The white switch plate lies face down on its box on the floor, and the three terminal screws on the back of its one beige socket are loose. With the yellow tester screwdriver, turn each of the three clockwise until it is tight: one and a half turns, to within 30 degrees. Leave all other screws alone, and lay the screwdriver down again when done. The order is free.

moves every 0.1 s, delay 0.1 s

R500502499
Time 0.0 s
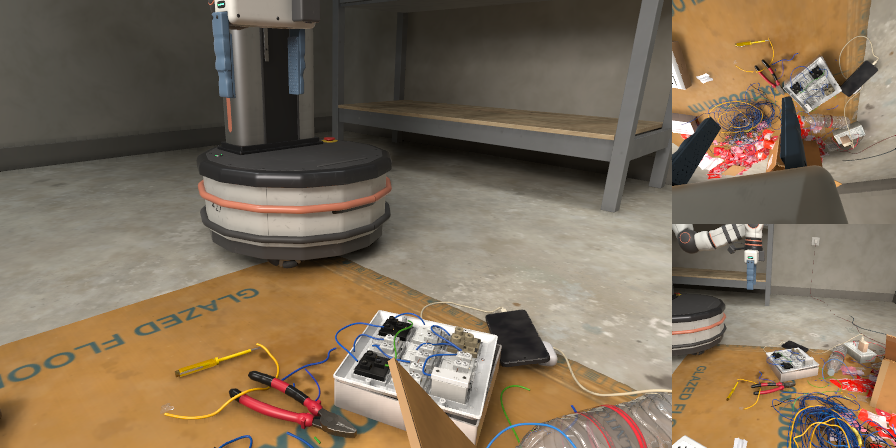C520 R486514422500600500575500566096e457481478

R498504497500497500500
R495506494501493500500
R491509491501488500500
R487511488501484501500
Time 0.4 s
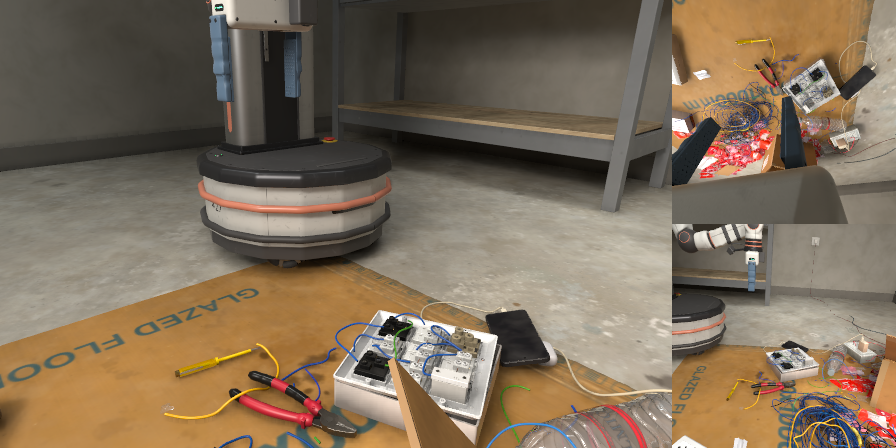C520 R485515421500600501570500571096e456480478

R486512487500483501500
R485512488500483501500
R484512488501483500500
R484512487501482500500
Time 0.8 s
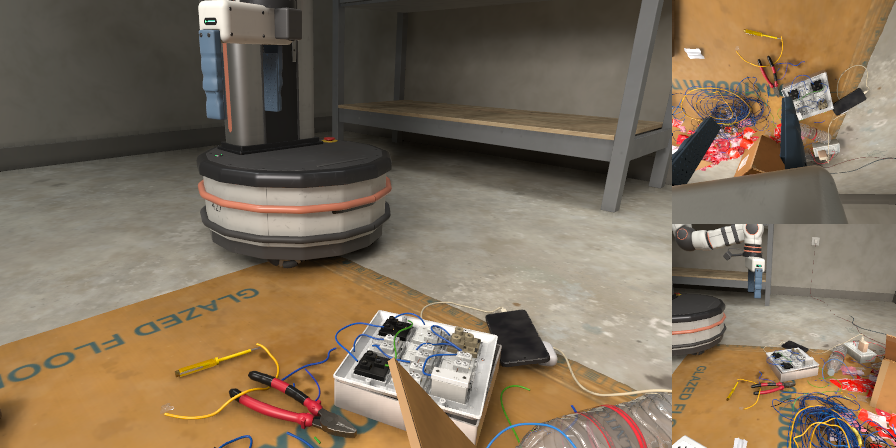C520 R478520416499600502549499587096e453478476

R484511487500482500500
R484511488500483500500
R483511488500483500500
R483511487499483500500
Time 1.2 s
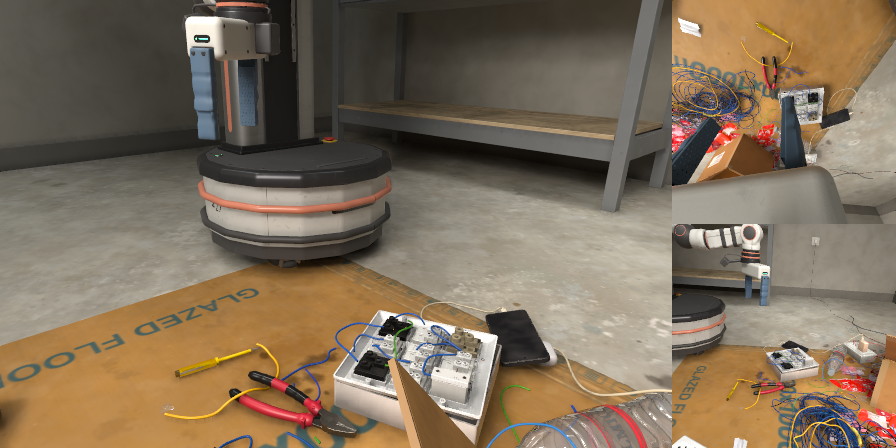C520 R471524411498600503523498597096e450476473

R482511488499483500500
R482511489500482499500
R482511489500482499500
R482510489500483500500
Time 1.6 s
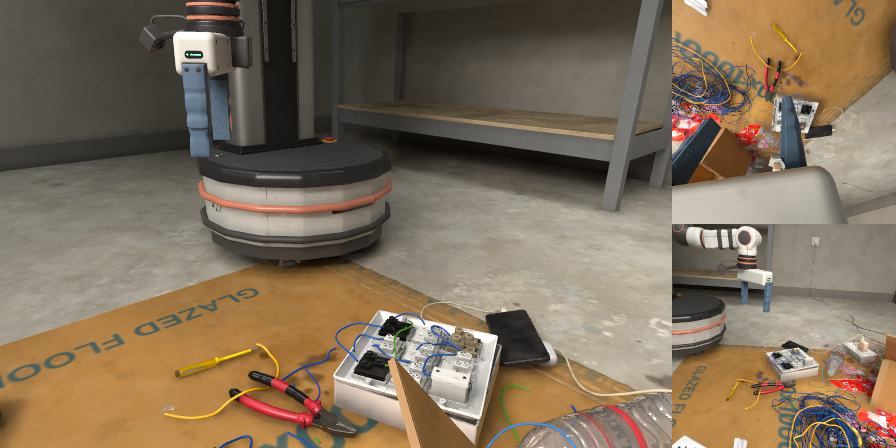C520 R463528407499600502495498600096e448474471

R482510488499483500500
R482510489499482499500
R481510490499482499500
R481510490499483499500
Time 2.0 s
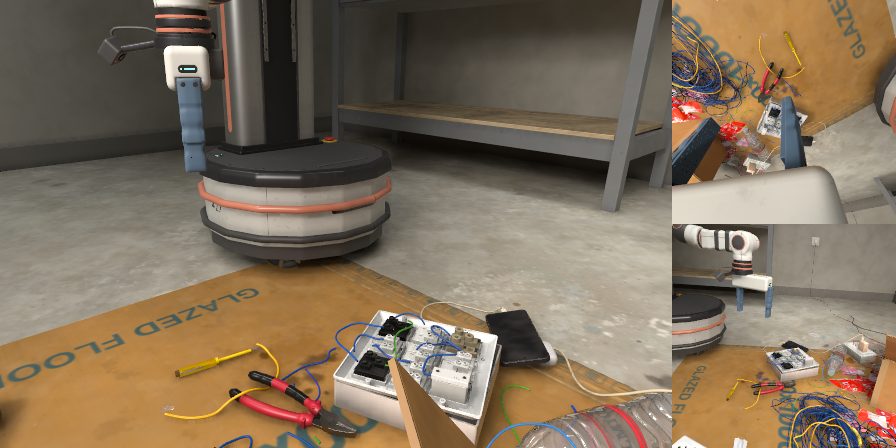C520 R455532403499600501468499595096e447471468

R483509491499485499500
R486508492499487500500
R491506494500492500500
hold
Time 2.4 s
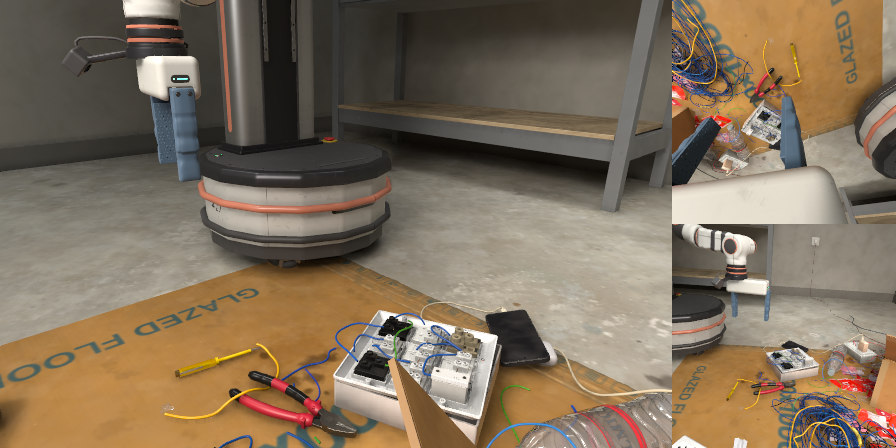C520 R448534401500600500448500586096e446469466

R500503496
hold
hold
R500504497500500500500
R500507497e493507504
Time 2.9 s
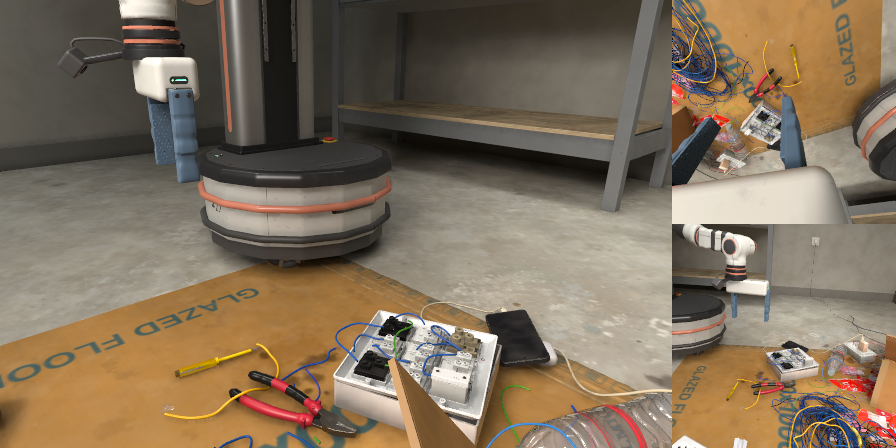C520 R447534400500600500448500585096e446468466

R500511497e493511504
R500515497e494515503
R500519497e494518503
R500523497e494522503
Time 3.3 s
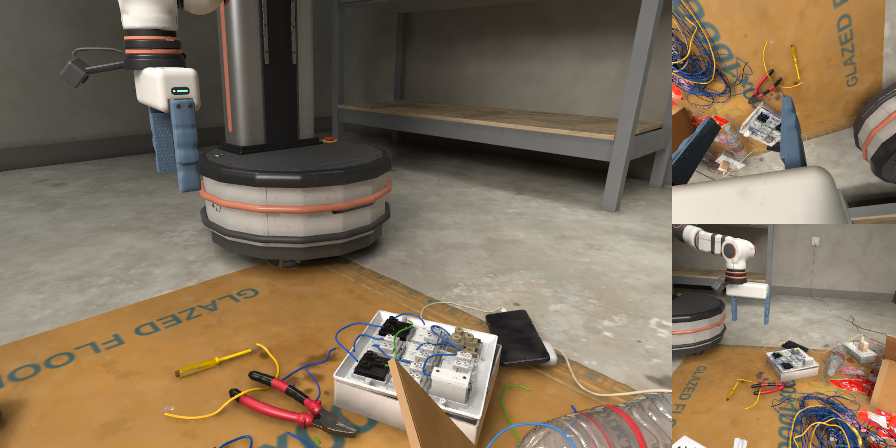C520 R447538400500600500447500585096e446472466

R500526497e495523503
R500528497e497523502
R500530497e499523502
R500527497e496523502
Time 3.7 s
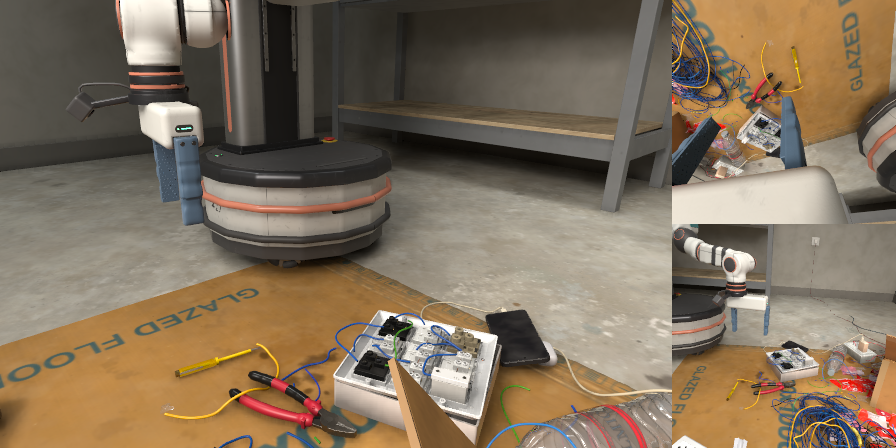C520 R448548400500600500448500585096e446481466

R500525497e495523503
R499524497e495523503
R499524498e495523503
R500522498e494522503
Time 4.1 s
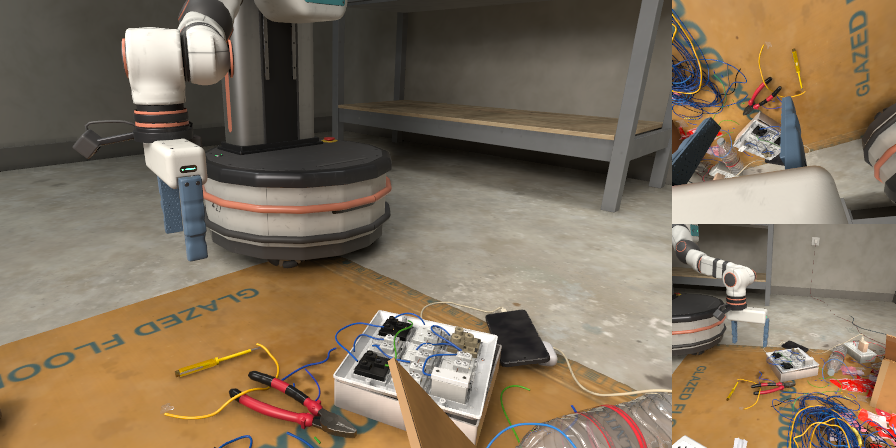C520 R448559400500600500448500585096e447491466

R500523497e496521502
R500523497e495522502
R500524498e495523502
R500523498e495522502
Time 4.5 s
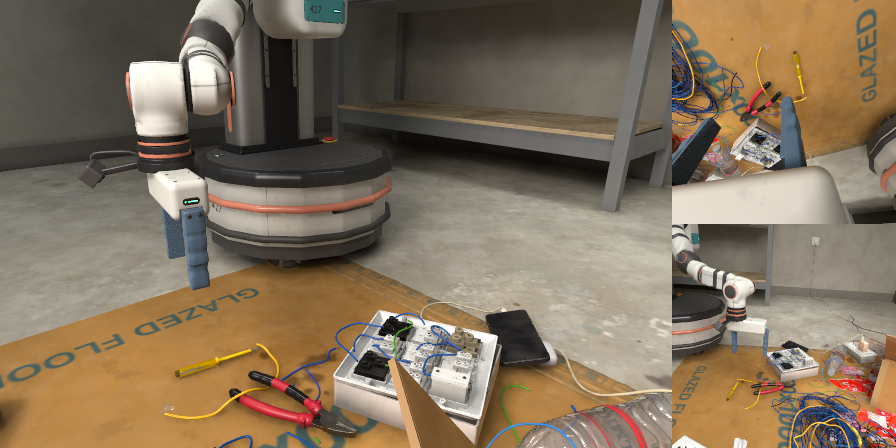C520 R448568400500600500448500585096e447500466

R500523498e496521502
R500523498e496521502
R500522497e495521502
R500523497e495522502
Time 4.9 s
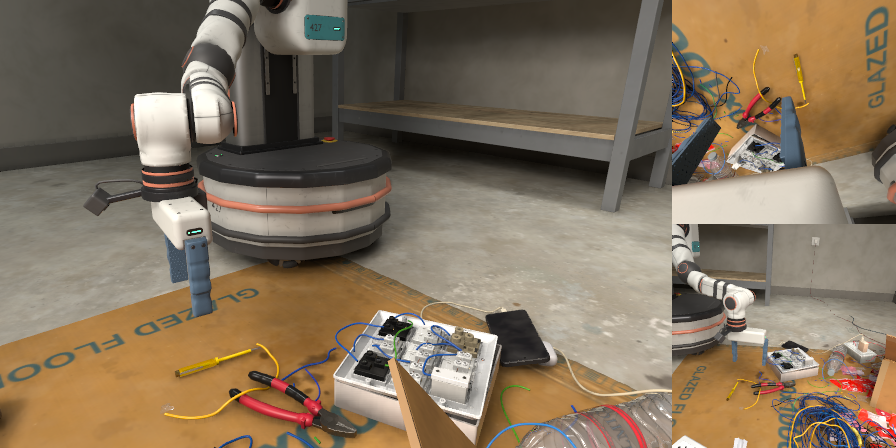C520 R447577400500600500448500585096e447509466

R500523498e495522502
R500524498e496521502
R500523498e497521501
R500523498e496521502
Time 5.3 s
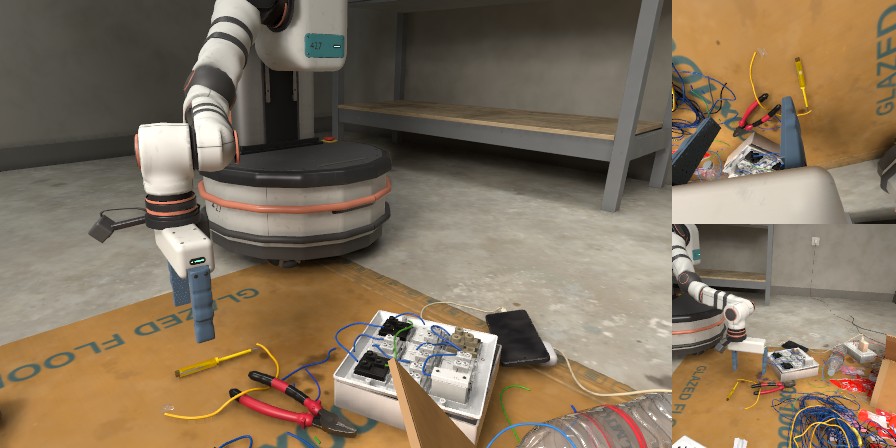C520 R447586400500600500448500585096e446519466

R500522498e495521502
R500522498e496521502
R500522498e496521501
R500523498e496521501
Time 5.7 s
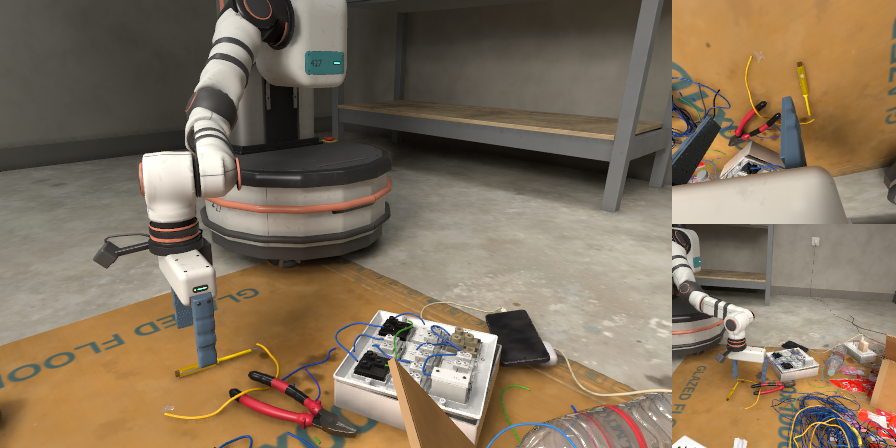C520 R448596400500600500448500585096e446530466

R500523498e496521501
R500522498e496521501
R500520498e495521502
R500517498e492521502
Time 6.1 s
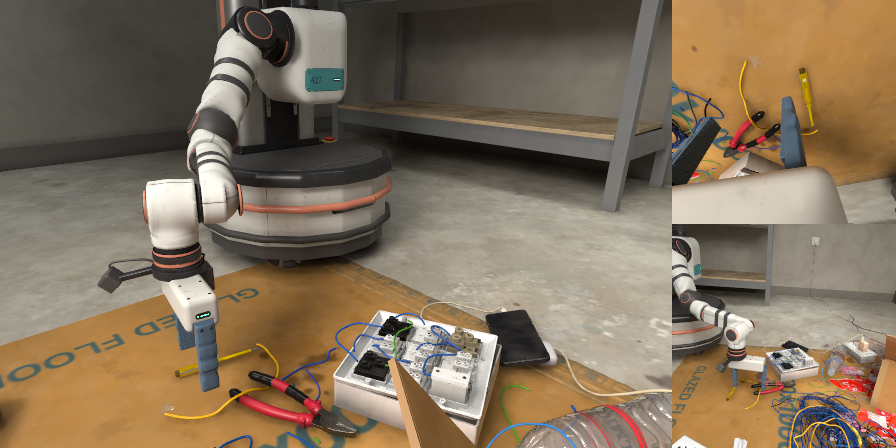C520 R448604400500600500448500585096e446537466

R500513499e493516502
R500509499e496508502
hold
hold
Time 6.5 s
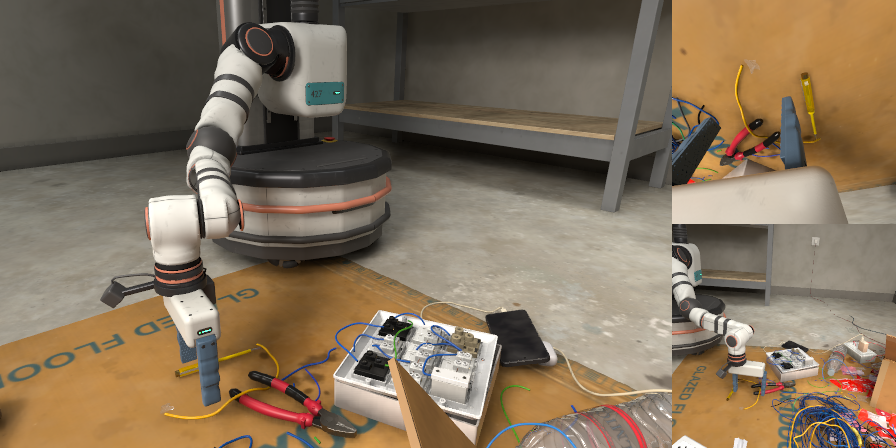C520 R448609400500600500448500585096e445543467

R496505503
R491508507500501500477
R488511511
R487513513500501500460
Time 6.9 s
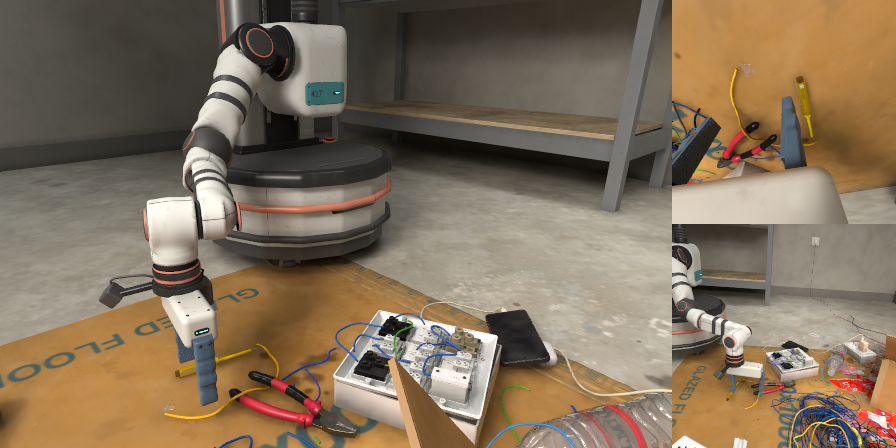C520 R446610402500600500448500585096e442544468

R488516512500502500460
R491519509501501500460
R495517504501500500473
R499513501
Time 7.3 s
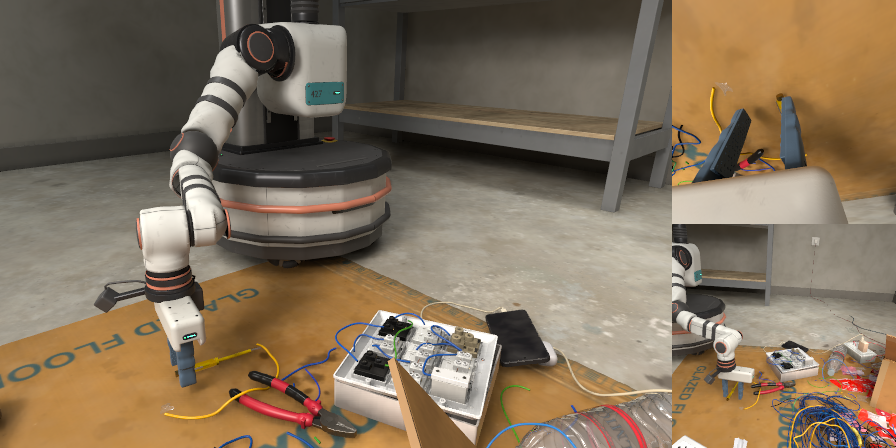C520 R441615407500600500449500586038e435547473

R500508499
R500505499
hold
hold
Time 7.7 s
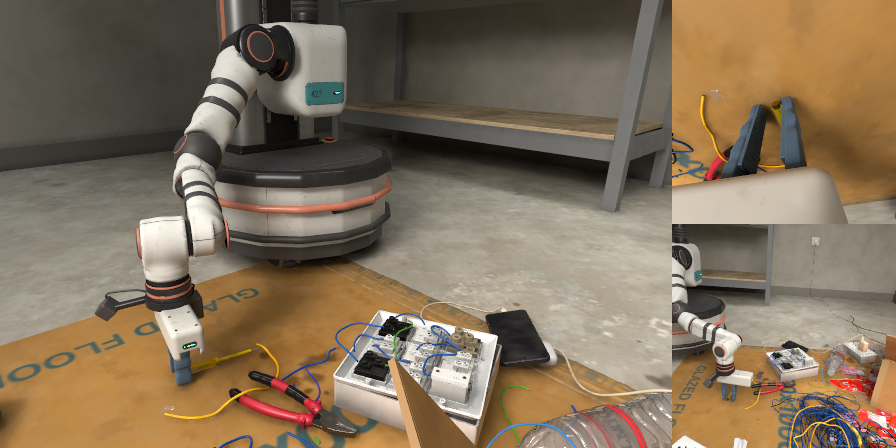C520 R440618408500600500449500586026e437547473

hold
hold
R500503498
R499505497
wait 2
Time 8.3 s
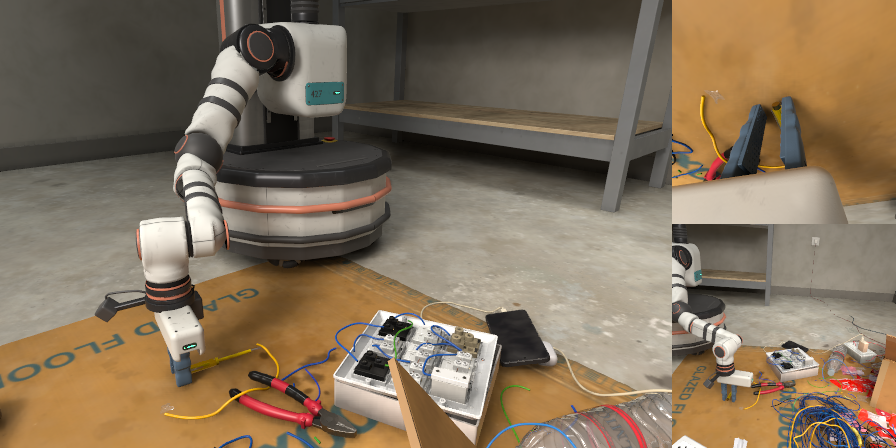C520 R440619408500600500449500586026e437547473

hold
R500503499
R500505499
R500506499
R500503499
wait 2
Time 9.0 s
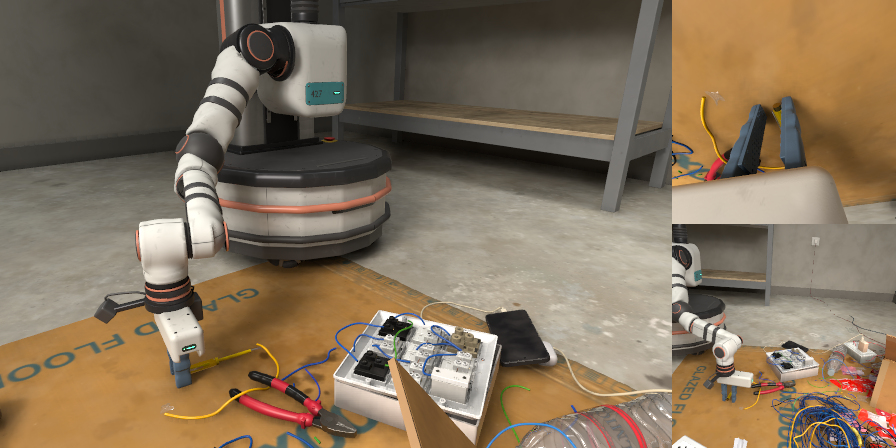C520 R440619407500600500449500586026e438547473

hold
hold
hold
hold
R500502499500500500484
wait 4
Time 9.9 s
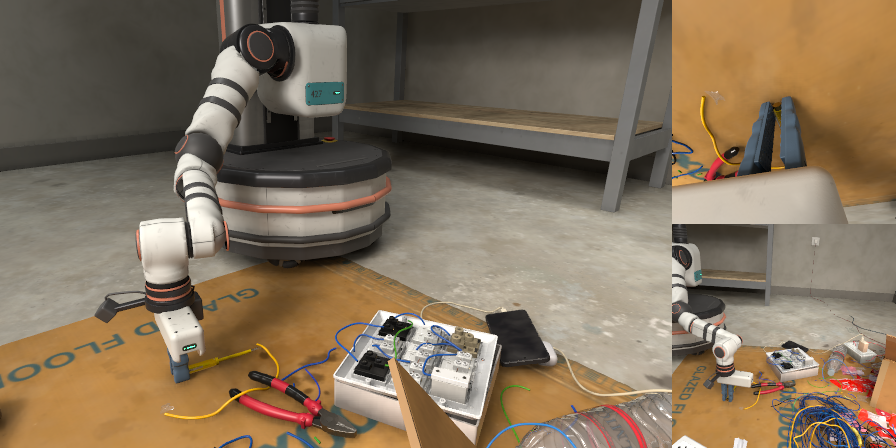C520 R440619408500600500449500586012e437547473

hold
R492494491499500500500
R485485482497499501500
R482474473492498503500
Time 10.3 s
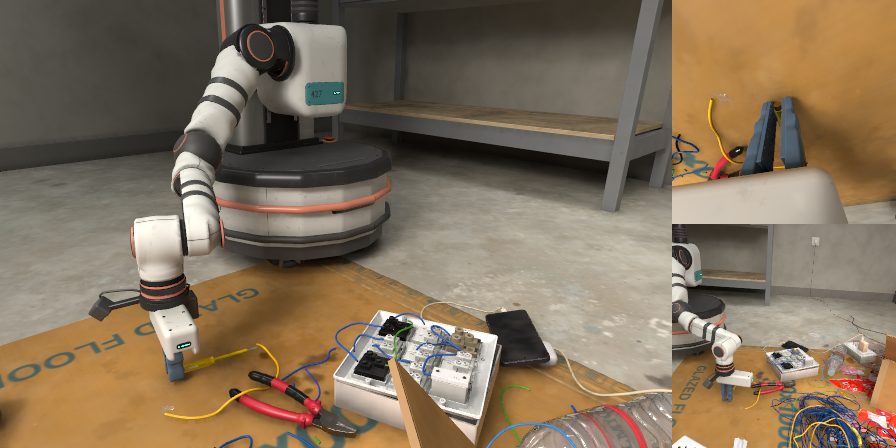C520 R438616405500600498449501586012e437546472

R481468467488496505500
R480468466486495506500
R481474468485495508500
R483479471484496509500
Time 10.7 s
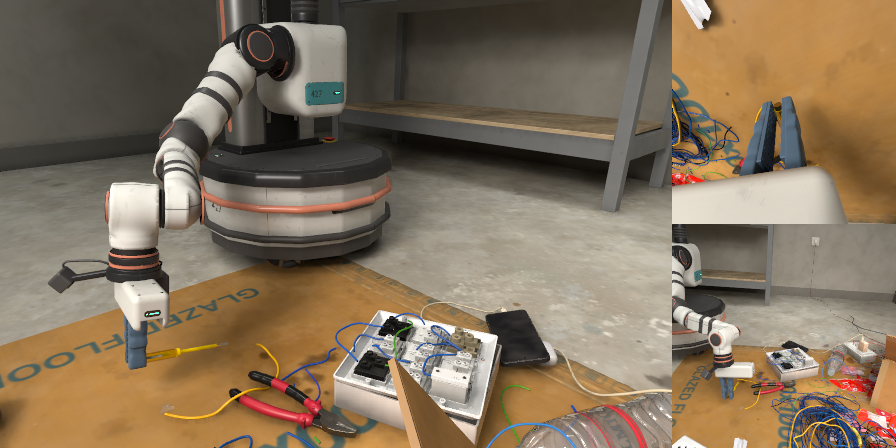C520 R429602392493598480444512582012e431541470

R485483474484496510500
R487486477485496511500
R489488480485496511500
R491490483485497511500
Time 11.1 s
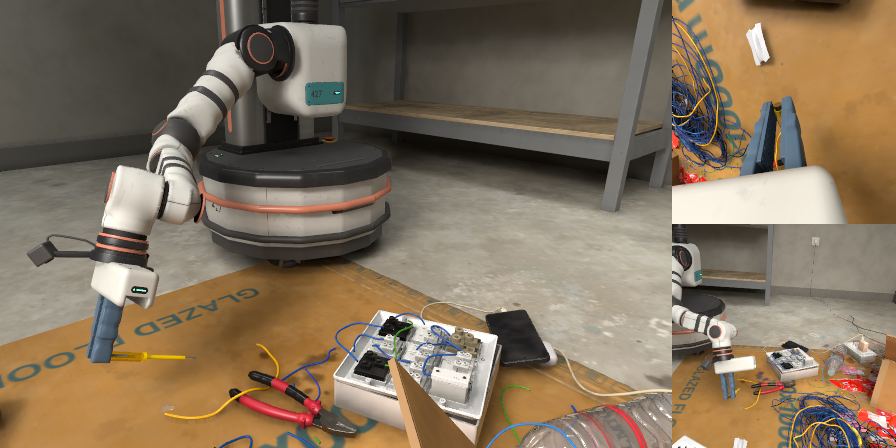C520 R423594381480588457436522574012e428540471

R493491486485497512500
R494493488486497512500
R495494490486497512500
R497496494486497512500
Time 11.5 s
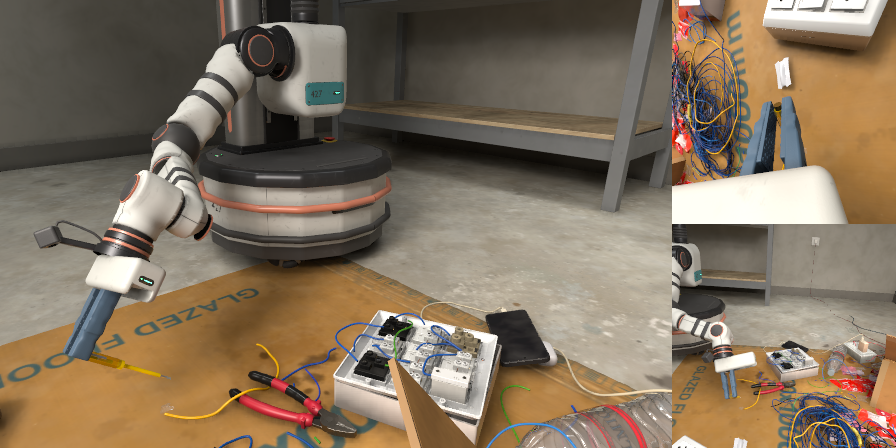C520 R420589376468571438428525565012e426543475

R498497496486497513500
R500498498486497513500
R502499500486497513500
R503499502487496513500
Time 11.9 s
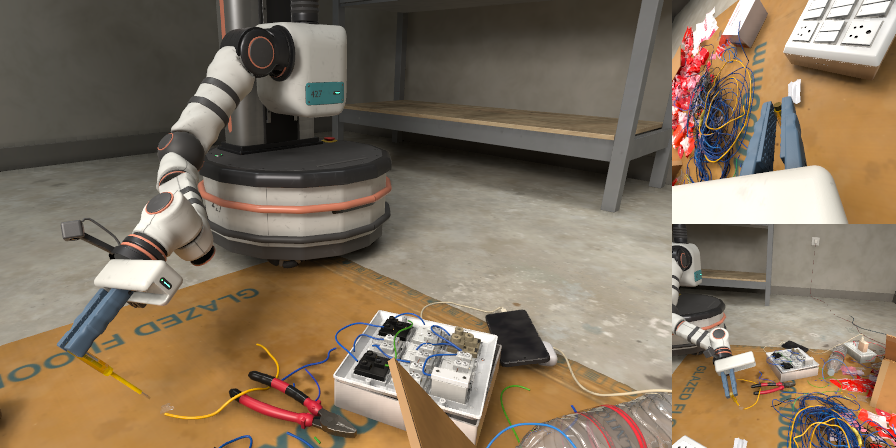C520 R420586375460549423421524556012e426548480

R504500503488496514500
R506501504488496514500
R507501504488495514500
R508502505488494514500
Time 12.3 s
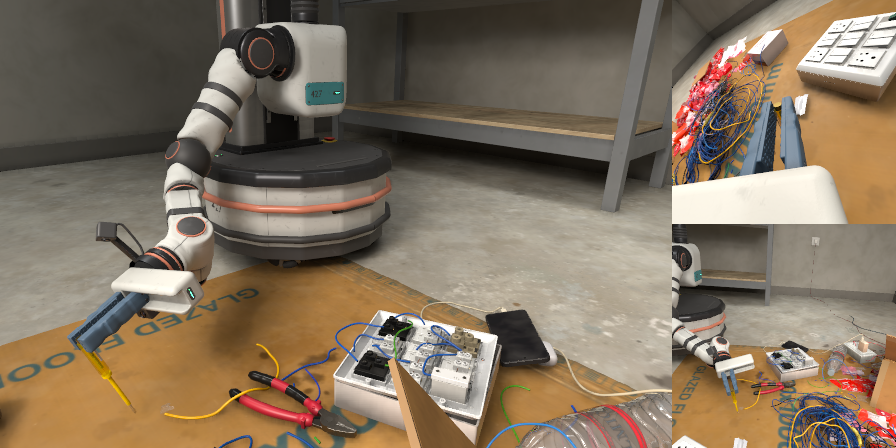C520 R422585377457525413413516547012e428552484

R508502506488494514500
R509503506488493514500
R509504506489492513500
R507504504492494510500
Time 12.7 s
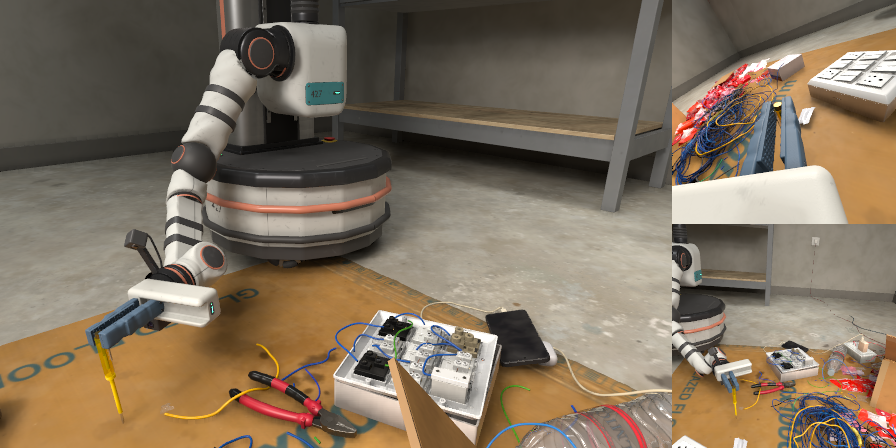C520 R427586380465498406406503535012e431554486

R505504503495496506500
R504505506
R504507510502499500500
R505510514506500499500
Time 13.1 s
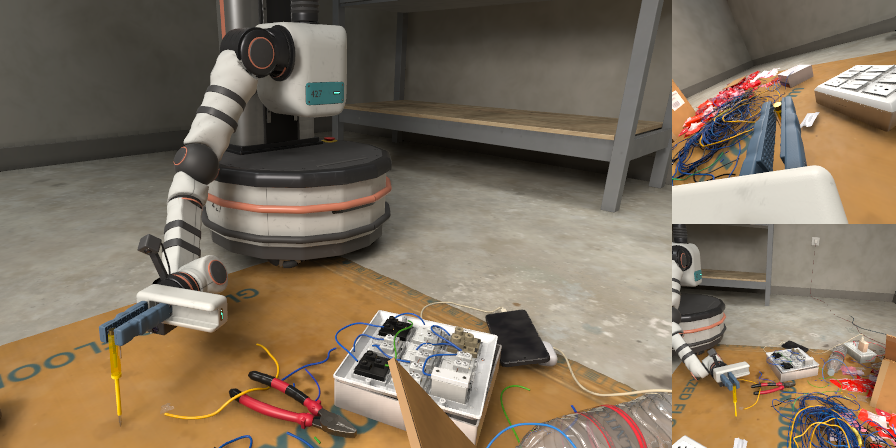C520 R429586383469492405405500531012e431555487

R505513517508501498500
R504514517512501496500
R503513515516500495500
R503510509518500495500
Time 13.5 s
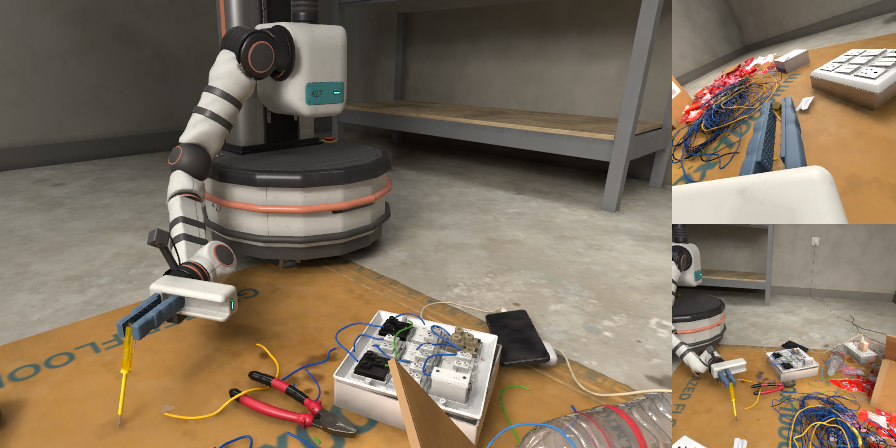C520 R431589390469505405405500531012e426555493

R502507505518500495500
R501506502518500494500
R500505501518501494500
R500504501518501494500
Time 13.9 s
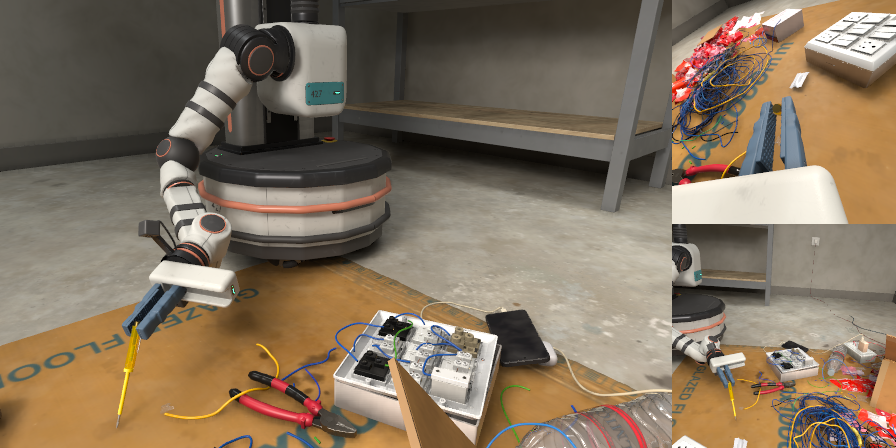C520 R431591392471536411405500531012e418551496

R501504500518500494500
R501505500518500494500
R500505500519500494500
R500504500519501494500
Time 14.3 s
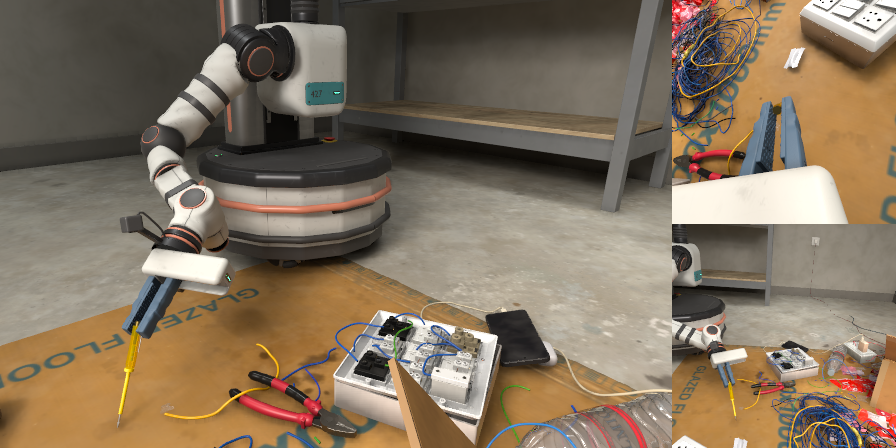C520 R431591392475558422405500531012e414546492

R500504500518501494500
R501504500518500494500
R501504500518500494500
R501504499515501495500
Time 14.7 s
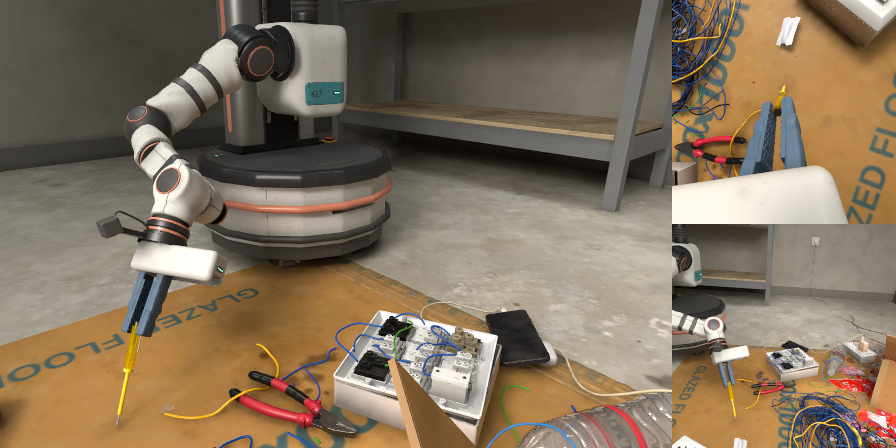C520 R432592393481578441405499530012e410536483

R501504499512501496500
hold
R500503499502500499500
hold
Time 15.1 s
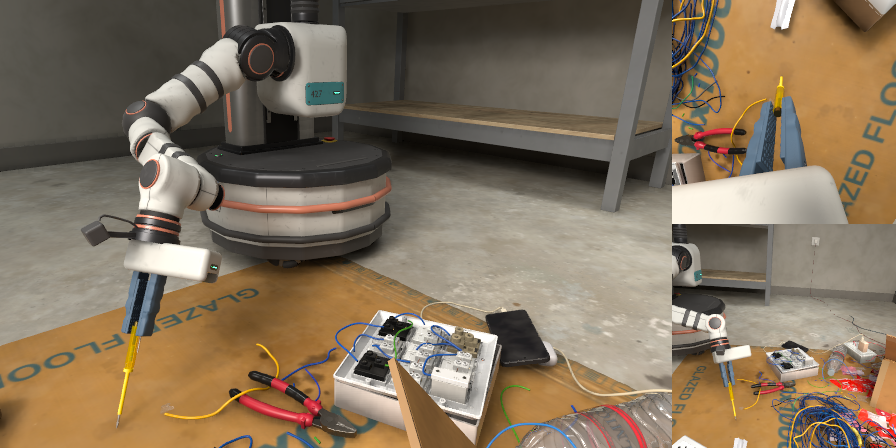C520 R432592393484586452405500531012e411533479

hold
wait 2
R501503498
R502503498
hold
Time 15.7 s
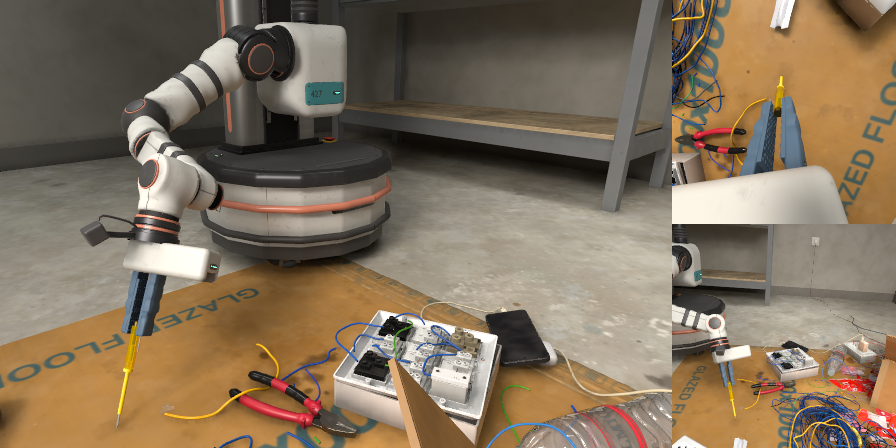C520 R432592393484586452405500531012e412533479

hold
hold
R511495497502502501500
R522487495505504502500
R529481497511504500500
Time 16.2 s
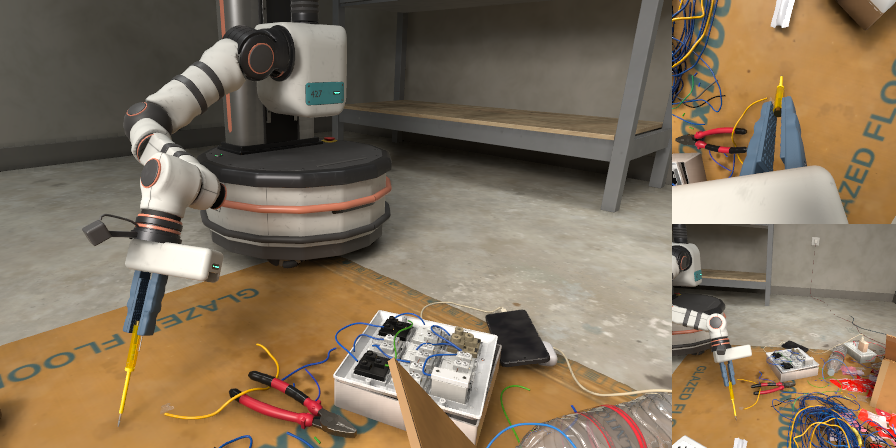C520 R434591393483587454405499532012e414535478

R531480502516502498500
R526486507517500495500
R519497510517499492500
R512509512517498491500
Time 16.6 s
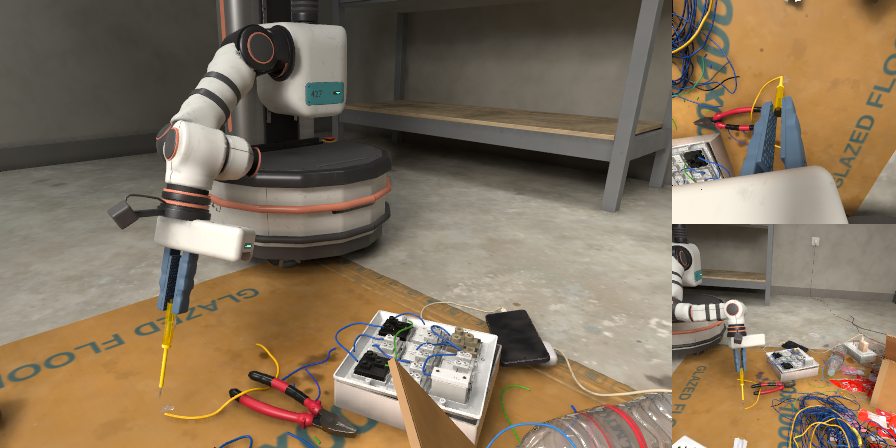C520 R446582394485595473406495534012e430542471

R508517512515498491500
R505517509511499493500
R503512505507500496500
R501510502
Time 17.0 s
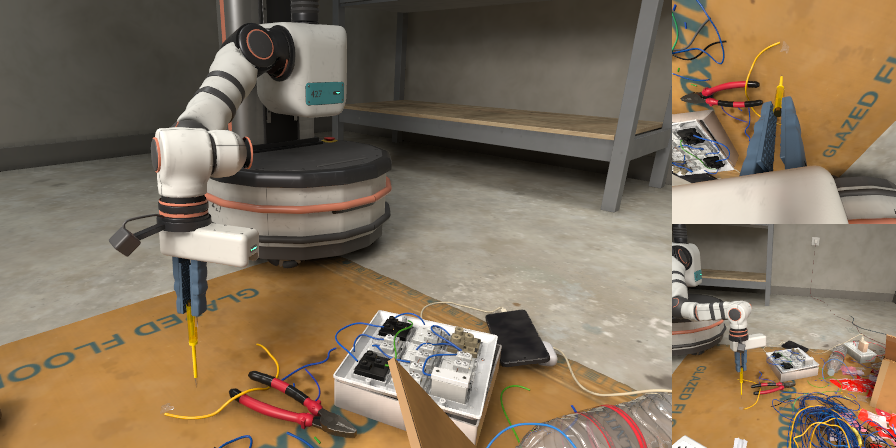C520 R450587399497600494405499531012e435541468

R500509499
R499510499501500500500
R500513500503500499500
R500515500503500499500
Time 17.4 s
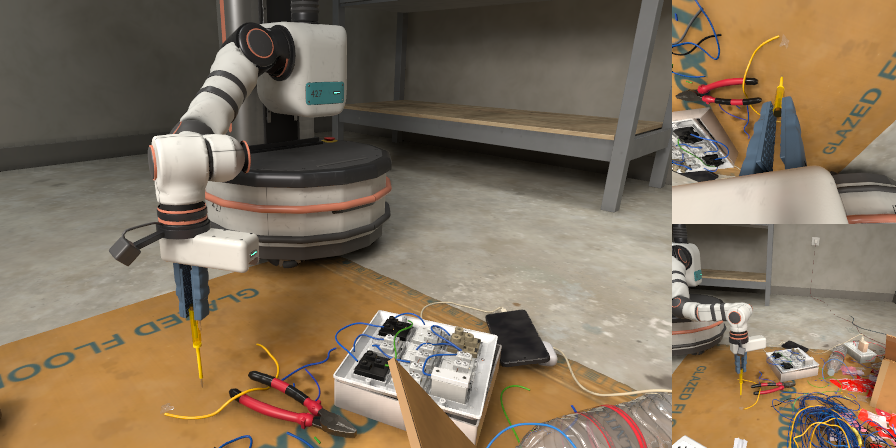C520 R450589400499600497405500531012e436541467

R500515500502500500500
R500515500502500500500
R500515500
R500515500
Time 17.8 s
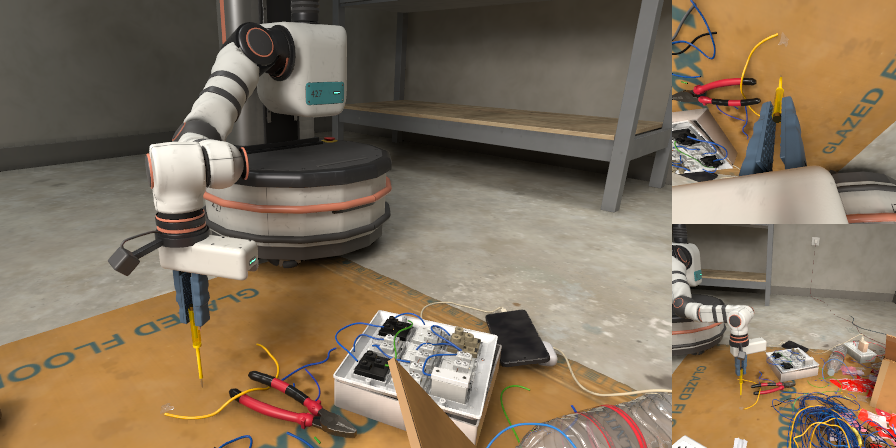C520 R450591400500600500405500531012e439541466

R500514501501500500494
R500512501501500500494
R500511500500500500494
hold
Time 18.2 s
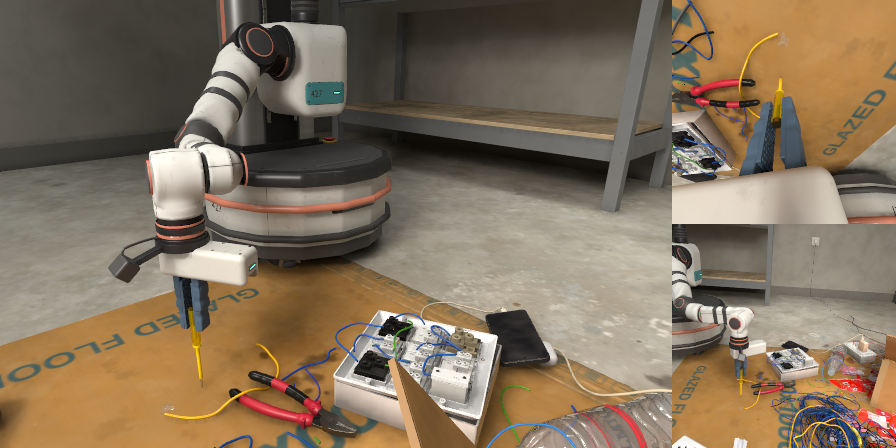C520 R450593400500600500405500531011e440541466

hold
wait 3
R504498498
R511486495500501500500
R522474491498501500500
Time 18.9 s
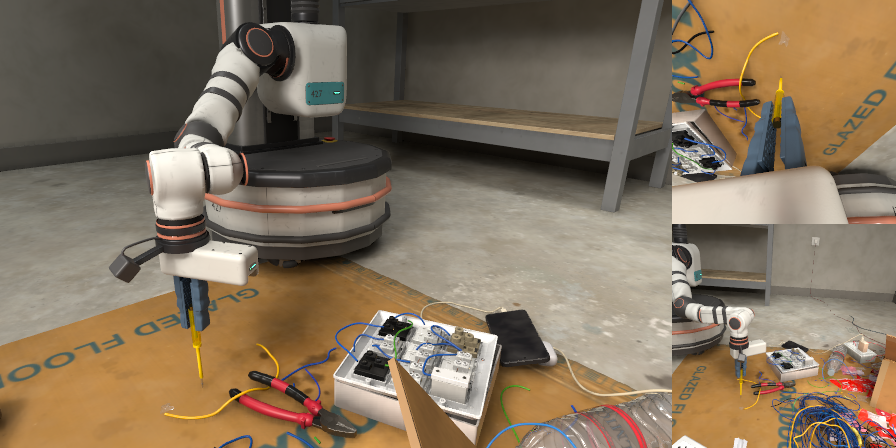C520 R451592400500600500405500531011e440541466

R532471490498501499500
R539474490498502499500
R542478491497502498500
R544480493497501497500
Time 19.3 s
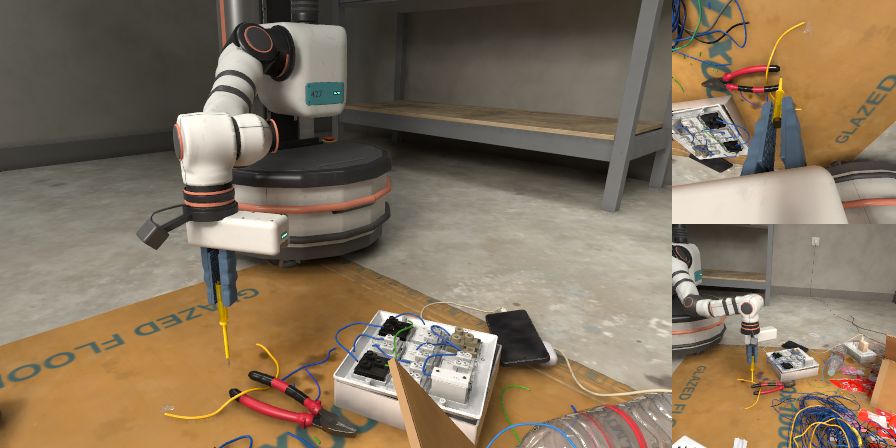C520 R464580396502600497406502533011e450539462

R544481495497501497500
R545484497498502498500
R546486499498501497500
R547489502498501497500
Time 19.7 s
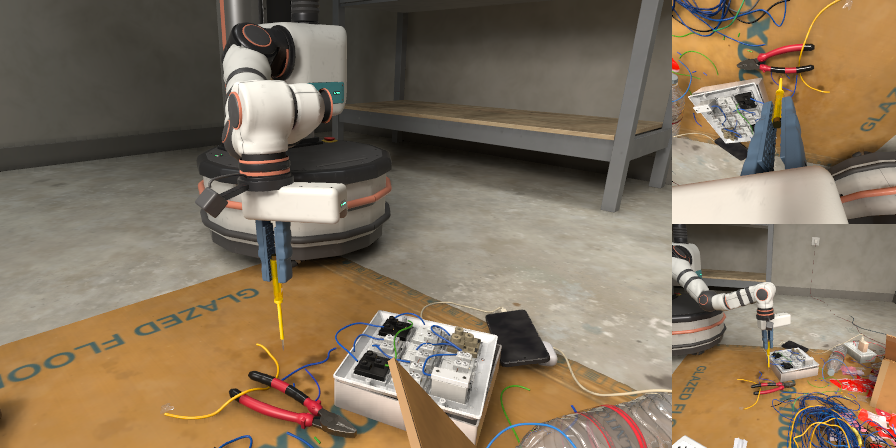C520 R483571394505600493407507535011e465536461

R548492504498501497500
R549496506498500497500
R548499507498500498500
R548501509498501498500
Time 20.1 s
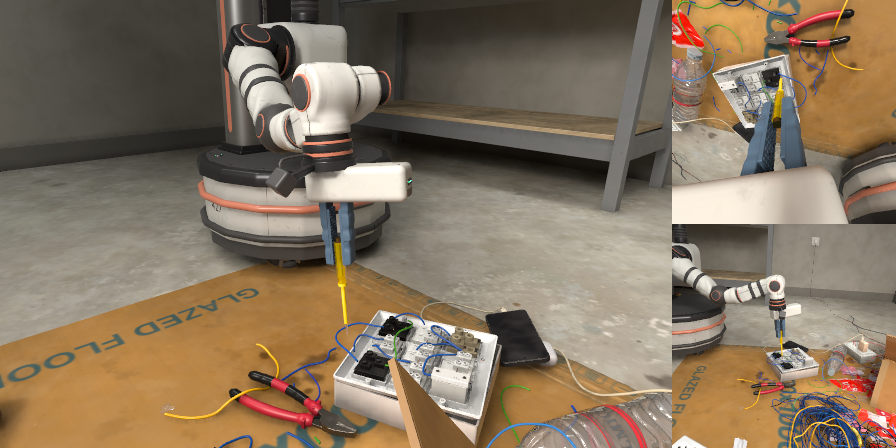C520 R505566397509599490407512535011e479532463

R548503510498501497500
R547505512498500497500
R547506514497500498500
R546508515497500498500
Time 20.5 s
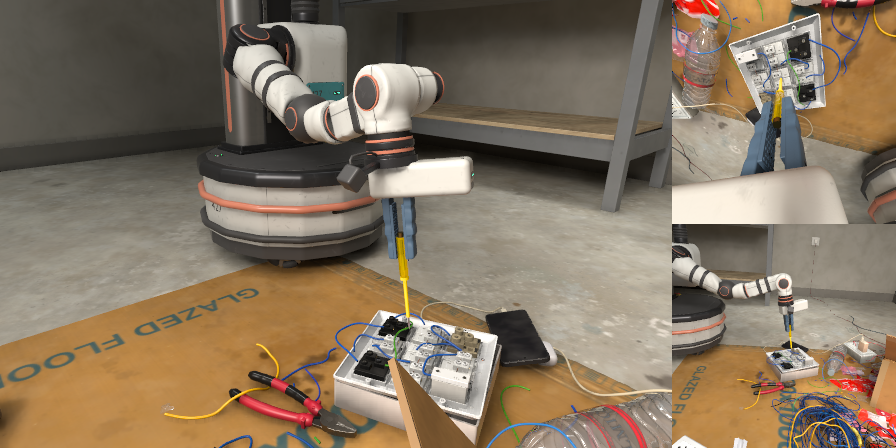C520 R526567402512598487408516536011e491529467

R543510516498500498500
R535510514498500498500
R524509510498500498500
R512509504
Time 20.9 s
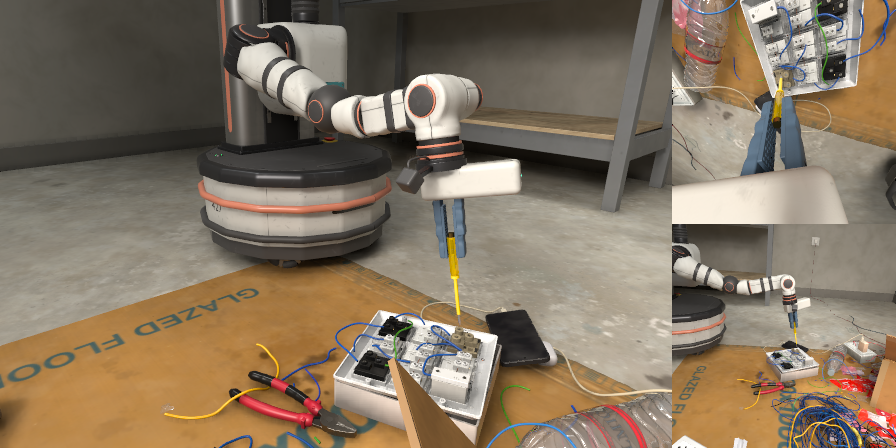C520 R544570409514598483409519536011e500525473

R504509501
R501508499
R500507499
R500506499
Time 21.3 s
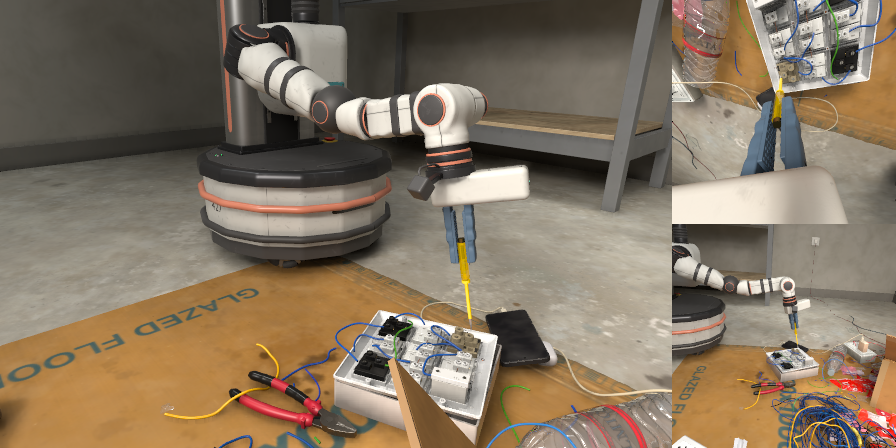C520 R547572410515597482409521535011e501526475

R500505498
hold
R501502499
hold
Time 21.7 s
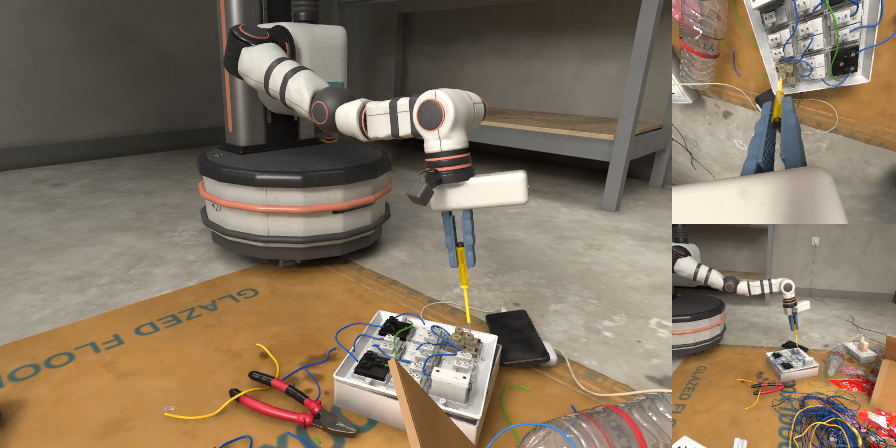C520 R547574410515597482409521535011e501526475

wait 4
R501501499
hold
hold
hold
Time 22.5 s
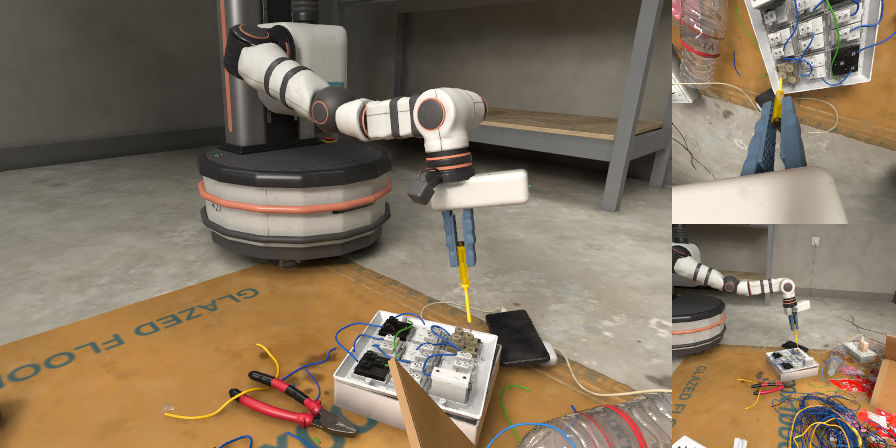C520 R547573410515597482409521535011e501526475

R501504500501499500500
R501507501501498500500
R500509500
R500509500
R500506500
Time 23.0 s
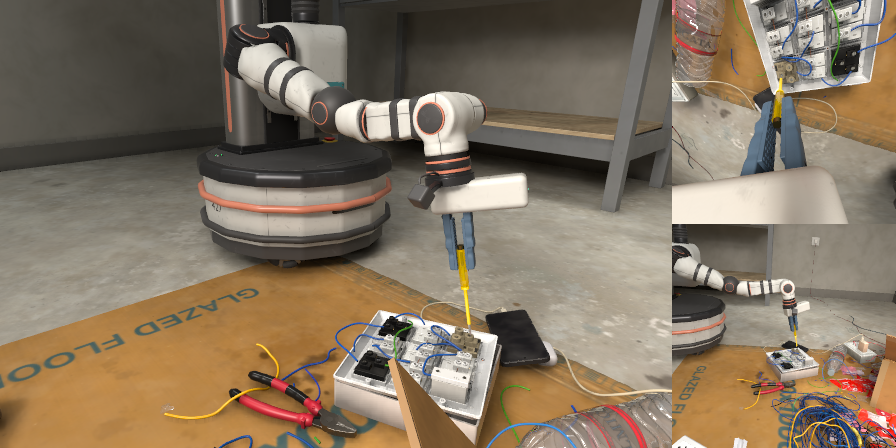C520 R547575411515597483408520534011e501526475

R500506500
hold
hold
R501506501505523497500
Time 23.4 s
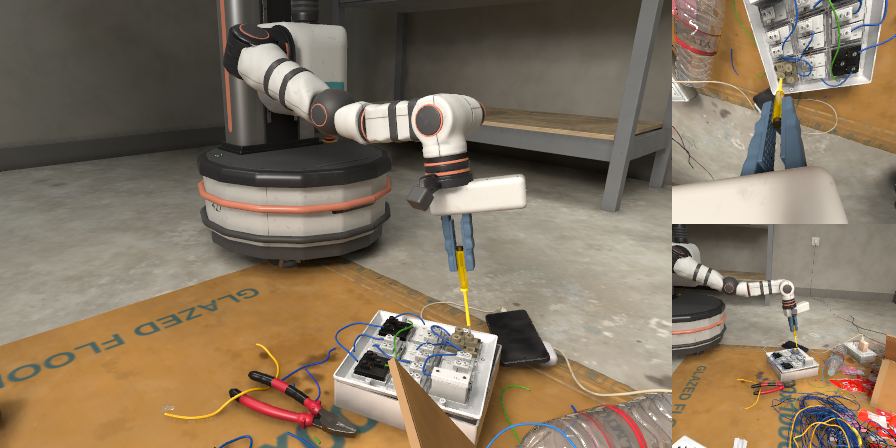C520 R547575411516597483408521534011e500527475

R502506502508547493500
R502506502509556491500
R503506502510557491500
R503506501510556491500
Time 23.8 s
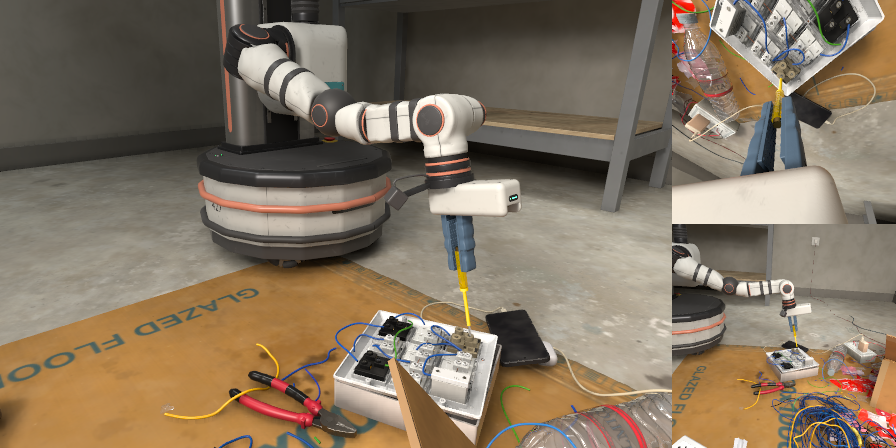C520 R547576411516597483453523585011e501527475

R503505501510556491500
R503505500510557491500
R504505500510557491500
R503505500510556491500
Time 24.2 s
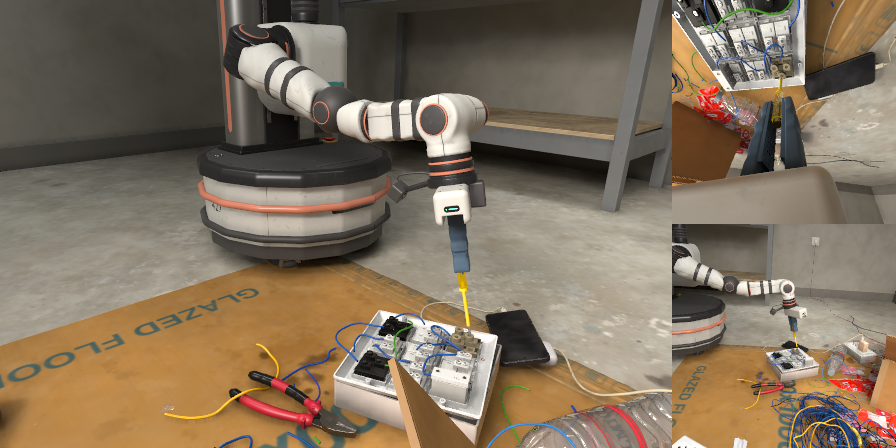C520 R548575411516597482538511592011e501526475

R503505499510556491500
R503505498511556490500
R502505498511556490500
R501505498511556490500
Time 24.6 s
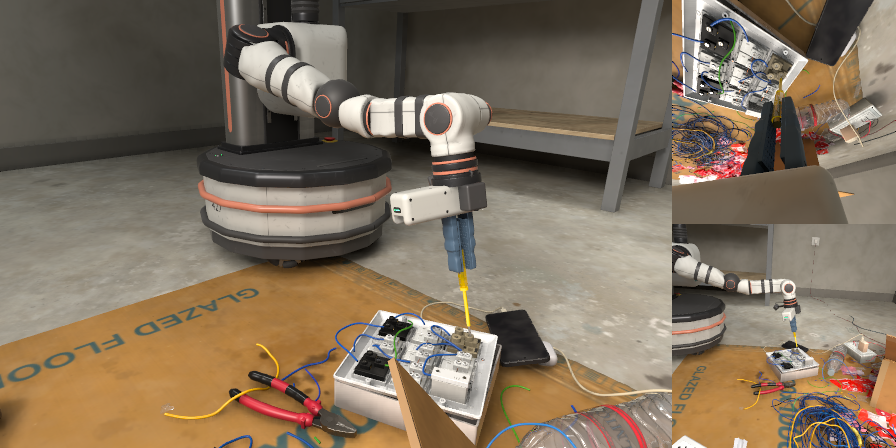C520 R549575411515597482597489521011e502522474

R501506498511556490500
R500506497510556490500
R499506498511556490500
R499506498511556490500
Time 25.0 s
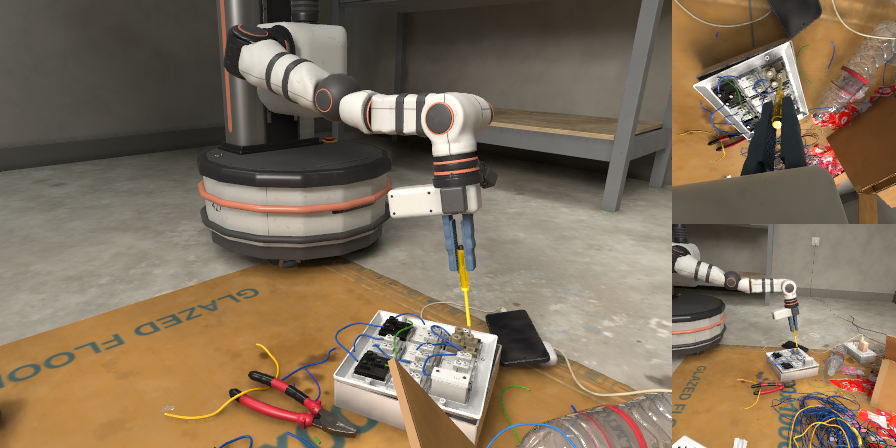C520 R549575409515597482576477439011e503520473

R499505498510552491500
R500501498507533494500
R501497499503508498500
R502496499497478503500
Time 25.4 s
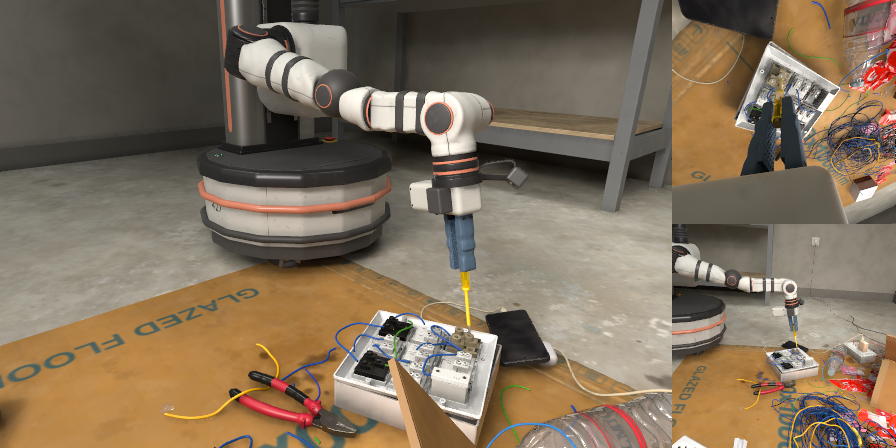C520 R549575409515598483536479409011e503519473

R503499500493455508500
R504502501492446510500
R503502501492444510500
R503502501491444509500
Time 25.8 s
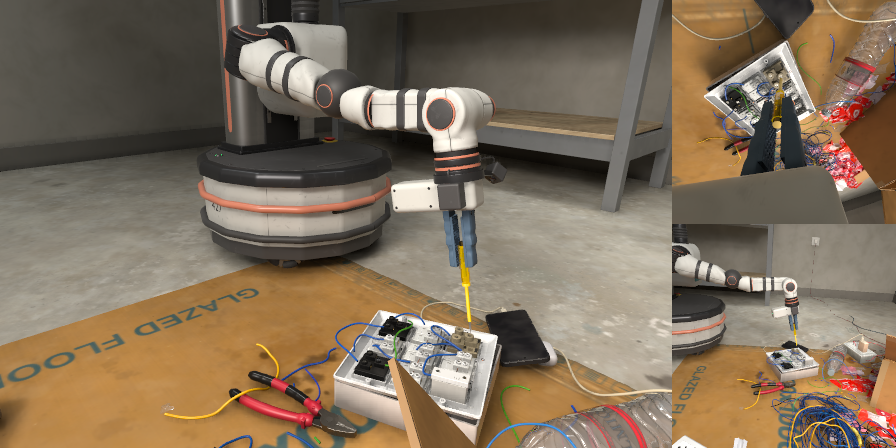C520 R550573410515598484586479454011e503519473

R502502502491444509500
R501503502491444510500
R500503502491444510500
R500503501491444510500
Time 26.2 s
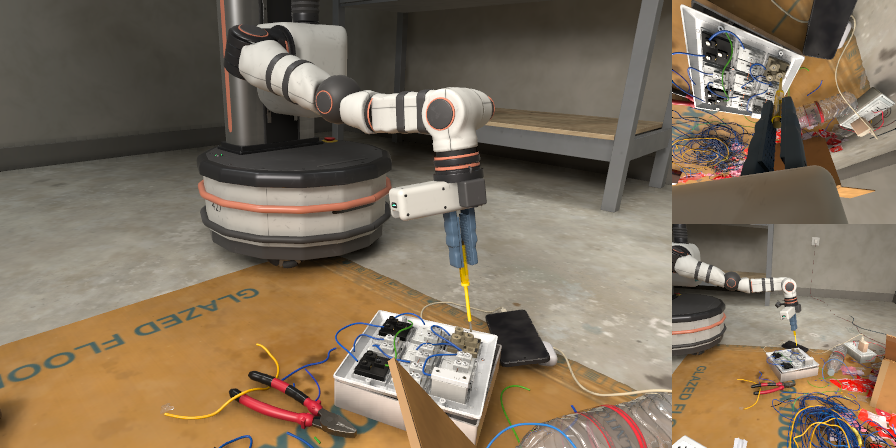C520 R550573411515597484592492539011e503521474

R500503501492444509500
R499503501492444509500
R499502500491444509500
R499503499491444509500
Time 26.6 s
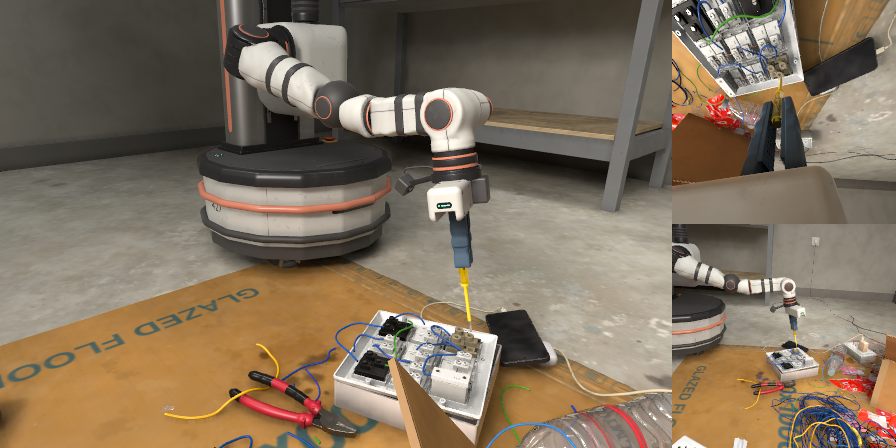C520 R549574412515598484530511595011e502524475

R498503498492446509500
R498502498493454507500
R499502498494464505500
R500502498497480503500
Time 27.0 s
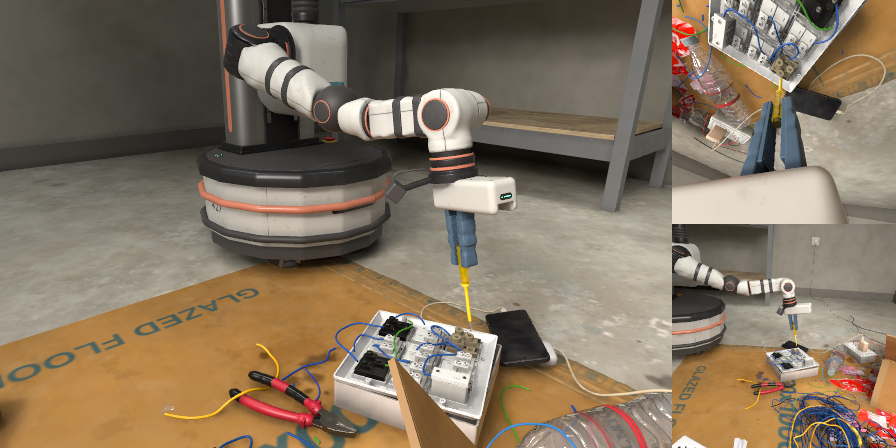C520 R548574412515597483455522587011e502525475

hold
hold
hold
hold
R499504498499494501500
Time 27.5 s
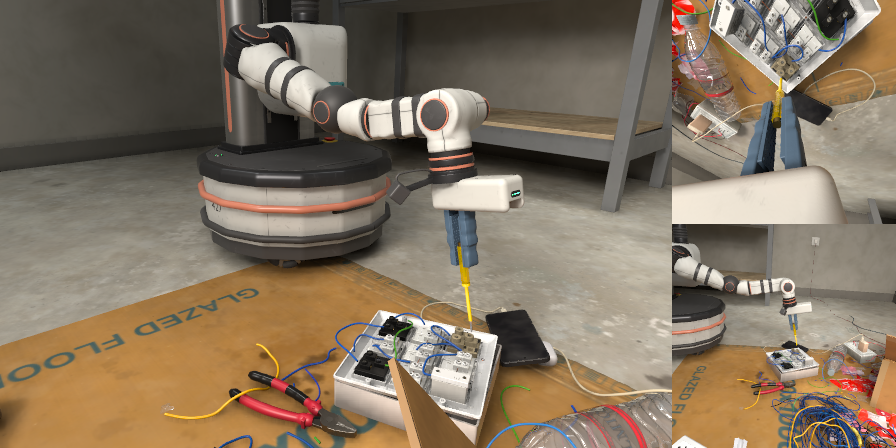C520 R548574412515597483446522581011e501526475

R498506497498489502500
R499508498499493502500
R500509499500502500500
R501507500503523496500
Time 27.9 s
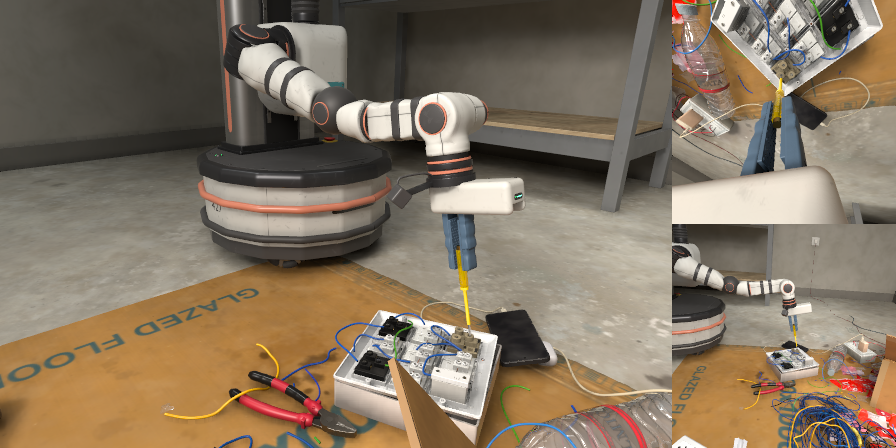C520 R547575411514597483437522575011e501526475

R502506500507544492500
R502506500509553491500
R503506500509555491500
R503506500509556491500
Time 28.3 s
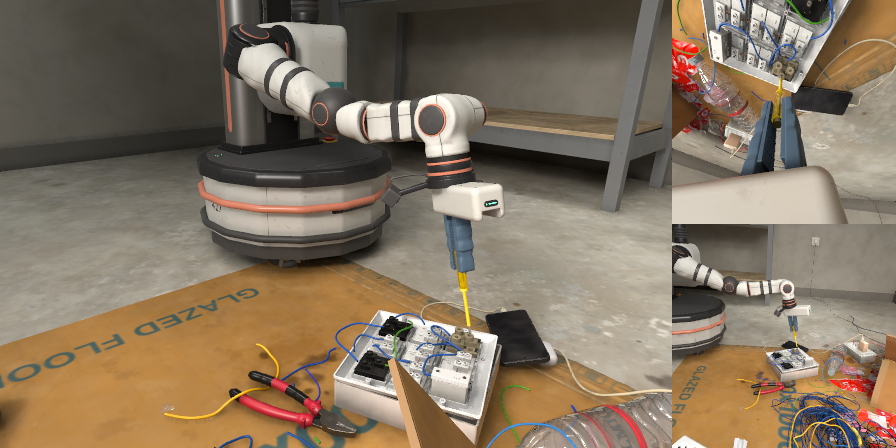C520 R548575412516597483488519597011e501526475

R504506499510556491500
R503506499510555491500
R503506499510555491500
R503506498510556491500
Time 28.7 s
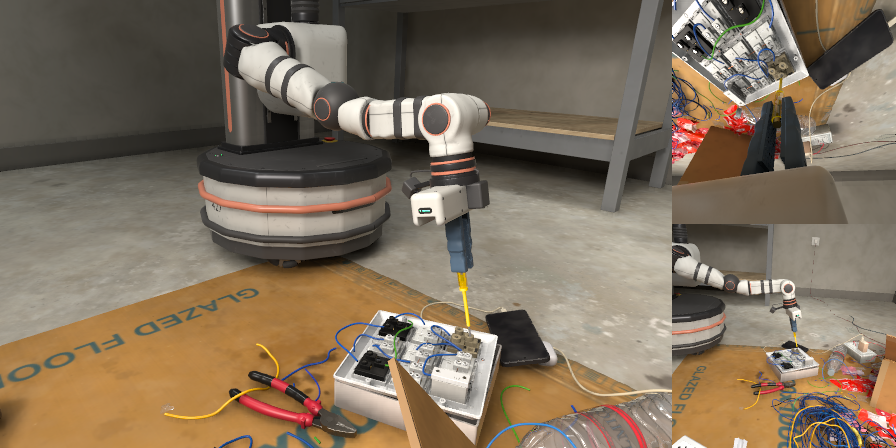C520 R549575411515597482567503574011e502524475

R502505498509552491500
R501501498506532494500
R501498499503507499500
R501497500498478504500
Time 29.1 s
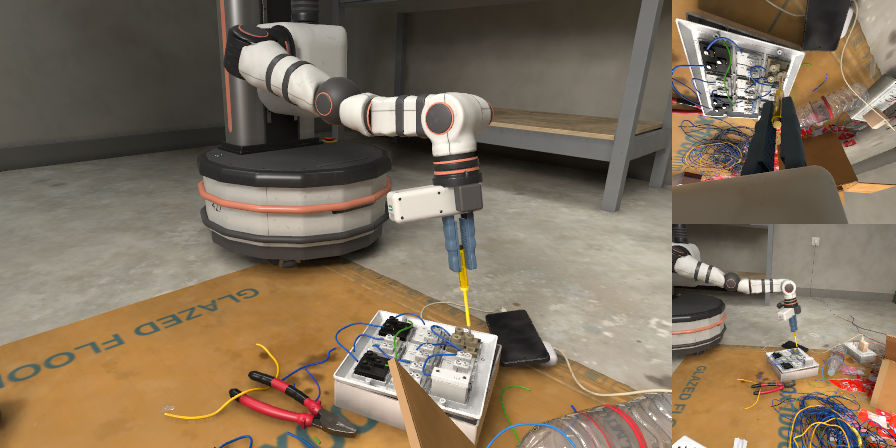C520 R550575411515597482598488514011e503522474

R500499501494455508500
R500502501492446509500
R499503501491444509500
R498503501491444509500
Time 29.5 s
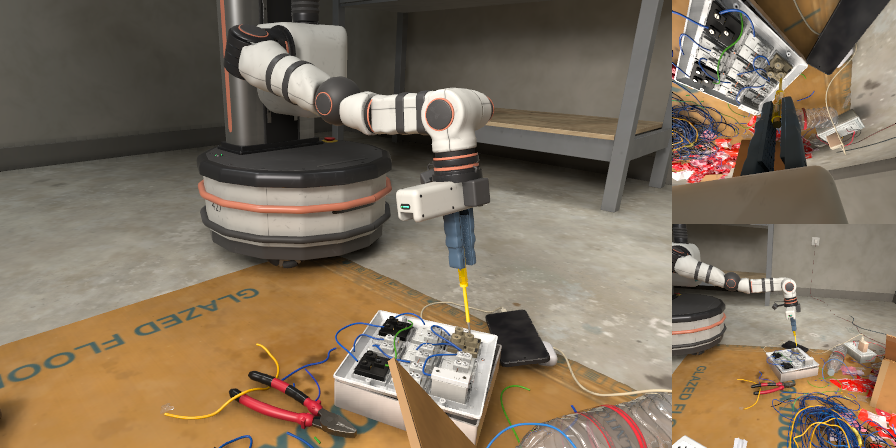C520 R549574411515598484576500564011e502522474

R498502501492444509500
R498502500492444510500
R498503499491444509500
R498503498491444509500
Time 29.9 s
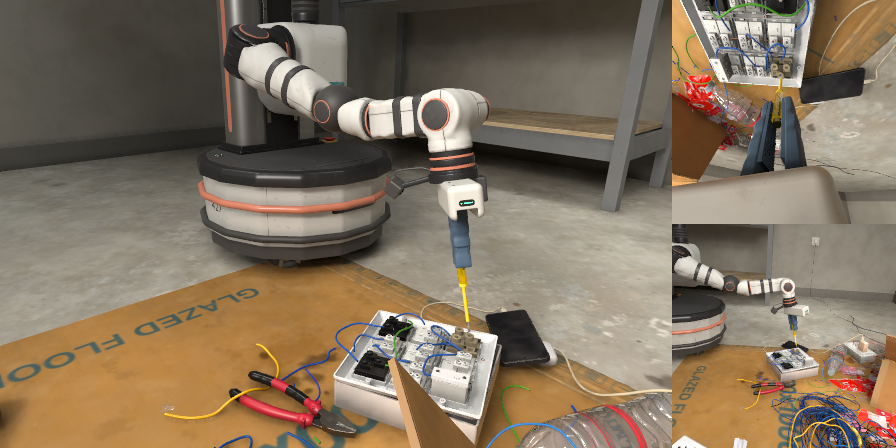C520 R548574412514598484499517599011e502525475

R498503498492444509500
R499502497492444509500
R499502497492444509500
R499502496492444510500
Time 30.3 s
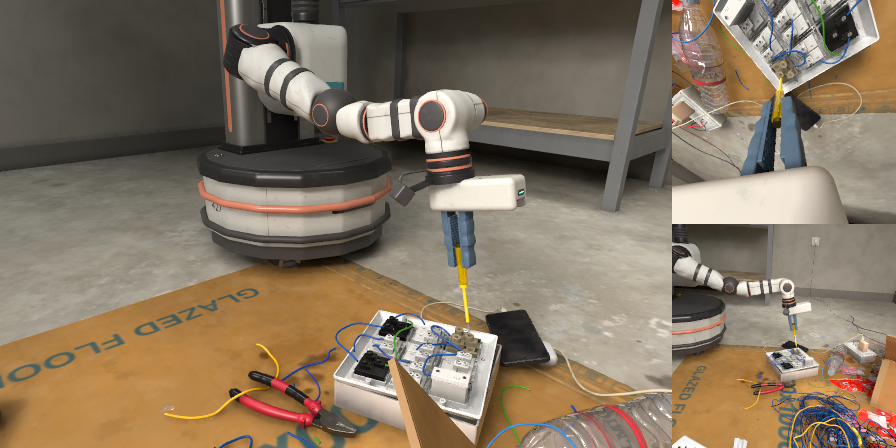C520 R547574412515597483423522560011e501527475

R500502496492446509500
R500501497494454508500
R500501497495464506500
R501502498497480503500
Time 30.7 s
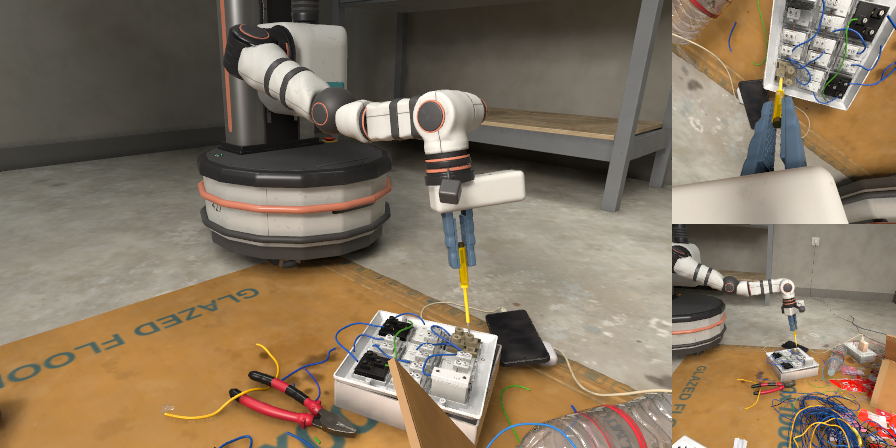C520 R547574411514597483402512484011e501526475

R501503499500494501500
hold
hold
hold
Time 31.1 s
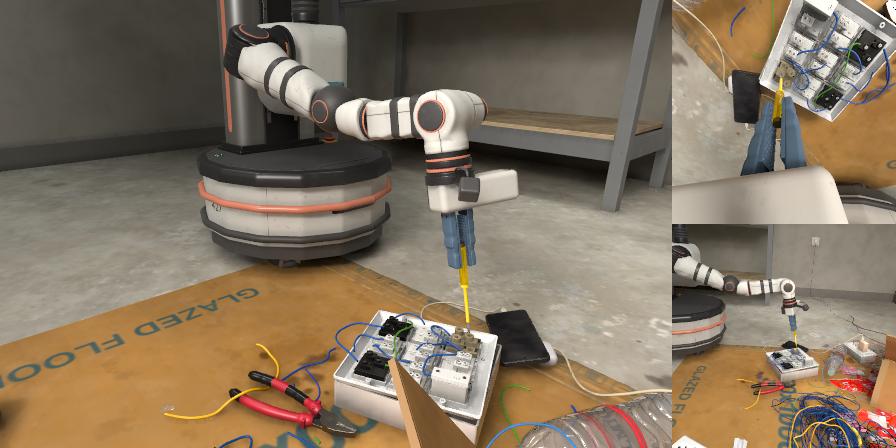C520 R547574410515597483406508466011e501525474

R501502498
R501504497
R501506497
R501508499500504499500
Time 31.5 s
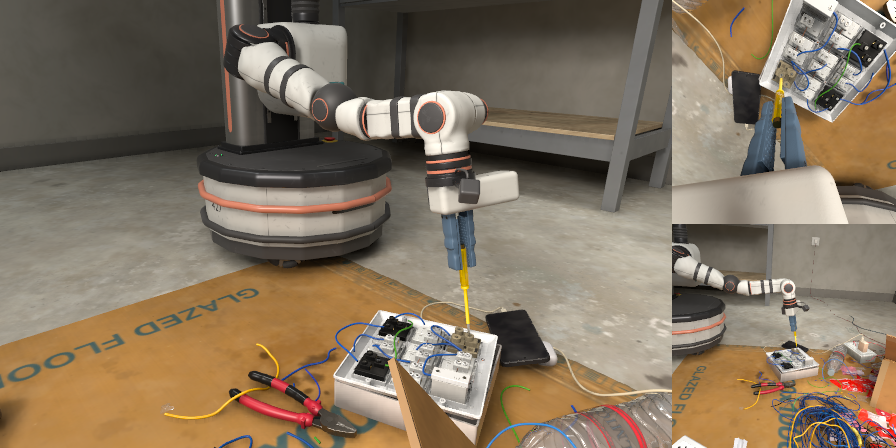C520 R547575410515598483406508467011e501525474

R501506500503524496500
R500506502507545492500
R501506502509554490500
R501506502509557491500
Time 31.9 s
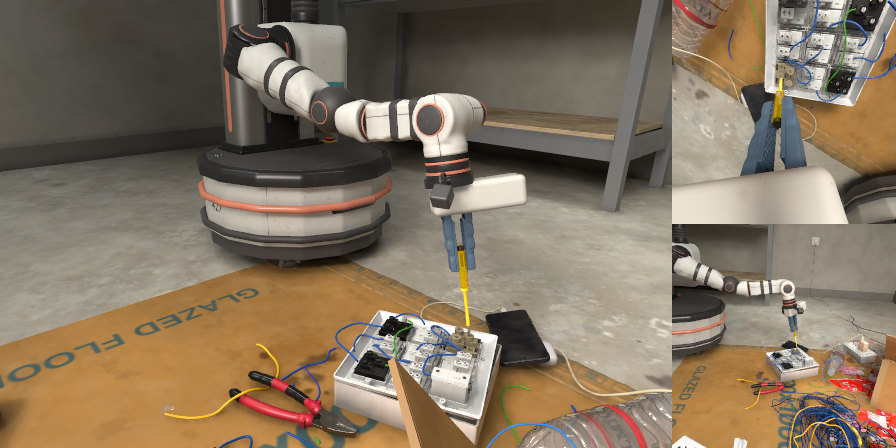C520 R547575411515597483402518513011e501526475

R502506502509557491500
R502506502508557491500
R503506502509557491500
R503506501509557491500
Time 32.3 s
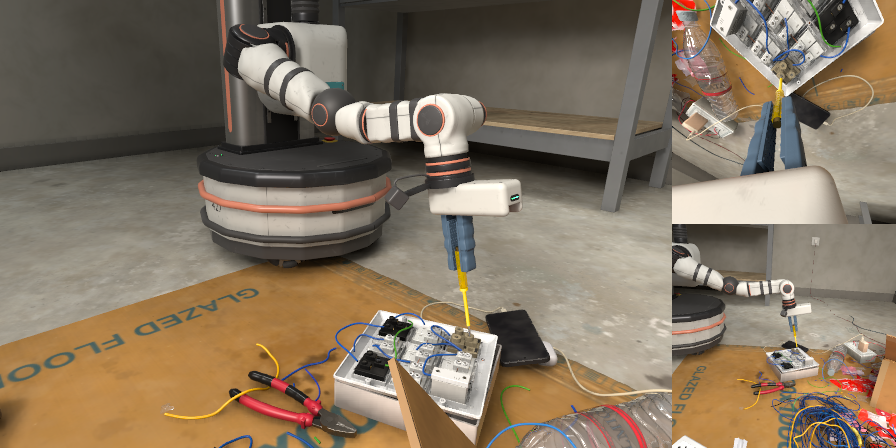C520 R547576411515597482451523584011e501527475

R503505501509557491500
R503505500509557491500
R503505500510557490500
R503505499510557490500
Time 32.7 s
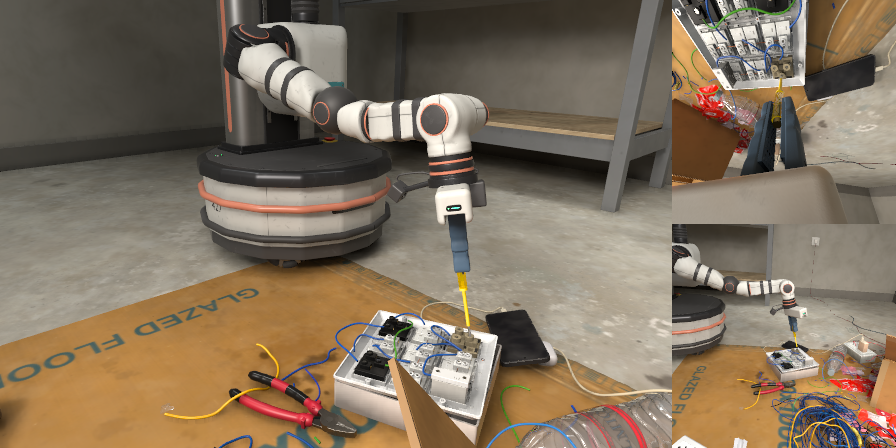C520 R548575412515597482536512593011e501526476

R503505499510556491500
R503505498510556491500
R502505498510556490500
R501505498510557489500
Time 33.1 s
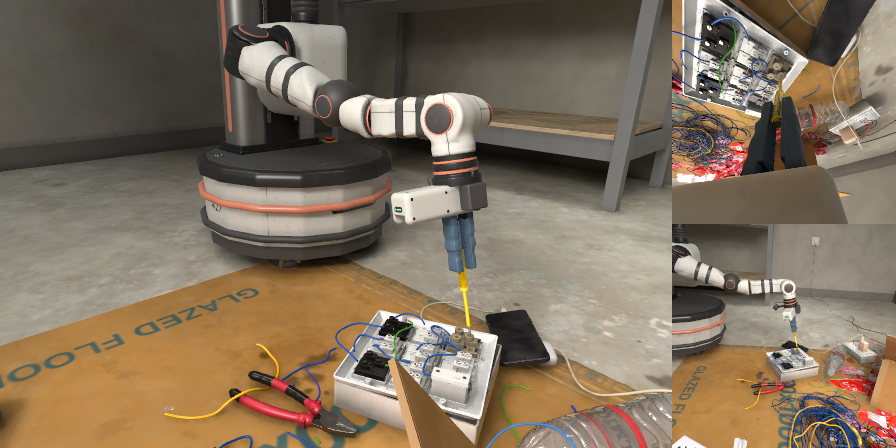C520 R549575411515597481594492533011e502523475

R500505497511557489500
R500505497511556490500
R500506497510556490500
R499505498510553491500
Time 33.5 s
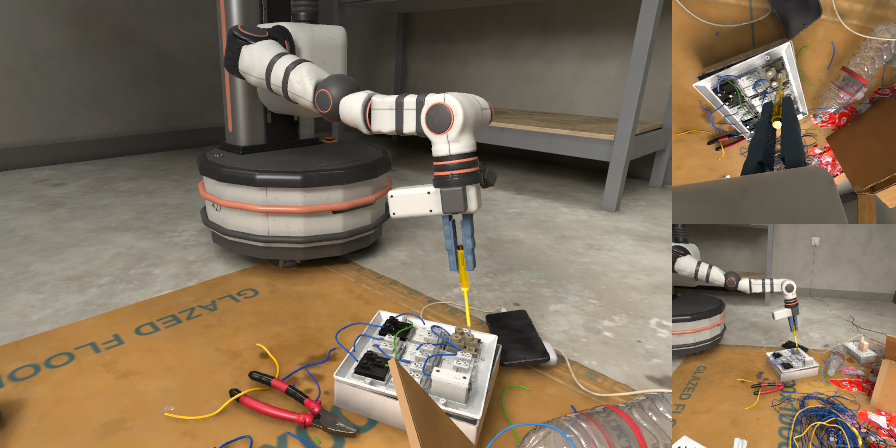C520 R549575410515597481577477440011e503520474

R499501498507533494500
R500497499503507498500
R501496499497478504500
R500499499494456508500
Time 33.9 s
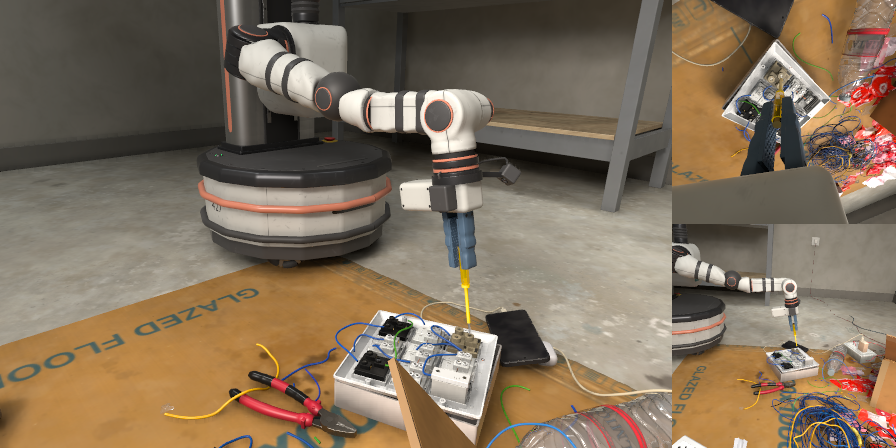C520 R549573409515597483561477424011e502520473

R499501500493447510500
R498501501492445510500
R498502501492445510500
R498502501492445510500
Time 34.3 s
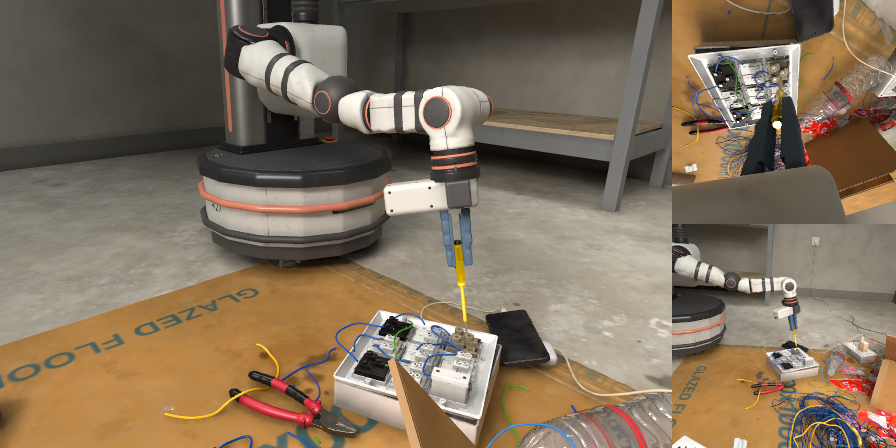C520 R548573410514598484599485495011e502521473

R497503501492445510500
R497503501493445509500
R497503500493445509500
R496503500492445509500
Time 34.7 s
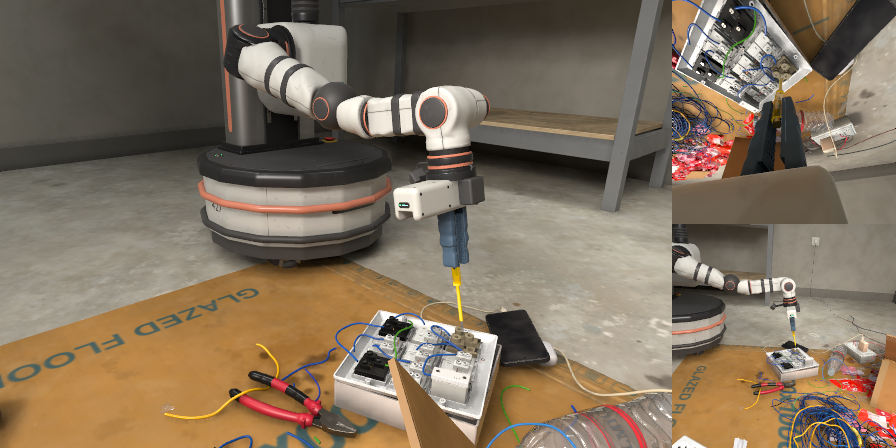C520 R546573411514598485569502572011e501524474

R496503499492444509500
R496503499493444509500
R497503498493445509500
R497502498493445509500
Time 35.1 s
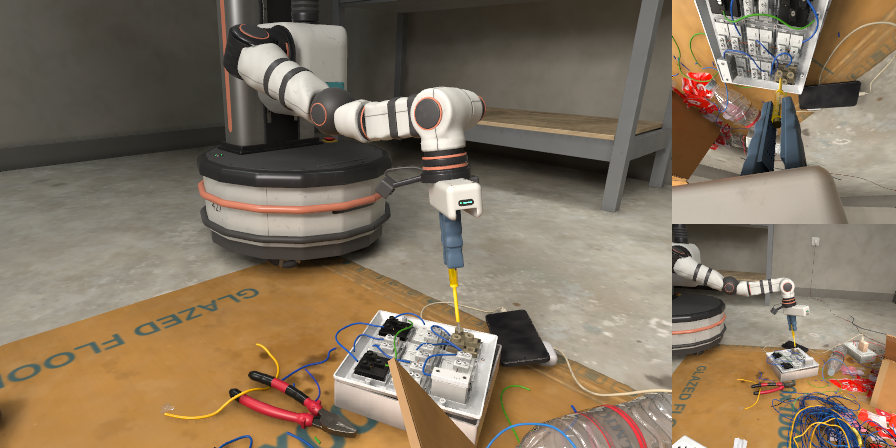C520 R544574411513598485490517598011e500526475

R497502497493445509500
R498502497494446508500
R499502497495454507500
R500502497496465505500
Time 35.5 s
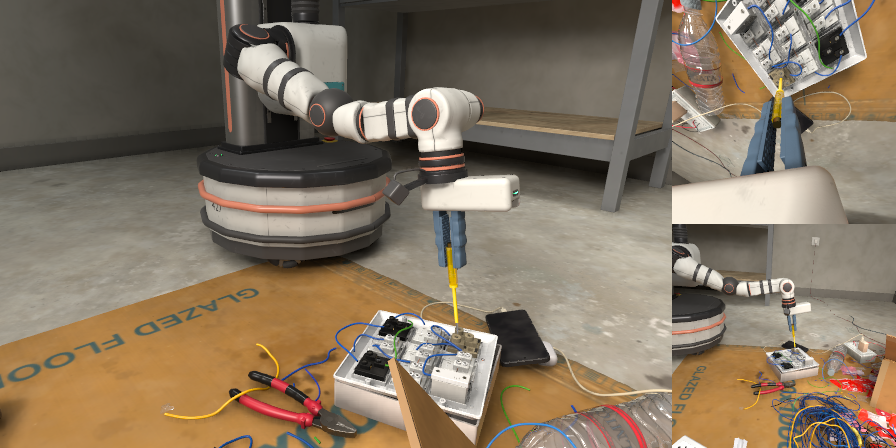C520 R543574410512598484416518550011e500527474

R500502498498480503500
hold
hold
hold
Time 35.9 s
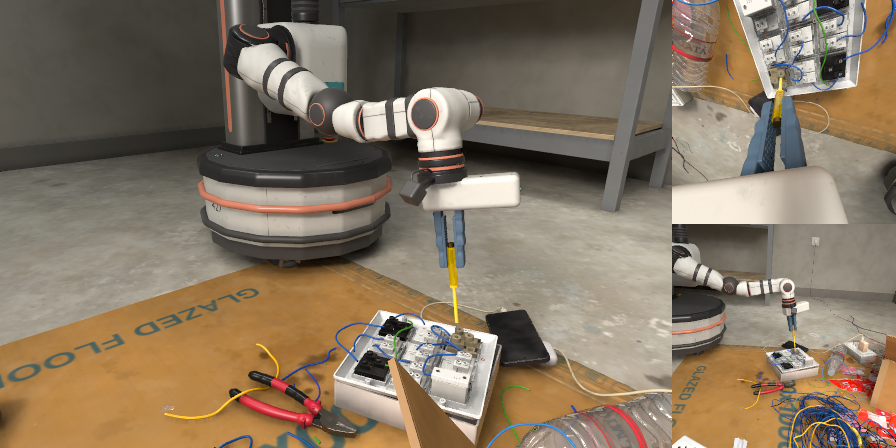C520 R543574410512598485408517534011e500527474

hold
R500503497501500500500
R499505495
R499507497
R500508499500504499500
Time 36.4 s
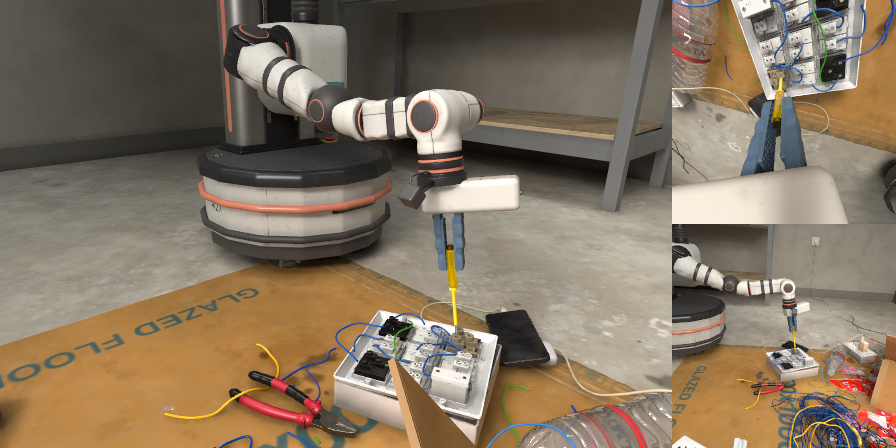C520 R542575409512598486408516535011e500525473

R501507500503524496500
R502506501506545494500
R503506502507554493500
R503506502507557492500
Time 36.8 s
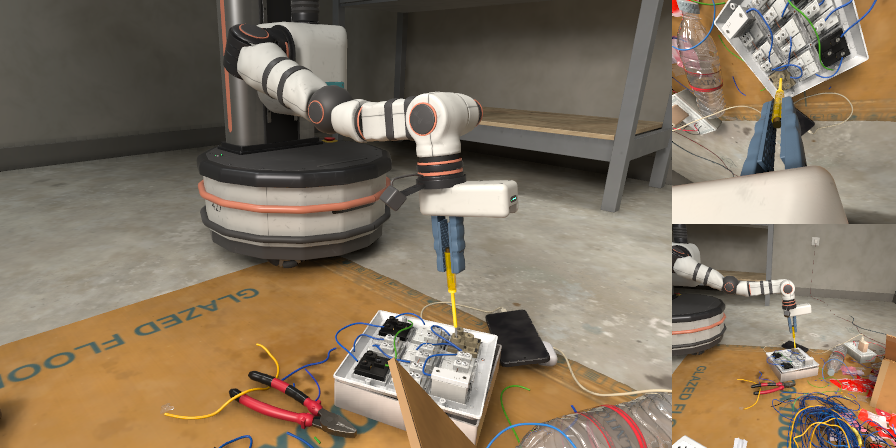C520 R543575410512598485434519573011e499526473

R503506501508557492500
R503506501508557492500
R503505500508557492500
R503505500508557492500
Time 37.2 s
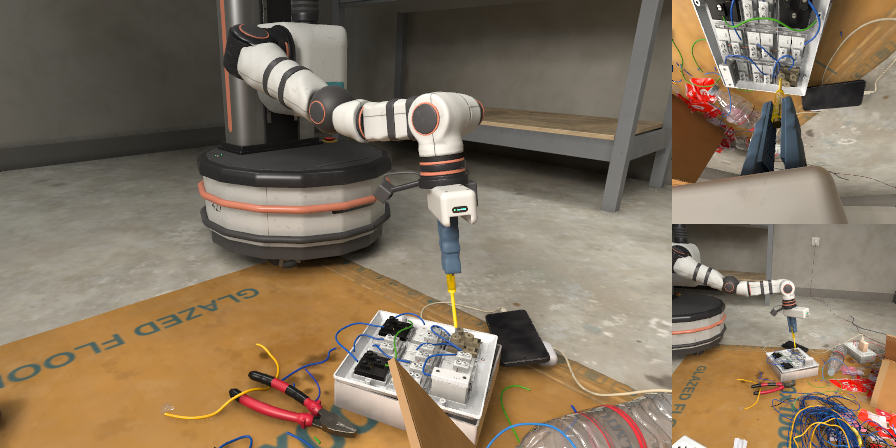C520 R544575410513598485516513598011e500526474

R503505499508557492500
R503505498509557492500
R503505498509557492500
R502505498509557492500
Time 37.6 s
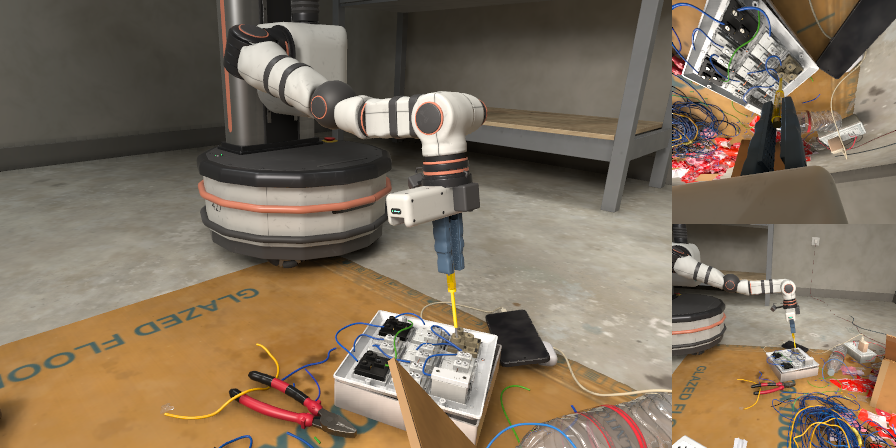C520 R545575409513598484586497551011e501524473

R502506498509556492500
R501506497509556491500
R500506497508557491500
R499506497509557491500
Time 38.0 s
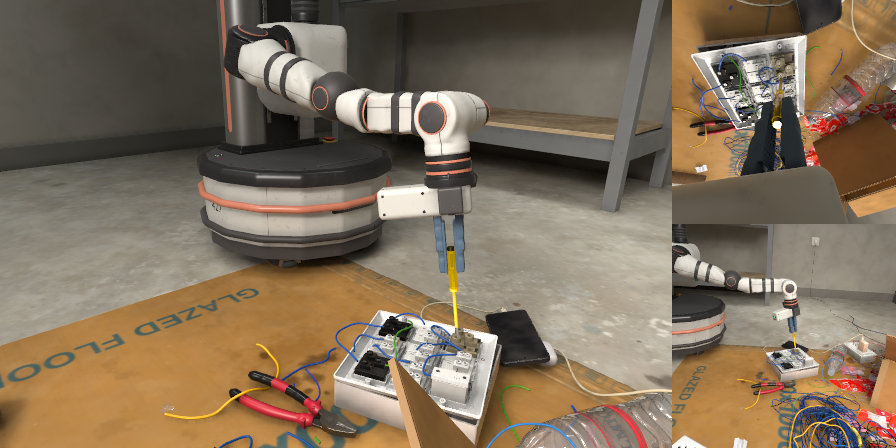C520 R545575408512598484593483467011e501520472

R499506497509557491500
R499505498508553492500
R499501498505532495500
R501497499502507499500
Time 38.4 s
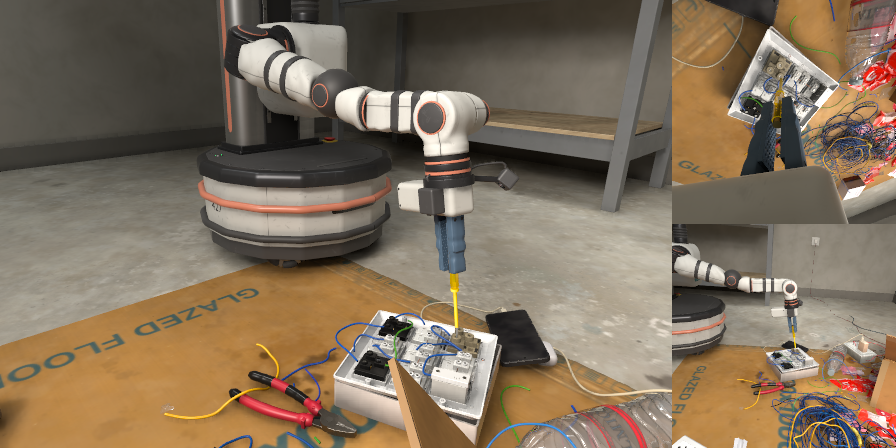C520 R544575408512598484539481410011e501518471

R503496499498478503500
R504499500495455506500
R503502500494445508500
R503502501493444509500
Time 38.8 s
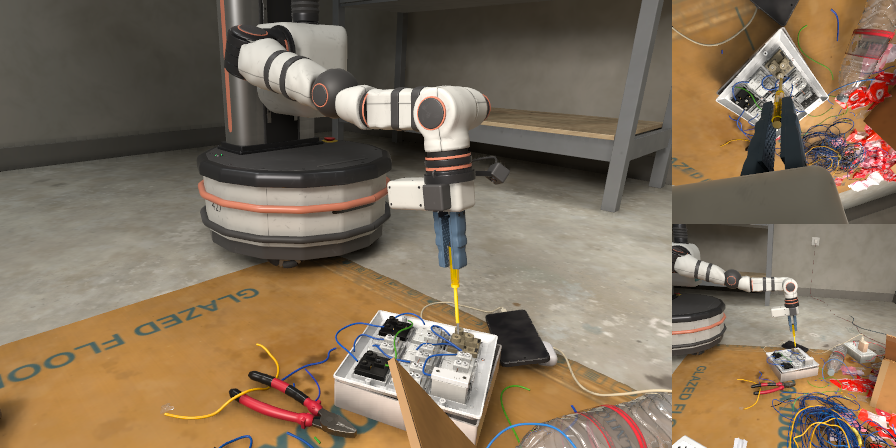C520 R545573408513598486574481435011e501518471

R502502502493444509500
R502503502493444509500
R501503502493444508500
R501503501493444508500
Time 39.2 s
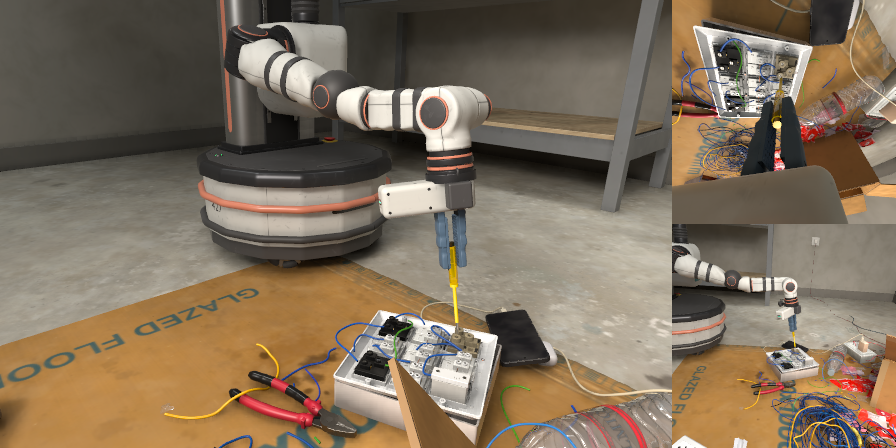C520 R545573409512598486598490517011e502519472

R500503501493443508500
R499502501492443508500
R499503500492444508500
R499503499493444508500
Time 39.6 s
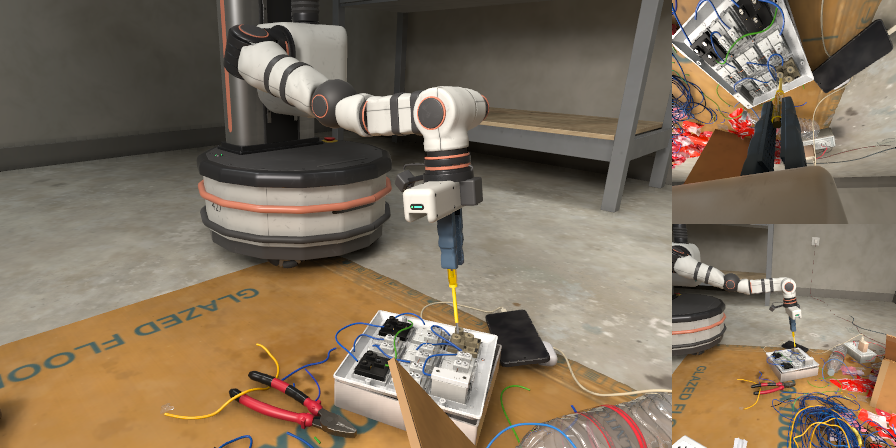C520 R545574410512598486550507587011e501523473

R499502499493444508500
R498502499493445507500
R499503498495453506500
R499502498496464505500
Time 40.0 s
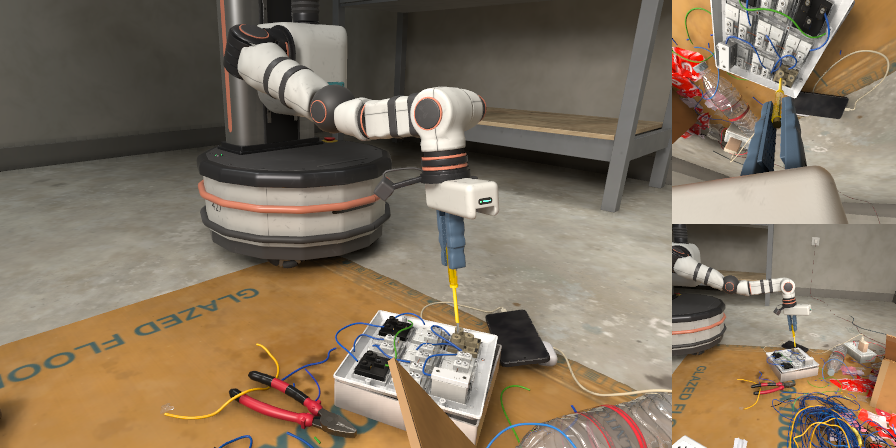C520 R544574411512598485468518593011e500525474

R499502498497480503500
hold
hold
R501502499501500500500
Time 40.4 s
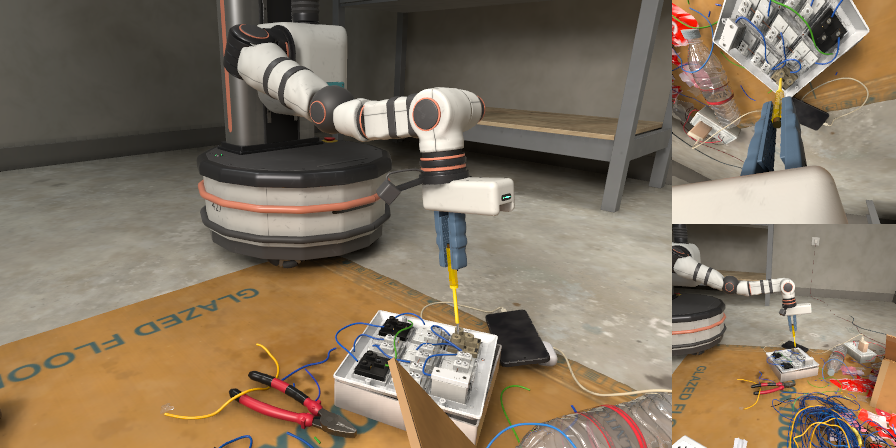C520 R543574410512598485445519581011e500526474

hold
hold
R499503498498491501500
R498504497497483502500
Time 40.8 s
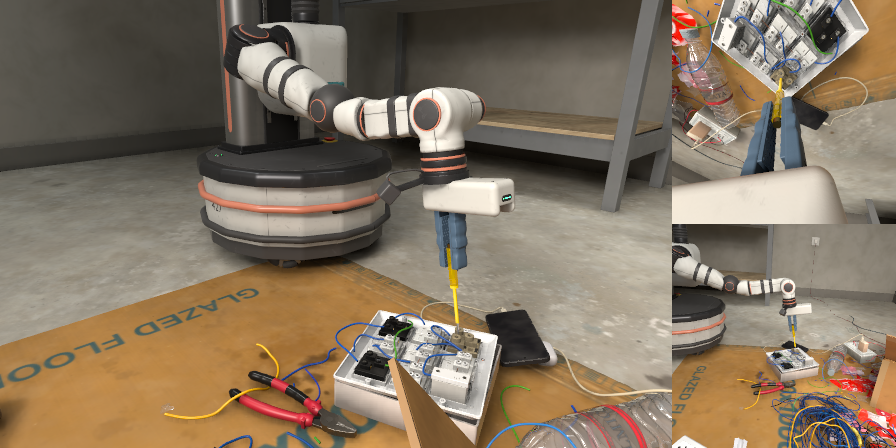C520 R543574410512598485440519578011e500526474

R498507498498487502500
R499509499500499500500
R501507500503520497500
R502505500505539494500
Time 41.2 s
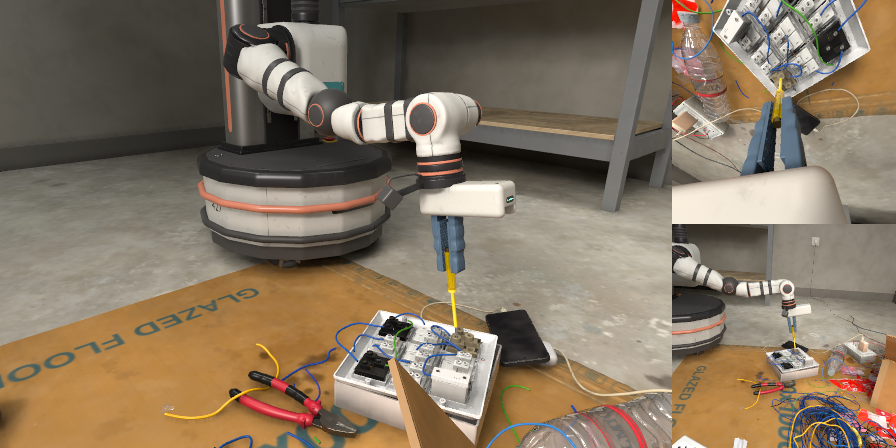C520 R543575410513598485436520574011e499527474

R503505500506547493500
R503505500507548493500
R503505500507548494500
R503505500507548494500
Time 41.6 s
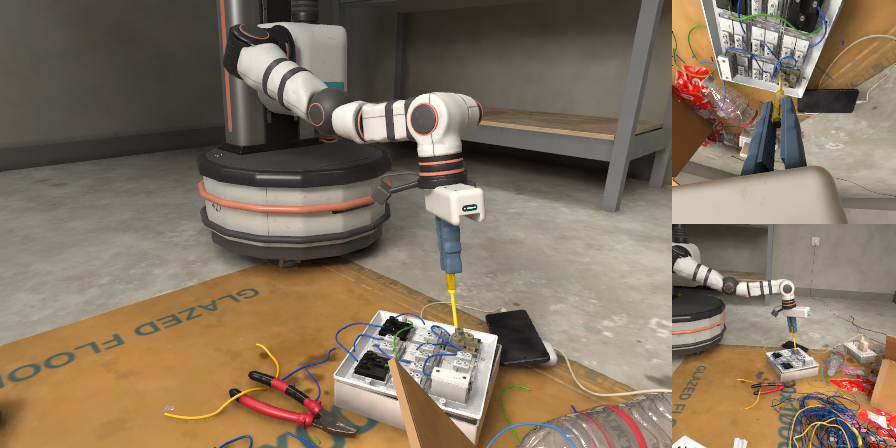C520 R544575410513598485501515599011e500527474

R503505500507548493500
R503505499507548493500
R503505499507548493500
R503505499507548493500
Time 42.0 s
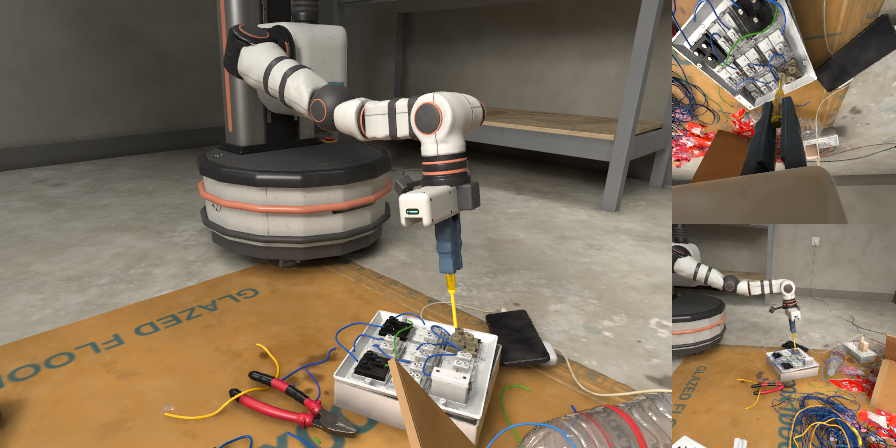C520 R545575410512598484574502567011e501524474

R502505498507548493500
R502504498507545493500
R501500498505528495500
R501496499502506499500
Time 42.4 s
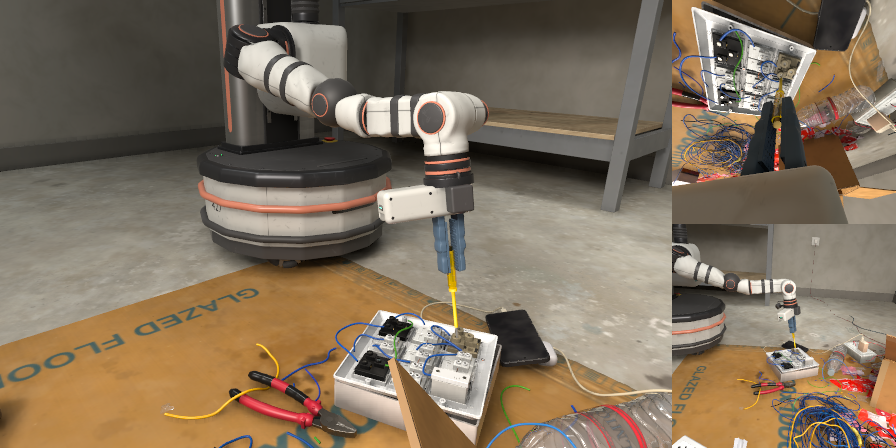C520 R545575409512598484598490515011e501523473

R501496500498478504500
R500500501495454507500
R500503501494445508500
R499503501493444508500
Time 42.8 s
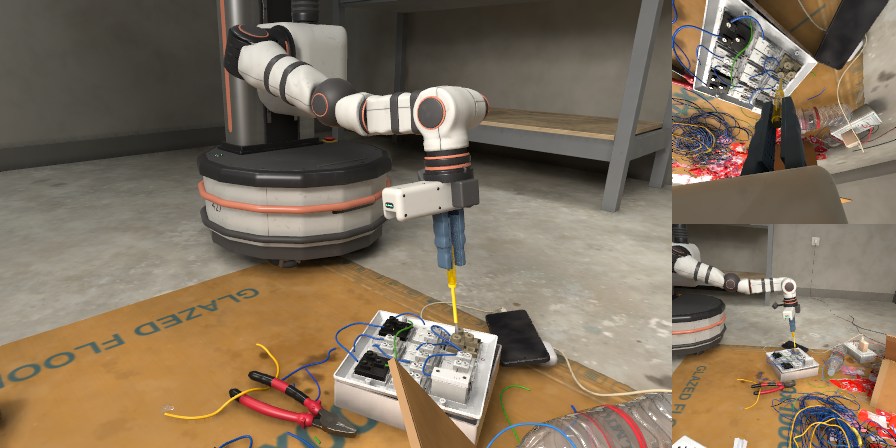C520 R545573410512598486583498556011e501522473

R499502501492444508500
R498502500492444508500
R498502499493444509500
R498503499493444509500
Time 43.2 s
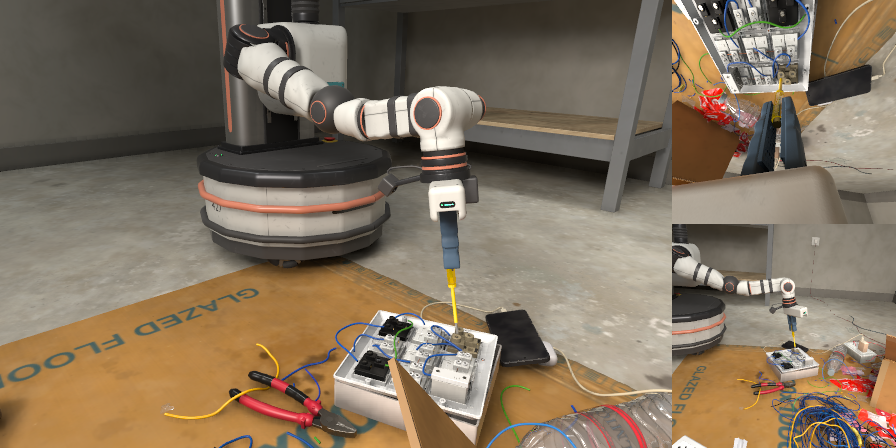C520 R544573410512598485511514598011e500526474

R498503499493443508500
R498503498494443508500
R498502497494444508500
R499501496493444508500
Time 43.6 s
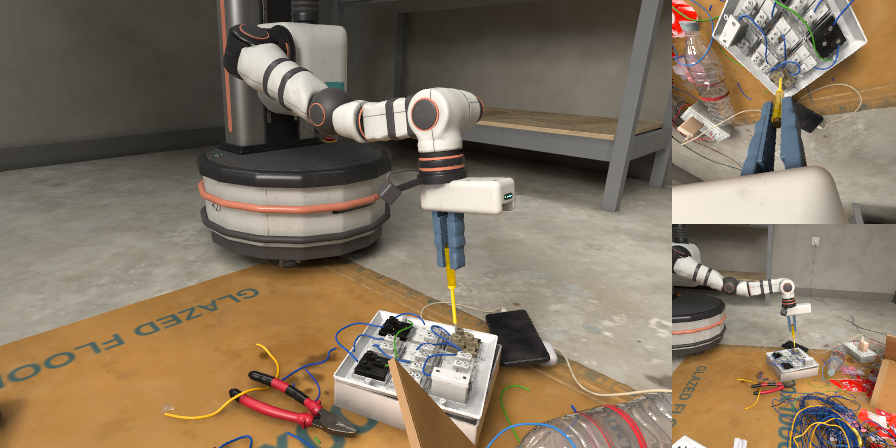C520 R543574410512598485430519569011e500527474

R499502496493443508500
R500502497494445508500
R500502497495454507500
R501501497496464505500
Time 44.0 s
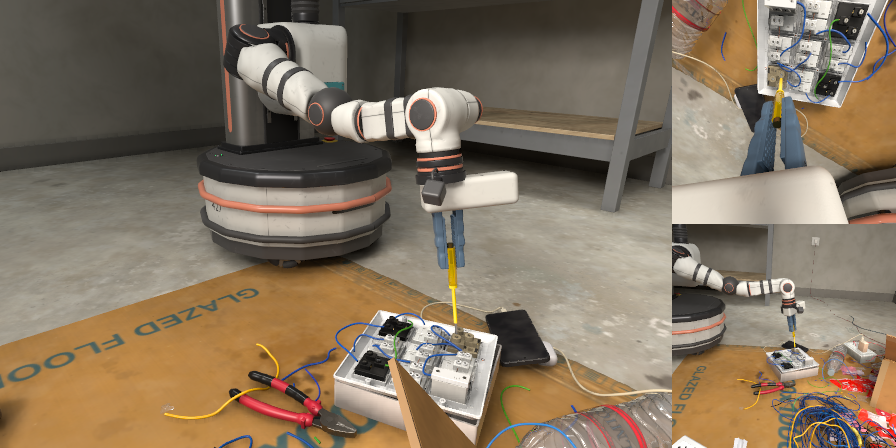C520 R542574409512598485401511492011e499526473

R501502498498480503500
hold
hold
R501501499500500500500
hold
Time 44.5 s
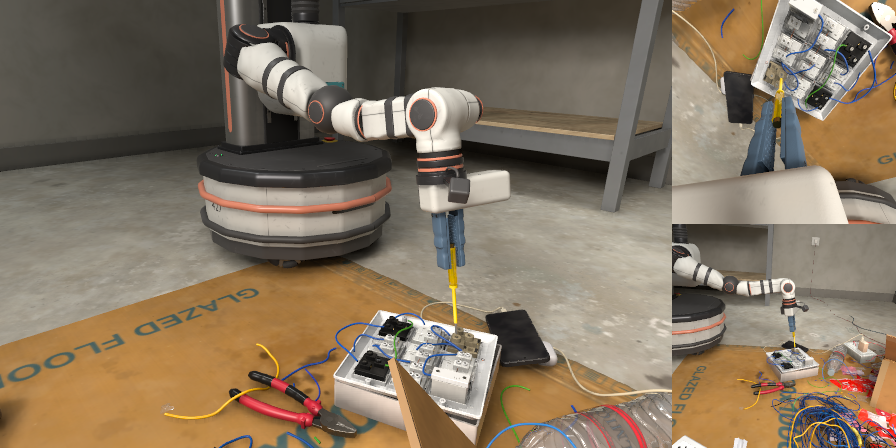C520 R542574409512598485406507467011e499525473

R500502499
hold
hold
R501504497500495501500
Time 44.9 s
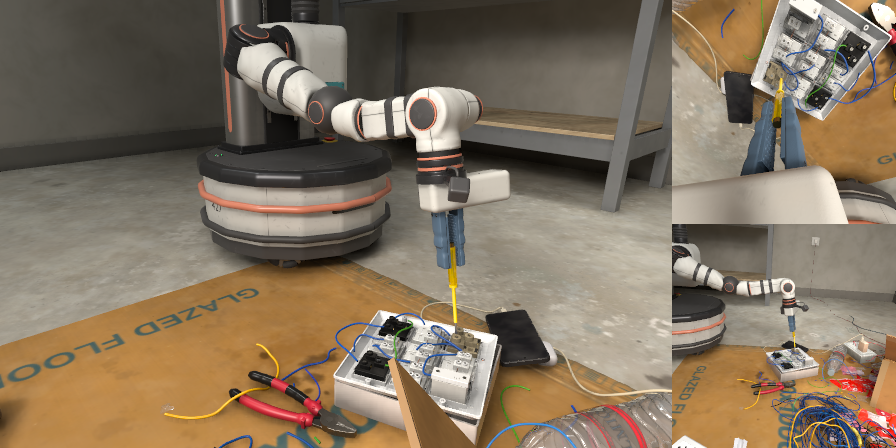C520 R542574409512598485406507467011e499526473

R502505496500490502500
R502507497500493501500
R501508499500502499500
R500507500503522497500
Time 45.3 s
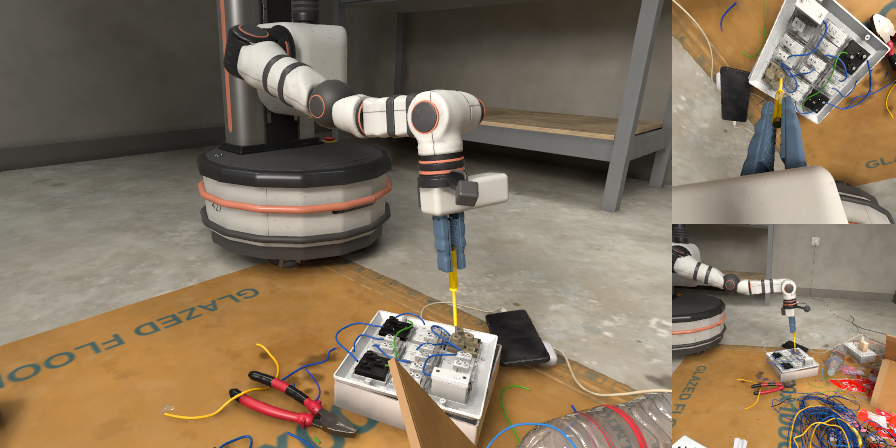C520 R542575408512598486409505458011e500523472

R500507501506542494500
R500507502507552493500
R501507503507553493500
R501506503506553493500
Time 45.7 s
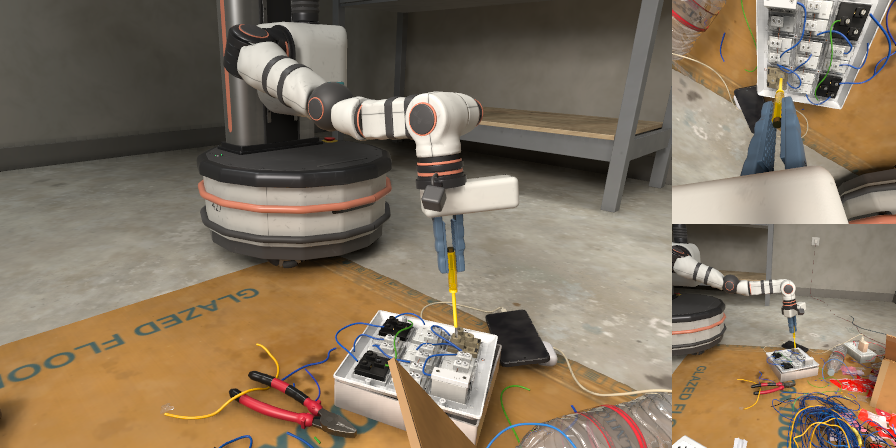C520 R542575409512598486402514511011e499524472

R502506503507553493500
R502506502507554492500
R503506502507554493500
R503506501507553493500
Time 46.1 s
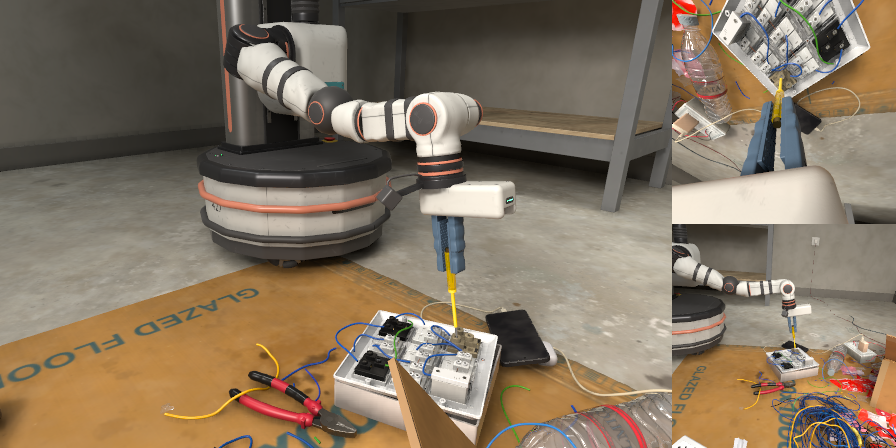C520 R543575410513598485443520580011e499526474

R503506500507553493500
R503506500508553493500
R503506500508553493500
R503506499507553493500
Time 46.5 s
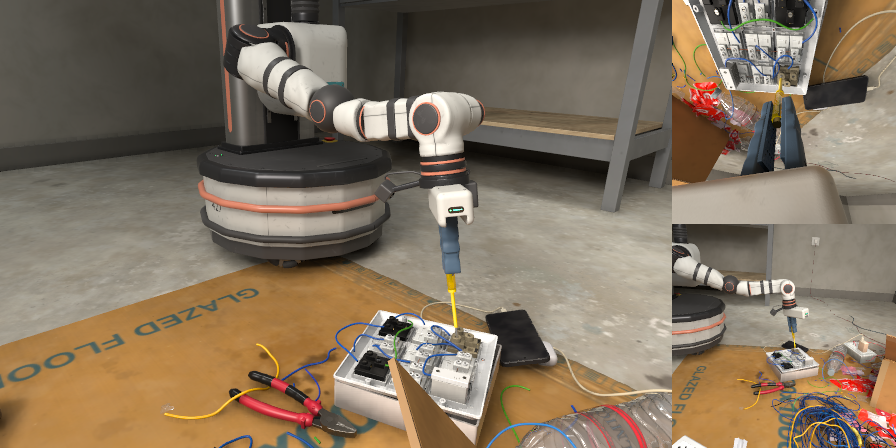C520 R544575410513598485520512597011e500525473

R503506499508554492500
R502506498508554492500
R502506498508553492500
R502506498508553492500
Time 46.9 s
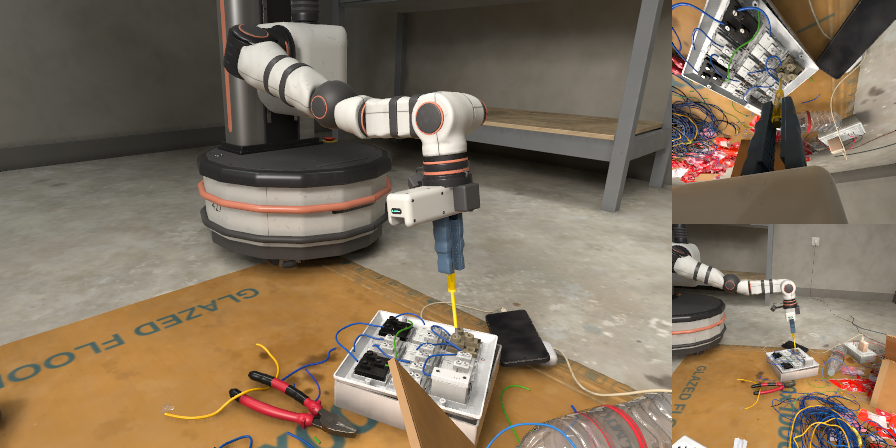C520 R545575409512598484585497552011e501523473

R501506497508553492500
R500506497508553492500
R500506497508553492500
R499506497508553492500
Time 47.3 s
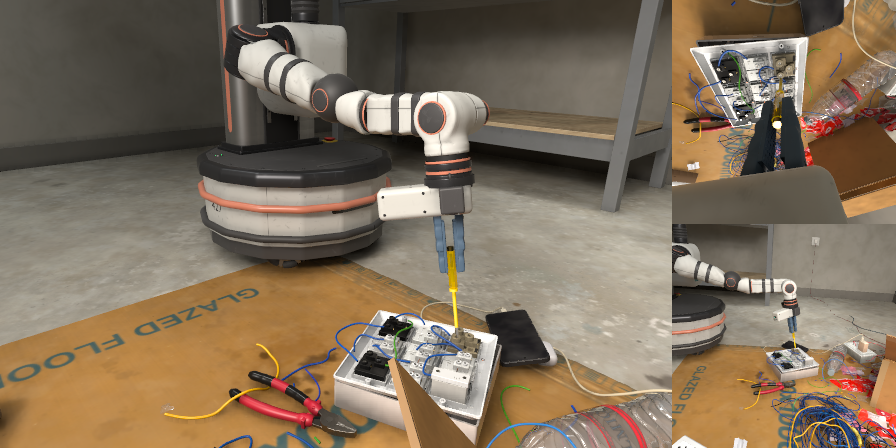C520 R545575408512598484592483464011e501519472

R499505498508549492500
R499501498506531495500
R501497498
R501497498501502500500
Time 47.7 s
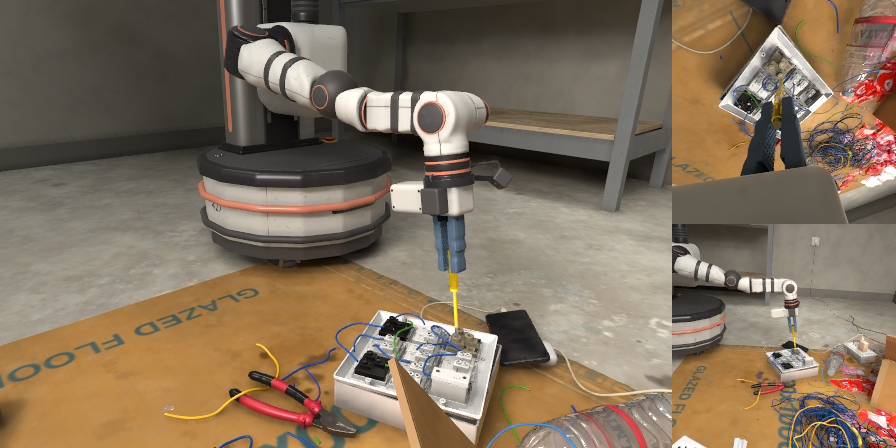C520 R545575408512598485557481420011e501519471

hold
hold
R503501501497476503500
R505500504495452507500
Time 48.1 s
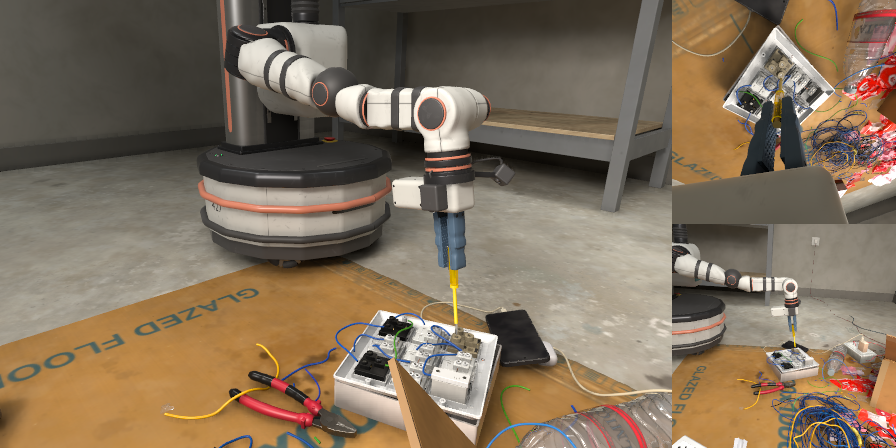C520 R545573408512598486555481419011e501518471

R505501505494445508500
R504501505494445508500
R503502505493445508500
R503502506493445508500
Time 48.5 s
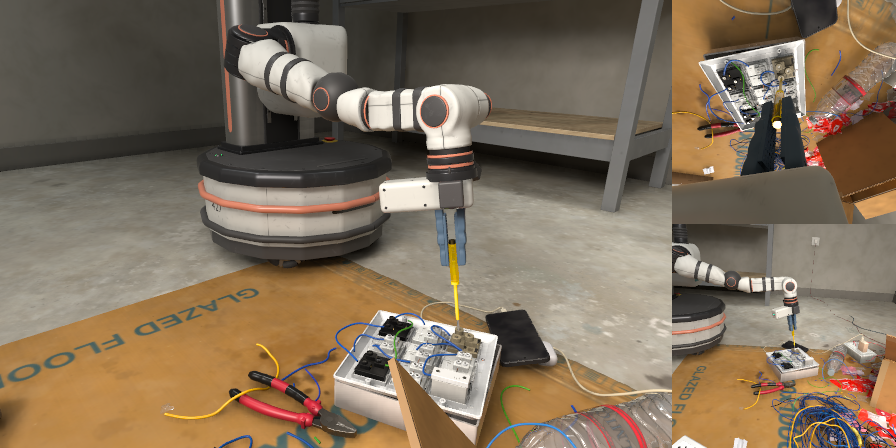C520 R546573410512598487598486484011e502520473

R502503505494444508500
R501503504494444508500
R501503504493445507500
R500503503493445507500
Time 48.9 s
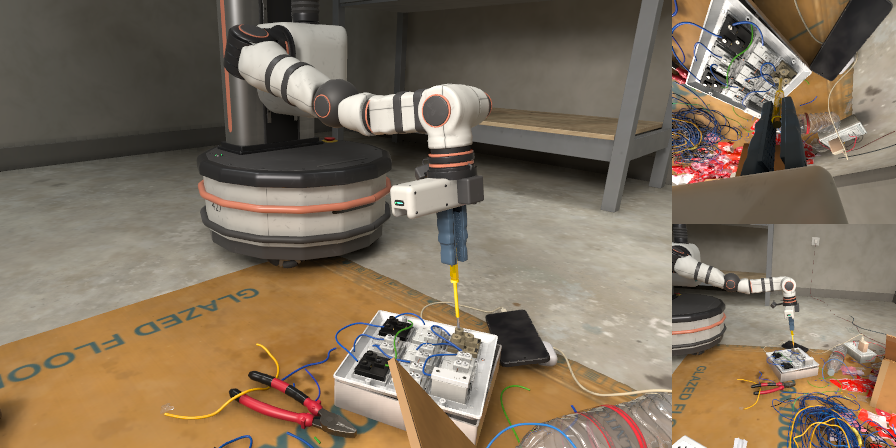C520 R546573413511599487576499565011e502523474

R499503502494444508500
R499503502494444507500
R500503501494444507500
R499503500494444507500
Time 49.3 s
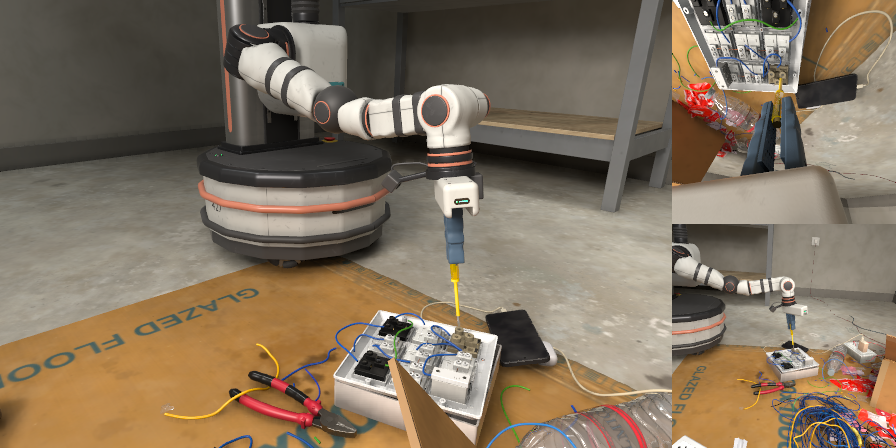C520 R546573415511599487500513599011e502526476

R499502499494444507500
R499503498495446506500
R500502498496454505500
R500502498497465504500
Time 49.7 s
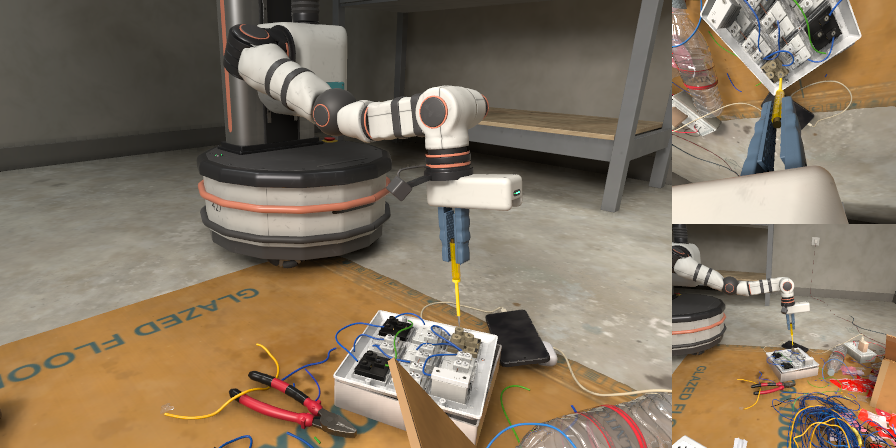C520 R545574415511599488424516564011e501527476

R501502498498480502500
hold
hold
hold
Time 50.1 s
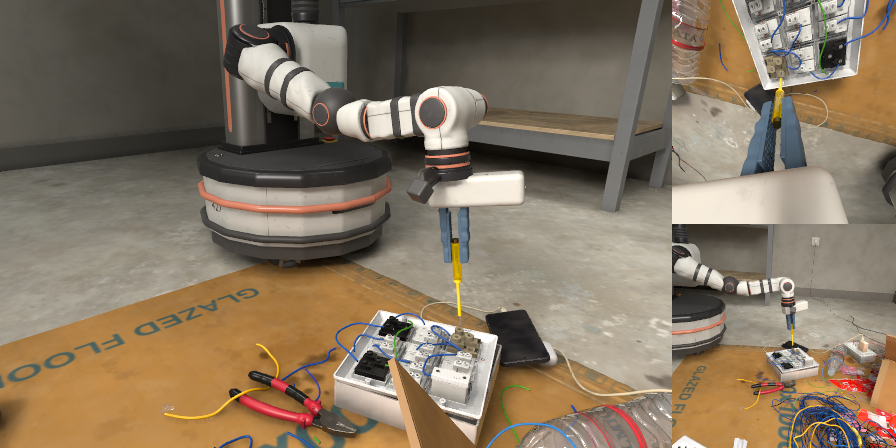C520 R545574415511599488407515534011e501527476

hold
R499503498500500501500
R499504497
R499506498
R500509500501504499500
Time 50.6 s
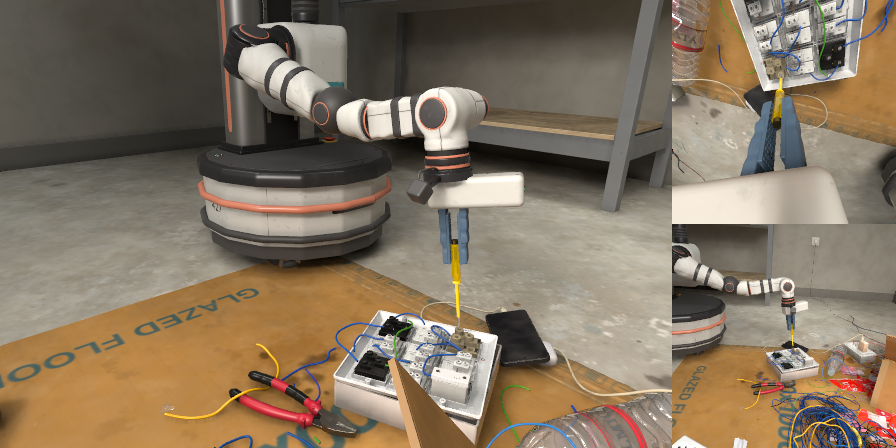C520 R545574414510599488407514534011e501526475

R501507500503525497500
R502506501505546495500
R502506502506555494500
R503506501506557493500
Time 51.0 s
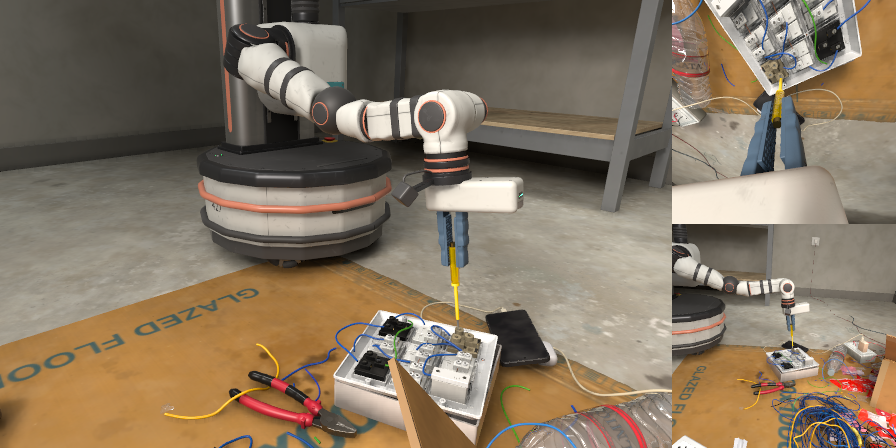C520 R545575414511599488426516566011e501526475

R503505501506557494500
R503505500506557494500
R503505500506558494500
R503505499507558494500
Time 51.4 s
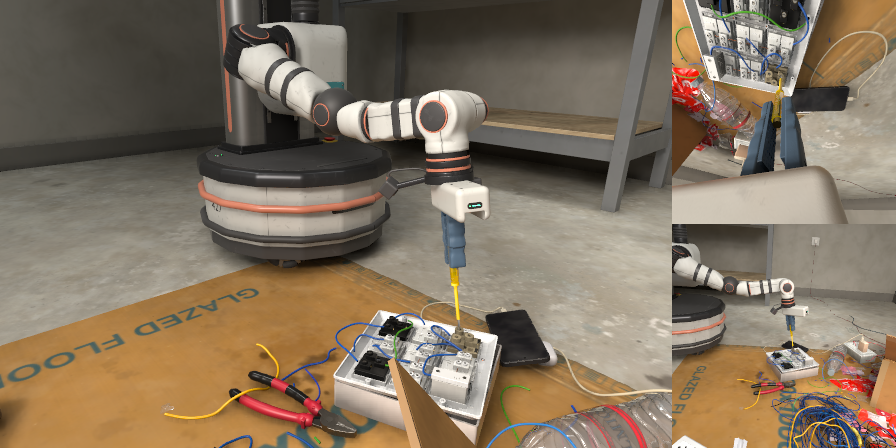C520 R546575415512599488504512599011e501527476

R503505498507557494500
R502505498507557494500
R502505498507557494500
R501505498508557494500
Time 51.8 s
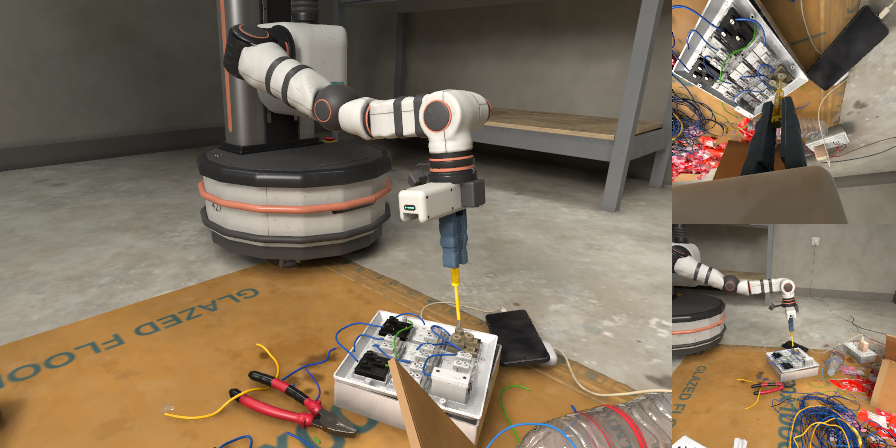C520 R547575414512598487580499560011e502525475

R501505497508557493500
R500505497508557493500
R500505497508557493500
R499506497508557493500
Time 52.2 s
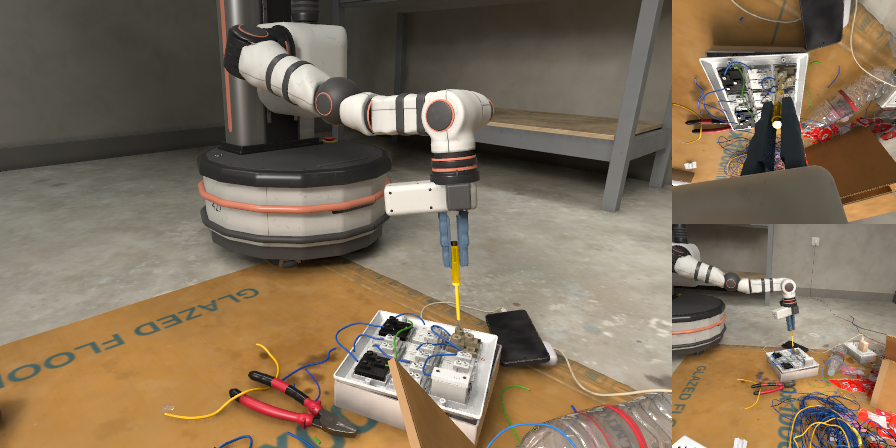C520 R548575413511598487596486477011e503522474

R499506498507557493500
R499505498507553493500
R499501498505533495500
R501497498502508499500
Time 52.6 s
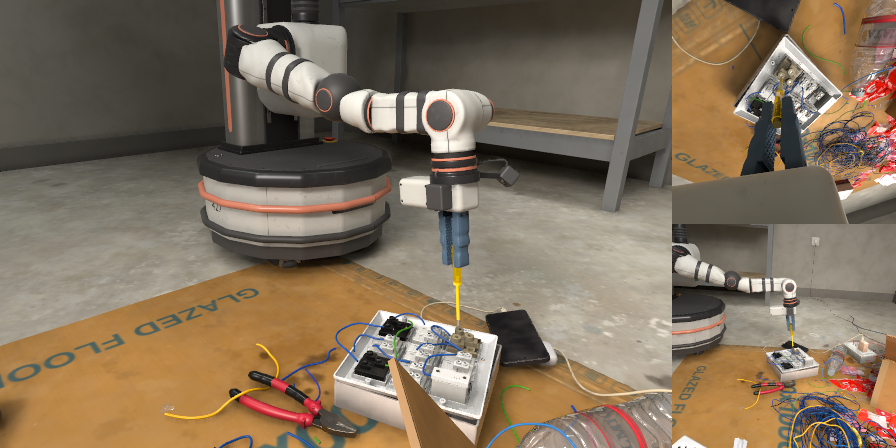C520 R547575412510599487545484412011e503520474

R503496499498478503500
R504499500495454505500
R503502501494445507500
R502502502494444508500
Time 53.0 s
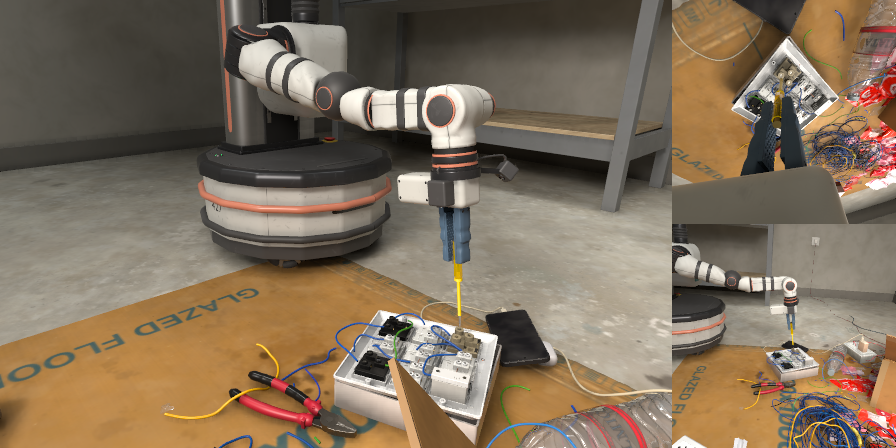C520 R548573413511599488574483435011e503520474

R503502502494443507500
R502502502494443507500
R501502502494444507500
R501502502494444507500
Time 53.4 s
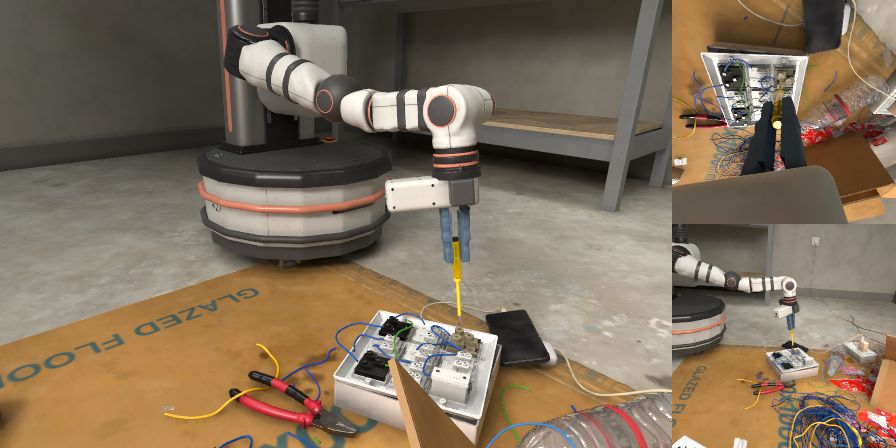C520 R548573414511599488599490506011e503521474

R500503501493443507500
R499503501493443507500
R499503501494444507500
R499503500494443507500
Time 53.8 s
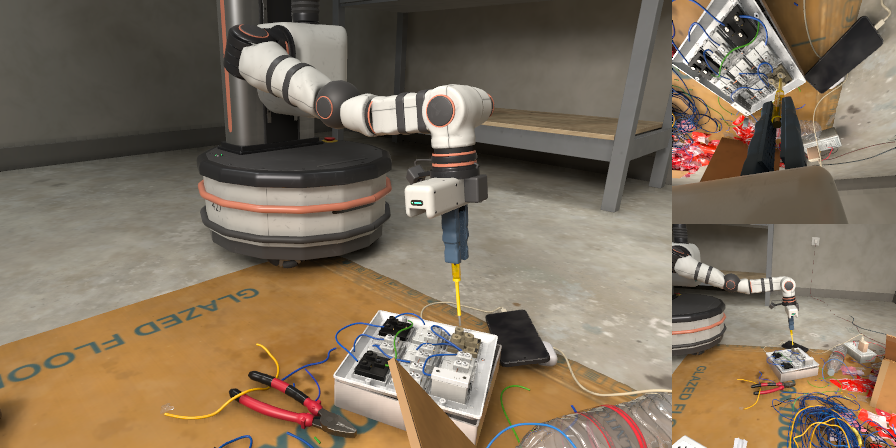C520 R547573415510599488559504581011e503524475

R498502499494443506500
R498502498494445506500
R498502498495453506500
R499502498496464504500
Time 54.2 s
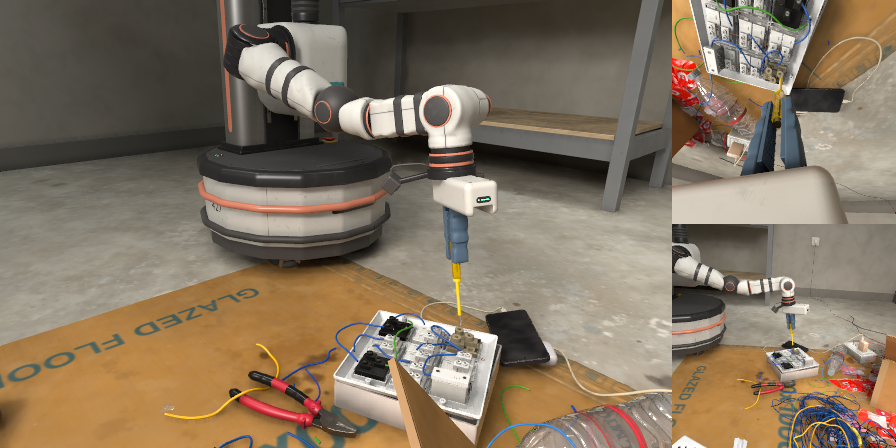C520 R546573415510599488476514596011e502526476

R500502498498480502500
hold
hold
hold
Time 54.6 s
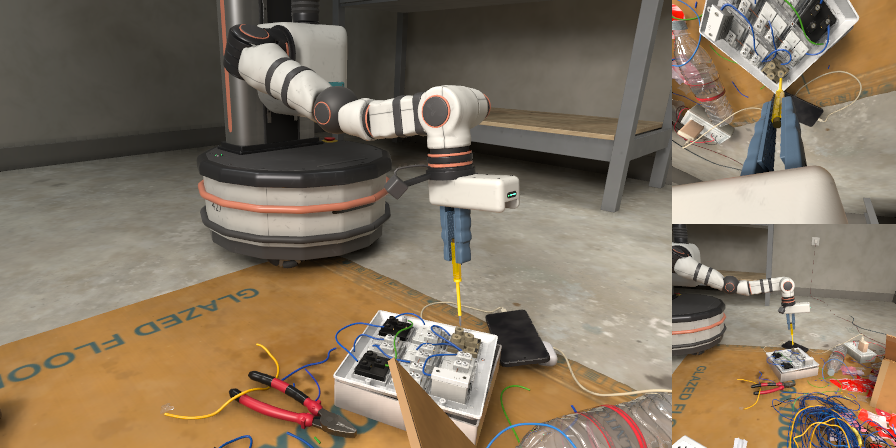C520 R546573415510599488445516582011e502526476

hold
R499504498500491501500
R498506497499484501500
R498508498499489501500
R499509500500500500500
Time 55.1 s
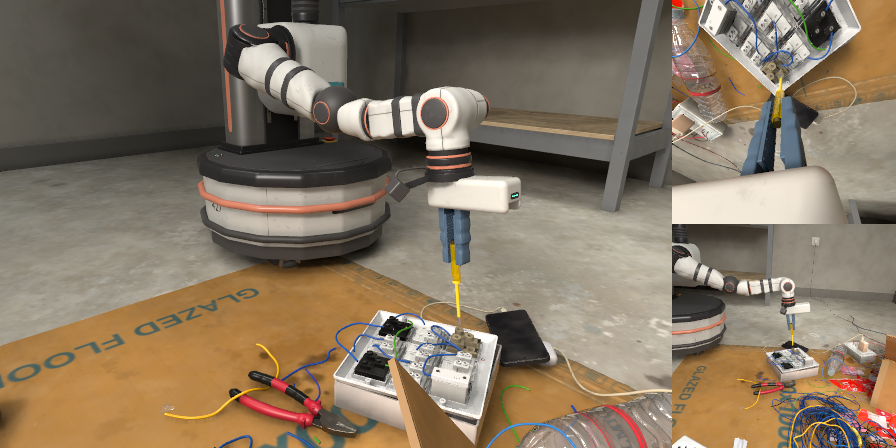C520 R545574415511599488435516574011e501526475

R501506500503524497500
R502506500506546494500
R503506501507555494500
R504506501507557494500
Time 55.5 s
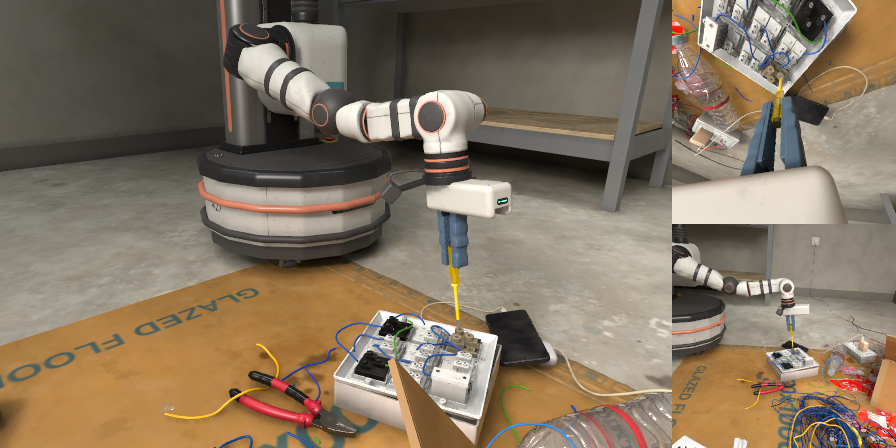C520 R545575415512599488463515592011e501527476

R504506500507558494500
R503506499507558494500
R503506498507558494500
R502506498508558494500
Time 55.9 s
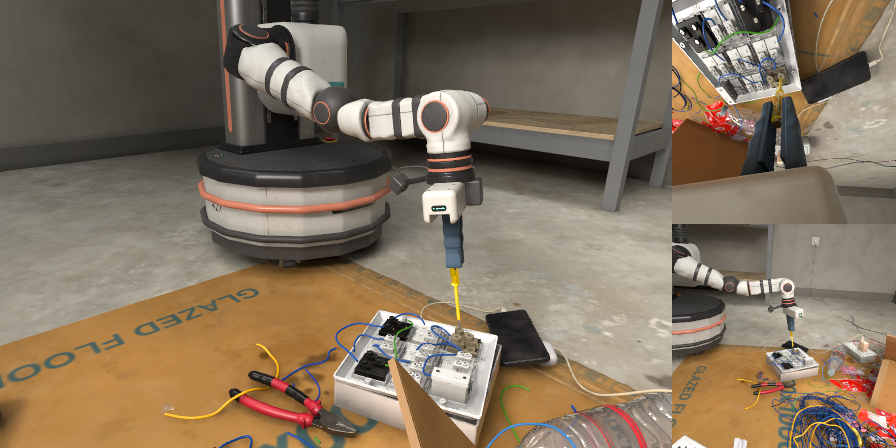C520 R547575415512598487548506588011e502526476

R502506498508557494500
R502505498507553494500
R501501498505534496500
R501497499503508499500
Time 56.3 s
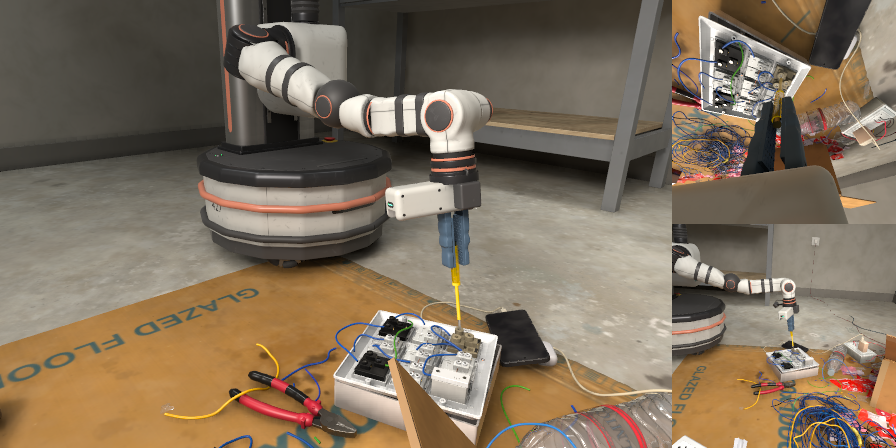C520 R548575414511598487597492522011e502523475

R501497500499478503500
R500499501495454506500
R499502502494445507500
R499502502493444506500
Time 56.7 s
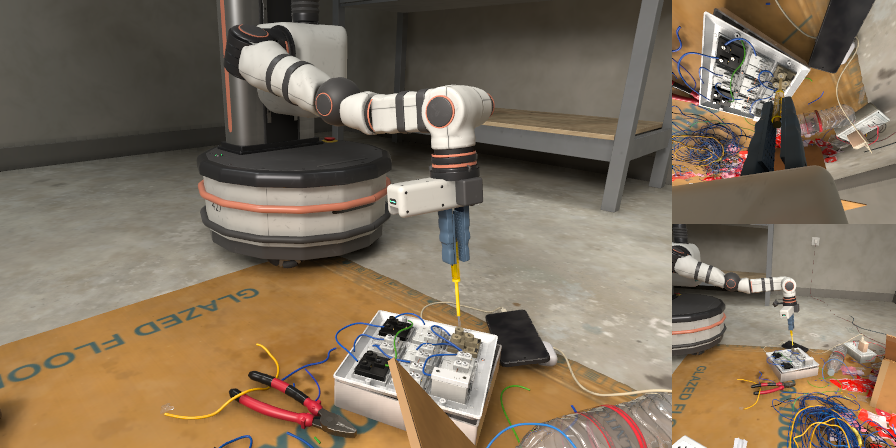C520 R547573415511599489583497556011e502523475

R499502501493444506500
R498503500494443507500
R498503499494443507500
R498503499494443506500
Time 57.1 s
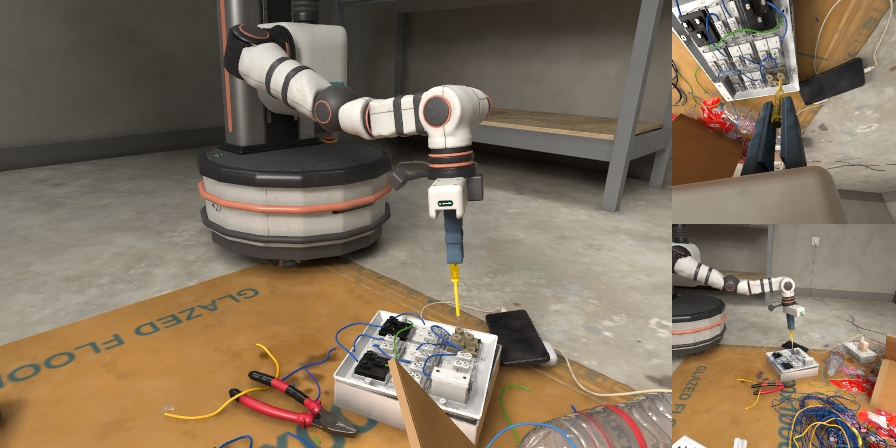C520 R546574415511599488521509597011e502525476

R498502499494443506500
R498502498494444506500
R498502497494444506500
R498502497494443506500
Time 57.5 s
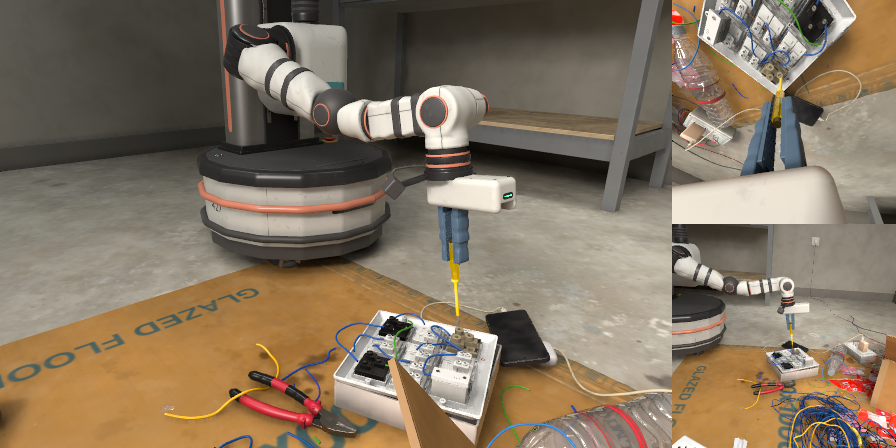C520 R545574415511599488430516570011e501527476

R499502496494443506500
R500502496494445507500
R501502497495453506500
R501502497497464504500
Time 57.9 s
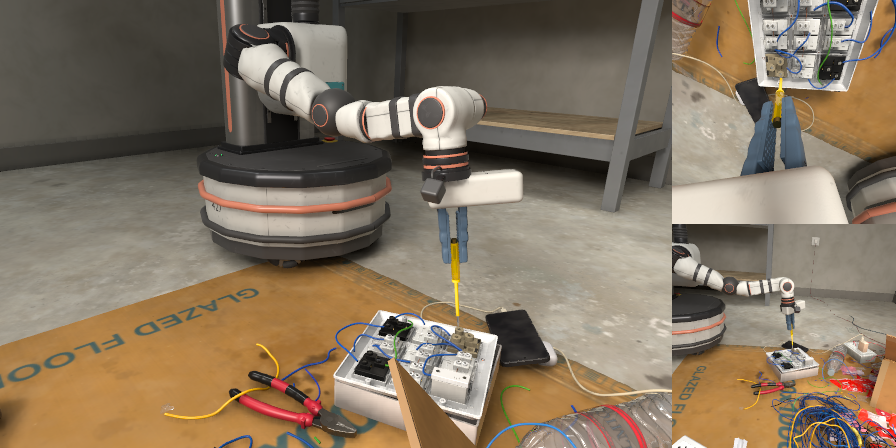C520 R545574414511599488401511501011e501527475

R501501498498480502500
hold
R500502499
R500502499501500500500
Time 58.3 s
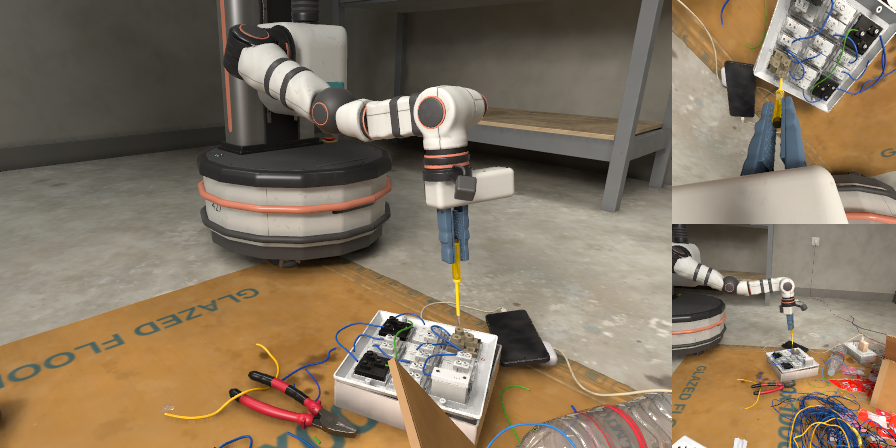C520 R545574414511599488406506467011e501526475

hold
hold
R501503497499500500500
R502505496
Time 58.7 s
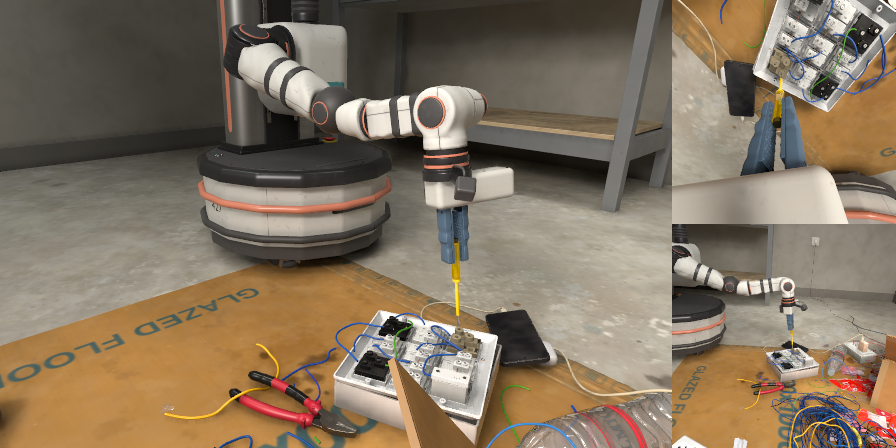C520 R545574414511599488406507467011e501526475

R501507497
R500508499500504500500
R500507501503524497500
R500506502506546494500
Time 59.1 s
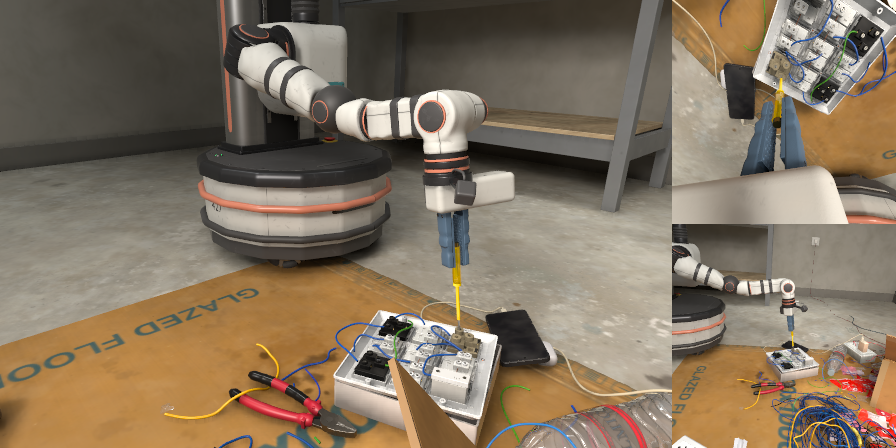C520 R545575413511599487405507469011e501526475

R501507502507555493500
R501506502507557493500
R502506502506557493500
R503506502506558494500
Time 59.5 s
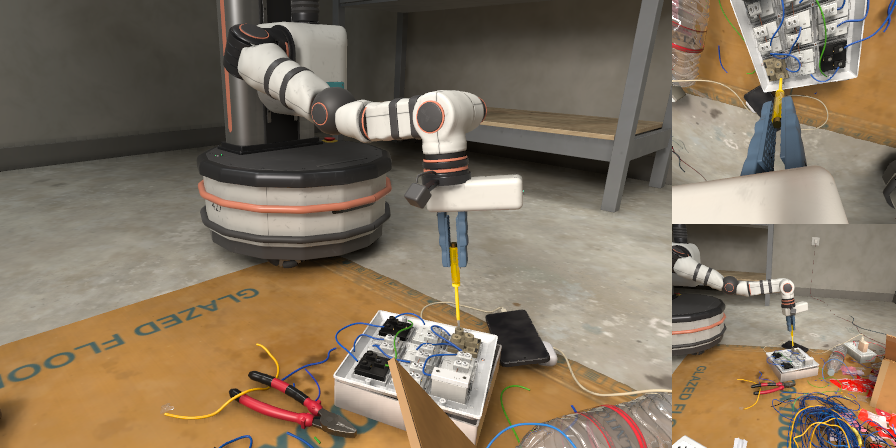C520 R545575414512599488412516545011e501527475

R503506502506558494500
R503506501506557493500
R503506500507557493500
R503506500507558493500
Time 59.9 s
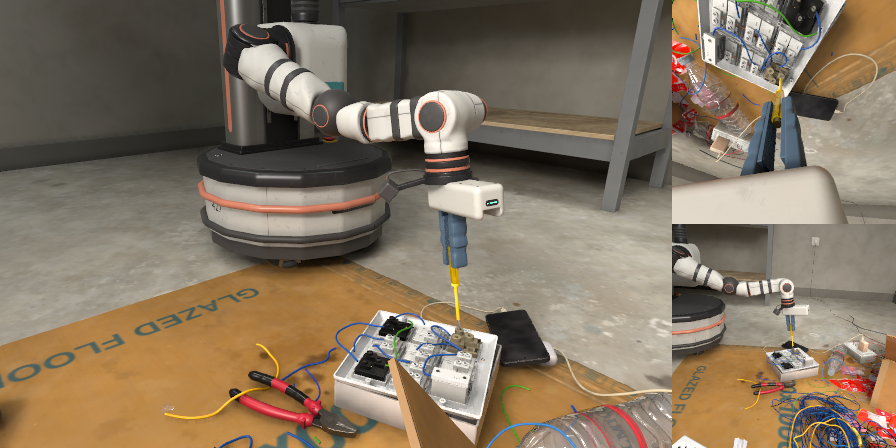C520 R546575415512598487480515597011e501527476

R504506499507558494500
R504506499507557494500
R503506498507557493500
R502506498508558493500
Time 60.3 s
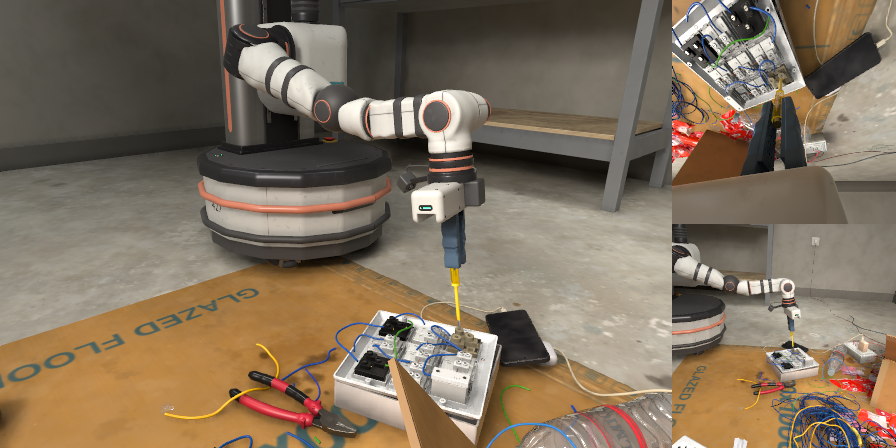C520 R547575415511598486563503577011e502525476

R502506498508558493500
R501506498508557493500
R500506497508557492500
R500506497508557492500
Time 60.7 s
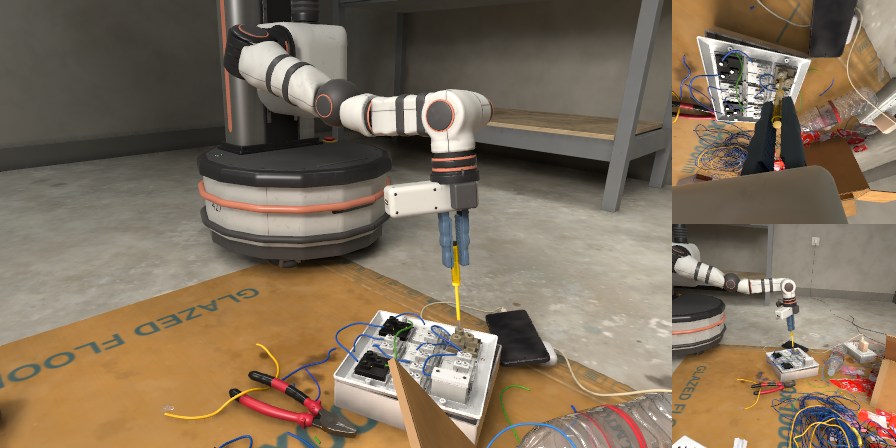C520 R548575413511598486599488490011e503522475

R500506497508557493500
R500505497507554493500
R500501498505533495500
R501497498502511498500
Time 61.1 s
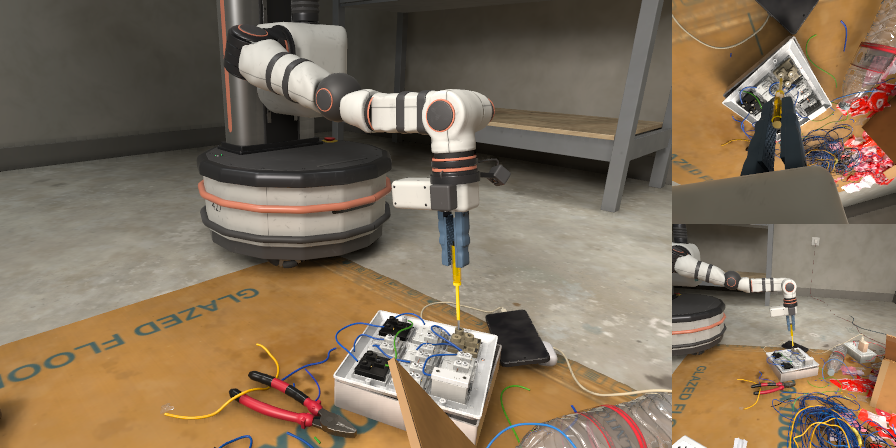C520 R547575412510599486564483425011e503520474

R500496497
R499497497
hold
hold
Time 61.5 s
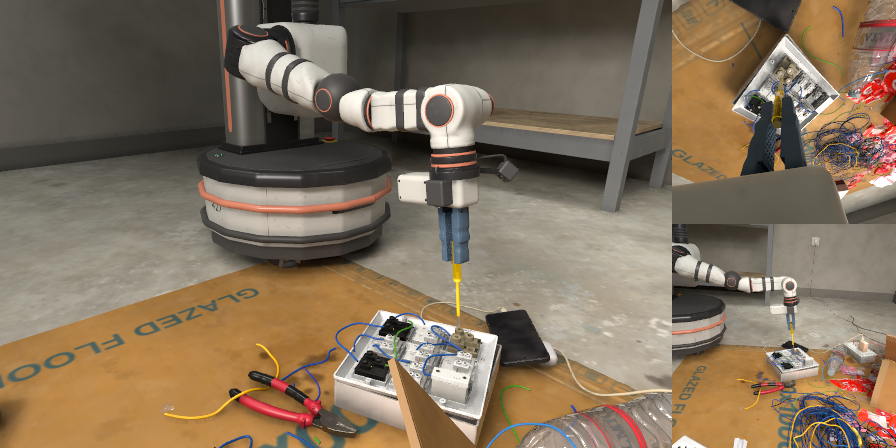C520 R547573412511599487556483419011e502520473

hold
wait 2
R493495493502501499500
R484487488504501498500
R473485483506500496500
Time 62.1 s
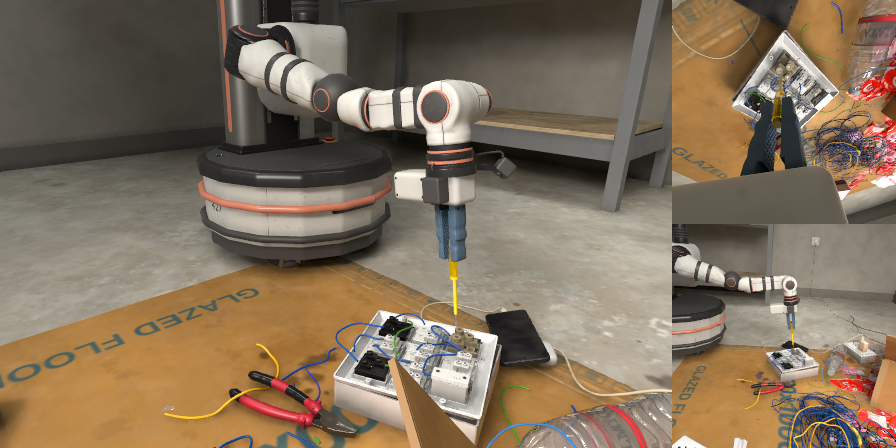C520 R544570410512599489555484418011e502520473

R463488480507500495500
R457493481507500495500
R456496483507501496500
R454500485507501496500
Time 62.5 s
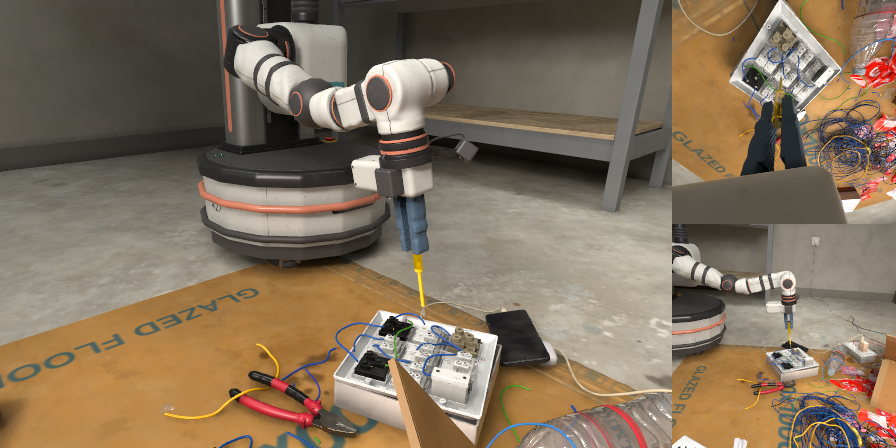C520 R527565403519598498554488417011e492522465

R453503487507500495500
R453506490506500495500
R453508492506500496500
R453512495506500496500
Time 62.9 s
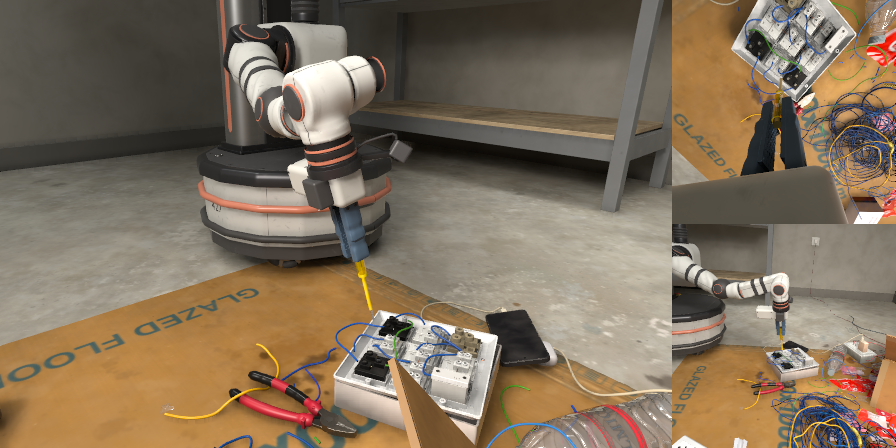C520 R507566398526596507553492415011e478525459

R453515498506500496500
R454519502505500496500
R456523506505500497500
R459526509506500497500
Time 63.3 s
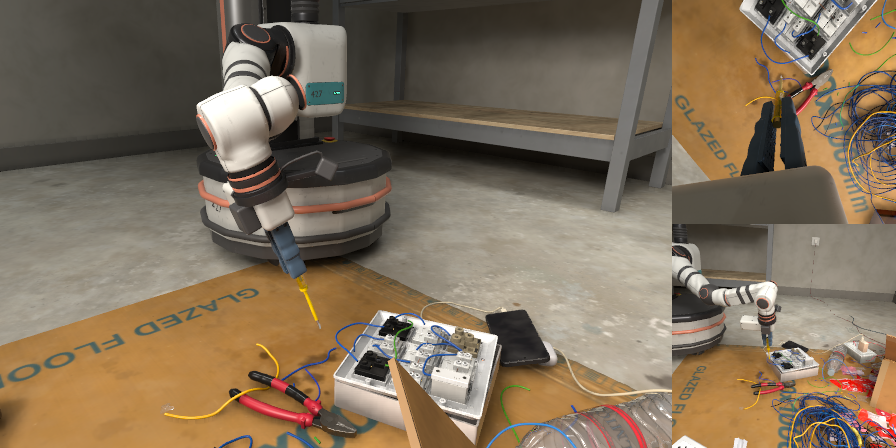C520 R486572399532594515552496415011e462529457

R461528511506500496500
R462530513505501496500
R464531515504501496500
R466532518504501496500
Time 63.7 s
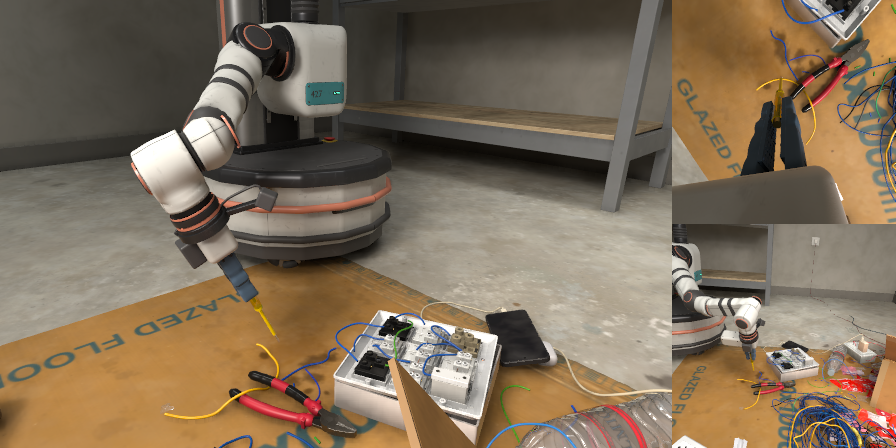C520 R469584405538590522551499414011e446534459

R469531519504501496500
R476525514503501497500
R483518508501501499500
R485514500499501503500
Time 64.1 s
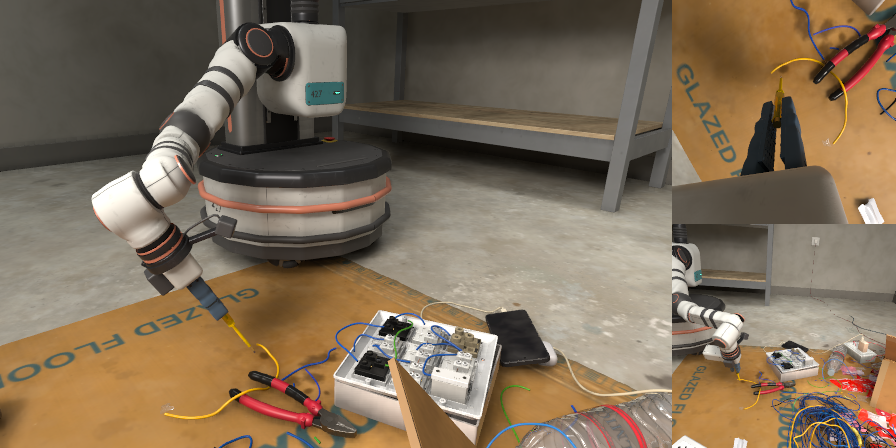C520 R457596412543587525550500414011e434536465

R484515493497500506500
R481524488495500511500
R480529487493500514500
R482532487493500515500
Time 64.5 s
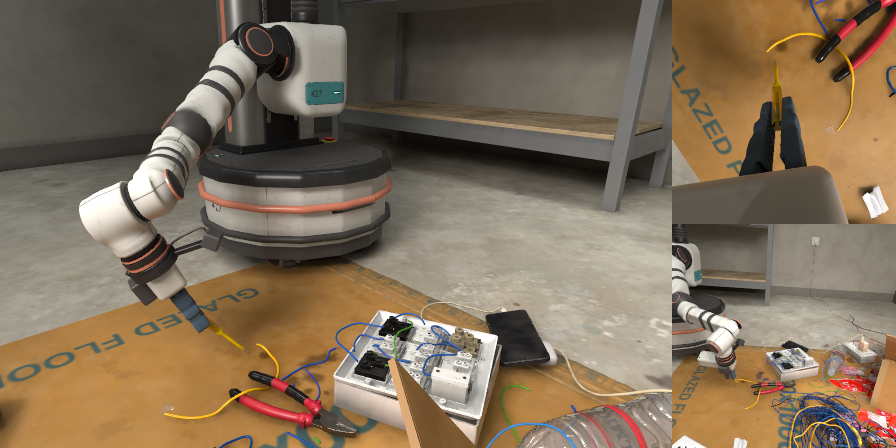C520 R450601410538590521550499413012e435536464

R484534487493500515500
R487534488493500514500
R489534489492500514500
R493526492494500510500
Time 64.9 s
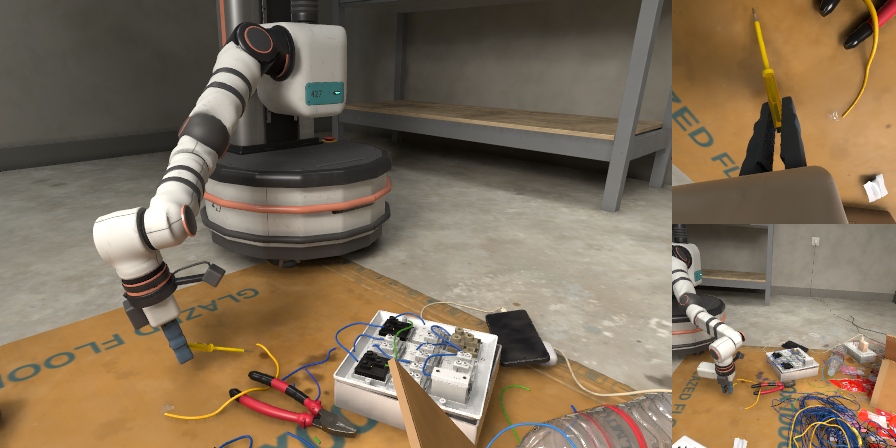C520 R443613406521597512550500413012e443537462

R496518494496500507500
R498512495497500505500
hold
hold
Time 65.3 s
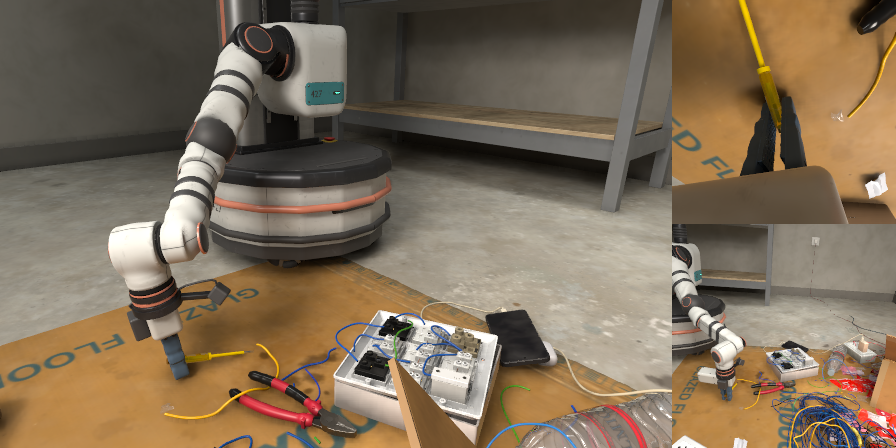C520 R442618406514599507550500413011e446539463

hold
R500505496500500502510
R500505496500500502505
hold
hold
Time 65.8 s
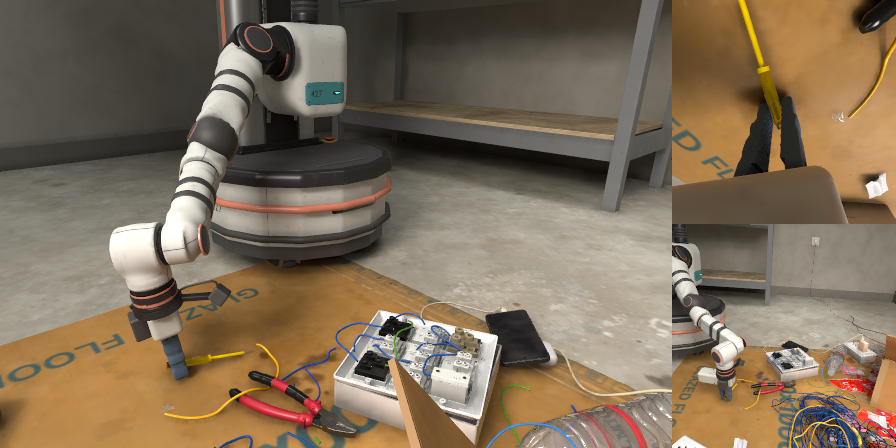C520 R442618406513599508550500413021e447539463

hold
hold
R500503496500500500506
R501503495
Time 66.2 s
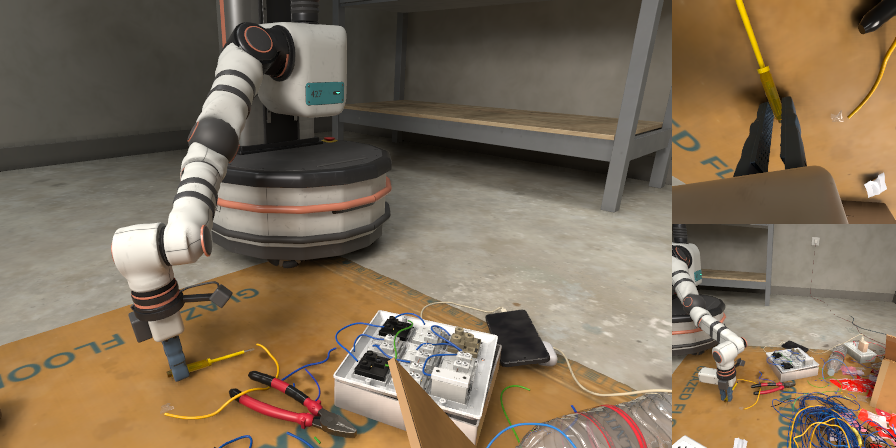C520 R442618405512599507550500413016e447539463

R500500494500500500509
R500493495
R499481497501500500524
R500469499
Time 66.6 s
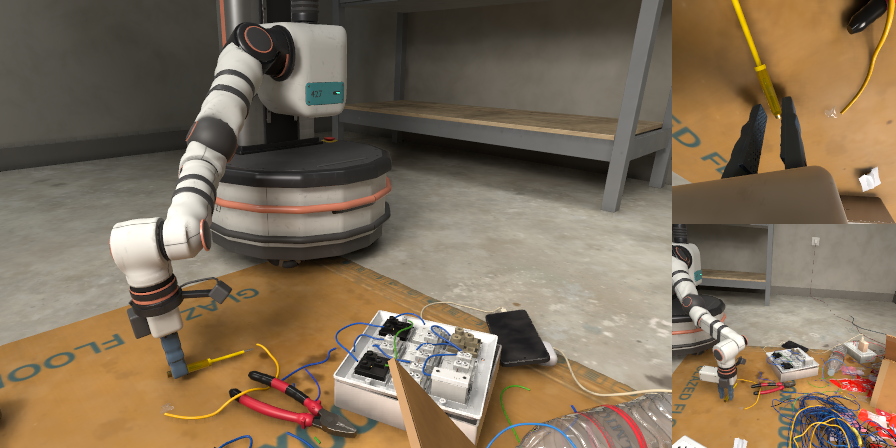C520 R442615404512599507550500413030e446539463

R501462500500500499532
R501460500
R501464500501500499532
R500473499
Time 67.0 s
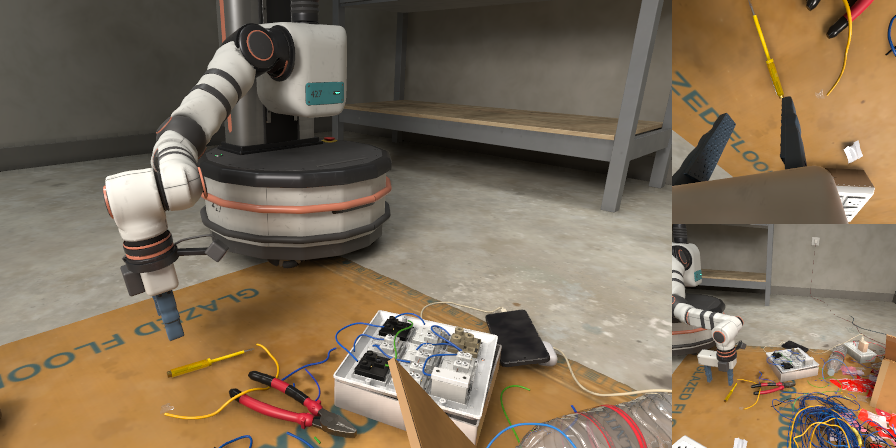C520 R442598404512599506550500413077e431539468

R500484499
hold
hold
R500502498
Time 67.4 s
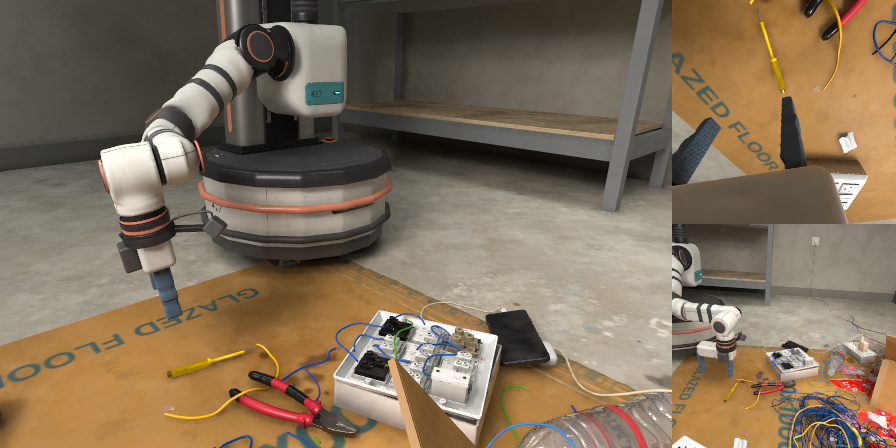C520 R442591405512599507550500413096e426535468

hold
hold
hold
R499502497
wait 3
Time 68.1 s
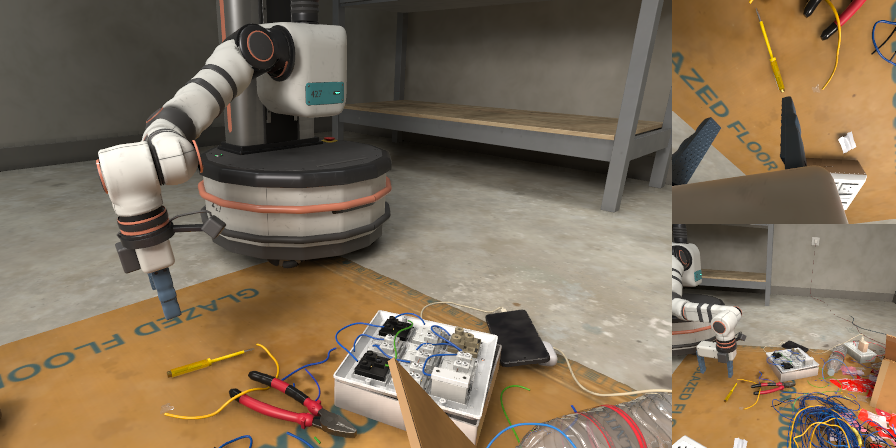C520 R442591404513599507550500413096e427535467

hold
hold
hold
hold
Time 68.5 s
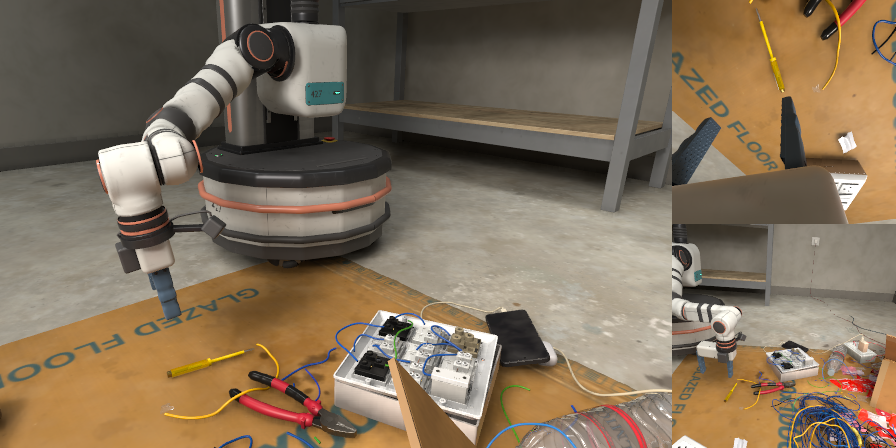C520 R442591404513599507550500413096e427535468

hold
hold
hold
hold
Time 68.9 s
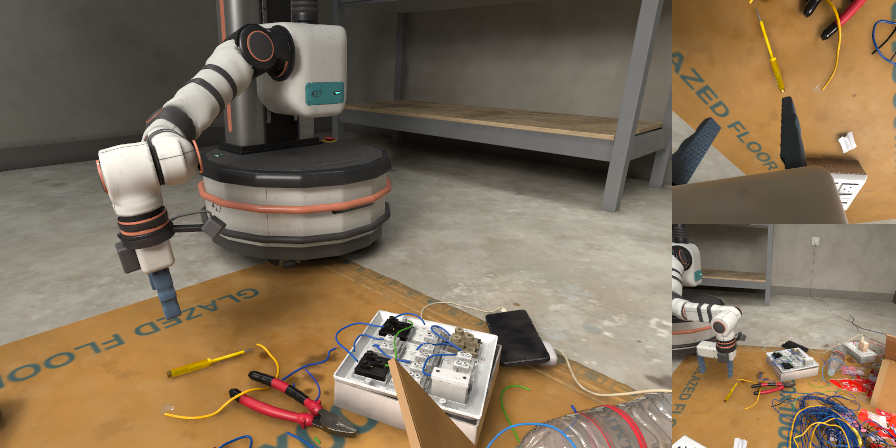C520 R442591404513599507550500413096e427535468

done
